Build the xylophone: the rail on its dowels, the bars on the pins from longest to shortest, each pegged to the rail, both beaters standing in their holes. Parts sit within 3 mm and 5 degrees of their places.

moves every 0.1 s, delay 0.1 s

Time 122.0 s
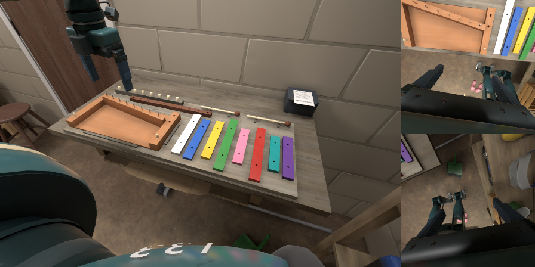C543 R597555258501600500589499455110e607485185 L440554357499600500590501456110e393505299 E527543

hold
E490500
E465501
E432502
E402503
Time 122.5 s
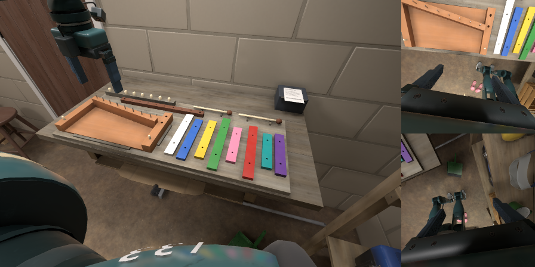C543 R593555270501600500594499467110e611485199 L424554348499600500595501468110e385505285 E519543

E385504
E386504
E406503
E441502
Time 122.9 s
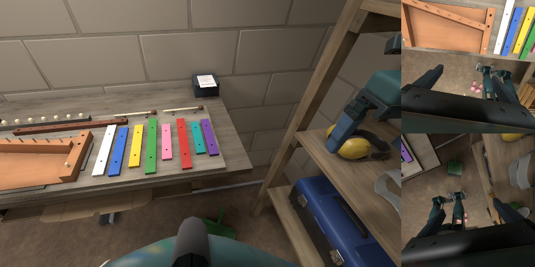C544 R563555309501600500599499514110e613485254 L378553300499600500599501515110e372505226 E492544

hold
hold
hold
hold
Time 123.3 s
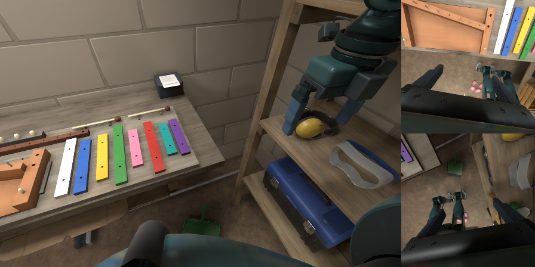C544 R555555315501600500597499524110e609485265 L371553288499600499597501525110e373505213 E486544

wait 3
B500501500
B501504501
B502507501
B503509501
B504512502
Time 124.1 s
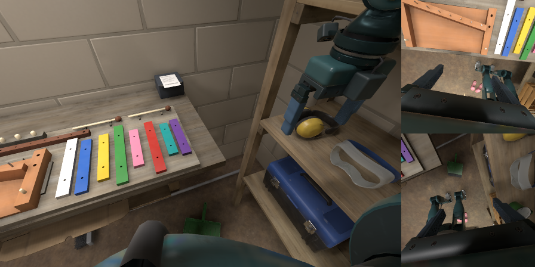C544 R555555315501600500597499524110e610485265 L371553288499600499597501525110e373505213 E486544

B505515502
B505517503
B506519503
B507522503
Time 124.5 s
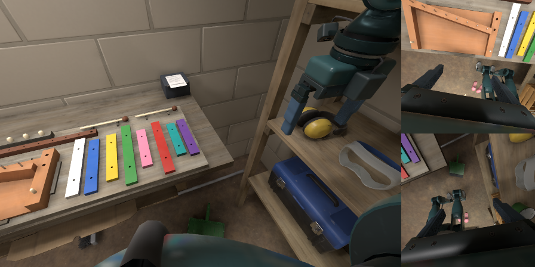C544 R555555315501600500597499524110e609485265 L371553288499600500597501525110e373505213 E486544

B507524503
B508526504
B509528505
B509530505
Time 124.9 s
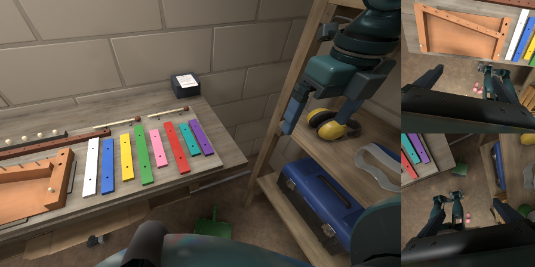C544 R555555315501600500597499524110e608485266 L371553288499600500597501525110e371505213 E486544

B510532505
B510534505
B511535505
B511536505
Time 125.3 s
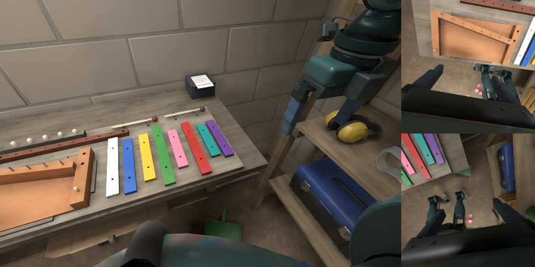C544 R555555315501600500597499524110e607485266 L371553288499600499597501525110e371505213 E486544

B511536506
B511537506
B512538506
B512539506
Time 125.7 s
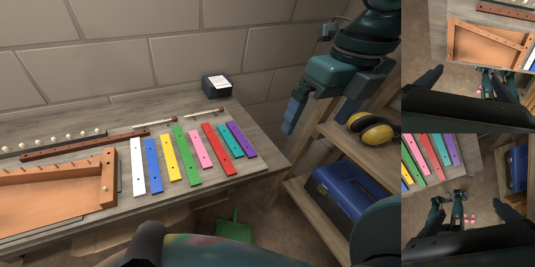C544 R555555315501600500597499524110e607485266 L371553288499600500597501525110e371505213 E486544

B512539506
B512539506
B512539506
B512539506
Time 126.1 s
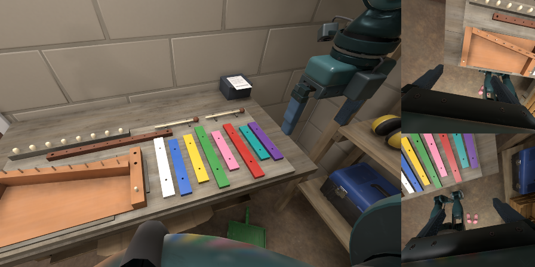C544 R555555315501600500597499524110e607485266 L371553288499600500597501525110e371505213 E486544

B511538506
B511537505
B511536505
B511535505
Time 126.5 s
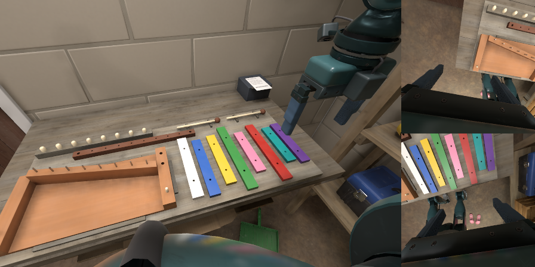C544 R555555315501600500597499524110e607485266 L371553288499600500597501525110e371505213 E486544

B510533505
B510532505
B509531505
B509529505
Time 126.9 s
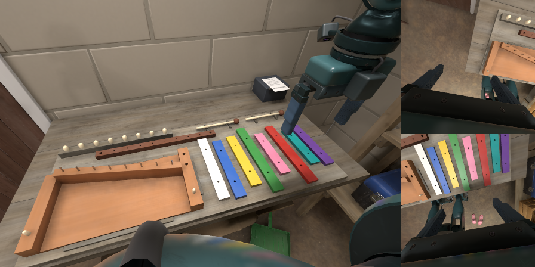C544 R555555315501600500597499524110e608485266 L371553288499600500597501525110e371505213 E486544

B508527504
B508525504
B507522503
B506520503
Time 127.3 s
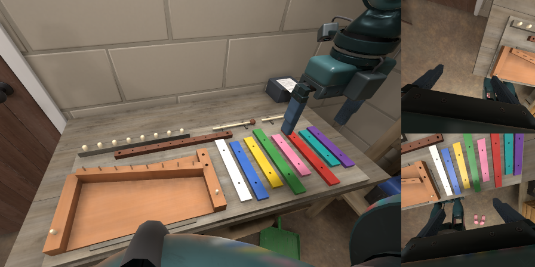C544 R555555315501600500597499524110e608485266 L371553288499600500597501525110e372505213 E486544

B505517503
B505515503
B504512502
B503510501
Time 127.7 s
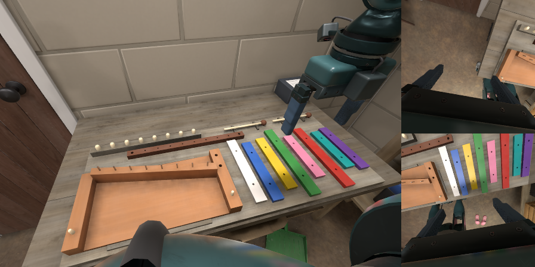C544 R555555315501600500597499524110e610485265 L371553288499600499597501525110e373505213 E486544

B502507501
B501505501
hold
hold
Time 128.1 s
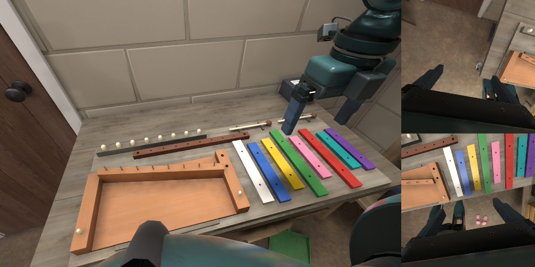C544 R555555315501600500597499524110e609485265 L371553288499600499597501525110e373505213 E486544

hold
hold
R501500500
R504499501501501500500
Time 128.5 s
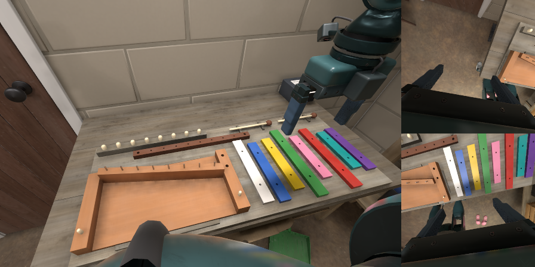C544 R555555315501600500597499524110e610485265 L371553288499600499597501525110e373505213 E486544

R509499502501503501500
R514499503501504501500
R518499504502504501500
R521500504502505501500
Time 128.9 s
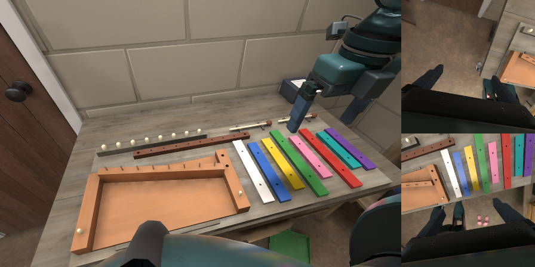C544 R560554316499600502598500520110e614489262 L371553288499600499597501525110e373505213 E486544

R523502504502506502500
R525504503502506502500
R525506502502505502500e516523487
R524508502501505503500e517528489
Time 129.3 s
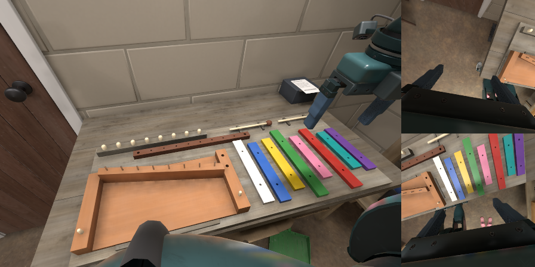C544 R572556317496600506599504510110e621498256 L371553288500600500597501525110e373505213 E486544

R522512502500504503500e516530492
R519515502500503503500e514532496
R515517502499502502500e513533500
R511518503499500502500e511534504
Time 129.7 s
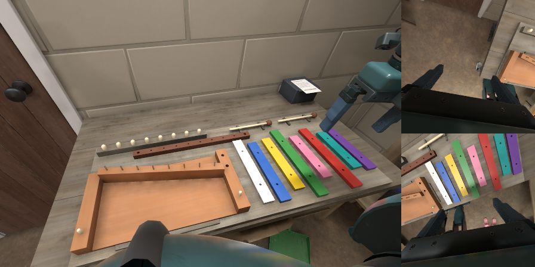C544 R580561318491599506600509505110e628512253 L371553288500600499597501525110e373505213 E486544

R507519504499498501500e508532508
R503519505498497501500e506532512
R500519506498496500500e504529514
R497517508499495499500e502525516
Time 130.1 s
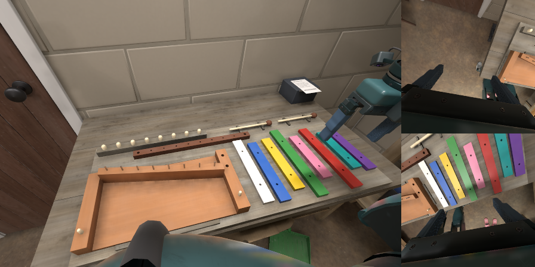C544 R582570320489599503599511508110e631526258 L371553288499600500597501525110e373505213 E486544

R495514508499495498500e499521520
R494512508499495497500e498517520
R494510508499494496500e498513520
R494508508500494496500e497509518
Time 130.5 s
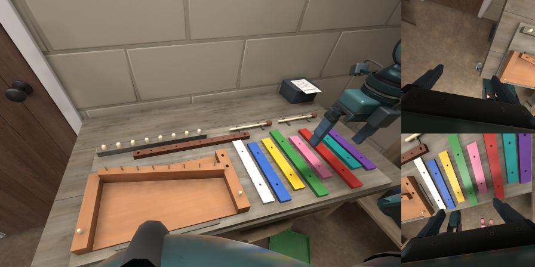C544 R580577324493600500598507517110e630533266 L371553288499600499597501525110e373505213 E486544

R494506507500495496500
R495504506500496496500
R497503506501497497500
R498502504501497498500
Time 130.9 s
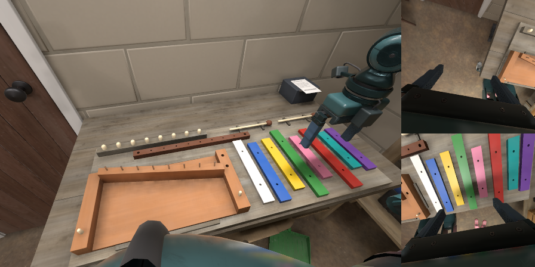C544 R578579327499600500597501523110e628536272 L371553288499600499597501525110e373505213 E486544

R498501502
R499500501500500499500
hold
hold
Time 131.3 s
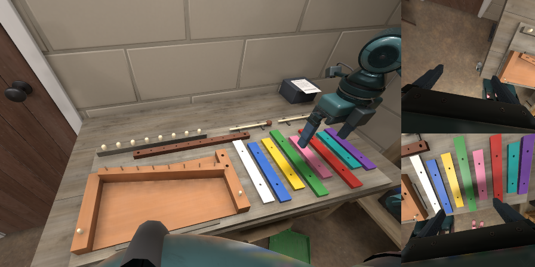C544 R577579328500600500597500525110e628536274 L371553288499600499597501525110e373505213 E486544

hold
L499501499
L497503498
L493506496501501499500
L490508495
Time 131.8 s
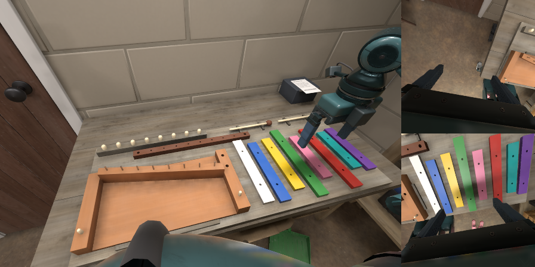C544 R577579328500600500597500525110e628536273 L370555287500600500597500524110e372507212 E486544

L489511493501501499500e497511491
L488515492502502499500e496515489
L488518493503503498500e494522490
L490520494503504496500e494525490
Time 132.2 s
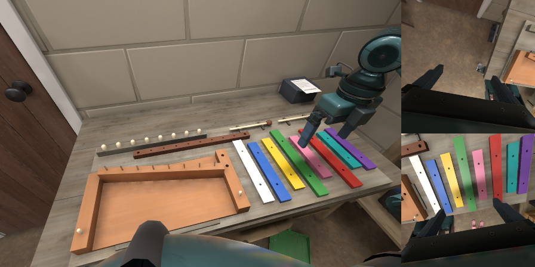C544 R577579328500600500597500525110e628536273 L365561283502600503598497521110e370514207 E486544

L494520497504505495500e494529492
L499519502506507493500e494534495
L505517507508509492500e495537497
L511513512510511490500
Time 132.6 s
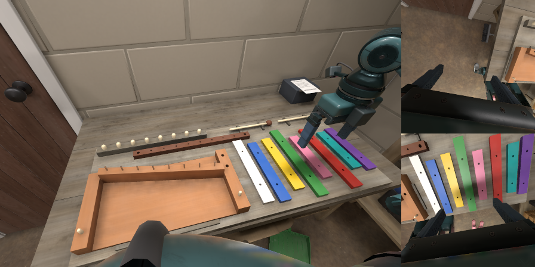C544 R577579328500600500597500525110e628536273 L364570284514598511598485510110e368529205 E486544

L517510518511513489500e496540507
L522507523513515489500e499541513
L528503529514517489500e500539522
L534499533515520489500e502538529
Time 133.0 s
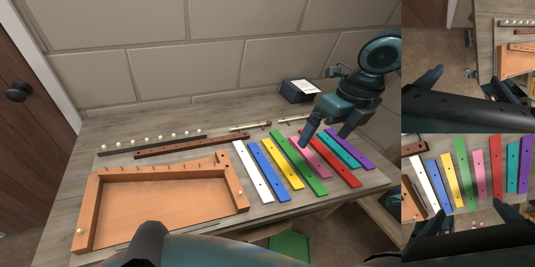C544 R577579328500600500597500525110e628536274 L374573294534591524594469483110e367547211 E486544

L541490536517523490500e505537536
L547480535519525490500
L551473532519527489500
L551474531517526489500
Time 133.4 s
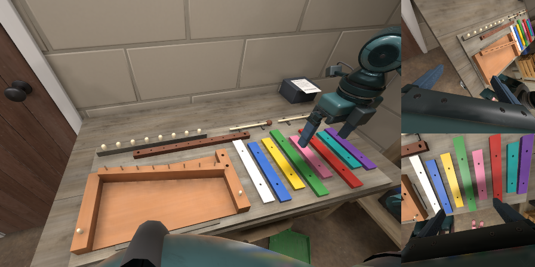C544 R577579328500600500597500525110e628536274 L395565310559576529573466440110e370561230 E486544

L549487534511522491500
L549504539503516494500
L551517542497512498500
L554522541495510501500
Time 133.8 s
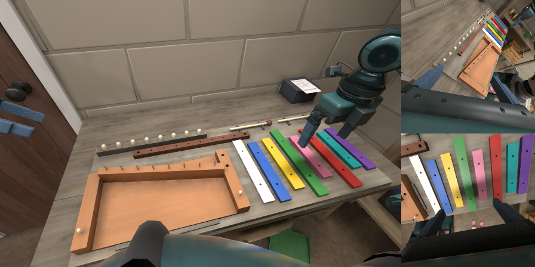C544 R577579328500600500597500525110e628536273 L420566329572568513548464420110e380566254 E486544

L558522537495509505500
L560520533495509508500
L561518528496510510500
L561516522497510512500
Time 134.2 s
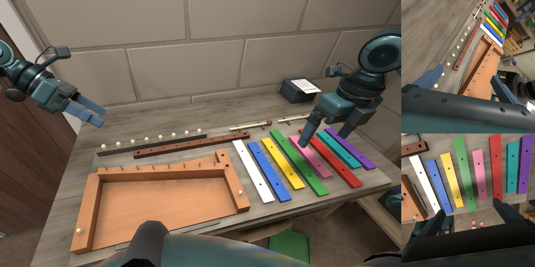C544 R577579328500600500597500525110e628536273 L444573342565576499540464416110e397564275 E486544

L558513518498509513500
L554511514500508515500
L550509511501508516500
L545507508502508516500
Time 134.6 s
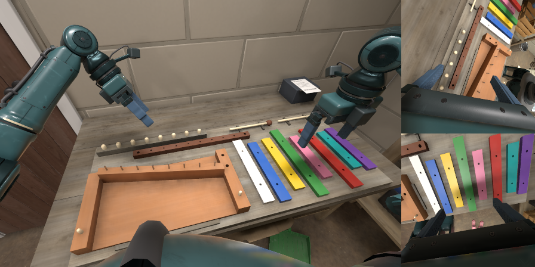C544 R577579328500600500597500525110e628536274 L468578348546588490535471411110e416557290 E486544

L540505506503507515500
L535503504504507515500
L530502503505506515500
L526500502505505513500e527482507
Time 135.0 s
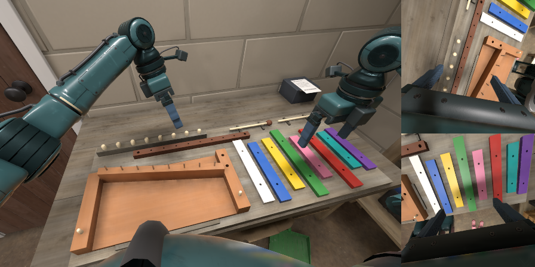C544 R577579328500600500597500525110e628536274 L484579350522597491530484406110e432549296 E486544

L521499502505504512500
L517499502505504511500
L514499502504503509500
L511499501503502507500
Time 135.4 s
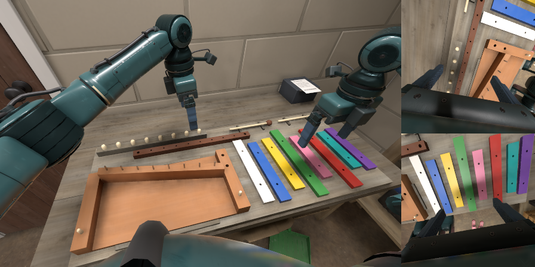C544 R577579328500600500597500525110e628536274 L492579352505600497526496404110e442543297 E486544

L508499500503502505500
L504499501502501503500
L502499501
hold
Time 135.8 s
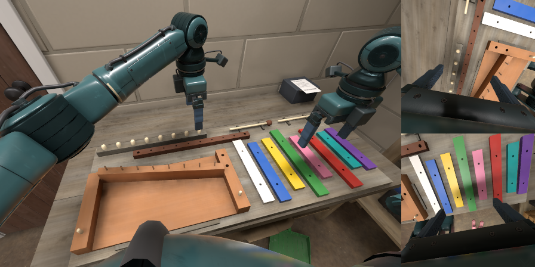C544 R577579328500600500597500525110e628536273 L494578352500600500525500403110e446542297 E486544

hold
hold
R500510500500500500460 L500509500500501500460e497501500
R501521500500500500460 L500519500500501501460e496501500
R502528500500500500460 L500527501501500501460
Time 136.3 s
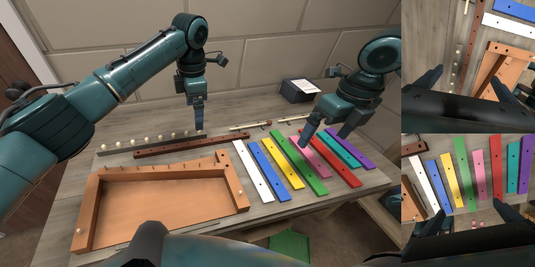C544 R577582328500600500597500525103e628536273 L495581352500600500524500403101e445542297 E486544

R502532499500501500460 L501531501501500500460
R501533499500501500460 L500532501500500500460
R501531500500501500460 L500530500500500501460
R501524500 L500525500501501501460
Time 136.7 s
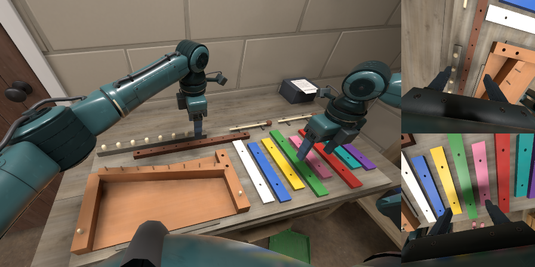C544 R578596327501600500597499524067e628537272 L495595352499600500524501403065e445549297 E486544

R500516500 L500518500500501500468
R500508500 L500509501
L500503500
hold
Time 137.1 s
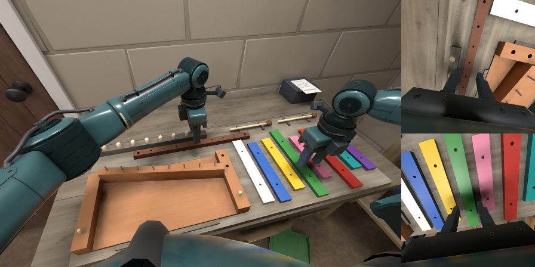C544 R578602327501600500597499523041e628538272 L495601352499600500523501403029e445552296 E486544

L500500500
R500501500 L500501500
R500507500 L500508500
R500513500 L500515500
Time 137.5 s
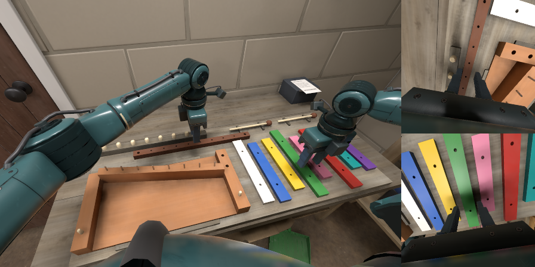C544 R579604328501600500597499523041e628538273 L495603352499600501523501403029e445553296 E486544

R500516501 L500518501
R501516501 L500518500
R500514500 L500515500
R500510500 L500511500
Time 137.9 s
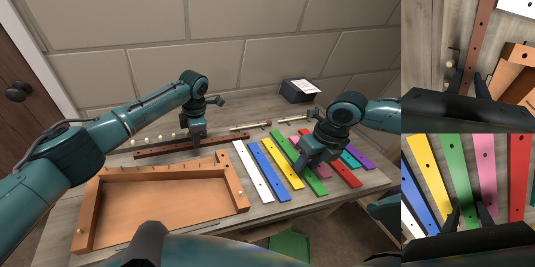C544 R579610328501600500597499523041e628539274 L495610352499600500523501403029e446556295 E486544

R500505500 L500506500
hold
hold
R500500500500500500460 L500500500500500500471
hold
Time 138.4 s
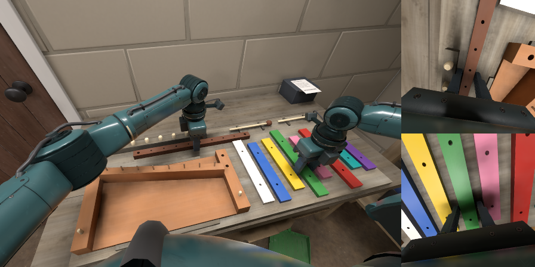C544 R579612328501600500597499523041e628539274 L495612352499600500523501403029e446557295 E486544

hold
hold
hold
hold
L500496500
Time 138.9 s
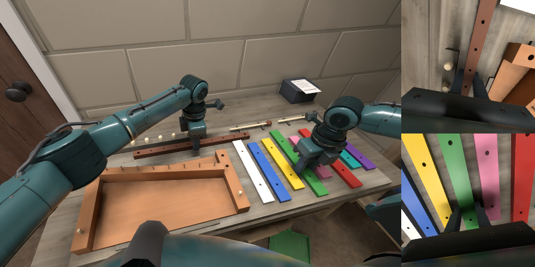C544 R579612328501600500597499523031e628539274 L495612352499600500523501403021e446557295 E486544

L500491500
L500486500
L500483498
L498479491e487492502
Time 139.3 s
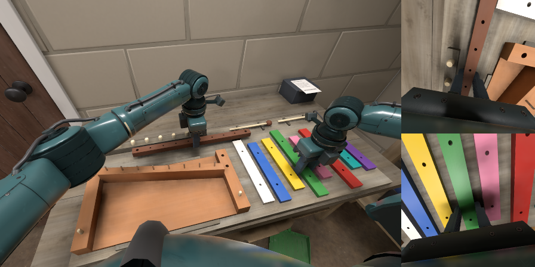C544 R579612328501600500597499523031e628539274 L495607352499600500523501403021e445555296 E486544

L495476483e477493501
L492473472500500500500
L490471463
L489476457e463491496
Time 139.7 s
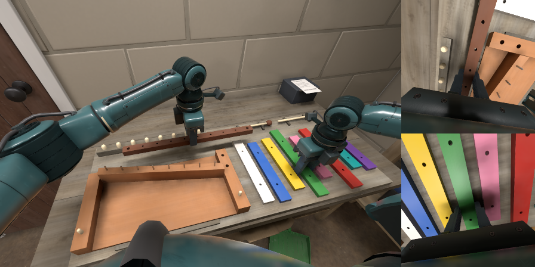C544 R579612328501600500597499523031e628539274 L492595340499600502523502403021e433553295 E486544

L488484453e463482496
L487492449e464487493
L487499448e469489492
L487503448e473494491
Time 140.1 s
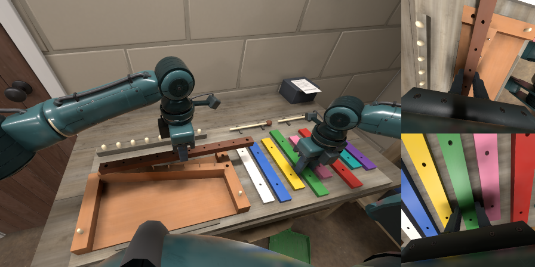C544 R579612328501600500597499523031e628539274 L486591319499600502523502403021e417547292 E486544

L487506449
L488510452
L489512457499500501500
L493512469
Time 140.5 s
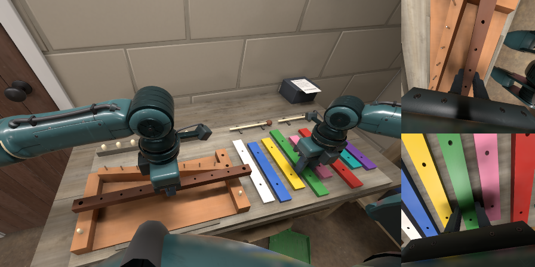C544 R579611328501600500597499523031e628539274 L481594298499600501523502403021e408549288 E486544

L496511481
L498507491
hold
hold
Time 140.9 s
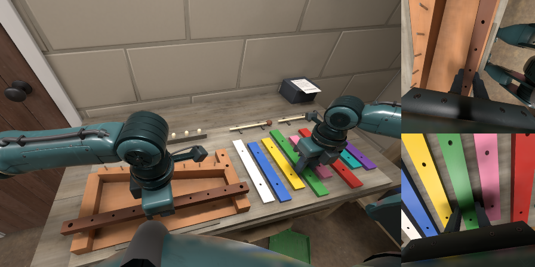C544 R579611328501600500597499523031e628539274 L480597293499600501523501403021e406552286 E486544

hold
L501502500
L502505501500500499500
L502506501
L501505500
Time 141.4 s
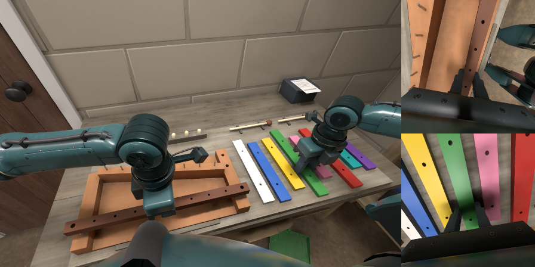C544 R579611328501600500597499523031e628539274 L480599293500600501523501403021e406553286 E486544

L500504500
L500505500
L500506500
L500507500
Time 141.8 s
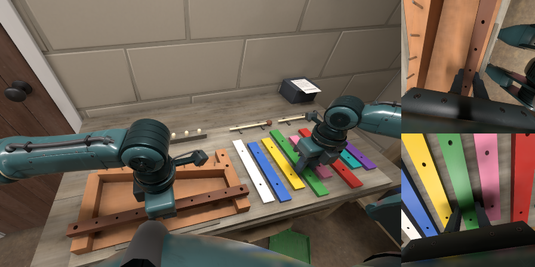C544 R579611328501600500597499523031e628539274 L481601293500600501523501403021e406554286 E486544

L500507500
L500506500
L500503500
hold
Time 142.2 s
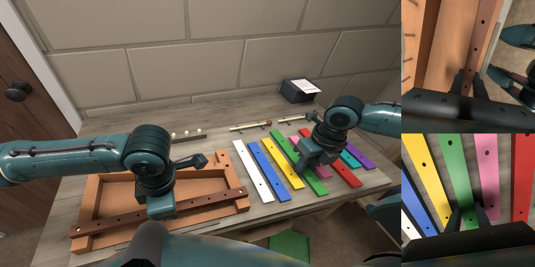C544 R579611328501600500597499523031e628539274 L481603293500600501523501403021e406555286 E486544

hold
L500503500500500500510
L500503500500500500509
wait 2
R500497500 L500493500
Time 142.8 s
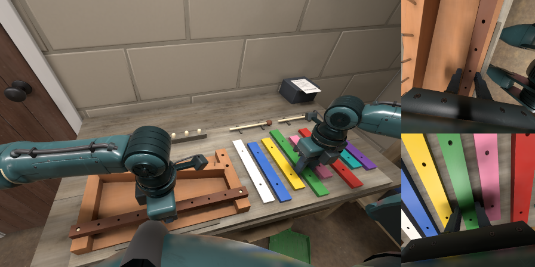C544 R579611328501600500597499523031e628539274 L481604293500600501523501403030e406555285 E486544

R500494500 L500482500
R500489500 L497479502500498500500
R500485500 L493484506500494500500
R493485498 L487490512500490500500
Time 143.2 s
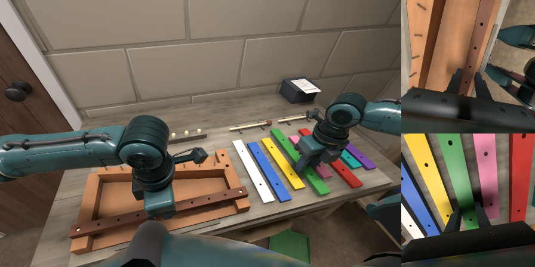C544 R579607328501600500597499523031e628538273 L479597294500600501527501404030e405552286 E486544

R481488495 L481493516500486500500
R469490492 L478494519500483500492
R460489489 L478495520500483500500
R455488487 L478496520500483500500
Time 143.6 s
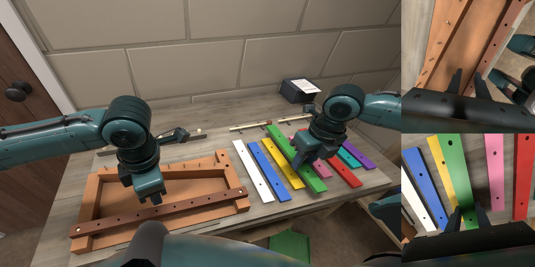C544 R569603325501600500597499523031e625542279 L471594301500600501546501411022e398550282 E486544

R454488487499500500500e482514533 L478495521501482500500
R453488487e478512536 L477495521501482500500
R453488487 L477496520500483500500
R454488487 L478497520500483500500
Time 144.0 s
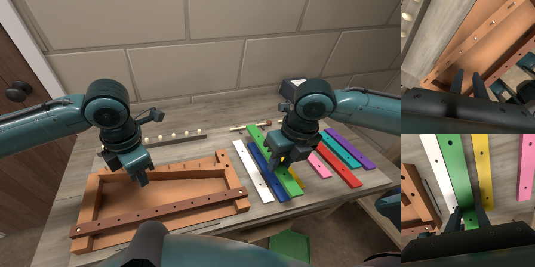C544 R545597319501600500597499523031e615548295 L460592311500600501571501429022e393549278 E486544

R454488487 L478498520500482500500
R454489487 L478500520500482500500
R454490487e456505534 L477500520500483500500
R453492487e453493533 L477500520500483500500
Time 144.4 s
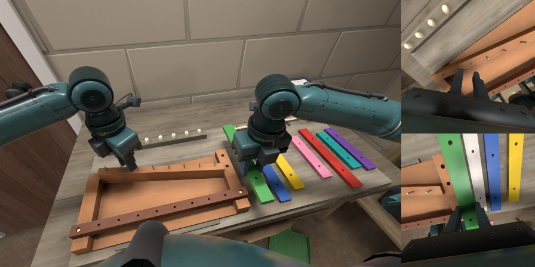C544 R527593313501600500597499523031e597552311 L451592319500600500586501449022e390548275 E486544

R453494487e452491529 L478501520501483500500
R453497487e450489524 L478502520501483500500
R453499486e451489520 L478503520500482500500
R452499486 L477505520500482500500
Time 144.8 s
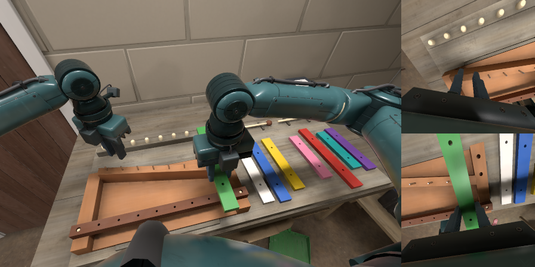C544 R503590307501600500597499523031e575548322 L440593329500600501597501477022e389548274 E486544

R452499487 L477505521500483500500
R452499487 L477504520500483500500
R452500487 L478504520500482500500
R452499487 L479505519500483500500e502498502
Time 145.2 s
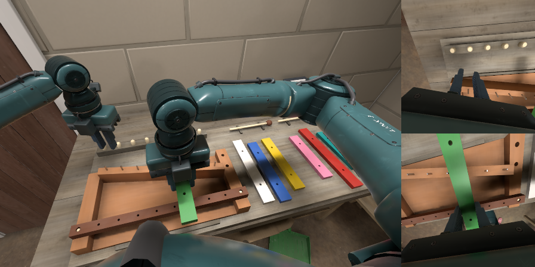C544 R484590301501600500597499523031e551547325 L431594336500600500600500500022e389548274 E486544

R452499487 L480506518501485500500e503498504
R453499487 L484507515501488500500e502499502
R453500487 L490508509500492500500e502502501
R454500488 L495506505500495500500
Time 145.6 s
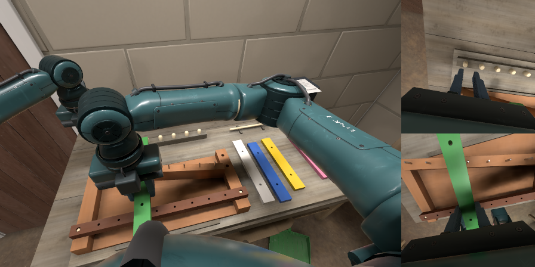C544 R463590295501600499597499523031e529546321 L423597344500600501598500521022e390548276 E486544

R456501488
R465503491
R478505495 L500500500
R489505498
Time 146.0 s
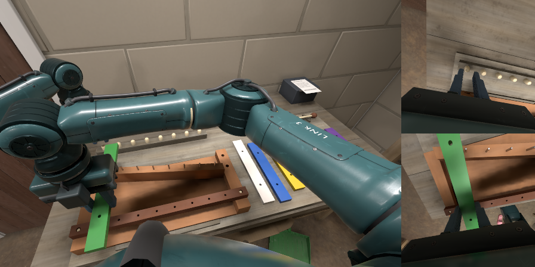C544 R446591291501600500597499523031e515546315 L422598344500600500597500524022e391549276 E486544

hold
hold
hold
R499501501 L500506499500500501500
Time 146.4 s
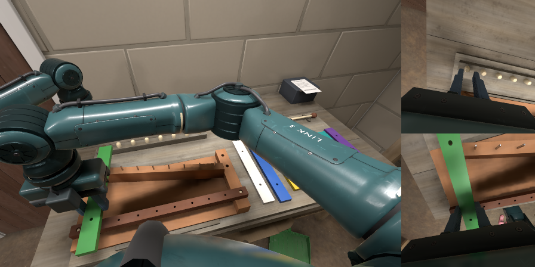C544 R444592290501600499597499523031e514546314 L422599344500600501597500524022e391549276 E486544

R498503502 L499512499
R498504502 L499514500
R499504501 L499514500
R500505500 L500512499
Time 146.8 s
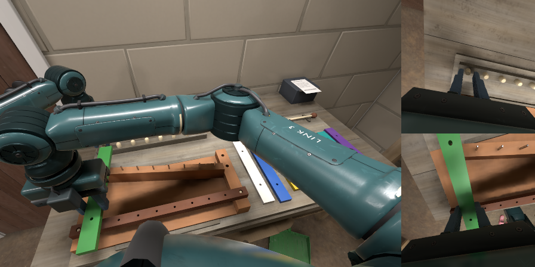C544 R444594291501600499597500523031e514547314 L421605344499600500597501524022e391551275 E486544

R501506500 L500509500
R501508500 L500505500
R500509500 L501502500500501500478
R500508500
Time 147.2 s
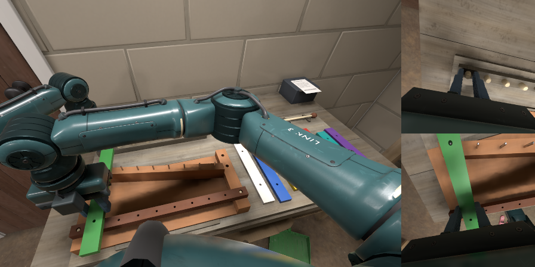C544 R444597291501600499597499523031e515549314 L422607344499600501597501523015e391552275 E486544

R500506500
R500503500
R500501500
hold
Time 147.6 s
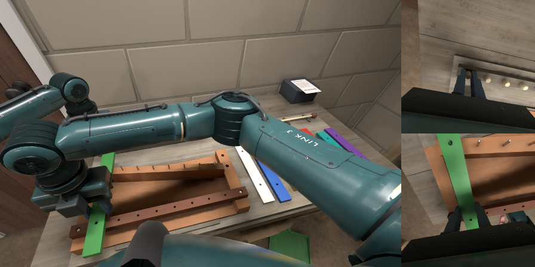C544 R444599291501600500597500523031e515550314 L422607344499600501597501523013e391552275 E486544

hold
R500500500500500500510
R500500500500500500504
hold
hold
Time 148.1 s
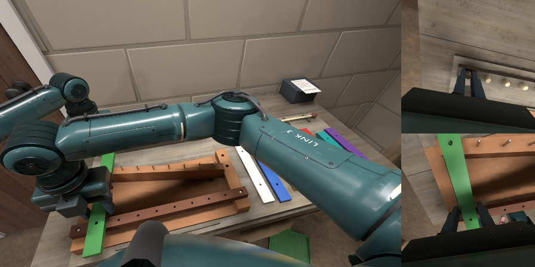C544 R444599291500600500597500523041e515550314 L422607344499600501597501523013e391552275 E486544

hold
hold
hold
hold
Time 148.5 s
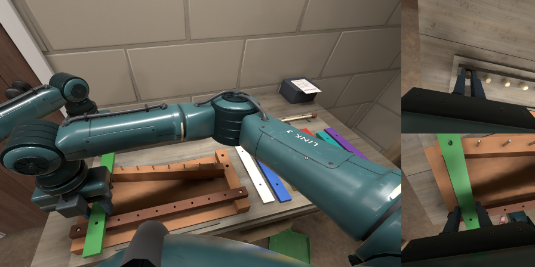C544 R444599291501600500597500523035e515550314 L422607344499600501597501523013e391552275 E486544

R500498500 L500497500
R500495500 L500491500
R500491500 L500485500
R500486500 L500481500
R506487501 L501478495
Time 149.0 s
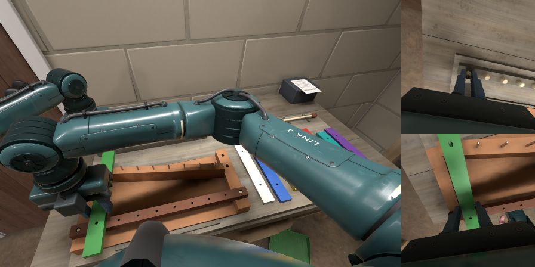C544 R444595291500600500597500523035e514548314 L422601344499600501597501523013e391550275 E486544

R518492504e517495510 L504478488
R532497508e528497515 L508479479
R542499511 L511477471
R548501512499500500505 L513480465e486492486
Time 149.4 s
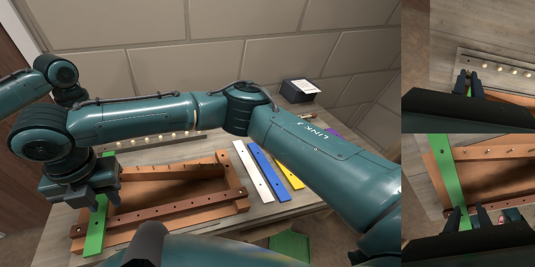C544 R456592294500600500597500523035e526547320 L425591335499600501597501523013e386547271 E486544

R550502511 L515487461
R550502512 L516494458
R550502512500500499500 L516498456
R549502512 L516500456499500500500
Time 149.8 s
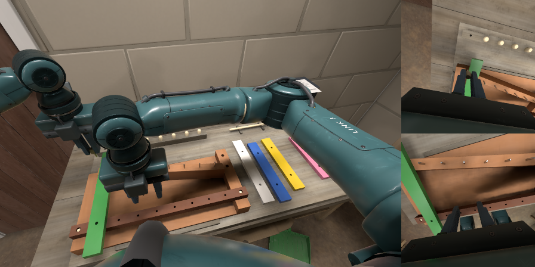C544 R476593299500600500597500523040e549549325 L431587320499600501597501523013e380546264 E486544

R550502513 L517500455
R550502513 L517500455
R549502512 L517500455e495498491
R549502512 L516501458
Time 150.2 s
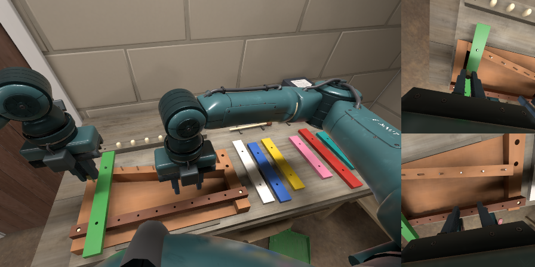C544 R498594305500600500597500523040e573549322 L438587300499600501597501523013e377547259 E486544

R549502512 L514502461
R549502512 L512504468
R549503512 L508506480
R549503513 L504505490
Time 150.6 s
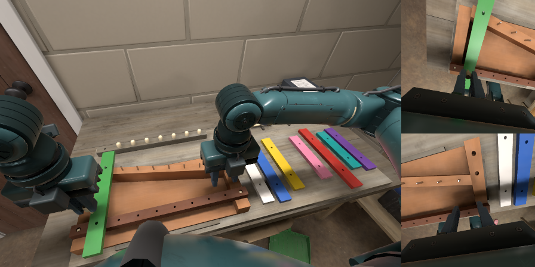C544 R523595311500600500597500523040e597548312 L444588284499600501597501523013e376548257 E486544

R549502513
R549502513 L500501500
R549503513
R549503513
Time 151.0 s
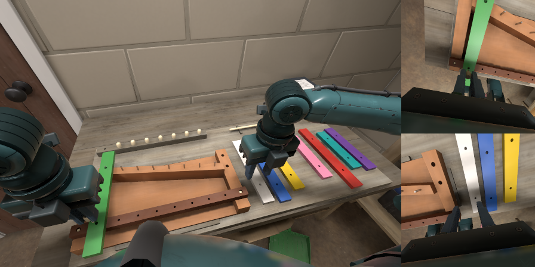C544 R545596316500600499597500523040e616544294 L445589284499600501597501523013e376548257 E486544

R549503513
R549503513
R549504513
R549503513
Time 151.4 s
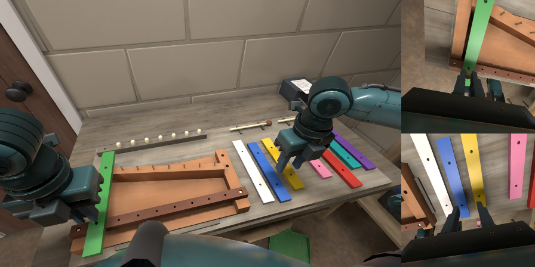C544 R564597321500600499597500523040e626539277 L445589284499600501597501523013e376548257 E486544

R549503513
R549503514
R549503513501499499500
R548504512
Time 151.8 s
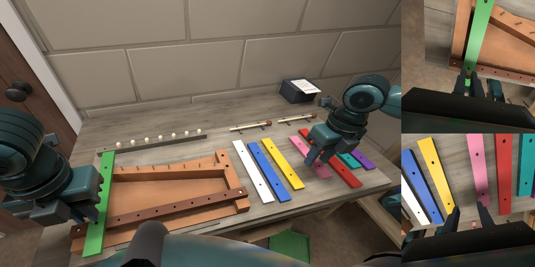C544 R587599327500600499597500523040e630535266 L445589284499600501597501523013e376548257 E486544

R544505512e503498488
R536506509e502501493
R523507506e501501497
R512506504e501501499
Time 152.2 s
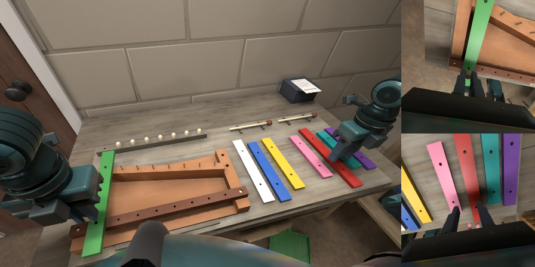C544 R604601331501600499597500524040e631534262 L445588284499600501597501523013e376548257 E486544

hold
hold
hold
hold
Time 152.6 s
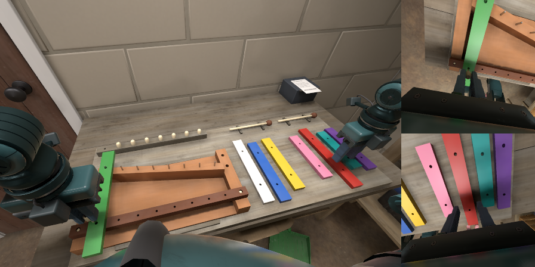C544 R606602332501600500597499524040e631534263 L445589284499600501597501523013e376548257 E486544

R500507499 L501501500
R500515499 L501503501
R500517500500501501500 L501505501
R500516500 L500505500
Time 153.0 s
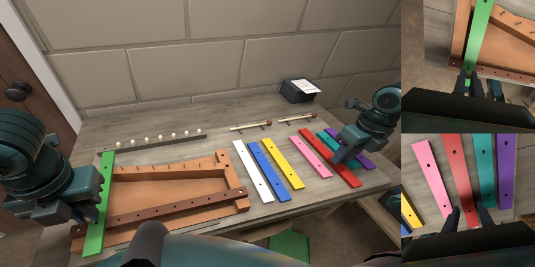C544 R606606332501600500597499524040e630535263 L445590284499600501597501523013e376548257 E486544

R499513499500500500500 L500506500
R499510500 L500507501500499500500
L500507501
R501501500500500500460 L500506500
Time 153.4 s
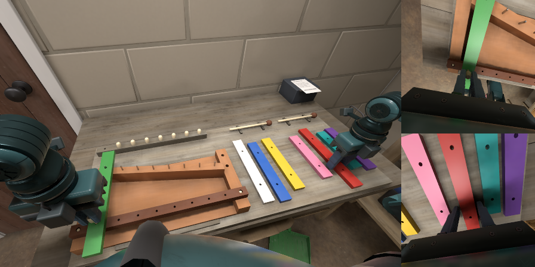C544 R606612332501600500597500524040e630535264 L445592284499600501597501524013e376550257 E486544

L500506500
L500506500
R500500500 L500506500
L500507500
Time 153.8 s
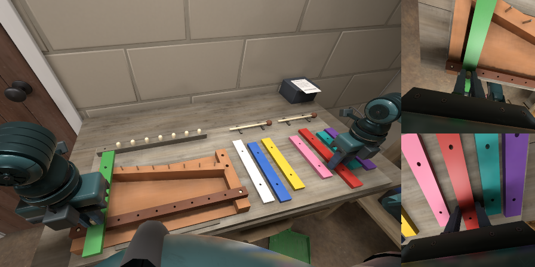C544 R606612332501600500597500524031e630535264 L445595284499600501597501524013e376551256 E486544

L500505500
hold
hold
L500503500499500500510
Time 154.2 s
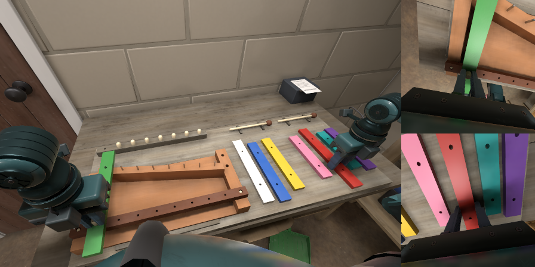C544 R606612332501600500597500524031e630535264 L445596284499600501597501524013e376552256 E486544

hold
hold
hold
R500498500 L500495500
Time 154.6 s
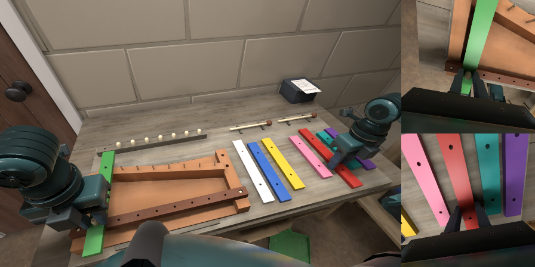C544 R606612332501600500597500524031e630535264 L445596284499600500597501524022e376552256 E486544

R500494500 L500484500
R500489500 L499480506
R500485500 L497487517
R493485498 L494495530
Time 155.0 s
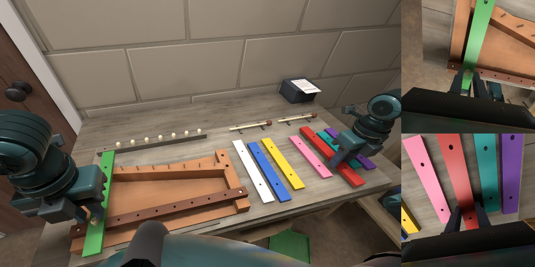C544 R606606331501600500597500524031e630534263 L444590289499600500597501524023e377549258 E486544

R480490495 L492499541
R467493492 L491501548e508497514
R457493490500499500500 L491503550e510497516
R453492488 L490503551e512499517
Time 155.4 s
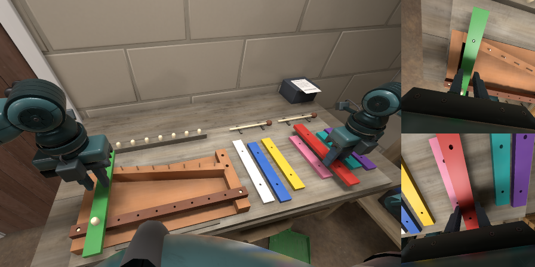C544 R590603328501600500597499524031e630535265 L440591310499600499597501524023e381548264 E486544

R452492487500499501500 L490504551e514498519
R451491487 L490505551
R451491487 L490505551
R451491487499499500500 L491508549
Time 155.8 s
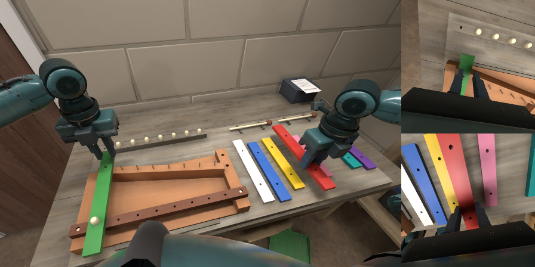C544 R571599323501600500597499525031e627538274 L436592330499600499597501524023e388547273 E486544

R452492487 L492511546
R452492488500499501500e481506537 L493513537
R452492488 L496512523
R452491487500499500500 L498509512
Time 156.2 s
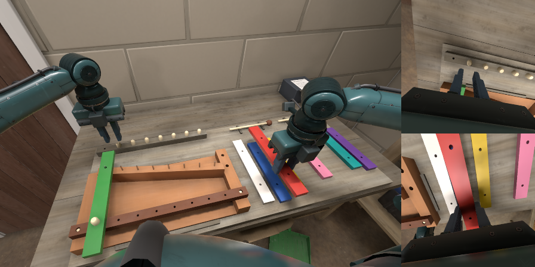C544 R549596317501600500597500526031e619542291 L433597345498600499597502524023e396548281 E486544

R452492487 L499505505
R452492488
R452491487
R452492487500499500500
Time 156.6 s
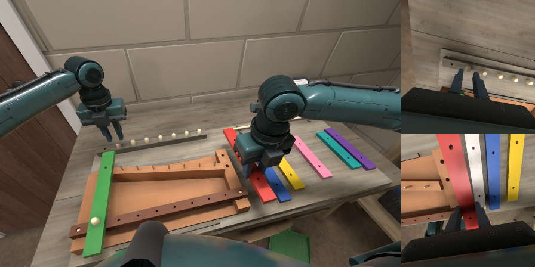C544 R525592311501600500596499527031e602546309 L432599347498600500597502524023e397549281 E486544

R451494488e449500533
R451496488500499501500
R451498487
R451499487
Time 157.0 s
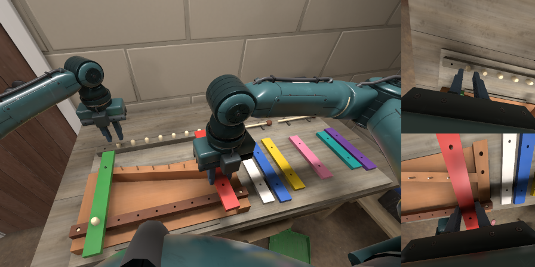C544 R506590306501600500596499528031e578546322 L432598347498600500597502524023e397549281 E486544

R451499488500499500500
R451499488
R451499487500499501500
R451499488
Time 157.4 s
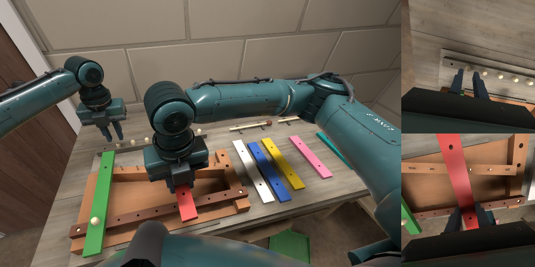C544 R484590300501600500596499529031e553546325 L432598347498600500597502524023e397549281 E486544

R451499488500499501500
R452500488
R455501489
R465503491
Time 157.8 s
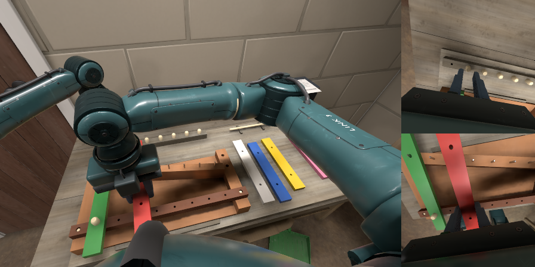C544 R463590295501600499595499530031e531546322 L432598347498600500597502524023e397549281 E486544

R478505494e479497493
R489505498
R496502500
R499500500500499500500
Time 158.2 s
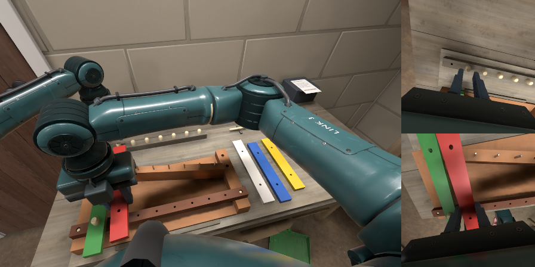C544 R456592293501600499595500530031e526545320 L432599347498600500597502524023e397549281 E486544

hold
hold
R500502500 L500506500
R500504500 L500512500
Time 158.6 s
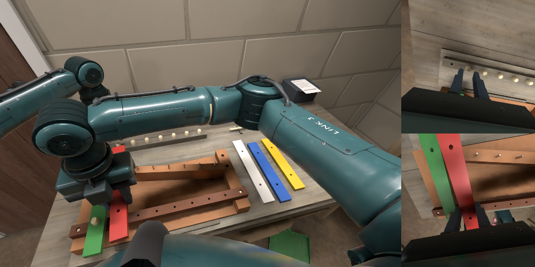C544 R456592293501600500595499531031e525546320 L432600347498600500597502524023e397549281 E486544

R500505500 L500515500
R500505500 L500514500
R500505500 L500512500
R500506500 L500509500
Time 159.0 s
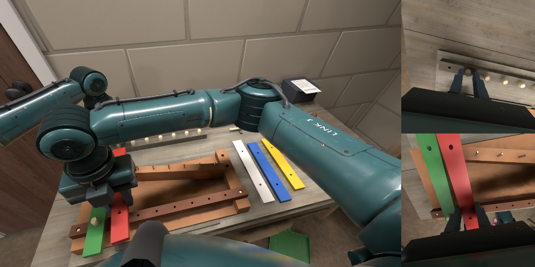C544 R456594293501600500595499531031e525547319 L432606347498600500597502524023e397552281 E486544

R500507500 L500505500
R500508500 L500501500501501500477
R500508500
R500507500
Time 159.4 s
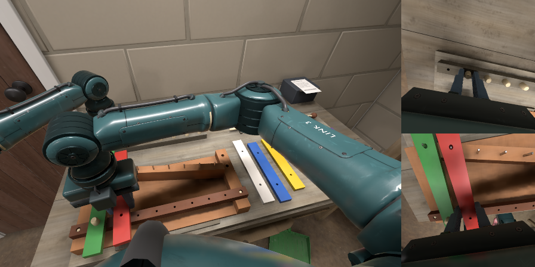C544 R456598293501600500595499531031e526549319 L432607347498600501597502523014e397553280 E486544

R500504500
hold
hold
R500500500500500500510
R500500500500500500504
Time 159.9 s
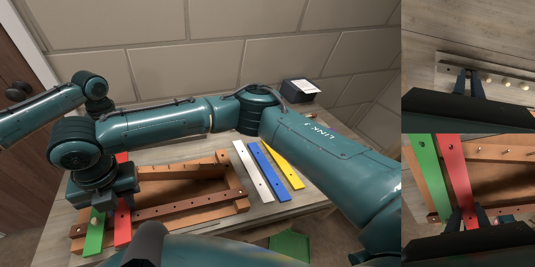C544 R456599293501600500595499531034e526549319 L432607347498600501597502523013e397553280 E486544

hold
hold
hold
R500497500 L500495500
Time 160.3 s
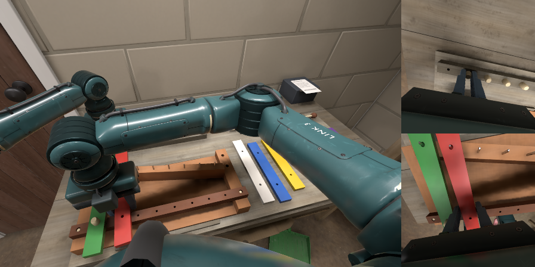C544 R456599293501600500595499531035e526549319 L432607347498600501597502523013e397553280 E486544

R500493500 L500488500
R500488500 L500482500
R502485500 L500479499
R512489503500501500500 L503478492
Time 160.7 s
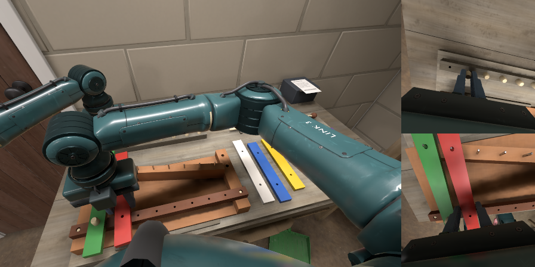C544 R456595293501600500595499531035e526547320 L432601347498600501597501523013e396550281 E486544

R525495507 L507478484e491489495
R538499511500501500500 L511477476
R546501514500501500503 L513477468
R549502515 L515482463
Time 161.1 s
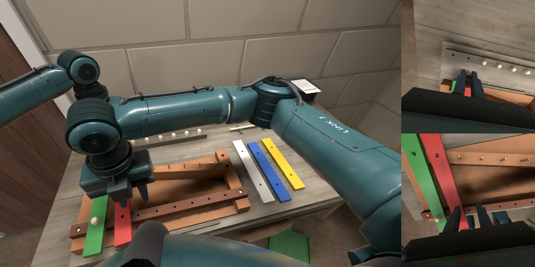C544 R469593297500600500596500529036e541547324 L436591338498600501597501523013e392546277 E486544

R549504514499501499500 L516488460
R549505514499502499500 L517494458
R549505515500502500500e555498496 L518497457e491500490
R549505515 L518499456e490489491
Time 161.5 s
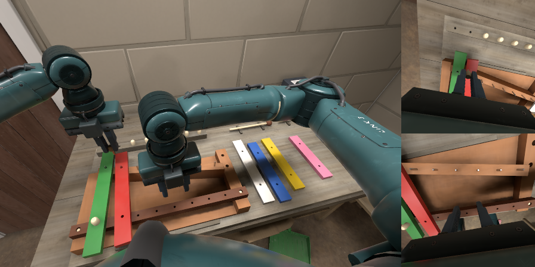C544 R491594304500600500596500527038e566548324 L443586321498600501597501523013e387546272 E486544

R549505515500501499500 L518501456e491490492
R549505515500502499500 L518502456
R549505515 L518502457
R549506514500501500500 L517502460
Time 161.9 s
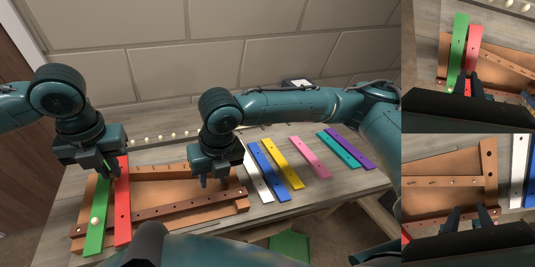C544 R513597310500600500597500525038e590548316 L451586301499600502597501523013e384544270 E486544

R549506515500501500500 L514503464
R546506514500502499500 L510505475
R541507512 L506507486
R529508509 L503505494
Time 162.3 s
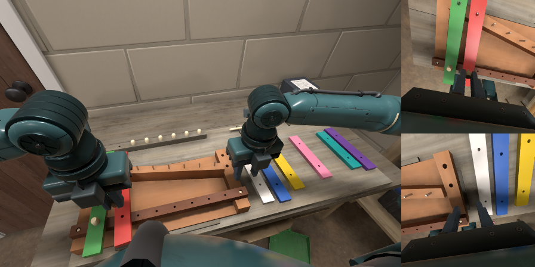C544 R536600317501600500597500523038e609546302 L457588288499600501597501523013e385546271 E486544

R517508506 L501501498499500500500
R507505503 L500500500
hold
hold
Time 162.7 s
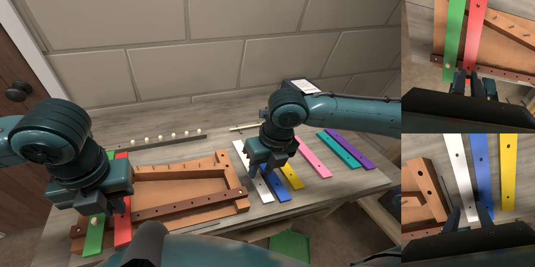C544 R541602319501600500597499523038e613546299 L457589287499600500597501523013e385546271 E486544

R500500500
R500501500
R499506502 L500502500
R499512504 L500505500
R499514505 L500506500
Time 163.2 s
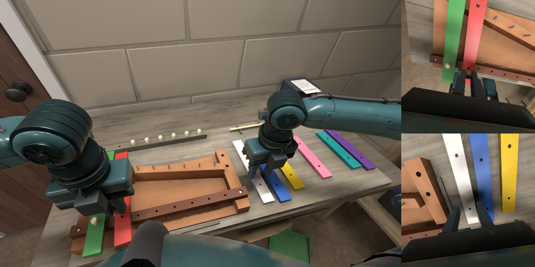C544 R541605319501600500597499523038e612547299 L457590287499600500597501523013e385547271 E486544

R499513503501501501500 L500505500
R500511501 L500505500
R500509500 L500506500500499499500
R500508500 L497505499
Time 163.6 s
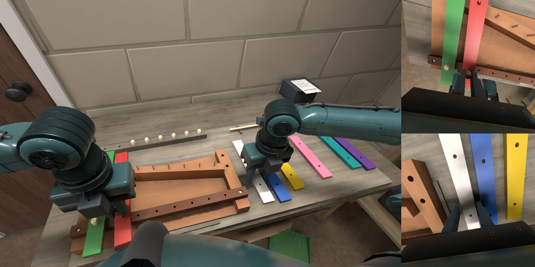C544 R541610320500600500597499522038e612549299 L457592287500600500597500524013e385548270 E486544

R500506500 L493504498500500500500
R500503500 L493502498
R499501500500500500462 L496502499
L498503500
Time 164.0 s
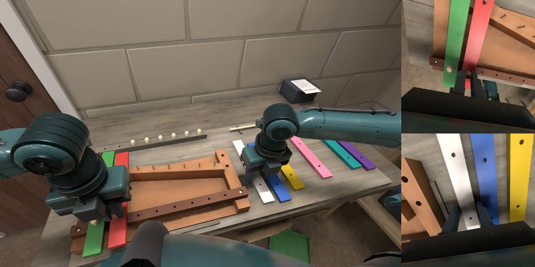C544 R541612320501600500597499522032e612549299 L455593286500600500597500524013e383549267 E486544

L499505500
L500508500
L500509500
L500506500
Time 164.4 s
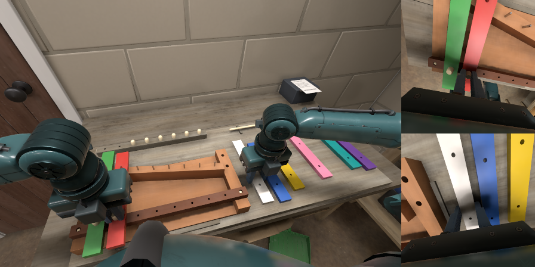C544 R541612320501600500597499522031e612549299 L455596286499600500597501524013e383550267 E486544

hold
R500500501
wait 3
R500500500 L500503500500500500510
hold
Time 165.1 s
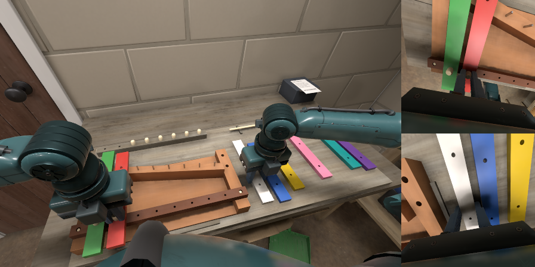C544 R541612320501600500597499522031e612549299 L455596286499600500597500524013e383550267 E486544

hold
hold
R500498500 L500495500
R500494500 L500484500
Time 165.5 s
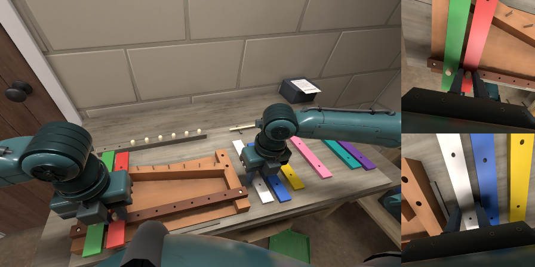C544 R541612320501600500597499522031e612549299 L455596286499600500597501524023e383550267 E486544

R500489500 L499480506
R500485500 L497487517
R496482499e496492505 L495495530
R488479496500499500500e491492511 L493499541e506496507
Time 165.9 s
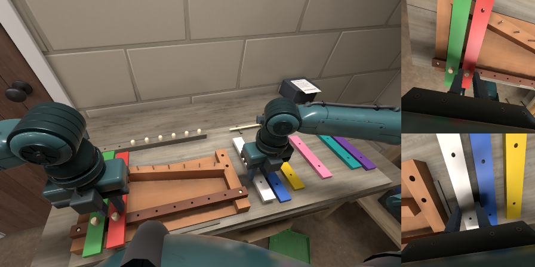C544 R540606320500600500598500522031e612547300 L454590292499600500597501524023e384547269 E486544

R478476493 L492501548e508495510
R470474491500499500500 L491503551
R464476489 L491504552
R460481487500498500500 L491504551
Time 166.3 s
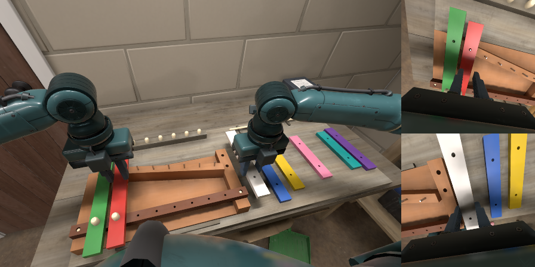C544 R529595317500600501597499524031e601545309 L450591313499600499597501524023e388546274 E486544

R457487486 L491505551
R455493485499498500500 L491506551
R454496485e451498523 L492508550
R454498485500498500500 L492511546e522497517
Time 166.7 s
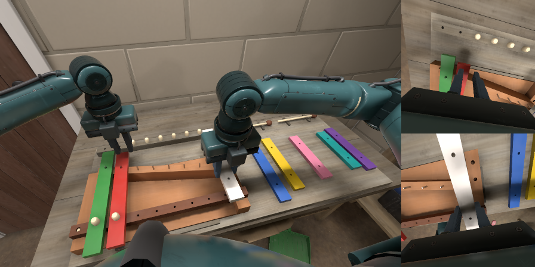C544 R510590310501600500596499526031e580544321 L446593335499600499597501524023e397546282 E486544

R454499485 L494512536
R454499485500499501500 L496511524
R454499485500498501500 L498510513
R454499485
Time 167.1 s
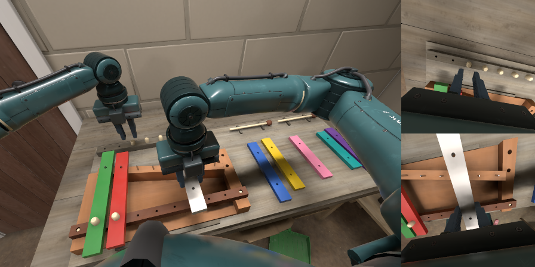C544 R489590304501600500596499528031e557544325 L443598349499600499597501524023e403546286 E486544

R455500486500498501500
R459501487 L500500500
R468503490
R479505493500499500500
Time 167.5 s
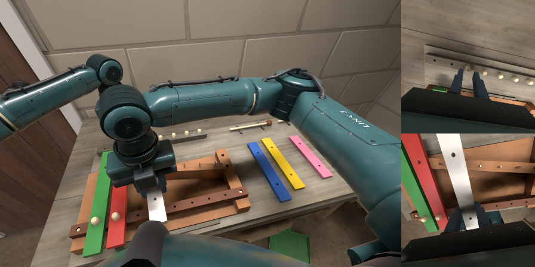C544 R470590298501600500595499531031e538544324 L443598350499600500597501524023e404546286 E486544

R489505496
hold
hold
hold
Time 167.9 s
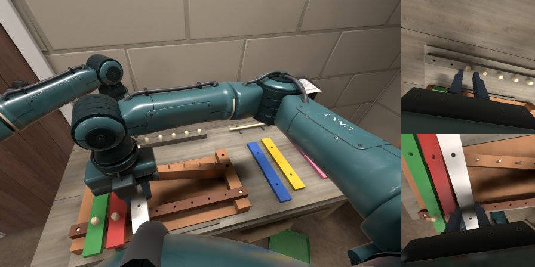C544 R466592296501600500595499531031e535545323 L443598350499600500597501524023e403546286 E486544

R500502500 L500506500
R500504500 L500512500
R500505500 L500514500
R500505500 L500514501
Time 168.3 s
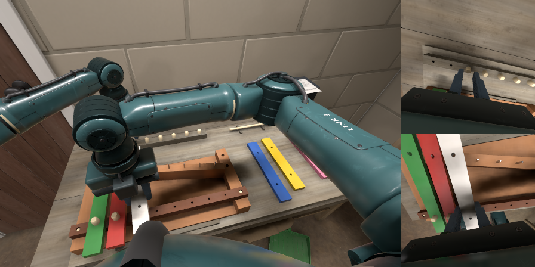C544 R466593296501600500595499531031e535546323 L443602349499600500597501524023e404548286 E486544

R500505500500500501500 L500512501501500500500
R500506500 L500509500
R500507500 L500505499
R500508500 L500502500500500500477
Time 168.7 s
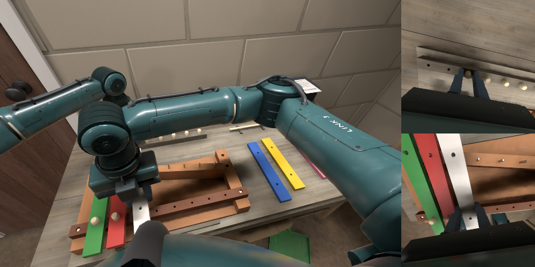C544 R466596296500600500595500532031e536547323 L443607350499600501597501524023e404550285 E486544

R500508500 L500500500
R500507500
hold
hold
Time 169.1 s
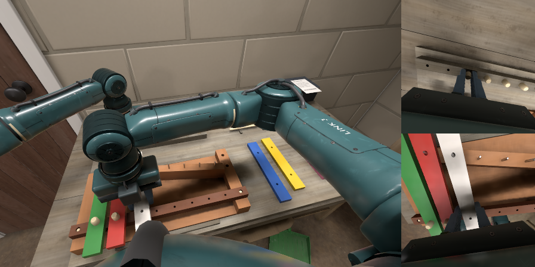C544 R466599296500600500595500531031e536549323 L443607350499600501597501524013e404550285 E486544

hold
R500501500500500500510
R500501500500500500504
hold
hold
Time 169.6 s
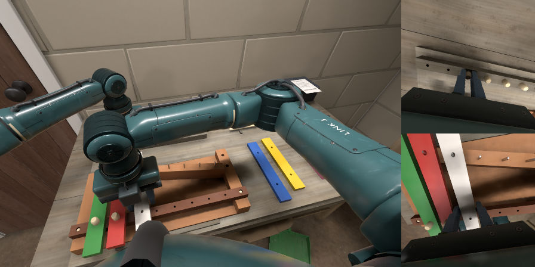C544 R466599296500600500595500531035e536549323 L443607350499600501597501524013e404550285 E486544

R500498500 L500497500
R500494500 L500491500
R500490500 L500485500
R500487500 L500481500
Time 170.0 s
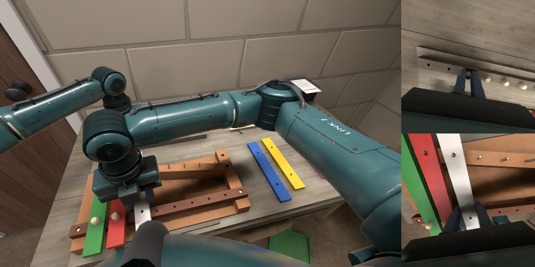C544 R466597296500600500595500531035e536548323 L443604350499600501597501524013e403549286 E486544

R507487501 L502479494
R519492504 L506478485
R533497508500501500500 L510478474
R543499511500502499500 L515477464e485490491
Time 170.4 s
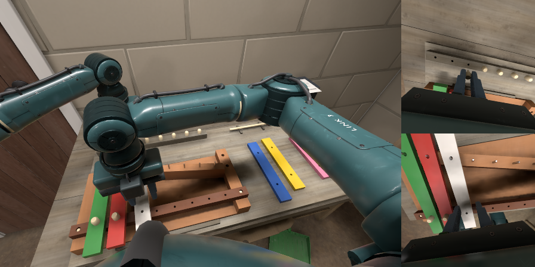C544 R472593297500600500595500531035e544546324 L445595345499600501597501524013e400545284 E486544

R549501512500502499505 L517479457
R551502512500502500500 L518484453
R551503513e557498494 L519490452
R551503513500501499500e559496490 L519496450
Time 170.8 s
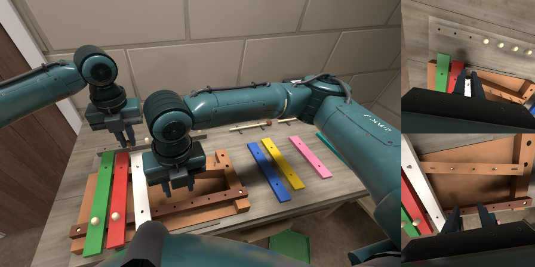C544 R493593303500600500596500528040e568547324 L453587326499600502597501524013e394543279 E486544

R551503513500502499500 L520499450
R551503513 L520501449
R551503513500502500500 L519502451498500500500
R551503513 L518504454e504501503
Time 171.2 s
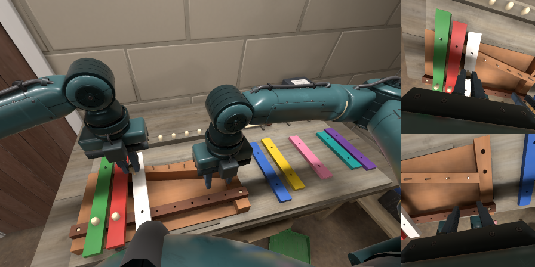C544 R516595309500600500596500526040e594546314 L461586304499600502597501524013e392545278 E486544

R550504513500501499500 L516505463
R550506513500502499500 L510506476
R548508513 L505506487
R544511512500501500500
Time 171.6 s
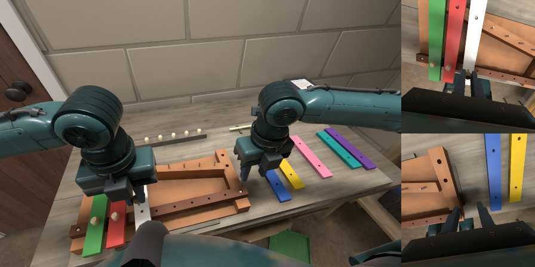C544 R539597315500600500597500524040e614543297 L467588290499600500597501524013e394546279 E486544

R536512509500501500500 L501501499
R524512506
R512509504500501499500
hold
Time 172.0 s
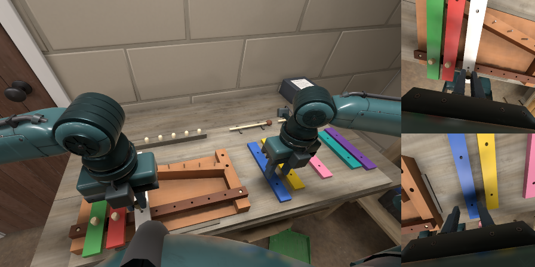C544 R553602318500600500597500523040e621542287 L467588290499600500597501524013e394546279 E486544

hold
R500500500
hold
R500504500 L500501501
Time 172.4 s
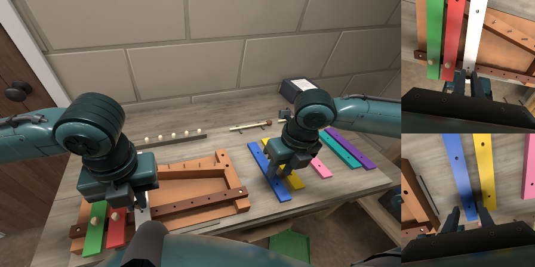C544 R553602318501600500597499522040e621542287 L467588290499600500597501524013e394546279 E486544

R500510500 L500503501
R500515500 L500505501
R500517500 L500505500
R500515500 L500505500
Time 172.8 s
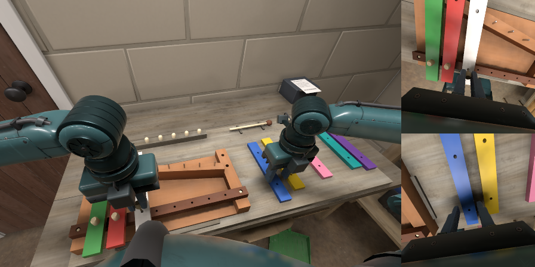C544 R553608318501600500597499522040e621544288 L467590290499600500597501524013e394547279 E486544

R500512500 L500506500
R500507500 L498506499
L494504498
R500500500501500500460 L493503498
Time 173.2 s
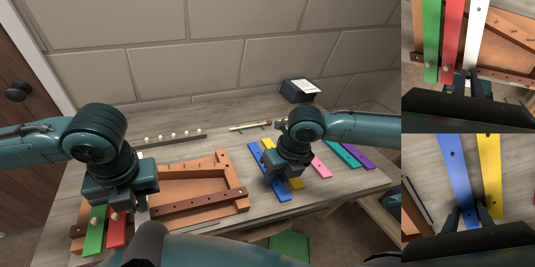C544 R553612318501600500597499522040e620545288 L466592290499600500597501524013e393548278 E486544

L495502498
L497503499
L499504500
L500506500
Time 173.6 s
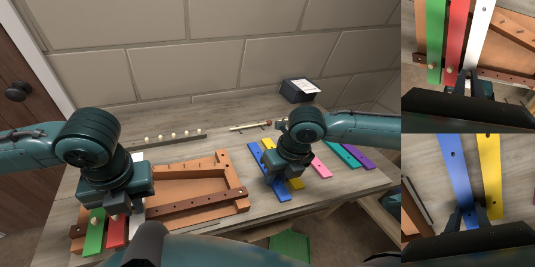C544 R553612318501600501597499522031e621545288 L465594289499600500597501524013e391549277 E486544

L500509500
L500508500
hold
L500502500
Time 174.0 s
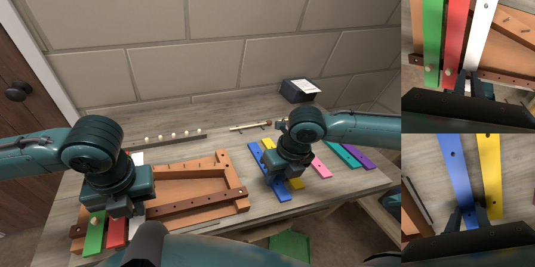C544 R553612318501600501597499522031e621545288 L465596289499600500597501524013e391550276 E486544

hold
hold
L500502500500500500510
hold
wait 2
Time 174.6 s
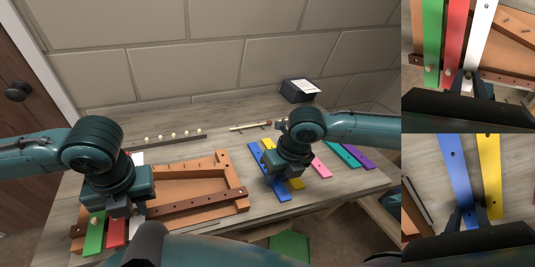C544 R553612318501600501597499522031e621545288 L465596289499600500597501524022e391550276 E486544

R500498500 L500495500
R500495500 L500484500
R500489500 L499480507
R500485500 L497487517
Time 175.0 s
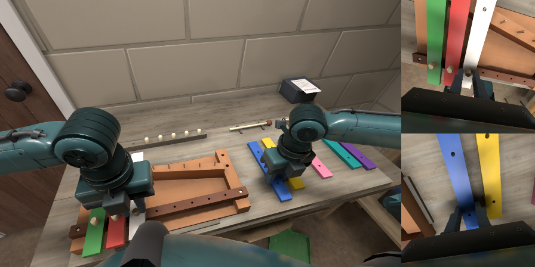C544 R553609318501600501597499522031e621544288 L464591290499600500597501524023e391547277 E486544

R494483499e497494505 L495494530
R484485496 L494499542
R472484492499499500500 L493502548
R464481489499498500500 L492504551
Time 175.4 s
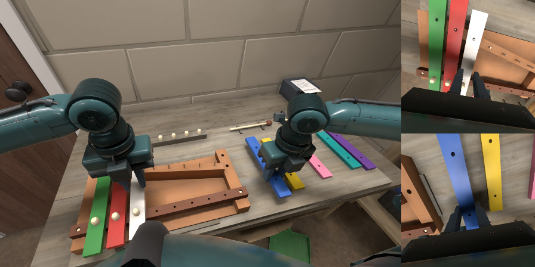C544 R546602316501600500597499523031e617544293 L462590307499600500597501524023e393546279 E486544

R460480488500498500500 L492504551
R459481488 L492505551
R457483488500499500500e461498536 L492506551e514496511
R456486487500498500500 L492507551e519496513
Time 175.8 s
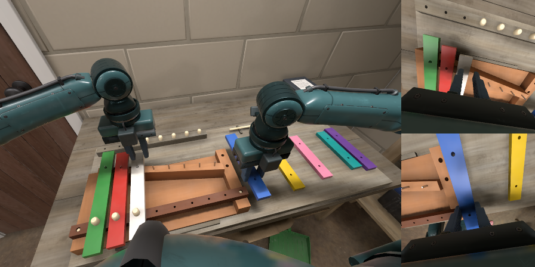C544 R528593311501600501597499525031e602544309 L458592329499600499597501524023e400545284 E486544

R456489487 L492508550e522497514
R455494487499498501500 L493510546
R454497487 L495511537
R454498487500498501500 L497511524
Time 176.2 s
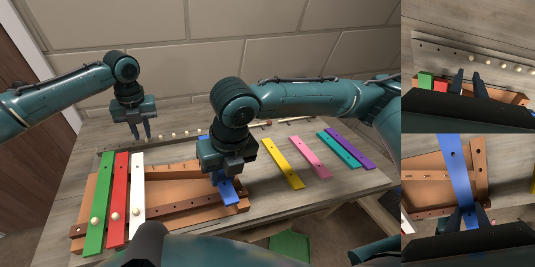C544 R505590304501600500596499528031e580544321 L454597350499600499597502524023e410545289 E486544

R454499487 L498508513502500500500
R454499487500498500500
R455499487 L500501501
R459501488500499501500
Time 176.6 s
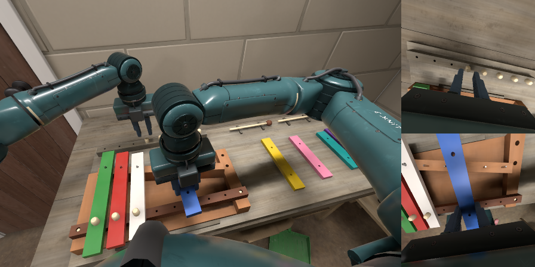C544 R485590298501600500595499530031e556545325 L454598352499600501597501524023e412546290 E486544

R468503491501499501500
R479505494
R489505497
hold
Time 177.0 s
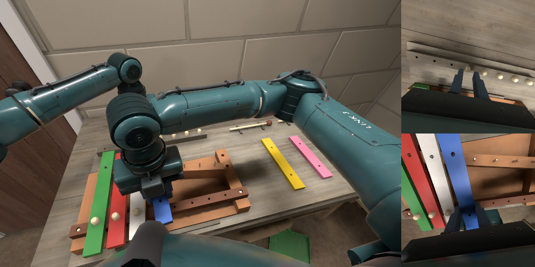C544 R477592296501600501595499531031e545545325 L454598352499600501597501524023e412546290 E486544

hold
hold
R499502500 L500506500
R499504500500499500500 L500512500
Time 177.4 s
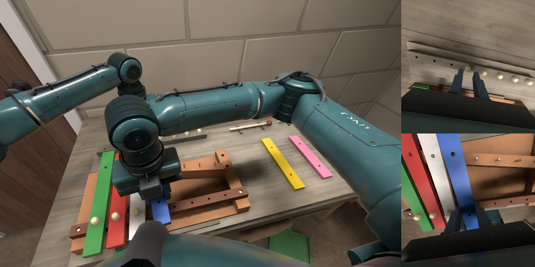C544 R476592296501600501595499531031e545546325 L454600352499600501597501524023e412546290 E486544

R500504500e503499501 L500515500
R500504500 L501514500
R500505500 L501512500
R500507500 L500509500
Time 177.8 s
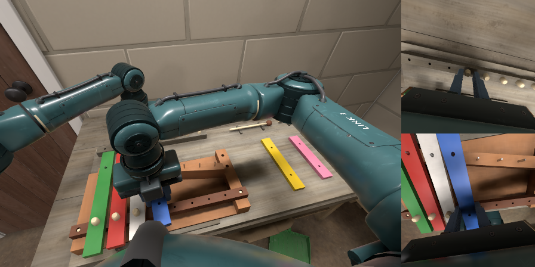C544 R476594296501600501595499532031e545546325 L454606352499600501597501524023e412549290 E486544

R500508500 L500505500
R500508500 L500502500499500500477
R500507500
R500506500
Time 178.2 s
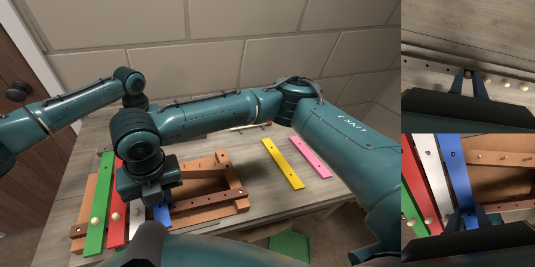C544 R476598296501600501595499532031e545548324 L454607352499600500597501524014e413550290 E486544

R500504500
hold
R500501500499500500500
hold
L500500500
hold
R500501500499500500510
R500501500499500500504
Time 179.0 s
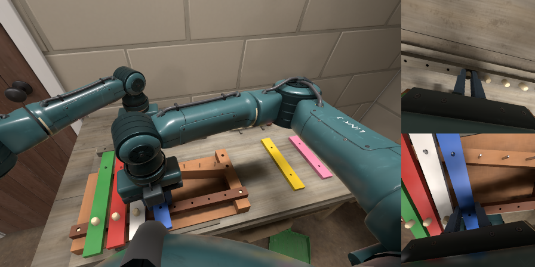C544 R476599296500600501595499532031e545549324 L454607352499600500597501524013e413550290 E486544

hold
hold
R500499500 L500499500
R500496500 L500494500
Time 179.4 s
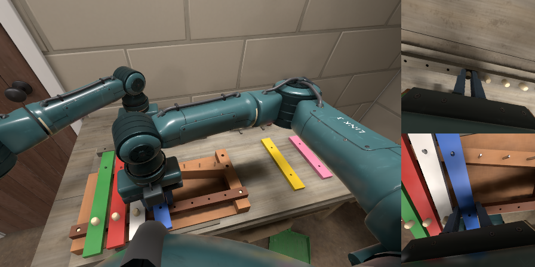C544 R476599296500600500595500532035e545549324 L454606352499600500597501524013e413550290 E486544

R500493500 L500488500
R500488500 L500482500
R502486500 L500479498
R512489503 L504480489
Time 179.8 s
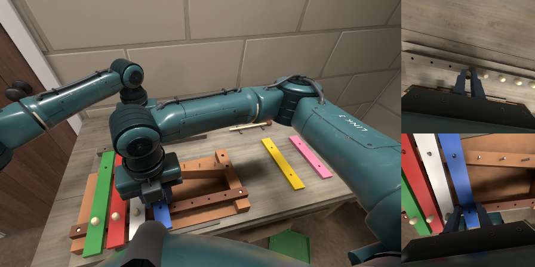C544 R477594296500600500595500532035e545547325 L454600352499600500597501524013e412547290 E486544

R523494507500501500500 L508482478
R535499511 L512481467e482491492
R543501514500501500505 L515479459
R546502514500502500500 L517481455
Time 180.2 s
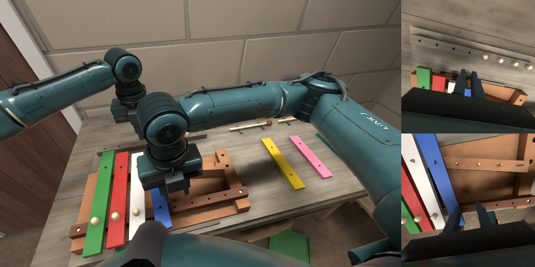C544 R491593301500600500595500531035e562546325 L459590339499600501597501524013e405543287 E486544

R546502514e552497490 L517484453
R546503515500501499500e553496486 L518490451
R546504515500501499500e552498481 L518495450
R546504515500502500500e551499476 L519499450
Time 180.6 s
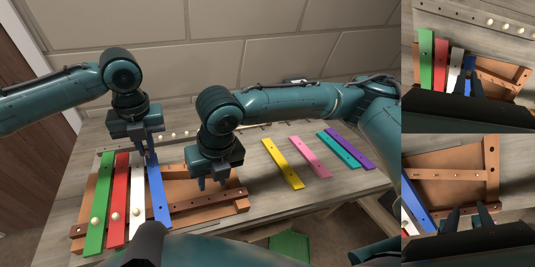C544 R512595307500600500596500529040e586546319 L467586317499600501597501524013e401543285 E486544

R546503515e551496472 L519501451
R546503515500501499500 L518502453e502499502
R546504515500501499500 L516503458e505491504
R546505515500502500500 L511506469e503493503
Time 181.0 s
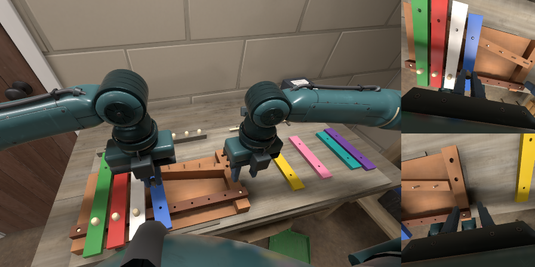C544 R535596315500600500597500526040e607543305 L476586296499600501597501524013e402541285 E486544

R546506515 L507507481e503501502
R546506516501501499500 L504504492
R545506516501501499500
R542507514500502500500
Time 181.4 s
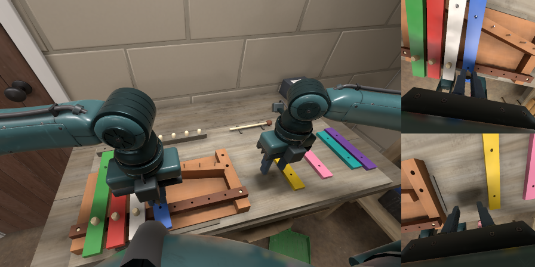C544 R553598321500600500597500524040e621541288 L477588292499600500597500524013e403542286 E486544

R537508512
R527508509
R516508505
R507505503
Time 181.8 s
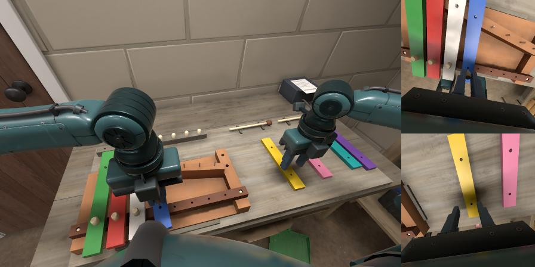C544 R566602325500600500597500523040e625540280 L477588292499600500597500524013e403542286 E486544

hold
hold
hold
hold
R499507500 L500503500
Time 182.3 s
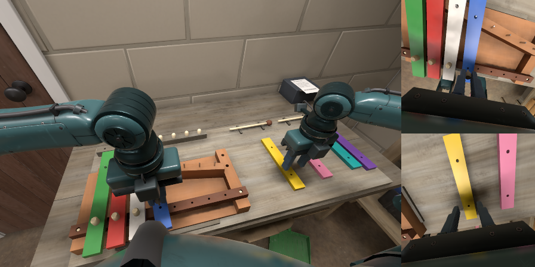C544 R566602325500600500597500523040e625540280 L477588292499600500597500524013e403542286 E486544

R499514500500501499500 L500505500
R500517500 L500505500
R500517500 L500505500
R500514499 L500506500
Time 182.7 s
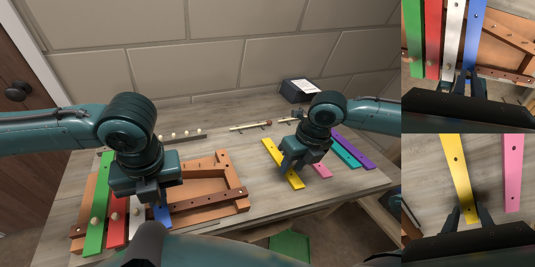C544 R566609325501600500597499523040e625541281 L477590292499600500597500524013e403543286 E486544

R500509500 L499506499
R500505500 L496505499
R500502500500500500460 L494504498
L495503498
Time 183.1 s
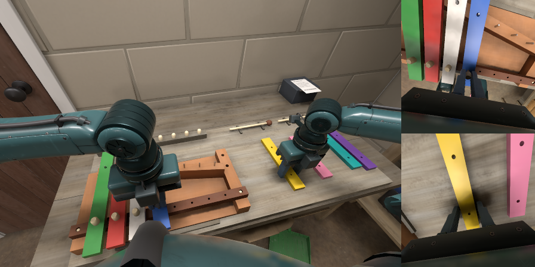C544 R566612325501600500597499523036e624542281 L476593292500600500597500524013e401544285 E486544

L497502499
L498503500
L499505500
L500508500
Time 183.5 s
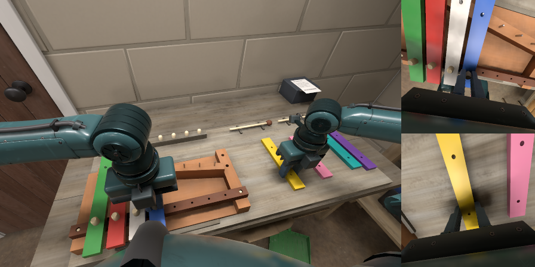C544 R566612325501600500597499523031e624542281 L475594291499600500597500524013e400545284 E486544

L500509500
L500506500
hold
hold
L500502500500500500510
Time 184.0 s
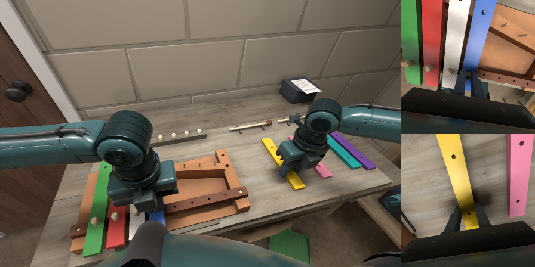C544 R566612325501600500597499523031e624542281 L475596292500600500597500524013e400546284 E486544

hold
hold
hold
R500497500 L500495499
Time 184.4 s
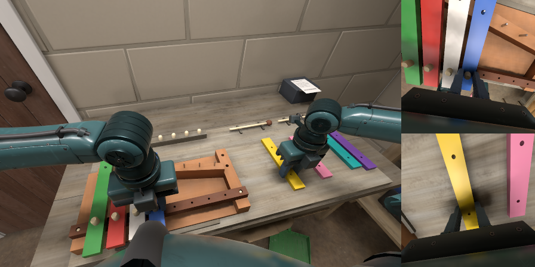C544 R566612325501600500597499523031e624542281 L475596292500600501597500524022e400546284 E486544

R500494500 L500484499
R500489500 L499480506
R500485500 L497486518
R493484498 L495494531
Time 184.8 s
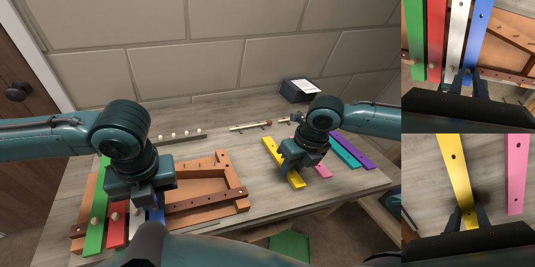C544 R566608325501600500597499522031e625541281 L474590294500600500597500524023e400543284 E486544

R481487494500499500500 L494500542
R470489490 L494503548
R462487487500499500500e486502526 L493504550
R457485485500498500500e479501533 L493504551
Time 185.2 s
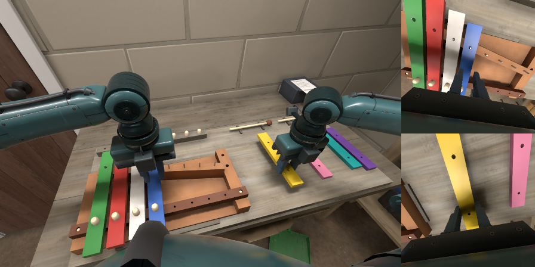C544 R556602322501600500597499523031e621542288 L472590312499600500597501524023e402543286 E486544

R455485484 L493505552
R455485484499498501500 L493506552
R455484484 L493507552e520498510
R455485484500499500500 L493509549e523497511
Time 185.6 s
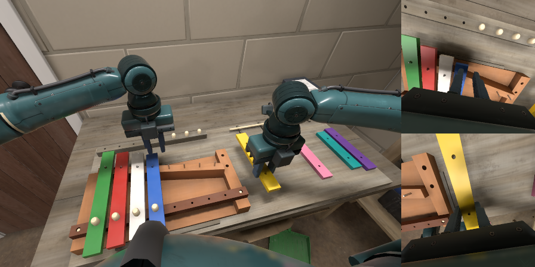C544 R536596315501600500597499526031e607543304 L468593335499600499597501524023e410542290 E486544

R455488484500498500500 L493510546
R454491485 L495510538
R454495485500499501500e450499527 L497510525
R454497484500498501500e449497523 L499508513
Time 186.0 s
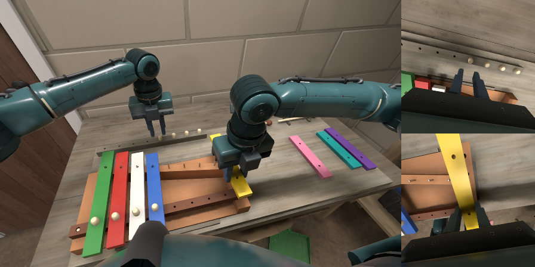C544 R516590308501600500596499528031e586543319 L465597353499600499597501524023e420543294 E486544

R453498483500498500500 L500504505
R454499484500498500500 L500501501
R457501486
R467503489500499501500
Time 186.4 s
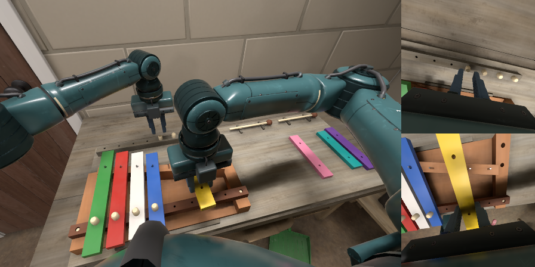C544 R495589301501600500595499531031e562543325 L465598355499600500597501524023e421543294 E486544

R479505492
R489505496
hold
hold
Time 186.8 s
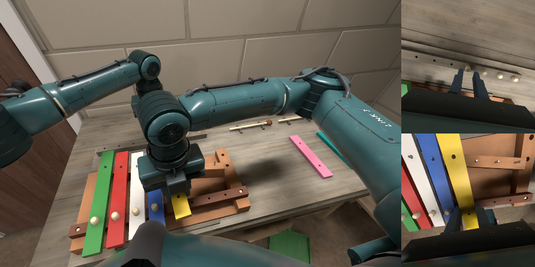C544 R487591298501600500595499531031e555544325 L465598355499600500597501524023e421543294 E486544

R500500500
hold
R500501500 L500503500
R500503500 L500509500
R500504500 L500514500
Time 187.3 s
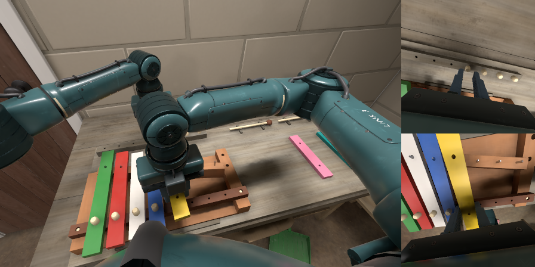C544 R486592298501600500595499531031e555544325 L465599355499600500597501524023e421544294 E486544

R500504500 L500514500
R500505500 L500513500
R500506500 L500511500
R500507500 L500507500
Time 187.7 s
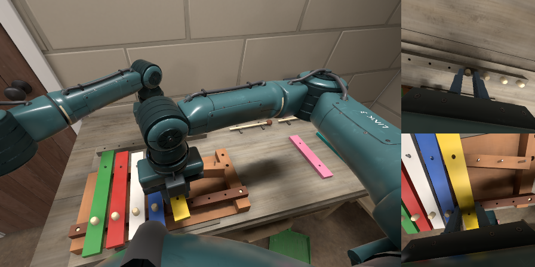C544 R486594298501600500595499531031e556546325 L465605355499600500597501524023e422547294 E486544

R500508500
R500508500 L500501500501500500477
R500507500
R500505500 L500500500
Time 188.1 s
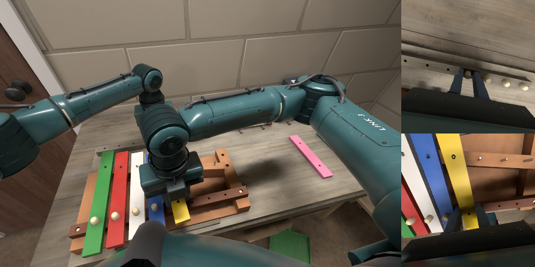C544 R486598298501600500595499531031e556548325 L465606355499600501597501524018e421548294 E486544

hold
R500501500
R500500500500499500500
hold
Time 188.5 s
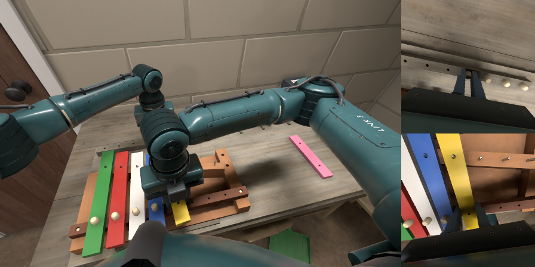C544 R487598298501600500595499532031e556548325 L465606355499600501597501524013e421547294 E486544

hold
R500500500500500500510
R500500500500500500504
hold
hold
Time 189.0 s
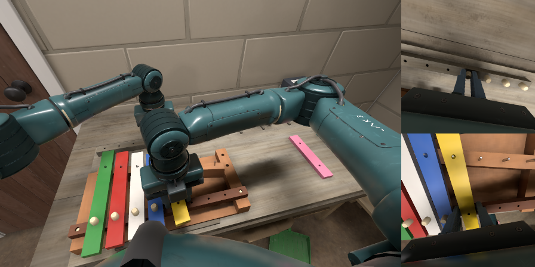C544 R487598298501600500595499532035e556548325 L465606355499600501597501524013e421547294 E486544

R500499500 L500497500
R500495500 L500491500
R500490500 L500485500
R500486500 L500480500
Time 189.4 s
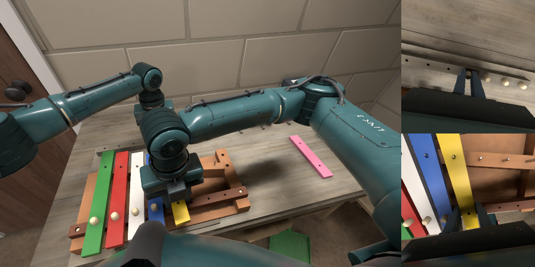C544 R486596298501600500595499532035e556547325 L465603355499600501597501524013e421546294 E486544

R506487502 L502479494e495486500
R518492505 L505482484
R531497509500501500500 L510483472
R542499512 L514481461499501500500
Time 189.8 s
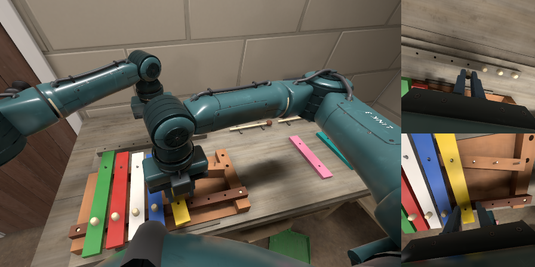C544 R492593299501600500595499532035e564545325 L467596350499600501597501524013e417542293 E486544

R548500514500501500503 L515480456
R550502514500501500500 L516482453
R550503514500501500500 L517486452
R549503515 L517491451e493496497
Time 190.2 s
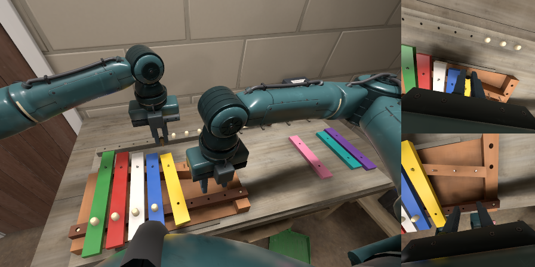C544 R513593305500600500595500530038e590545317 L474588331499600502597501523013e410540290 E486544

R549503515500501499500 L518496450e498497499
R549503515 L518499450e500501500
R550503515500501500500 L517501452e502503501
R550503515 L516503455
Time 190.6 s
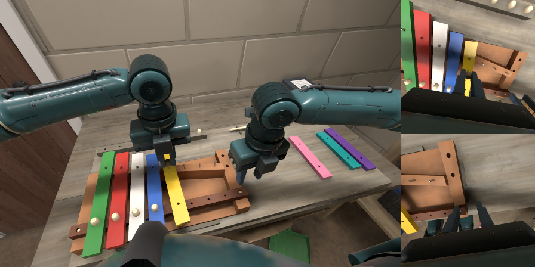C544 R536595312500600500596500529038e612542300 L482586309499600501597500523013e410540290 E486544

R550503515500501499500 L514505463
R550503516500502499500 L509507475
R549503516 L504506487
R549503515
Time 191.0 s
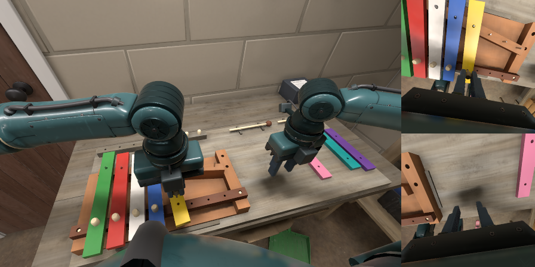C544 R558597319500600500596500527038e625539281 L487589295499600501597500523013e412543291 E486544

R549502515501501500500
R550503516
R550503516500501499500e507497477 L501500500
R550503516e505498482
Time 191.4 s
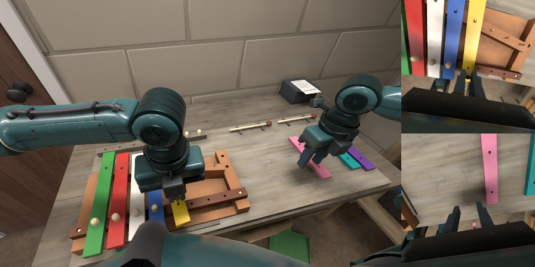C544 R581598326500600500597500526038e629536268 L487589295500600501597500523013e412543291 E486544

R550503515e505498485
R551503515501501499500e502498490
R550503515e502500494
R550503516500501500500
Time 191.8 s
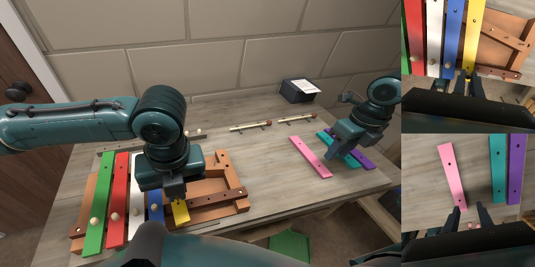C544 R603598332501600500597499525038e631535263 L487588295500600501597500523013e413542291 E486544

R549503516500501500500
R545504514500501499500
R536506511
R523507507
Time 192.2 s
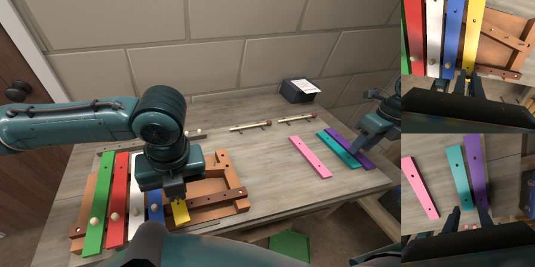C544 R624600338500600499597500523038e630535265 L487588295500600501597500523013e413542291 E486544

R512506504
R504503502
hold
hold
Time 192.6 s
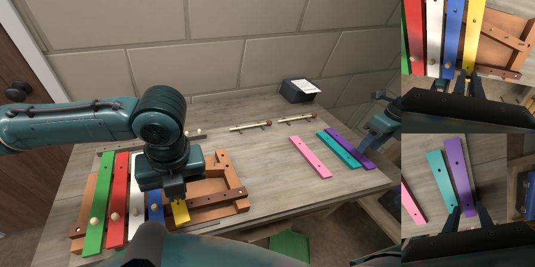C544 R628602340501600499597500523038e630536266 L487588295500600501597500523013e413542291 E486544

hold
hold
R498501493500500500462 L499502500500499500500
R496503485 L499505500
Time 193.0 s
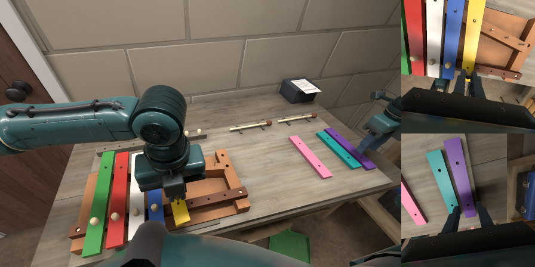C544 R628602338501600500597499524035e630535265 L487589294499600501597500524013e412543291 E486544

R494503480 L500505500
R493504479 L500505500
R494505478500501501500 L500506500
R494506480 L499506500
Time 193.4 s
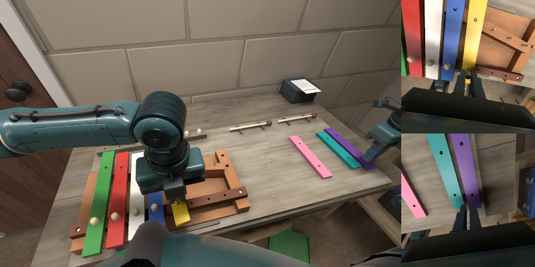C544 R625604329501600500597499523000e631533257 L487591294500600501597500524013e412544291 E486544

R496508486 L497505499
R498510492 L494504498
R499512497 L494502498
R499512499 L496502499
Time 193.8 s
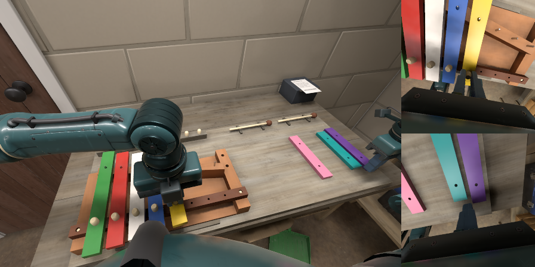C544 R624608325500600500597500523000e632532254 L485593294500600501597500524013e410545290 E486544

R501509500 L498504500
R502505501 L500505500
R503502501 L500507500
R505501502 L500509500
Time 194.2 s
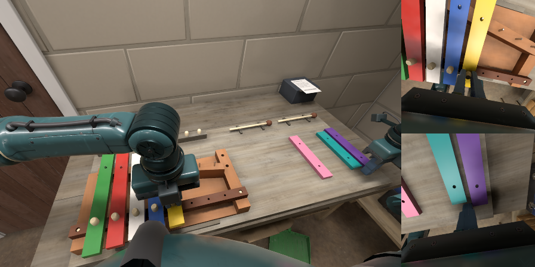C544 R625611325500600500597500523000e632532255 L485596294500600501597500524013e410546289 E486544

R507500502 L500506500
R507499502
R504497501
R500495500
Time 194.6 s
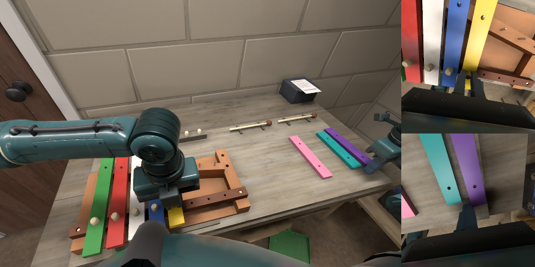C544 R627611326500600500597500523000e632532255 L485596294500600501597500524013e410547289 E486544

R499490501e501504497
R500486505500499500539
R503486515500498500500
R506488525500496499500
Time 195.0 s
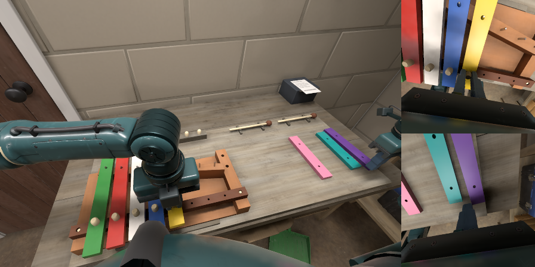C544 R628606329500600500597500524007e632534256 L485597294500600501597500524013e410547289 E486544

R507490529500496500500
R506493526500496500500
R503496515
hold
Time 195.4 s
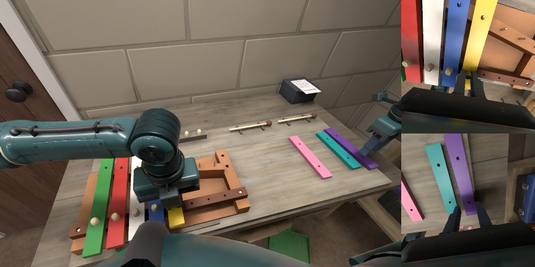C544 R630602339500600500596500529039e630536265 L485597294500600501597500524013e410547289 E486544

hold
hold
R501508500
R501515500
R500518500
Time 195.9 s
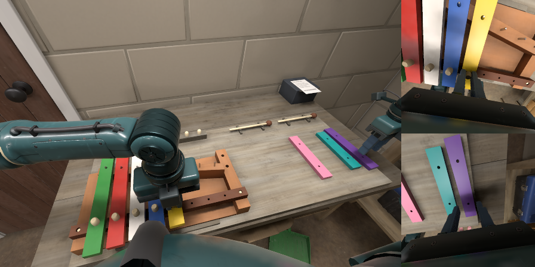C544 R630605339500600500596500529039e630536266 L485597294500600501597500524013e410547289 E486544

R500517500500501500500
R500514500
R500509501
R500505500
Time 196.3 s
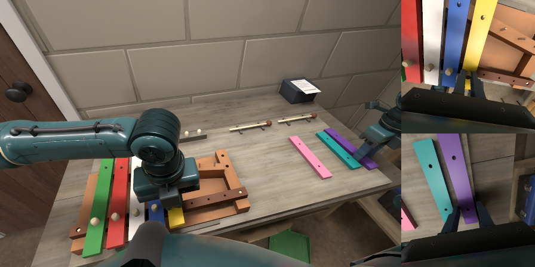C544 R630611339500600500596500528039e630537267 L485597294500600501597500524013e410547289 E486544

hold
hold
R500500500500500500461
hold
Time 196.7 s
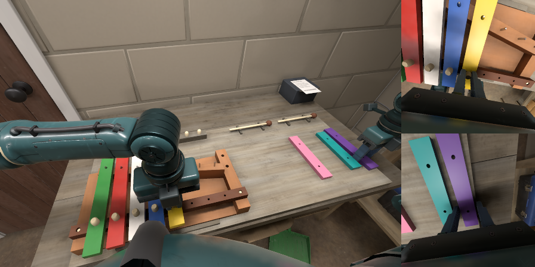C544 R630612339501600500596500529039e630537267 L485597294500600501597500524013e410547289 E486544

hold
hold
hold
hold
L500502500500500500510
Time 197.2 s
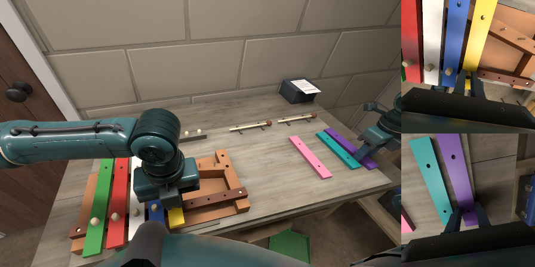C544 R630612339500600500596500529031e630537267 L485597294500600501597500524013e410547289 E486544

hold
hold
hold
R500498500 L500495500
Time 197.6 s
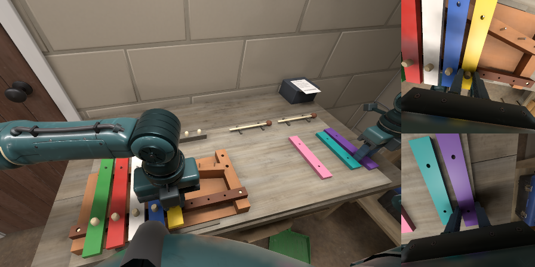C544 R630612339500600500596500529031e630537267 L485597294499600501597500524023e410547289 E486544

R500494500 L500484500
R500489501 L499480506
R500485500 L497487517
R494485498 L496495531
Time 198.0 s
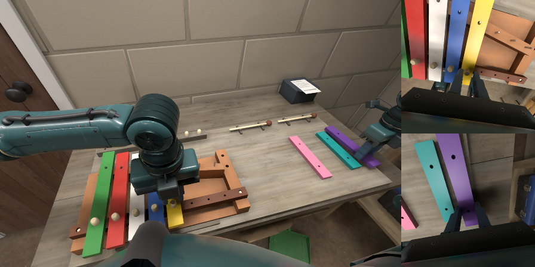C544 R630607339501600500596500528031e630536266 L484590299499600501597500524023e410544290 E486544

R482489495 L495499542
R470492492 L494502548e503495502
R460493489 L493504551
R454493487 L494505552
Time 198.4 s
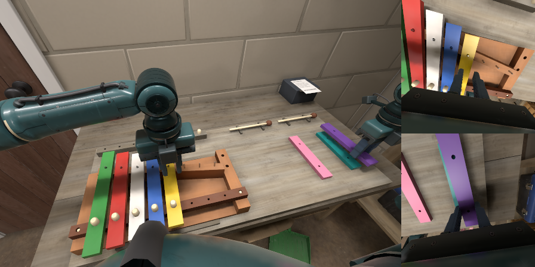C544 R618603336501600500596499528031e630535263 L481591318499600500597501524023e411542291 E486544

R452494486500499501500 L494506552
R452495486 L494507552
R453494486 L494508551
R452494486 L494509549
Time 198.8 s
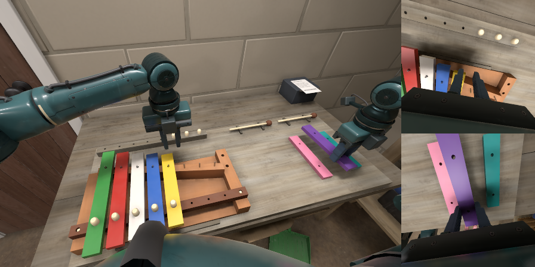C544 R594600329501600500596499529031e630535264 L478594343499600500597501524023e420543294 E486544

R452494486 L494510547
R453494486499499500500 L496510538
R453494486 L498510524
R453493486 L499508513
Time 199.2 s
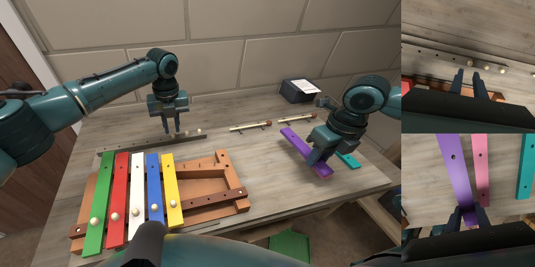C544 R573597323501600500595499530031e628537271 L476598357499600500597501524023e431543296 E486544

R453493486
R452494486 L500501501
R453494486e482505537
R453494487500499501500e478502539 Le499496500
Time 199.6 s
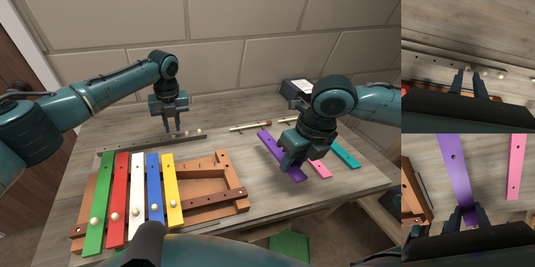C544 R552594317501600500595499530031e622540286 L476599358499600500597501524023e432544296 E486544

R453494487
R454494486
R453493485
R454494485
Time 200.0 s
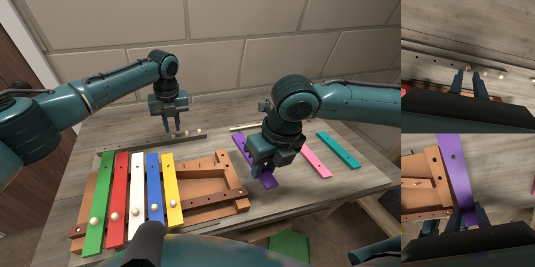C544 R531592311501600500595499531031e607542305 L476598358499600501597501524023e432543297 E486544

R454495484
R454496484e450501532
R454497484500499500500e447500528
R456499484e449499523 L500500500
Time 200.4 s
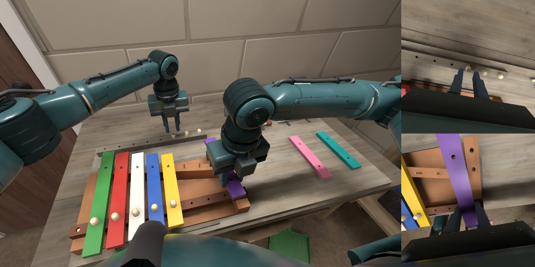C544 R510591304501600500595499532031e585543319 L476599358499600501597501524023e432543297 E486544

R459501484
R467503488
R478505492
R489505496
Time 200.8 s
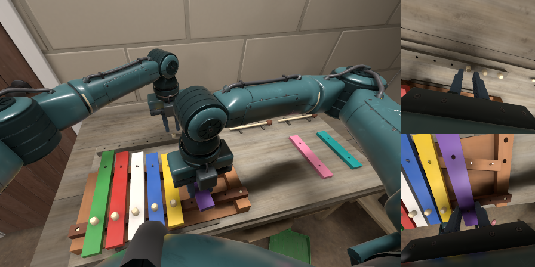C544 R498591299501600500595499532031e567543324 L476598358499600501597501524023e432542297 E486544

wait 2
R500500500
hold
R500501499 L500503500
R500502499 L500509500
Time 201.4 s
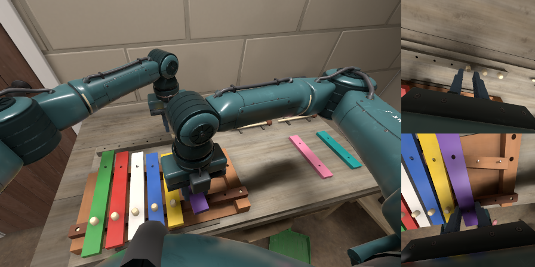C544 R497592299501600500595499532031e566544324 L476599358499600501597501524023e432543297 E486544

R500504499 L500514500
R500505500 L500514500
R500505500 L500512500
R500505500 L500511500
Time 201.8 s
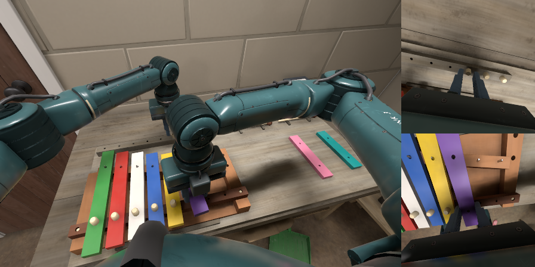C544 R497594298501600500595499532031e566545324 L476604358499600500597501524023e432546296 E486544

R500507500 L500508500
R500508500
R500508500 L500500500500500500477
R500507500
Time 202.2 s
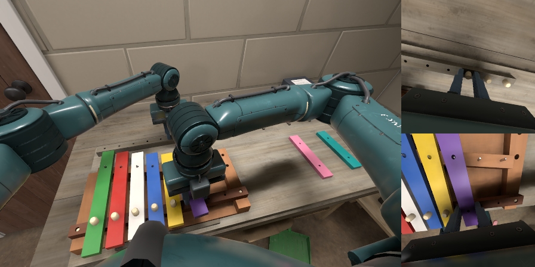C544 R497597298501600500595499532031e567547324 L476606358499600500597501524023e433547296 E486544

R500505500
hold
R500501500
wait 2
R500501500500500500510
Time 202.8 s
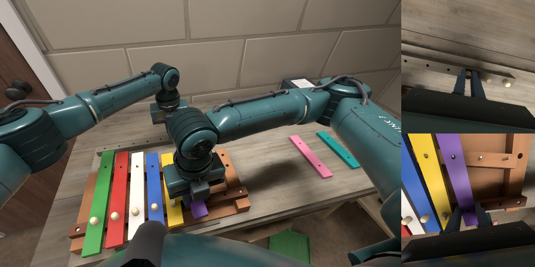C544 R497598298501600501595499532031e567547324 L476606358499600500597501524013e433547296 E486544

R500501500500500500504
hold
hold
R500499500 L500497501
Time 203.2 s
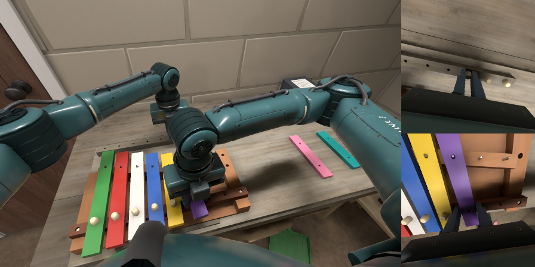C544 R497599298501600501595499532035e567548324 L476606358499600500597501524013e433547296 E486544

R500496500 L500491500
R500490500 L500485500
R500486500 L500480500
R506487502 L502480494
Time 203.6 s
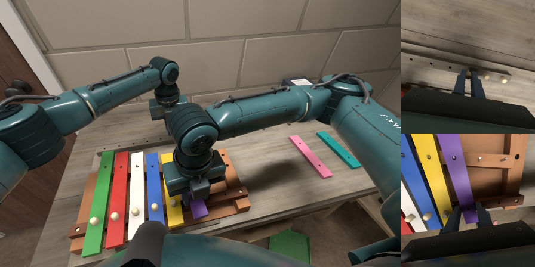C544 R497594298501600500595499532035e567546324 L476599357499600501597501524013e432544296 E486544

R518491506 L506482483
R531496510500501500500 L510483471e482491498
R541500514 L513482461
R546502516500501500505 L515482455
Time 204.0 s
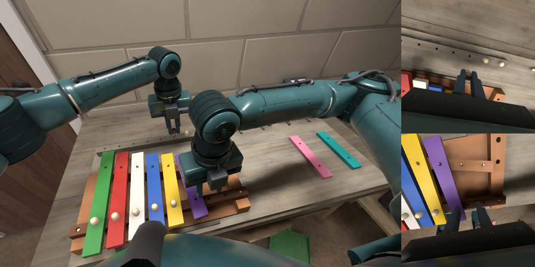C544 R509593303500600501595500531035e582544320 L480593346499600501597501524013e424541295 E486544

R548503516500502500500 L515483453
R548504517 L516486452
R548505517500501500500 L517490451e493495498
R548505517500502499500 L517495450
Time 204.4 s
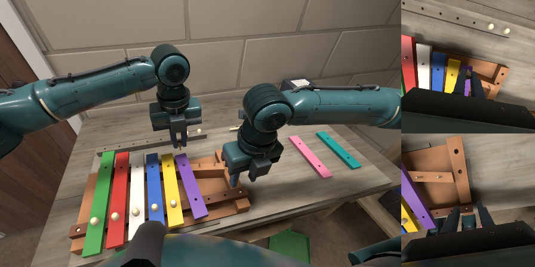C544 R531595310500600500596500529040e606543306 L487586325499600501597500524013e419539294 E486544

R548504517 L517498450
R548504517500501500500 L516501451
R549504517500502500500 L516503454
R548504517 L513505463
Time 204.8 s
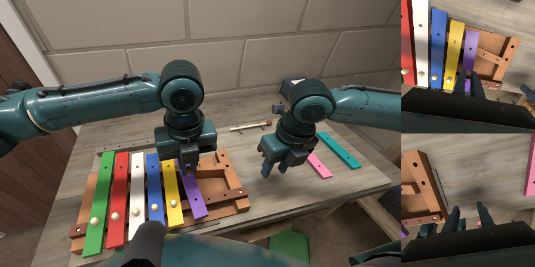C544 R553596317500600500596500526040e621540287 L494586304499600501597500524013e420540294 E486544

R548505517500501499500 L508507476
R548505518500501499500 L504506488
R548504518 L502503495
R547505517501502500500
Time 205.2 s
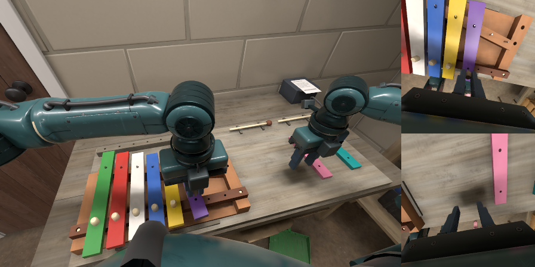C544 R577599326500600499597500525040e628537273 L497589297500600501597500524013e422542295 E486544

R544506515
R535507512500501499500
R522508509
R512506505
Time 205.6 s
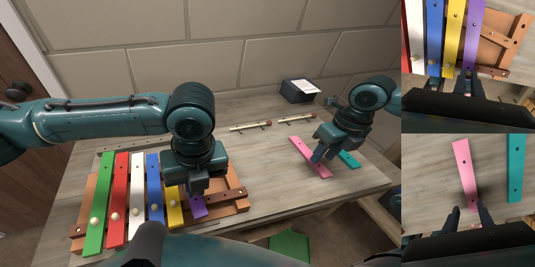C544 R590602330501600499597500523040e629536268 L497589297500600501597500524013e422542294 E486544

hold
hold
hold
hold
hold
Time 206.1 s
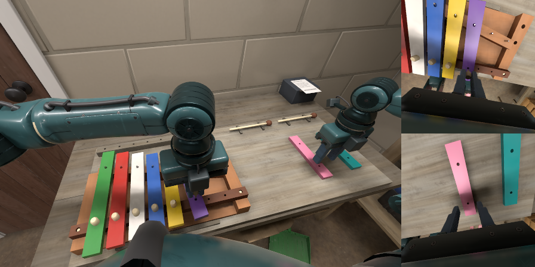C544 R591602331501600500597499523040e629536268 L497589297500600501597500524013e422542295 E486544

R499500500
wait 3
R500508500 L500502500
R500515500 L500504500500500501500
R500517500 L500505500
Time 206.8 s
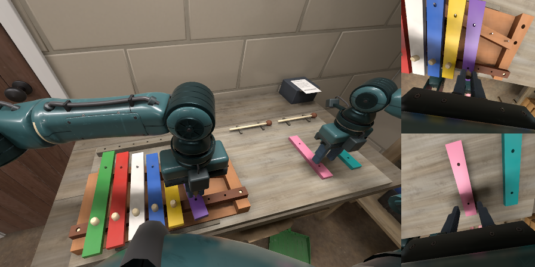C544 R591605331501600500597499523040e629536268 L497589297499600501597500524013e422542295 E486544

R500516500500501501500 L501506500
R500513500 L500506500
R500510500 L499506500
L496505499
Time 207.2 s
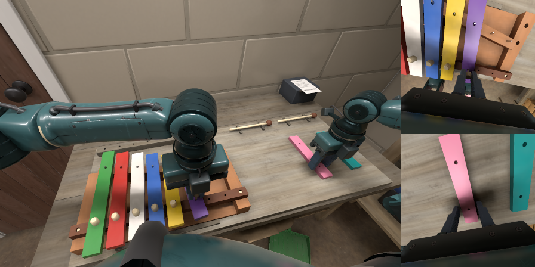C544 R591611331500600500597500522040e629537269 L497592297499600501597501524013e422544294 E486544

R500501500500500500460 L494504498
L495502498
R500500500 L497502499
L498503499
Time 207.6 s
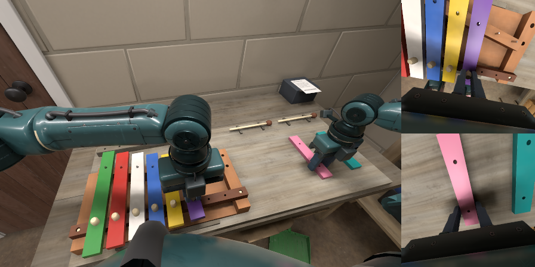C544 R591612331500600500597500522032e629537270 L495593296499600501597501524013e420544294 E486544

L499505500
L500508500
L500509500
L500506500
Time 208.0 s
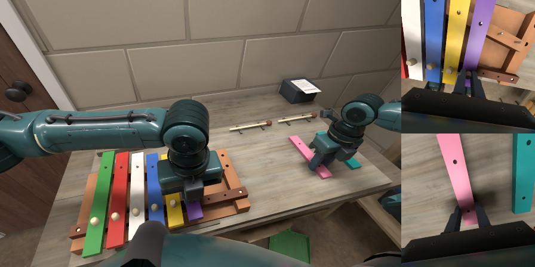C544 R591612331500600500597500522031e629537269 L495596296499600501597501524013e420546293 E486544

hold
hold
L500501500500500500510
hold
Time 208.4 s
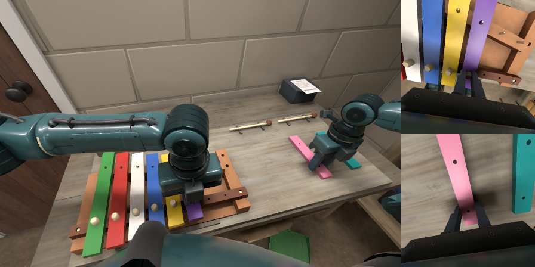C544 R591612331500600500597500522031e629537270 L495597296499600501597501524013e420546293 E486544

hold
hold
R500498500 L501495500
R500494500 L501484500
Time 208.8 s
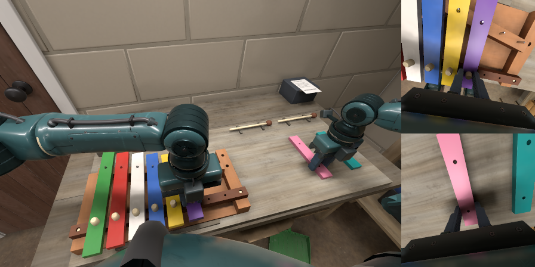C544 R591612331500600499597500522031e629537269 L495596296499600501597501524023e420546293 E486544

R500489500 L499480506
R500485500 L498487517
R493485498 L496495531
R480489494500499500500 L495500542
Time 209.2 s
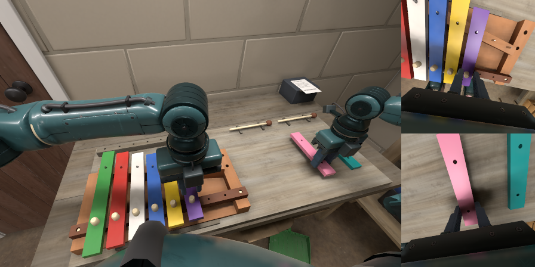C544 R590606330500600500597500522031e629536269 L494590304499600501597501524023e420543294 E486544

R467491489 L495502549e502495501
R458491486500498500500 L495504551
R453490483500498500500 L494505552
R452489482500498500500 L494506552
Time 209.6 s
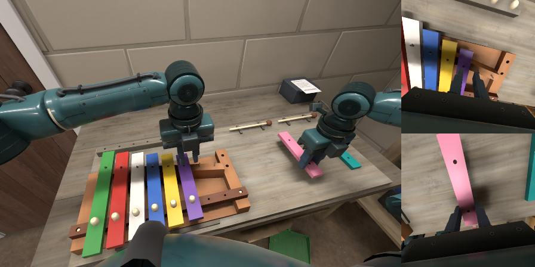C544 R572602324501600500597499525031e627538275 L491591326498600500597502524023e423542295 E486544

R452489483e488504530 L494507552
R452489483499498501500e484503534 L495508552
R452489483e479505537 L495508550
R452490483500498500500e473505541 L496509547
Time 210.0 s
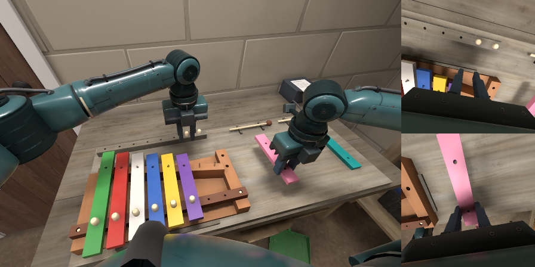C544 R551596317501600500596499527031e620540289 L488595348498600500597502524023e434541297 E486544

R452489483500498500500 L497509538
R452489483 L498509525
R452490483500499501500 L499507514
R452491482500498501500
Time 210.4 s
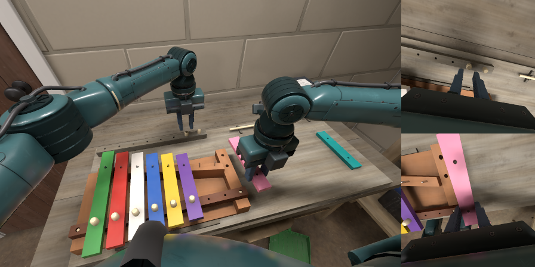C544 R529592309501600500596499530031e603542308 L487598360498600500597502524023e446542297 E486544

R453494482500498500500 L500501501
R456498483500498500500e449499528
R465501486
R477504491
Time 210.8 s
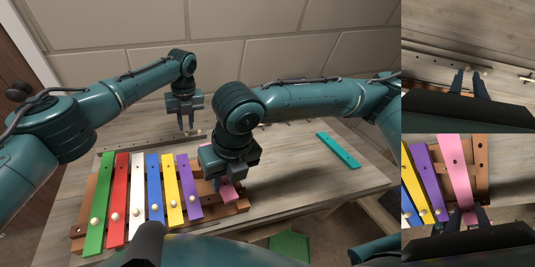C544 R509591302501600501595499532031e582543320 L487599360498600500597502524023e447542297 E486544

R488505495
hold
hold
hold
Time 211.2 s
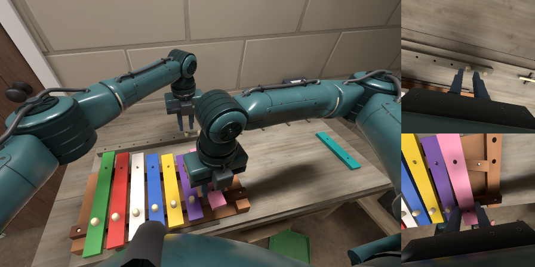C544 R507592301500600500595500532031e578544322 L487599360498600501597502524023e446542297 E486544

hold
hold
hold
R501500500
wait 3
R500502501 L500506500500500499500
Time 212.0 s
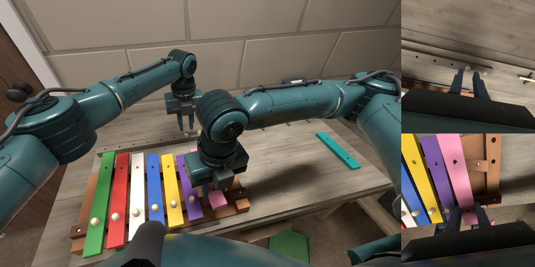C544 R507592301500600500595500532031e579544322 L487599360498600501597502524023e446542297 E486544

R500504501500499500500 L500512501
R500505500 L500515501
R500505500 L501514500
R500505500 L500512500
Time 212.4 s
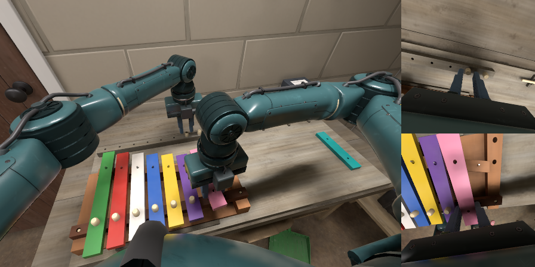C544 R507594301500600500594500533031e579545321 L487604361499600500597501524023e447546297 E486544

R500506500 L500509500
R500508500 L500505500
R500508500 L500501500500500500477
R499508500
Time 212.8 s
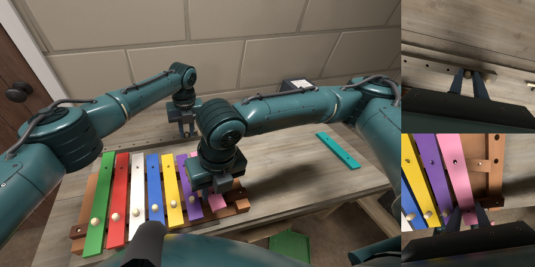C544 R507597301501600500594499533031e579547321 L487607361499600500597501524022e447547297 E486544

R499507500
L500500500
hold
hold
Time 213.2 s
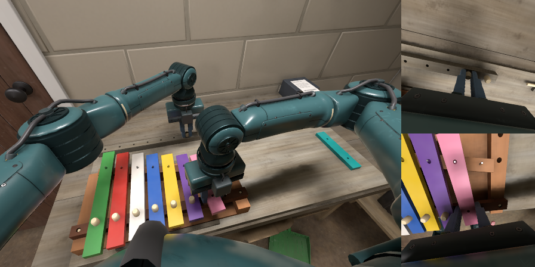C544 R507599301500600500594499533031e579548321 L487607361499600500597501524013e447547297 E486544

R500500500500500500510
R500500500500500500504
hold
hold
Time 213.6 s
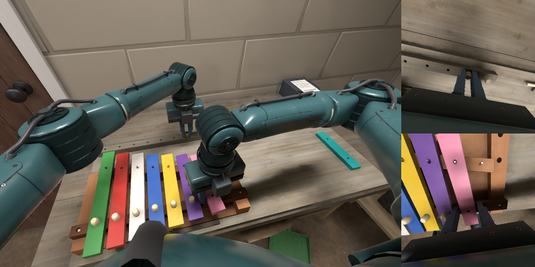C544 R507599301500600500594499533035e579548321 L487607361499600500597501524013e447547297 E486544

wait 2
R500499500 L500497500
R501495500 L500491500
R501490500 L500485500
R500487500 L500480500
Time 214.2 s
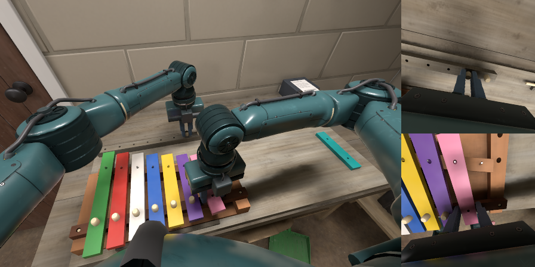C544 R507598301500600500594499533035e579547321 L487605361499600501597501524013e447545297 E486544

R506487502 L502480494
R517492505500501500500 L505483483e480491501
R529497509 L509484471
R538499512 L513483460
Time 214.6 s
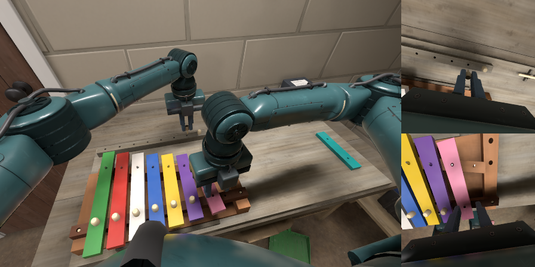C544 R512593303500600500595500532035e587544318 L488596356499600501597501524013e439541297 E486544

R544501514500501500505 L514482454
R546503515 L515483452
R546503516500501500500 L516485451e489494499
R546503516 L516489451
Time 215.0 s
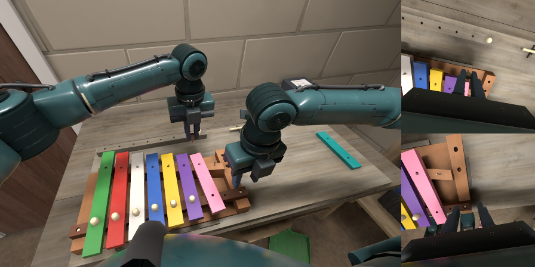C544 R532594309500600500595500531040e609542303 L495589336499600501597501524013e430539297 E486544

R547504516500502499500 L516493451
R547504516 L516497450
R546504516500501500500 L515500452
R546503516500501500500 L515503454
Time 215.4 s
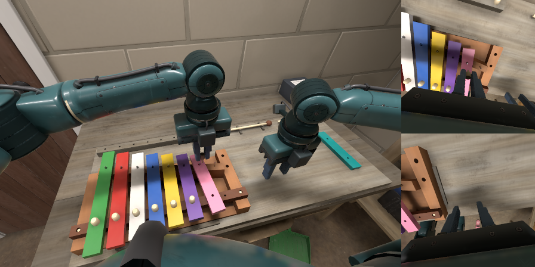C544 R555596317500600500596500529040e623540284 L503586312499600501597500524013e430540296 E486544

R546503516500501499500 L512505463e507502501
R546504516 L508507476
R546504516500501500500 L505505488
R546503517501502500500 L502503495
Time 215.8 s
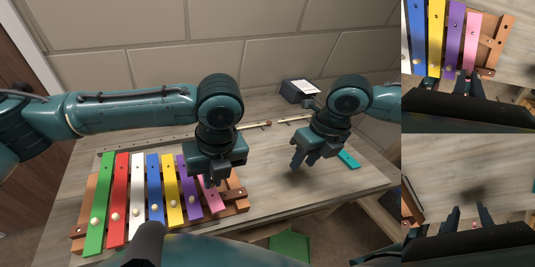C544 R574597323500600499596500528040e629537271 L507589300499600501597500524013e432541297 E486544

R547503516
R547504516500501499500e504499486
R546504516e503501491
R546503516500501499500e502500494
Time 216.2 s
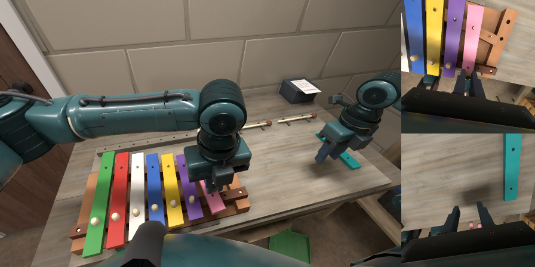C544 R595598330500600499597500526040e630535264 L507588299500600501597500524013e432541297 E486544

R545504516500502499500e501499497
R542505514e500501501
R533507511500501500500
R521508508
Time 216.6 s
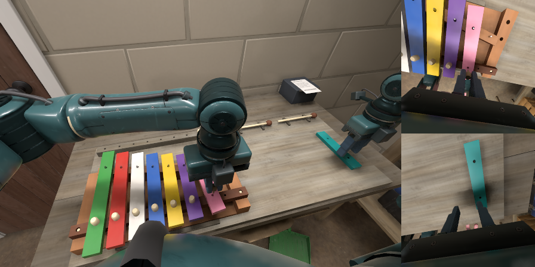C544 R614600336500600499597500524040e630535264 L507588300500600501597500524013e432541297 E486544

R511506504
hold
hold
R500500501
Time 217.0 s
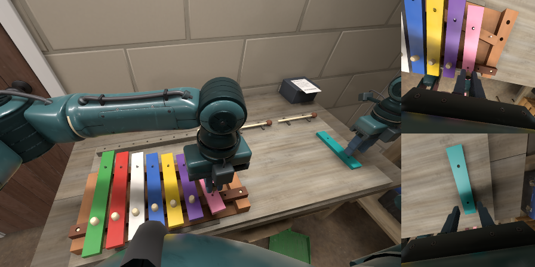C544 R618602338500600499597500524040e630536265 L507588300500600501597500524013e432541297 E486544

hold
R500500500
R500504499 L500501500
R500511499 L500503501
R499515500 L500505501500500501500
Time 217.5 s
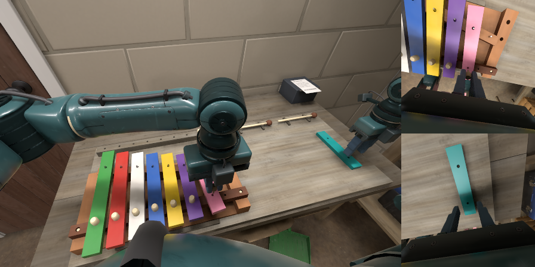C544 R618604338500600499597500524040e630536265 L507589300500600501597500524013e432541297 E486544

R499517500 L500506500
R500515500 L500506500
R500511500 L500506500
R500507499 L498505499
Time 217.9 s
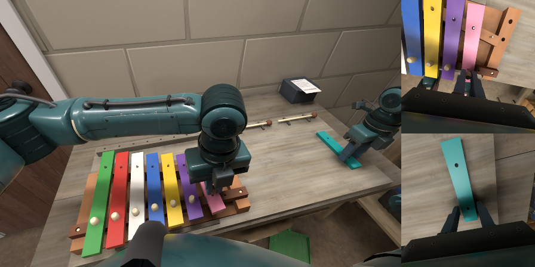C544 R618611338500600499597500524040e630536267 L507591300499600501597501524013e432543297 E486544

R500503499 L495504498
R500501500501500500460 L494503498
L496502498
L498503499
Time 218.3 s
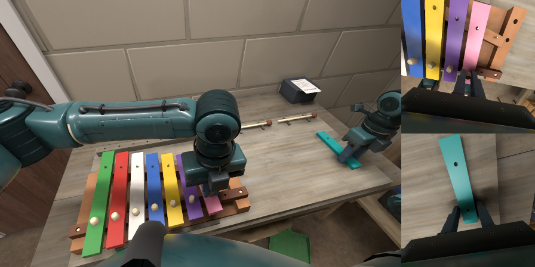C544 R618612338501600500597499524032e630536267 L505593299499600501597501524013e430544296 E486544

L499505500
L499506500
L500508500
L500508500
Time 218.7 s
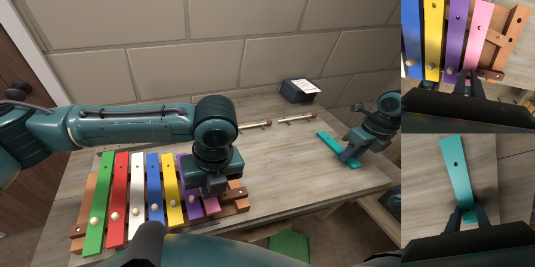C544 R618612338501600500597500524031e630536266 L505596299499600501597501524013e430545296 E486544

hold
hold
hold
L500502500500500500510
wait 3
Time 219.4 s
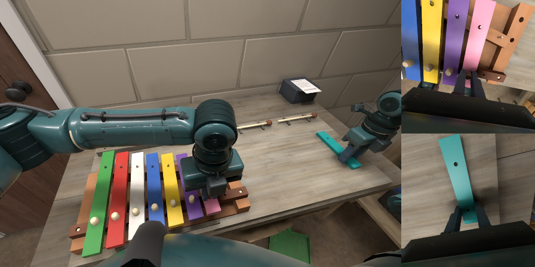C544 R618612338501600500597500524031e630536267 L505596299499600501597501524015e430545296 E486544

hold
hold
R500498500 L500495500
R500494500 L500484500
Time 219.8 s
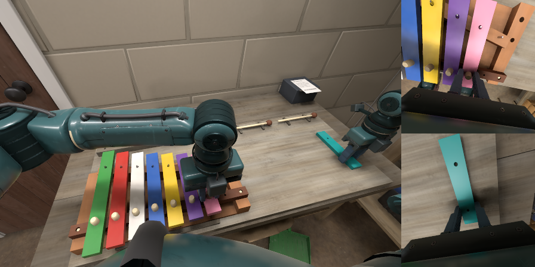C544 R618611337500600500597500524031e630536266 L504596299499600501597501524023e430545296 E486544

R500489500 L500480506501500500500
R500485500 L499486517502500500500
R493485498 L497494531503500501500e501489501
R481490494 L495500543504500501500
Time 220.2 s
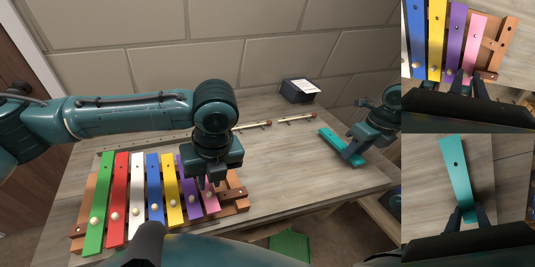C544 R617605337500600500597500523031e630535265 L504589306498600504597501524023e430540296 E486544

R469494490500499500500 L495503550505500501500
R459493487 L495504552506500501500
R454493485499499500500 L495505552506501501500
R453493484499498500500 L495506553506501502500
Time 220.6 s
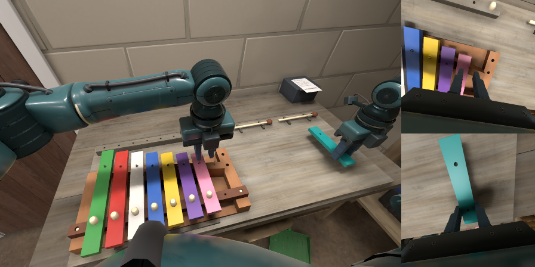C544 R600601332501600500597499525031e630535265 L501590329496599511597501523023e433539297 E486544

R453493484 L495507553507500502500e516495502
R453493484500499501500 L496506552507500501500
R453492485500498501500 L496506551506500501500
R453493485 L496509548506500501500
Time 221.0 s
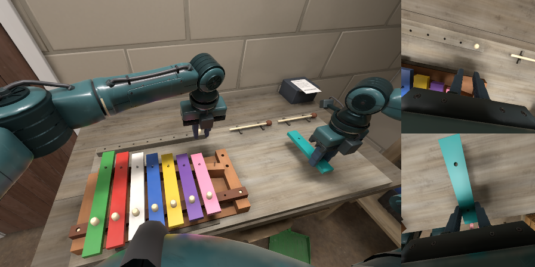C544 R579599325501600500596499527031e629537270 L499594352494598519597502524023e441539298 E486544

R454493485 L497509538505500501500
R454492484500499501500e489505529 L498509524
R453492484500498501500e486503533 L499507513502500500500
R453493485500498500500 L500504505
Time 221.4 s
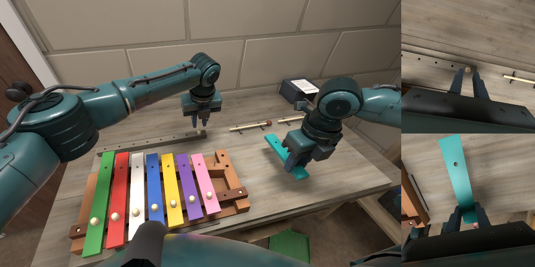C544 R558596318501600500596499529031e624539283 L497598364492597523597502524023e449541297 E486544

R454493485
R454492484499499500500
R454492484499498501500 L500500500
R454493484e463501539
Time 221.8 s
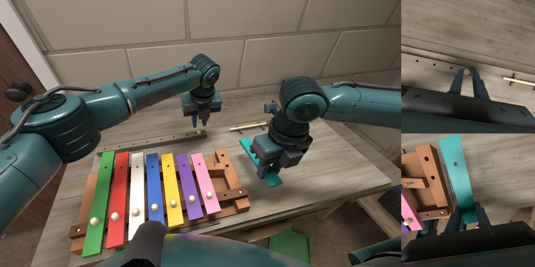C544 R537593312501600500595499531031e611542301 L498598364493597524597502524023e449541297 E486544

R457494483500499500500e459500537
R461496482500499500500e458499532
R469499484e465501523
R480502489500499501500
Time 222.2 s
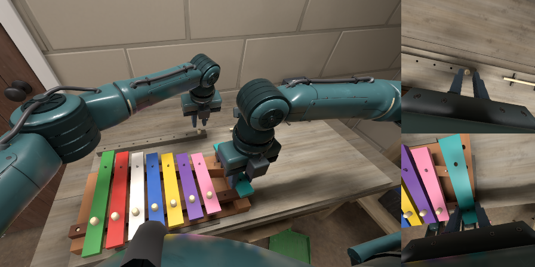C544 R519591303501600500594499533031e593541315 L498597364493597524597502524023e449541297 E486544

R490504494
R497503498
hold
hold
R500501500 L500506500
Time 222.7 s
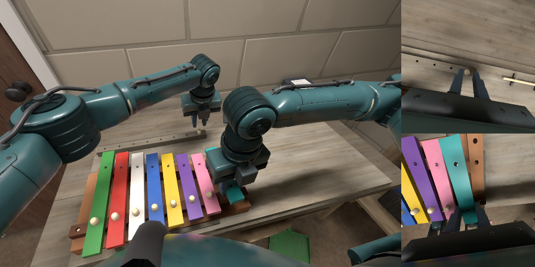C544 R517592302500600500594500533031e591542317 L498598364493597524597502524023e449541297 E486544

R500503501 L500512500
R500505501 L500514501
R500505500 L500513501
R500505500 L500511500
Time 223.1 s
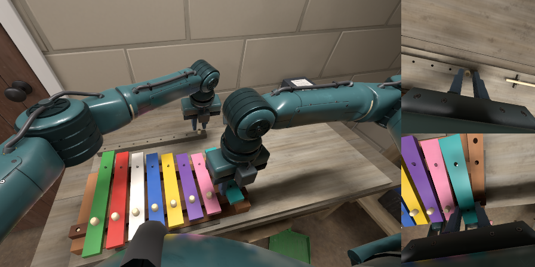C544 R517594303500600500594500533031e591543316 L498603364493597524597502524023e449544297 E486544

R500506500 L500509500
R500508500
R500508500 L500502500501500500477
R500508500
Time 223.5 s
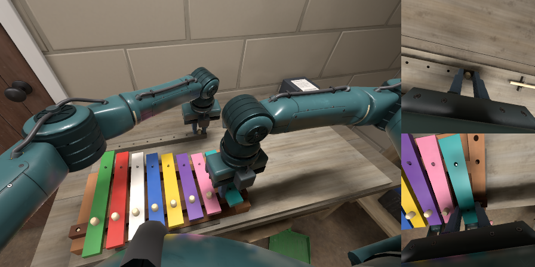C544 R517597303500600500594500533031e591545316 L498606364493597524597502524023e449546297 E486544

R500507500
hold
R500501500
hold
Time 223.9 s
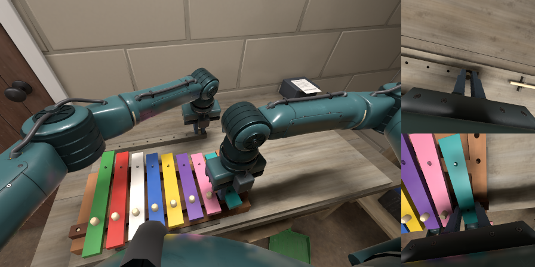C544 R517599303500600500594499533031e591546316 L498606364493597525597501524013e449546297 E486544

hold
R500501500500500500510
R500501500500500500504
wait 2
R500499500
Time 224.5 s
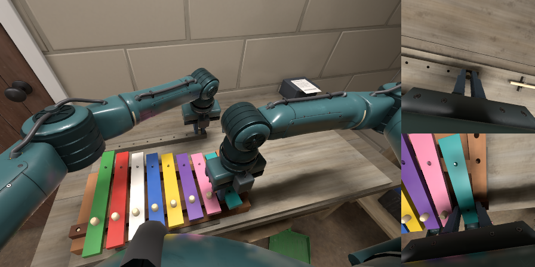C544 R517599303501600500594499533035e591546316 L498606364493597525597501524013e449546297 E486544

R500495500
R500490500
R500486500
R504487504499502500500
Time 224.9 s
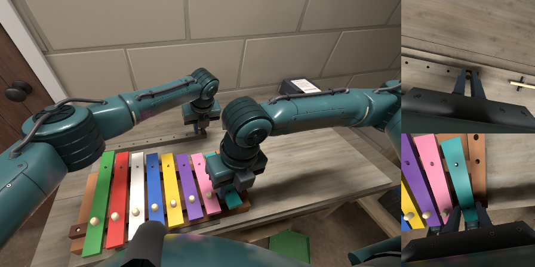C544 R517595303500600500594500533035e591544316 L498606364493597525597501524013e449546297 E486544

R512492511497506501500
R520497519495510503500
R526500524494513504500
R527501527493515504485 L500497500
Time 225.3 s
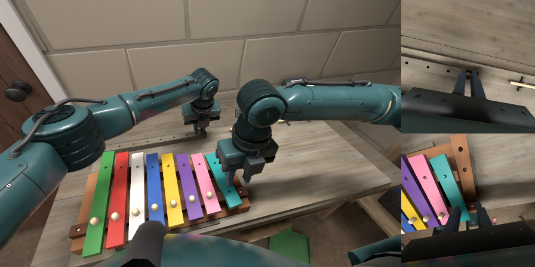C544 R525593310496600494598505519035e602543309 L498606364493597525597501524013e449546297 E486544

R525501528492516504500 L500491500
R522502528492516504500 L500485500
R519502528493516504500 L500480500
R516502527493516504500 L502480494e494485501
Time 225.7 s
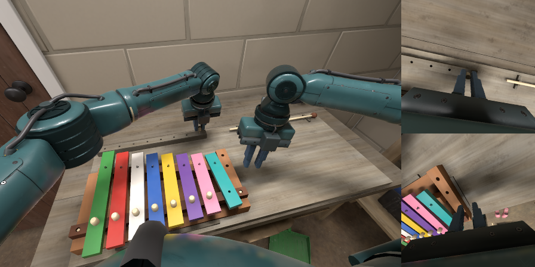C544 R536594322487598484599512494020e611543301 L498600364493597525597501524013e448543297 E486544

R514502526492517504500 L505484483e488489501
R512502525492516504500 L508485470499500500500e484493501
R510502525493516504500 L511484460e481490500
R508502525493516504500e499502501 L513483455
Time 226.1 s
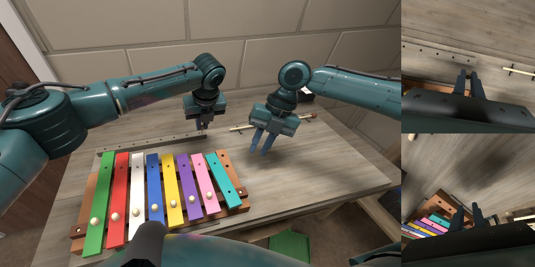C544 R541594334475594477593516468020e613544299 L501592352493597525597501523013e442538298 E486544

R506502525492516504500e497501503 L514483452
R505502525492516504500e496502504 L515485451
R504502525493516504500e496502504 L514490451
R504502525493516504500 L515493451
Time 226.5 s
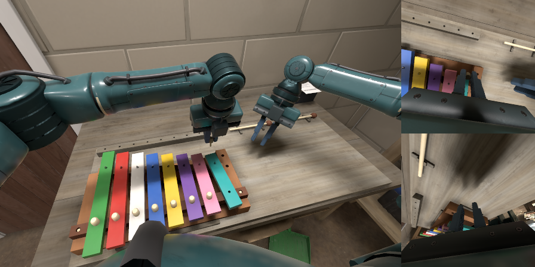C544 R544596346461588473579517441020e611545301 L508586328493597525597501524013e439534297 E486544

R503501524493516504500 L515496450
R503502524492516504500 L515500451
R503502525492516504500 L514503455
R504502526493517504500 L511505463
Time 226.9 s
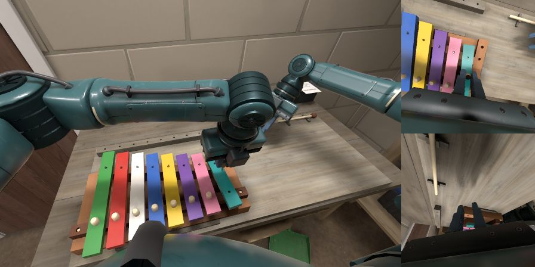C544 R545596356451583473563513424020e607547304 L514586310493597525597501524013e443535298 E486544

R504501525493517504500 L507506476
R504501525492516504500 L504506487
R505502526492516504500
R507502526493516504500
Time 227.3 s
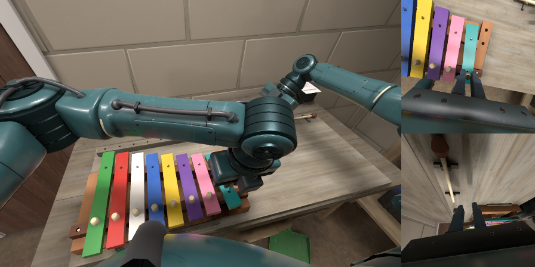C544 R547597367439576478541506409020e602549308 L516588303493597525597501524013e445536298 E486544

R508503524494515504500
R507505520495511503500
R504507514497507502500
R502505507499504501500 L500500500
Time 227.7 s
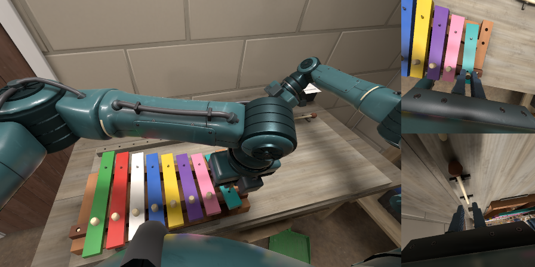C544 R550599376432571483524500403020e597551311 L516588303493597524597501524013e445536298 E486544

R501502502499502500500
hold
hold
hold
R500506499 L500502500
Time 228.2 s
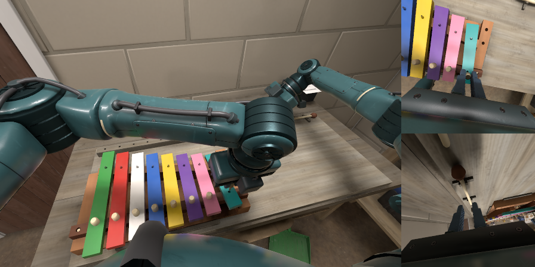C544 R550600376432571483523499403020e597551311 L516588303493597525597501524013e445536298 E486544

R499512499 L501505500
R499515499500500501500 L501506501
R500514499 L500505501
R500513500 L500505500
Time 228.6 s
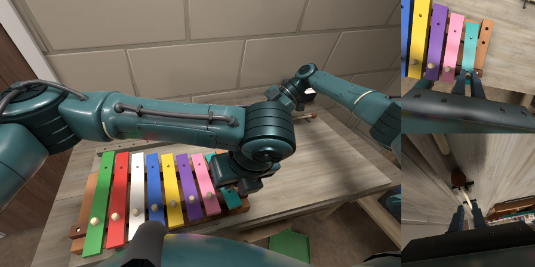C544 R550605376431571483523499403020e596554311 L517590303493597524597501524013e445537298 E486544

R500512500 L499506500
R500510500 L496505499
R500508500 L494503498
R500505500 L495502498
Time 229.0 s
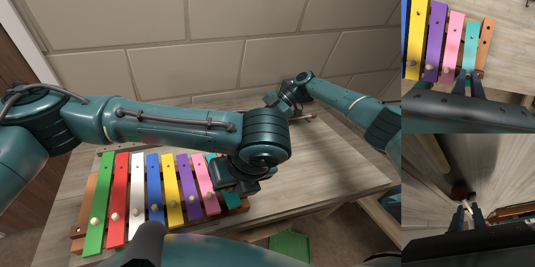C544 R550610376431571483523499403020e594556312 L515592302494597525597500524013e444538298 E486544

R500501500500499500480 L497503498
L498504499
L499505500
R500500500 L500507500
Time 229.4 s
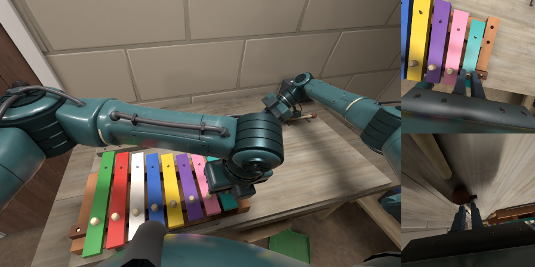C544 R550610376431571483524499403008e594556312 L514593302493597525597501524013e443539298 E486544

L500509500
L500506500
hold
L500502500
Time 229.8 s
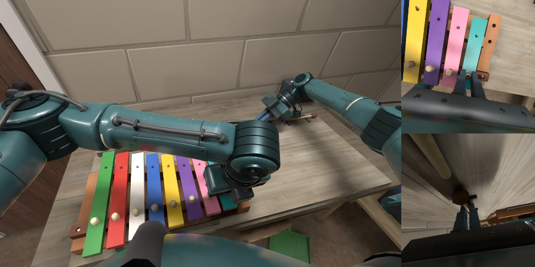C544 R550610376431571483524499403007e594556312 L514596302494597525597500524013e443540298 E486544

hold
hold
L500502500500500500510
hold
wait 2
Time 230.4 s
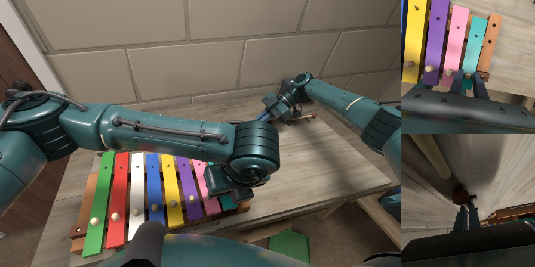C544 R550610376431571483524499403007e594556312 L514596302494597525597500524023e443540298 E486544

R500498501 L500495500
R500495501e502493500 L500484500
R500489500e505491499 L494478500
R500483500 L483482499499500500500
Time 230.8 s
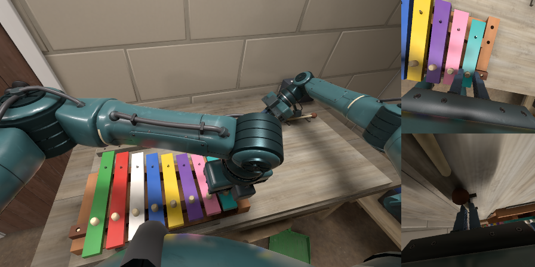C544 R550607376431571483524500403007e595554312 L512589302494597524597501524023e442538298 E486544

R498485498502498499500 L470488498498500500500
R497489496505495499500 L459489496497500499500
R495492493509492499500 L453489496497500499537
R493492491511490499500 L451490496497500500500
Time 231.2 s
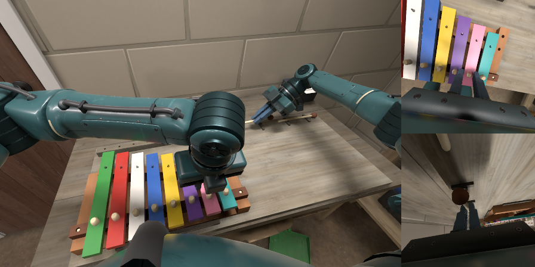C544 R549602374434573484531507405007e599552310 L497585300495598521597500524024e424537295 E486544

R493491490512489498500 L450490495497500500500e449494482
R493491490513488498500 L450490495497500500500
R493492490513488498500 L451490495497500500500
R493492490513488498500 L450490496497500500500
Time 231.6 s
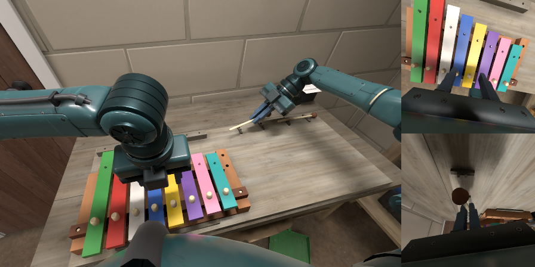C544 R545598370439578487547523415007e604549306 L474580298496598517597500523060e402535286 E486544

R493492490512488498500 L450490496497500499500
R492492490512487498500 L450490495497500499500
R492492491513487498500 L451490495496500500500
R493492491513488498500 L451490496496500500500
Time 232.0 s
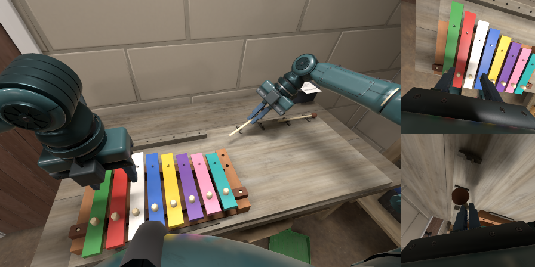C544 R542594365444583492565538434007e608548304 L450575296497599511597500523060e383535269 E486544

R493491490513488498500 L451490496497500500500
R492491490513488498500 L450490496497500500500
R492492491513488498500 L450490496497500500500e479497456
R493492491512488498500 L451490496497499500500e483495457
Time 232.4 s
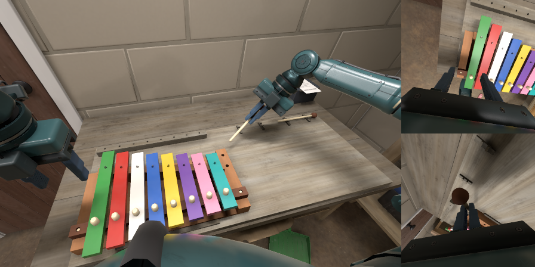C544 R539591361447585498576546453007e611546301 L430571294498600507597500523060e371535248 E486544

R493492491512488498500e506495494 L451490495497500500500
R492492490513488498500 L451489495497500500500
R492491490513488498500 L452490496498500500500
R492491491513488498500 L455493496498500500500
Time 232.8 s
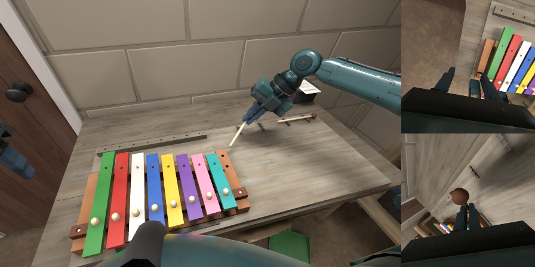C544 R535587357450586507584550481007e613544298 L406567291499600502597500523060e367534232 E486544

R492491491513488498500 L465496497498500500500
R492492491513488498500 L477501499498500500500
R492492491512488498500 L488503500
R492492491512487498500
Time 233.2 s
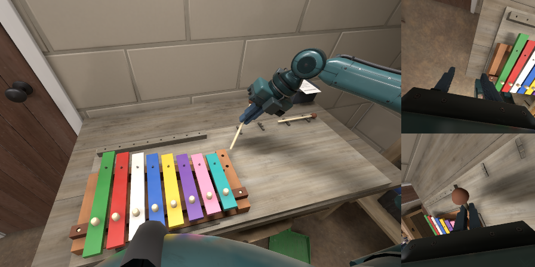C544 R532584353451586514587549504007e615543296 L397567291500600500597500523060e366535226 E486544

R492492491513487498500 L499500500
R492492490513488498500
R492493490513488498500
R492494491513488498500
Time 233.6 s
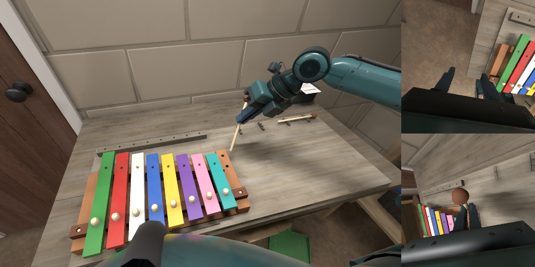C544 R528580349450584522585541533007e616543294 L397567291499600500597501524060e366535226 E486544

R492495491513488498500
R492496491512488498500
R491496490512488498500
R491496490513488498500
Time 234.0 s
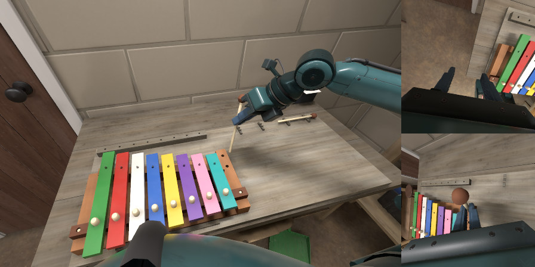C544 R524579345448581528579532553007e618542293 L397567291499600500597501524060e366535226 E486544

R491497491513488498500
R491497491513488498500
R492498490513488498500
R492498490513488498500
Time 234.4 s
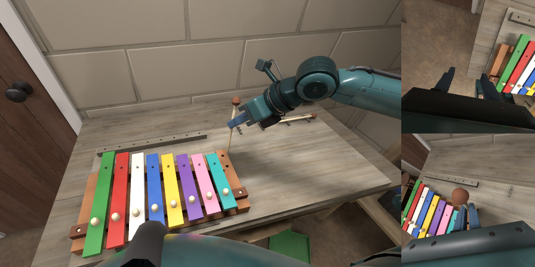C544 R521577341445576534568516572007e619542291 L397567291499600500597501524060e366535226 E486544

R491498490512488498500
R492499491511489499500
R494502493509491499500
R496505495506494499500
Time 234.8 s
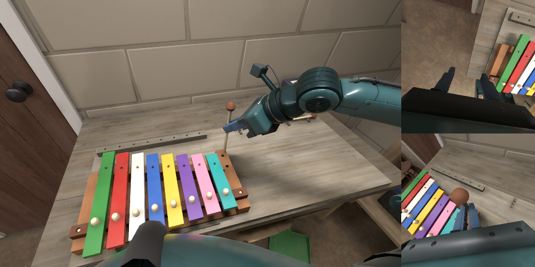C544 R517577337441572537555501584007e619543290 L397567291499600500597501524060e366535226 E486544

R498505498503497499500
R499502499501499500500
hold
hold
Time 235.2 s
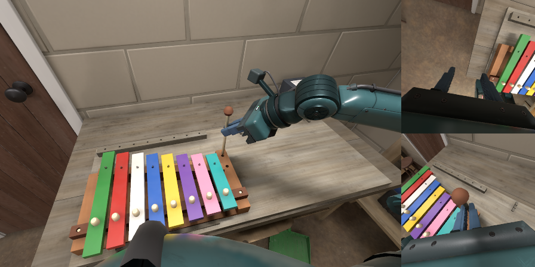C544 R517578336440571538553499585007e620543290 L397567291499600500597501524060e366535226 E486544

hold
R501503501
R501506502
R500507501
R500506500
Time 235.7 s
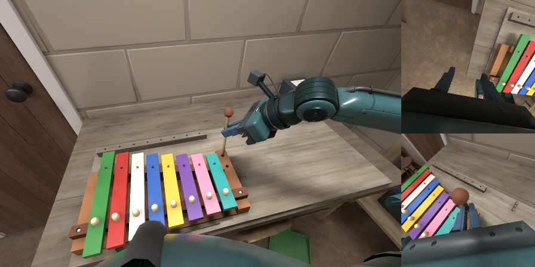C544 R517580337441571538553499585007e620544290 L397567291499600500597501524060e366535226 E486544

R500506500
R500507500
R500508500
R500510500
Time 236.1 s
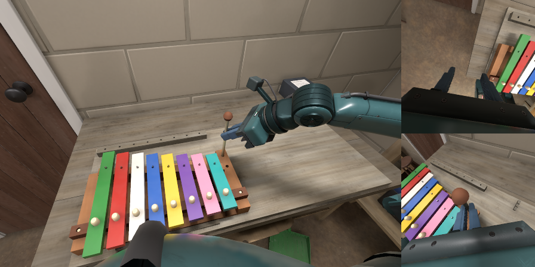C544 R517584337441571538553499585007e620545289 L397567291499600500597501524060e366535226 E486544

R500510500
R500508501e500498501
R500507501
R501504501
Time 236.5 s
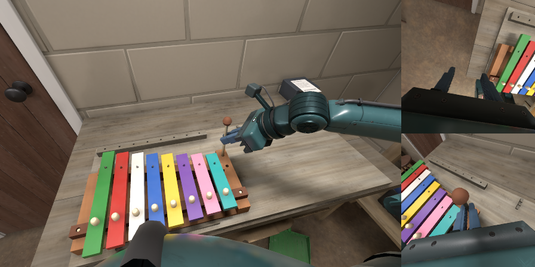C544 R517587337441571538553499585007e619544290 L397566291499600500597501524060e366535226 E486544

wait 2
R500500500
hold
R500500500500501500510
R500500501500501500506
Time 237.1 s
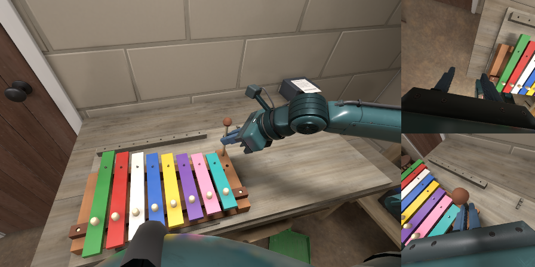C544 R517587337441571538553499585013e620544289 L397566291499600500597501524060e366535226 E486544

R501500502
hold
hold
R500500501
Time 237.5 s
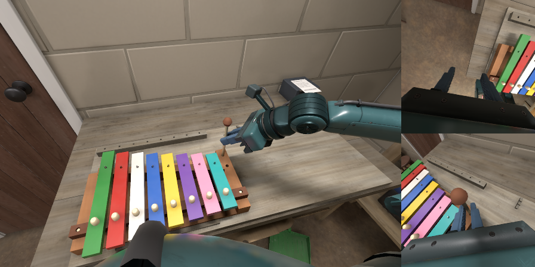C544 R517587338441571538553499585013e620544289 L397566291499600500597501524060e366535226 E486544

hold
hold
R500500500500500500507
hold
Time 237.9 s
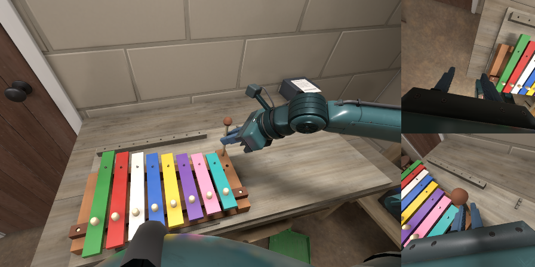C544 R517587338441571538553499585020e620544290 L397566291499600500597501524060e366535226 E486544

hold
hold
hold
hold
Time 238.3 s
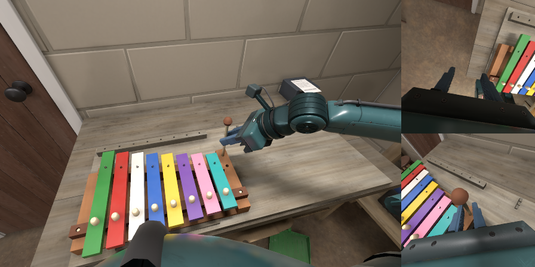C544 R517588338441571538553499585020e620544290 L397566291499600500597501524060e366535226 E486544

R505500497499500498500
R510501493498500496500
R515502491495500491500
R517503491492500486500
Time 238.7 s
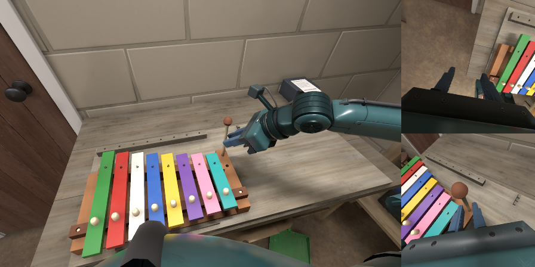C544 R521588335446577535553498585020e620543288 L397566291499600500597501524060e366535226 E486544

R515503491490500485500
R514503493490501486500
R513502500492504491500
R512502506493507498500
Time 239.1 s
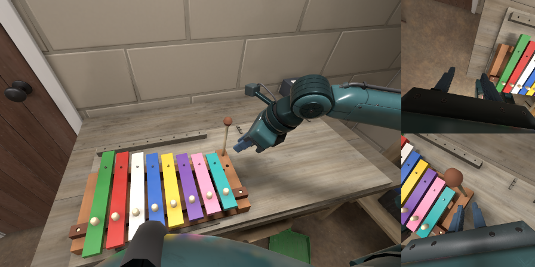C544 R528589333463589525555500583020e618542292 L397566291499600500597501524060e366535226 E486544

R514503510492511501500
R516503512490514502500
R515503514490515502500
R515503514490515501500
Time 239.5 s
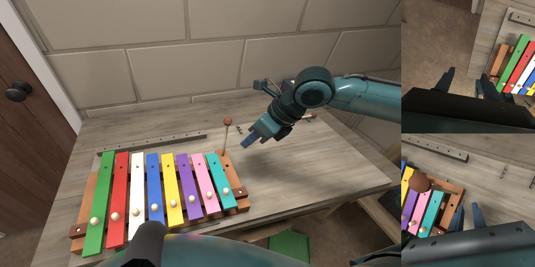C544 R534590338465592519570513570020e619542291 L397566291499600500597501524060e366535226 E486544

R514503513490515501500
R513502512490515502500
R512502512490515502500
R511503512490515501500
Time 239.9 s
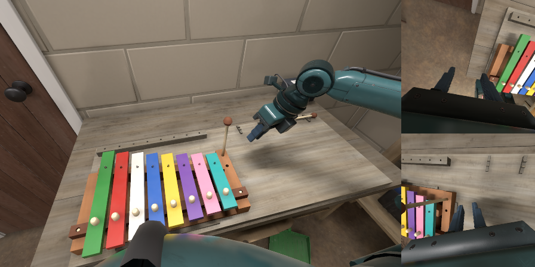C544 R541591344466593512585525546020e619542291 L397566291499600500597501524060e366535226 E486544

R510503512490515501500
R510502512490515502500
R509502512490514502500
R509503512490514501500
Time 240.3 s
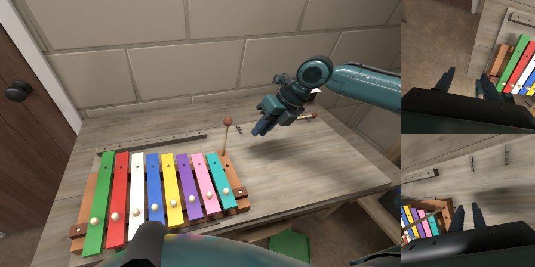C544 R545592349466594505592532524020e617543293 L397566291499600500597501524060e366535226 E486544

R508503512490515501500
R507502511490515502500
R506502511491515502500
R506502511491515501500
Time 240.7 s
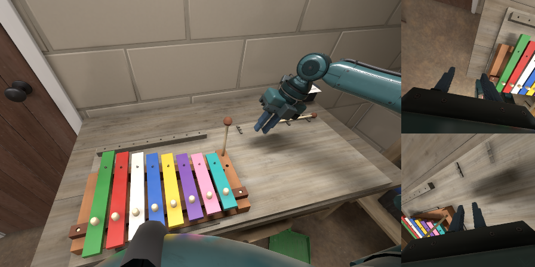C544 R548593354464593499593536497020e615544296 L397566291499600500597501524060e366535226 E486544

R506502511490515501500e494498508
R506502511490515502500
R506502511490515502500
R505502511490515502500
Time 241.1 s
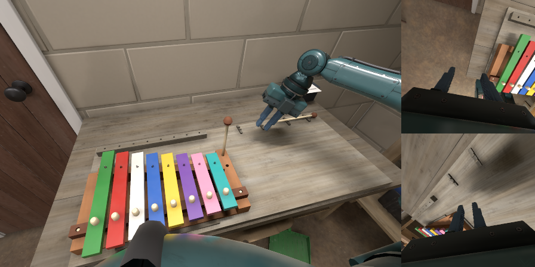C544 R551594358460592493588536470020e613544299 L397566291499600500597501524060e366534226 E486544

R504502511490514502500
R505502511490514501500
R505502511490515501500
R505502511490515502500
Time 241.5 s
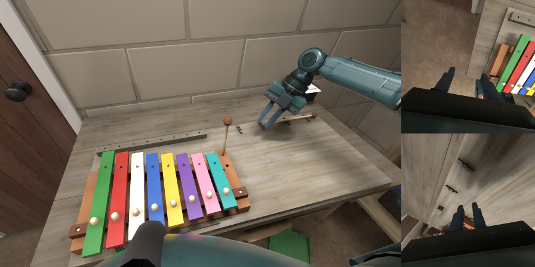C544 R553595363456589489578531446020e610545302 L397566291499600500597501524060e366534226 E486544

R504502511490515502500
R504502511490515501500
R505502511490515501500
R505502511491515501500
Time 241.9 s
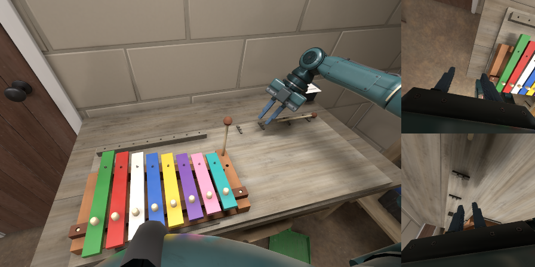C544 R555596368451586485562523425020e606546305 L397566291499600500597501524060e366534226 E486544

R505502512491515502500
R505502512490515502500
R506502512490514502500
R506502512490514501500
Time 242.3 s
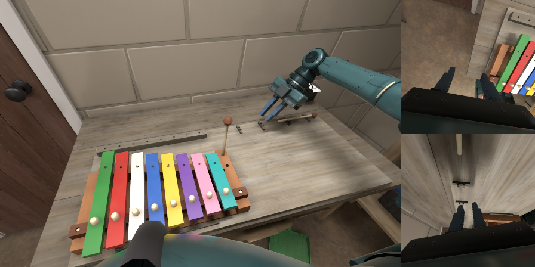C544 R557597373445582485543512410020e602547308 L397566291499600500597501524060e366534226 E486544

R506503511491514501500
R506504510492513501500
R504506508494509501500
R502507505497505501500
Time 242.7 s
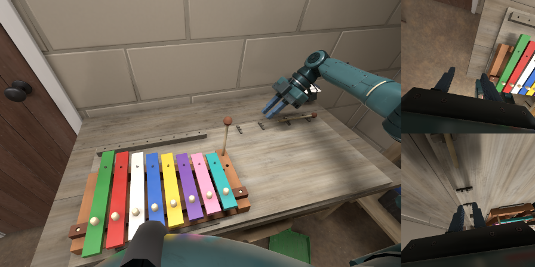C544 R559598377441579485525500403020e598548311 L397566291499600500597501524060e366534226 E486544

R501505502499502500500
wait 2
R500499500500500500500
hold
B500497500
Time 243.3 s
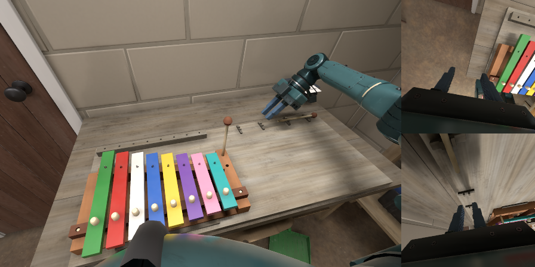C544 R559599378440579485523499403020e597549312 L397566291499600500597501524060e366534226 E486544

B500491500
B500485500
B500479500
B500474500
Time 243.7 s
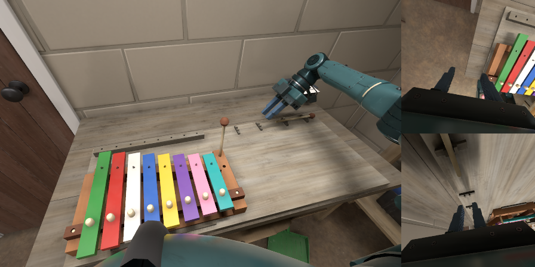C544 R560599378440579485523499403020e598549312 L397566291500600500597501523060e366534226 E486544

B500471500
R501501500 B500468500
B500466500
B500466500
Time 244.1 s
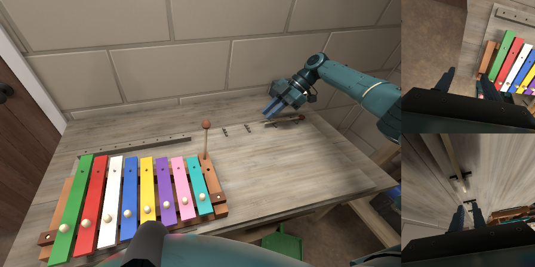C544 R560599378440579485523499403020e599549312 L397566291499600500597501524060e368534227 E486544

B500467500
B500468500
B500471501
B501475501
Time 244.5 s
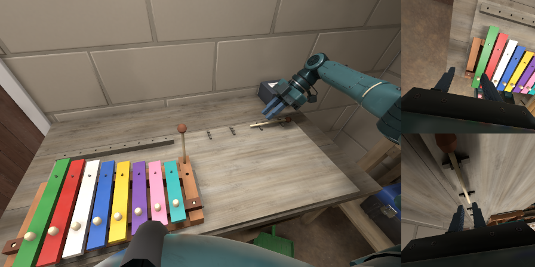C544 R560600378440579485523499403020e599549312 L397566291499600500597501524060e367534226 E486544

B501480500
B500486500
B499492500
hold
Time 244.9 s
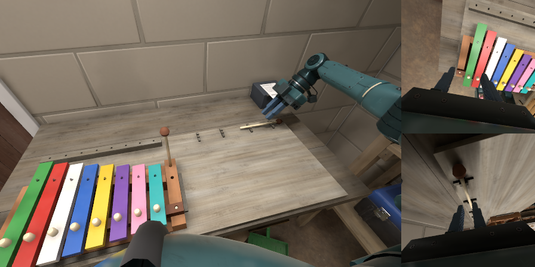C544 R560600378440579485523499403020e597549311 L397566291499600500597501524060e366534226 E486544

hold
hold
hold
hold
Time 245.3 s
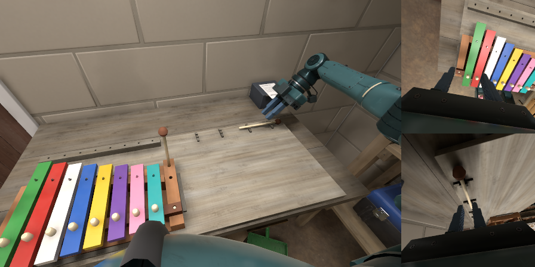C544 R560600378440579485523499403020e597549312 L397566291499600500597501523060e366534226 E486544

R499502499499500504500
R499505499498500509500
R499510499498500509500
R499514499498500506500
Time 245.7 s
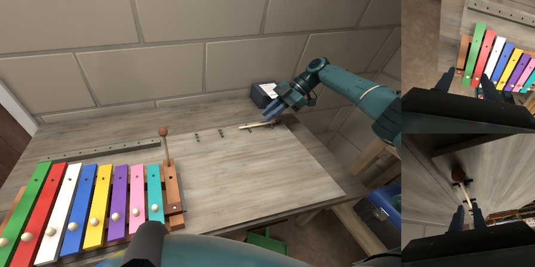C544 R559602378433572484523500403020e595552312 L397566291499600500597501524060e366534226 E486544

R499515499
R499515500
R500513501
R500511501
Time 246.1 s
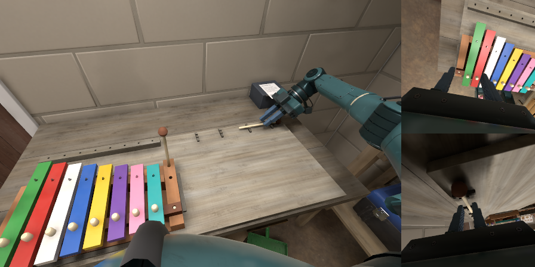C544 R559608377431571483523499403020e592555313 L397566291499600500597501524060e366534226 E486544

R500506500
hold
hold
hold
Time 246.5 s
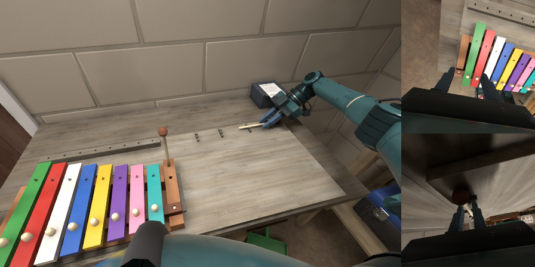C544 R559610377431571483523499403020e592556313 L397566291499600500597501524060e366534226 E486544

R500500500500500500480
hold
hold
hold
hold
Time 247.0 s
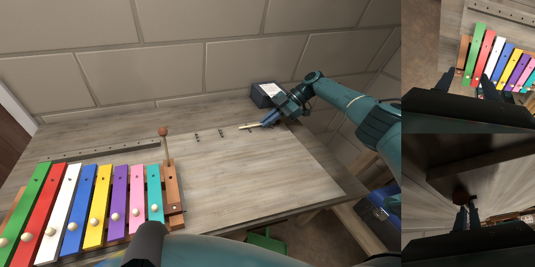C544 R559610377431571483523499403007e592556313 L397566291499600500597501524060e366534226 E486544

hold
hold
hold
hold
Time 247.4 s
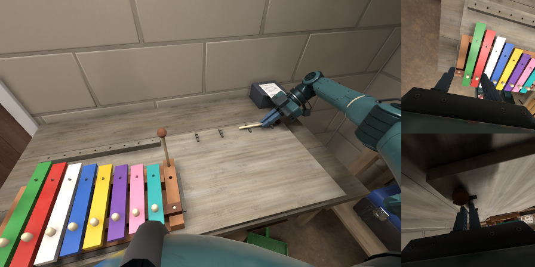C544 R559610377431571483523499403007e592556313 L397566291499600500597501524060e366534226 E486544

R500496500
R500492500
R500487500
R499484500501499500500
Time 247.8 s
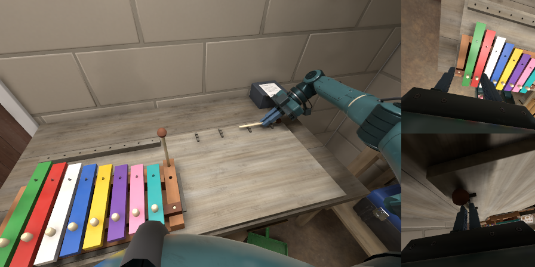C544 R559607377431571483523499403007e593554313 L397566291499600500597501524060e366534226 E486544

R495486496504497500500
R490491491507494499500
R486493487510491499500
R483493486512489499500
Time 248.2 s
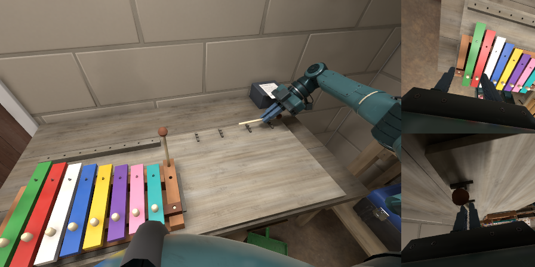C544 R555602374434574484532509406007e600553309 L397566291499600500597501524060e366534226 E486544

R482493485512488498500e515492490
R481493485512487498500
R481493485513487498500
R481494485513488498500
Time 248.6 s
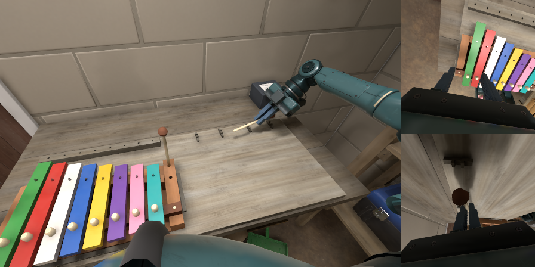C544 R547599368439579487550525417007e606550305 L397566291499600500597501524060e366534226 E486544

R482494485513488499500
R482494485513488499500
R482493485513488498500
R482493485513488498500
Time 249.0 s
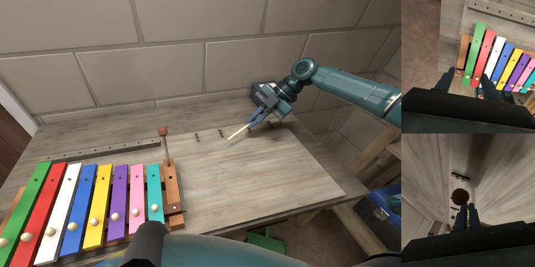C544 R540596362443582492563537432007e609549301 L397566291499600500597501524060e366534226 E486544

R482493486512488498500
R481494486512488498500
R481493485513488498500
R482493485513488498500
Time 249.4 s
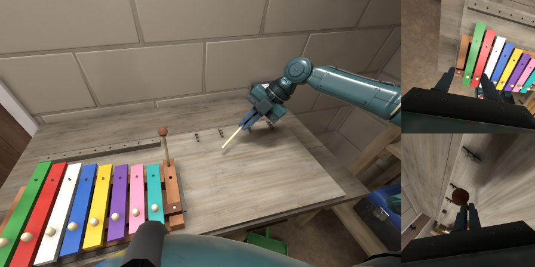C544 R531593356447585498575546453007e611548300 L397566291499600500597501524060e366534226 E486544

R482493486513488498500
R481493486513488498500
R481493486513488498500
R481493485512488498500
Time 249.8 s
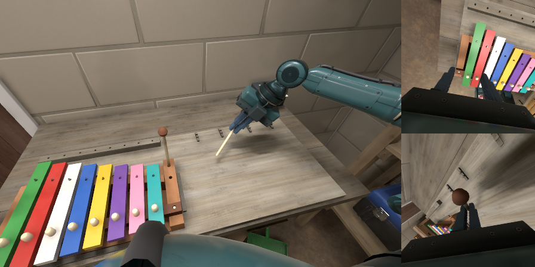C544 R523590349449586506583551478007e610547301 L397566291499600500597501524060e366534226 E486544

R481493485512488498500
R481493486513487498500e496496505
R481493486513487498500
R481493486513488498500
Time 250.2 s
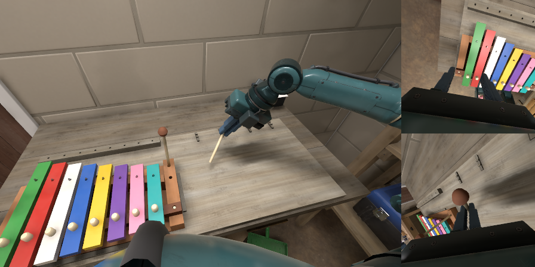C544 R515587343450586514587549505007e609546303 L397566291499600500597501524060e366534226 E486544

R481494485513488498500
R481493486513488498500
R481492486512488498500
R481492485512488498500
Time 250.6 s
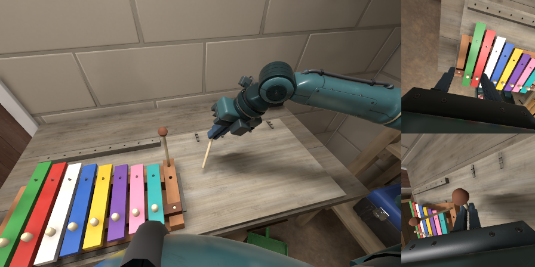C544 R506584337450584522585543530007e605546306 L397566291499600500597501524060e366534226 E486544

R481493486513488498500
R481493486513488498500
R481492485513488498500
R481492485513488498500
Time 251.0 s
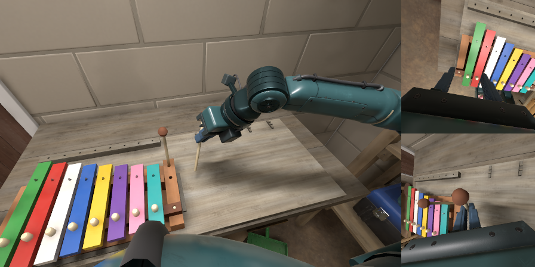C544 R497581330448581528579532553007e599546311 L397566291499600500597501524060e366534226 E486544

R480493486513488498500e483496512
R480493486513488498500
R481494485513488498500
R481495485512488498500
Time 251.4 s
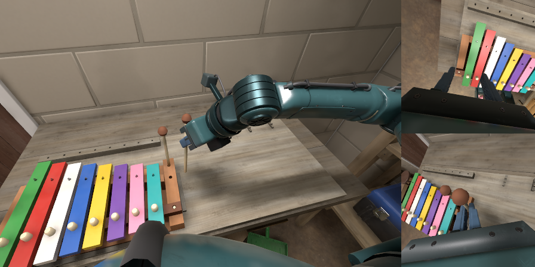C544 R489577324445576534568516572007e591545316 L397566291499600500597501524060e366534226 E486544

R482497486512488498500
R484500488511490499500
R488502491507493499500
R493505494504496499500
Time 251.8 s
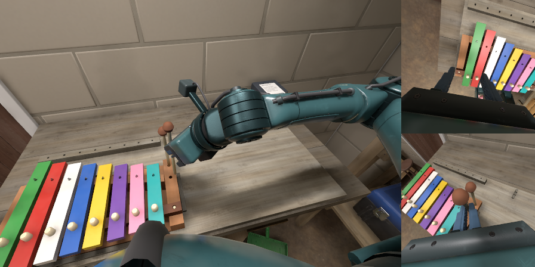C544 R481576318441571538555501583007e584545319 L397566291499600500597501524060e366534226 E486544

R497504498502498500500
hold
hold
R499502500
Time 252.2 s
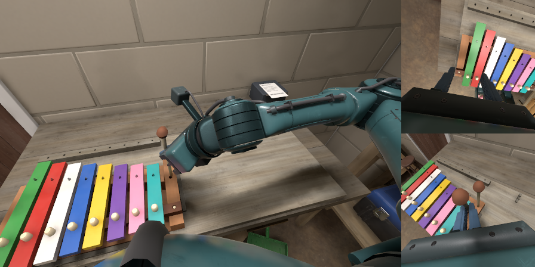C544 R480577317440571538553499585007e583546320 L397566291499600500597501524060e366534226 E486544

R497505501
R498505501
R499505500
R500506500
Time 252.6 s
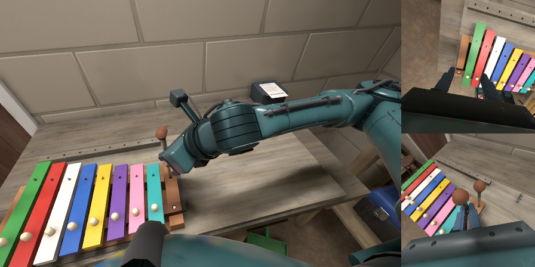C544 R479579317440571538553499585007e583548320 L397566291499600500597501524060e366534226 E486544

R500507500
R500509501
R501510501
R501510500
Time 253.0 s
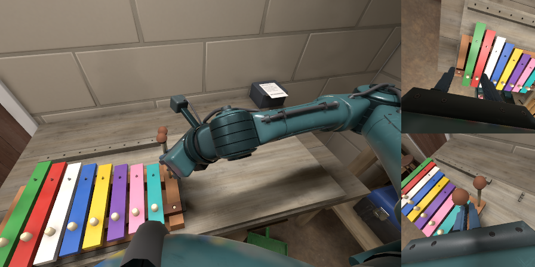C544 R479583318440571538553499585007e583550319 L397566291499600500597501524060e366534226 E486544

R500509500
R500506501
R500504500e501499500
hold
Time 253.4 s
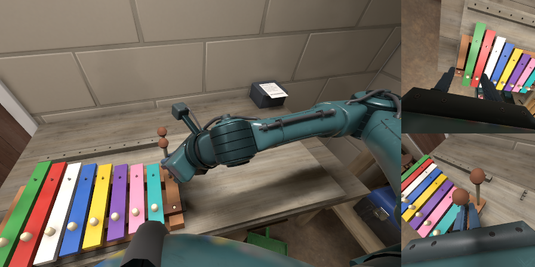C544 R479586318440571538553499585007e583552318 L397566291499600500597501524060e366534226 E486544

hold
hold
hold
hold
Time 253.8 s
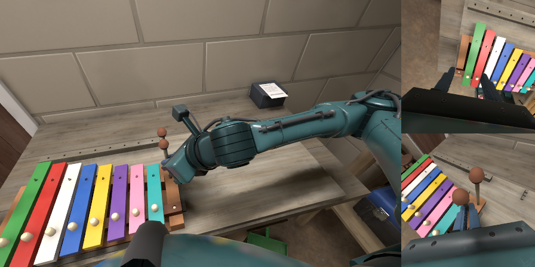C544 R479587318440571538553499585007e583552319 L397566291499600500597501524060e366534226 E486544

hold
hold
R501500501500500500510
R501500502500500500506
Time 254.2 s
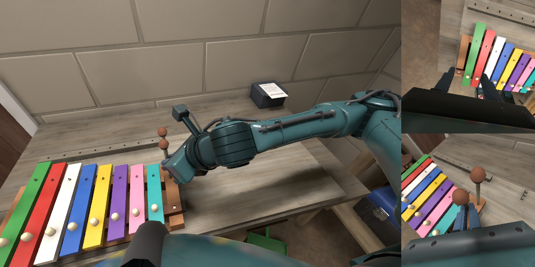C544 R479587318440571538553499585007e584552318 L397566291499600500597501524060e366534226 E486544

hold
R500500501
hold
hold
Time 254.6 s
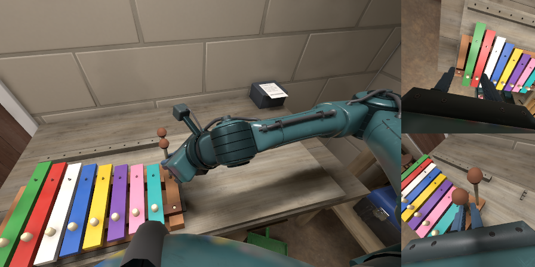C544 R479587318440571538553499585013e584552318 L397566291499600500597501524060e366534226 E486544

R501500500
R501500500500500500507
R500500500
hold
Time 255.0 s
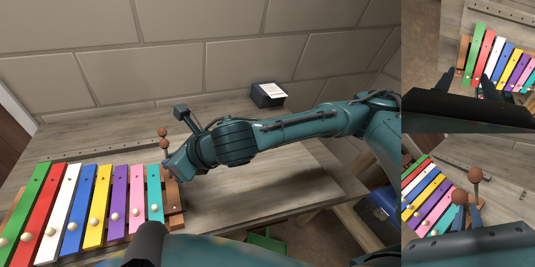C544 R479587318440571538553499585020e584552318 L397566291499600500597501524060e366534226 E486544

hold
hold
hold
hold
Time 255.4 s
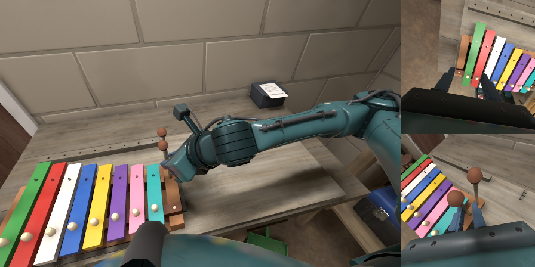C544 R479587318440571538553499585020e584552318 L397566291499600500597501524060e366534226 E486544

hold
hold
hold
hold
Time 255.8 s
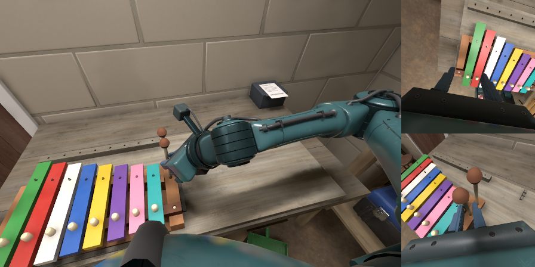C544 R479587318440571538553499585020e584552318 L397566291499600500597501524060e366534226 E486544

hold
R505500497499500499500
R510501494498500496500
R515502492495501491500
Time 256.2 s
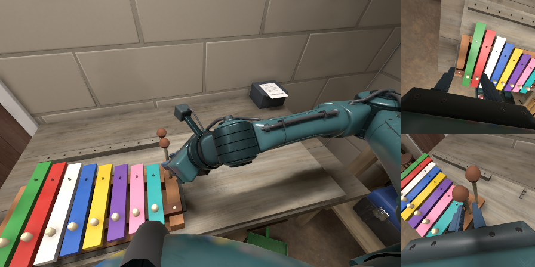C544 R482587317442573537553499585020e585551318 L397566291499600500597501524060e366534226 E486544

R517503491492501487500
R516503491491500485500
R515502493491501485500
R518497499492504490500
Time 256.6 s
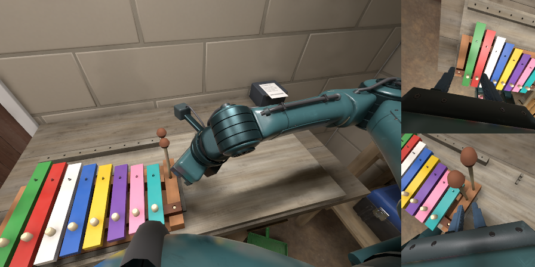C544 R489588313460587527554499584020e583545320 L397566291499600500597501524060e366534226 E486544

R524492505495508496500
R532488509495513498500
R537484511494515498540e532486484
R539483512494516498500 Le500501500
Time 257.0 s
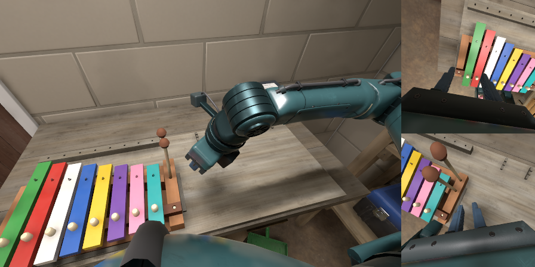C544 R502584316468591525568503574020e593541315 L397567291499600500597501524060e366535226 E486544

R540485510494516498500
R538487507495515498500e528490480
R534488506496514498500
R524495503496510498500
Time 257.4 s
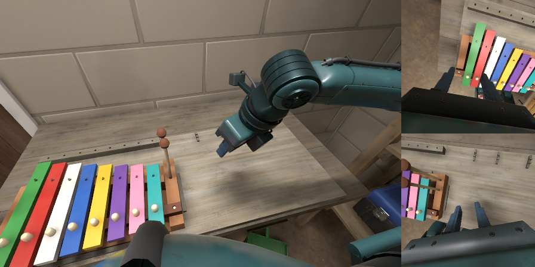C544 R519577320476594524583507555039e606536306 L397566291499600500597501524060e366535226 E486544

R514501502497505499500
R506502501499502499500
hold
hold
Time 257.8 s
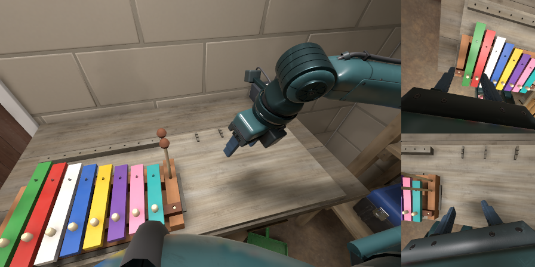C544 R523577320479595523586507551060e608536304 L397566291499600500597501524060e366535226 E486544

hold
hold
hold
hold
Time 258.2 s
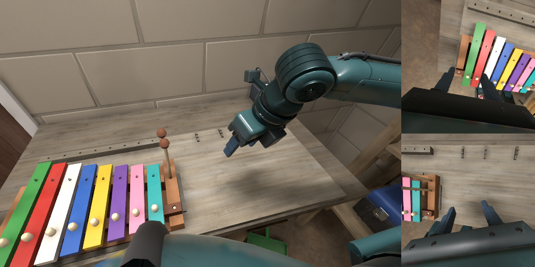C544 R523577320479595523586507551060e608536304 L397566291499600500597501524060e366535226 E486544

hold
hold
hold
hold
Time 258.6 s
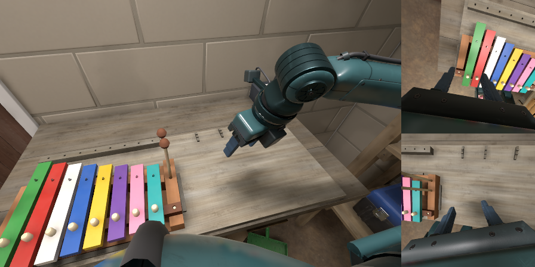C544 R523577320479595523586507551060e608536304 L397566291499600500597501524060e366535226 E486544

done
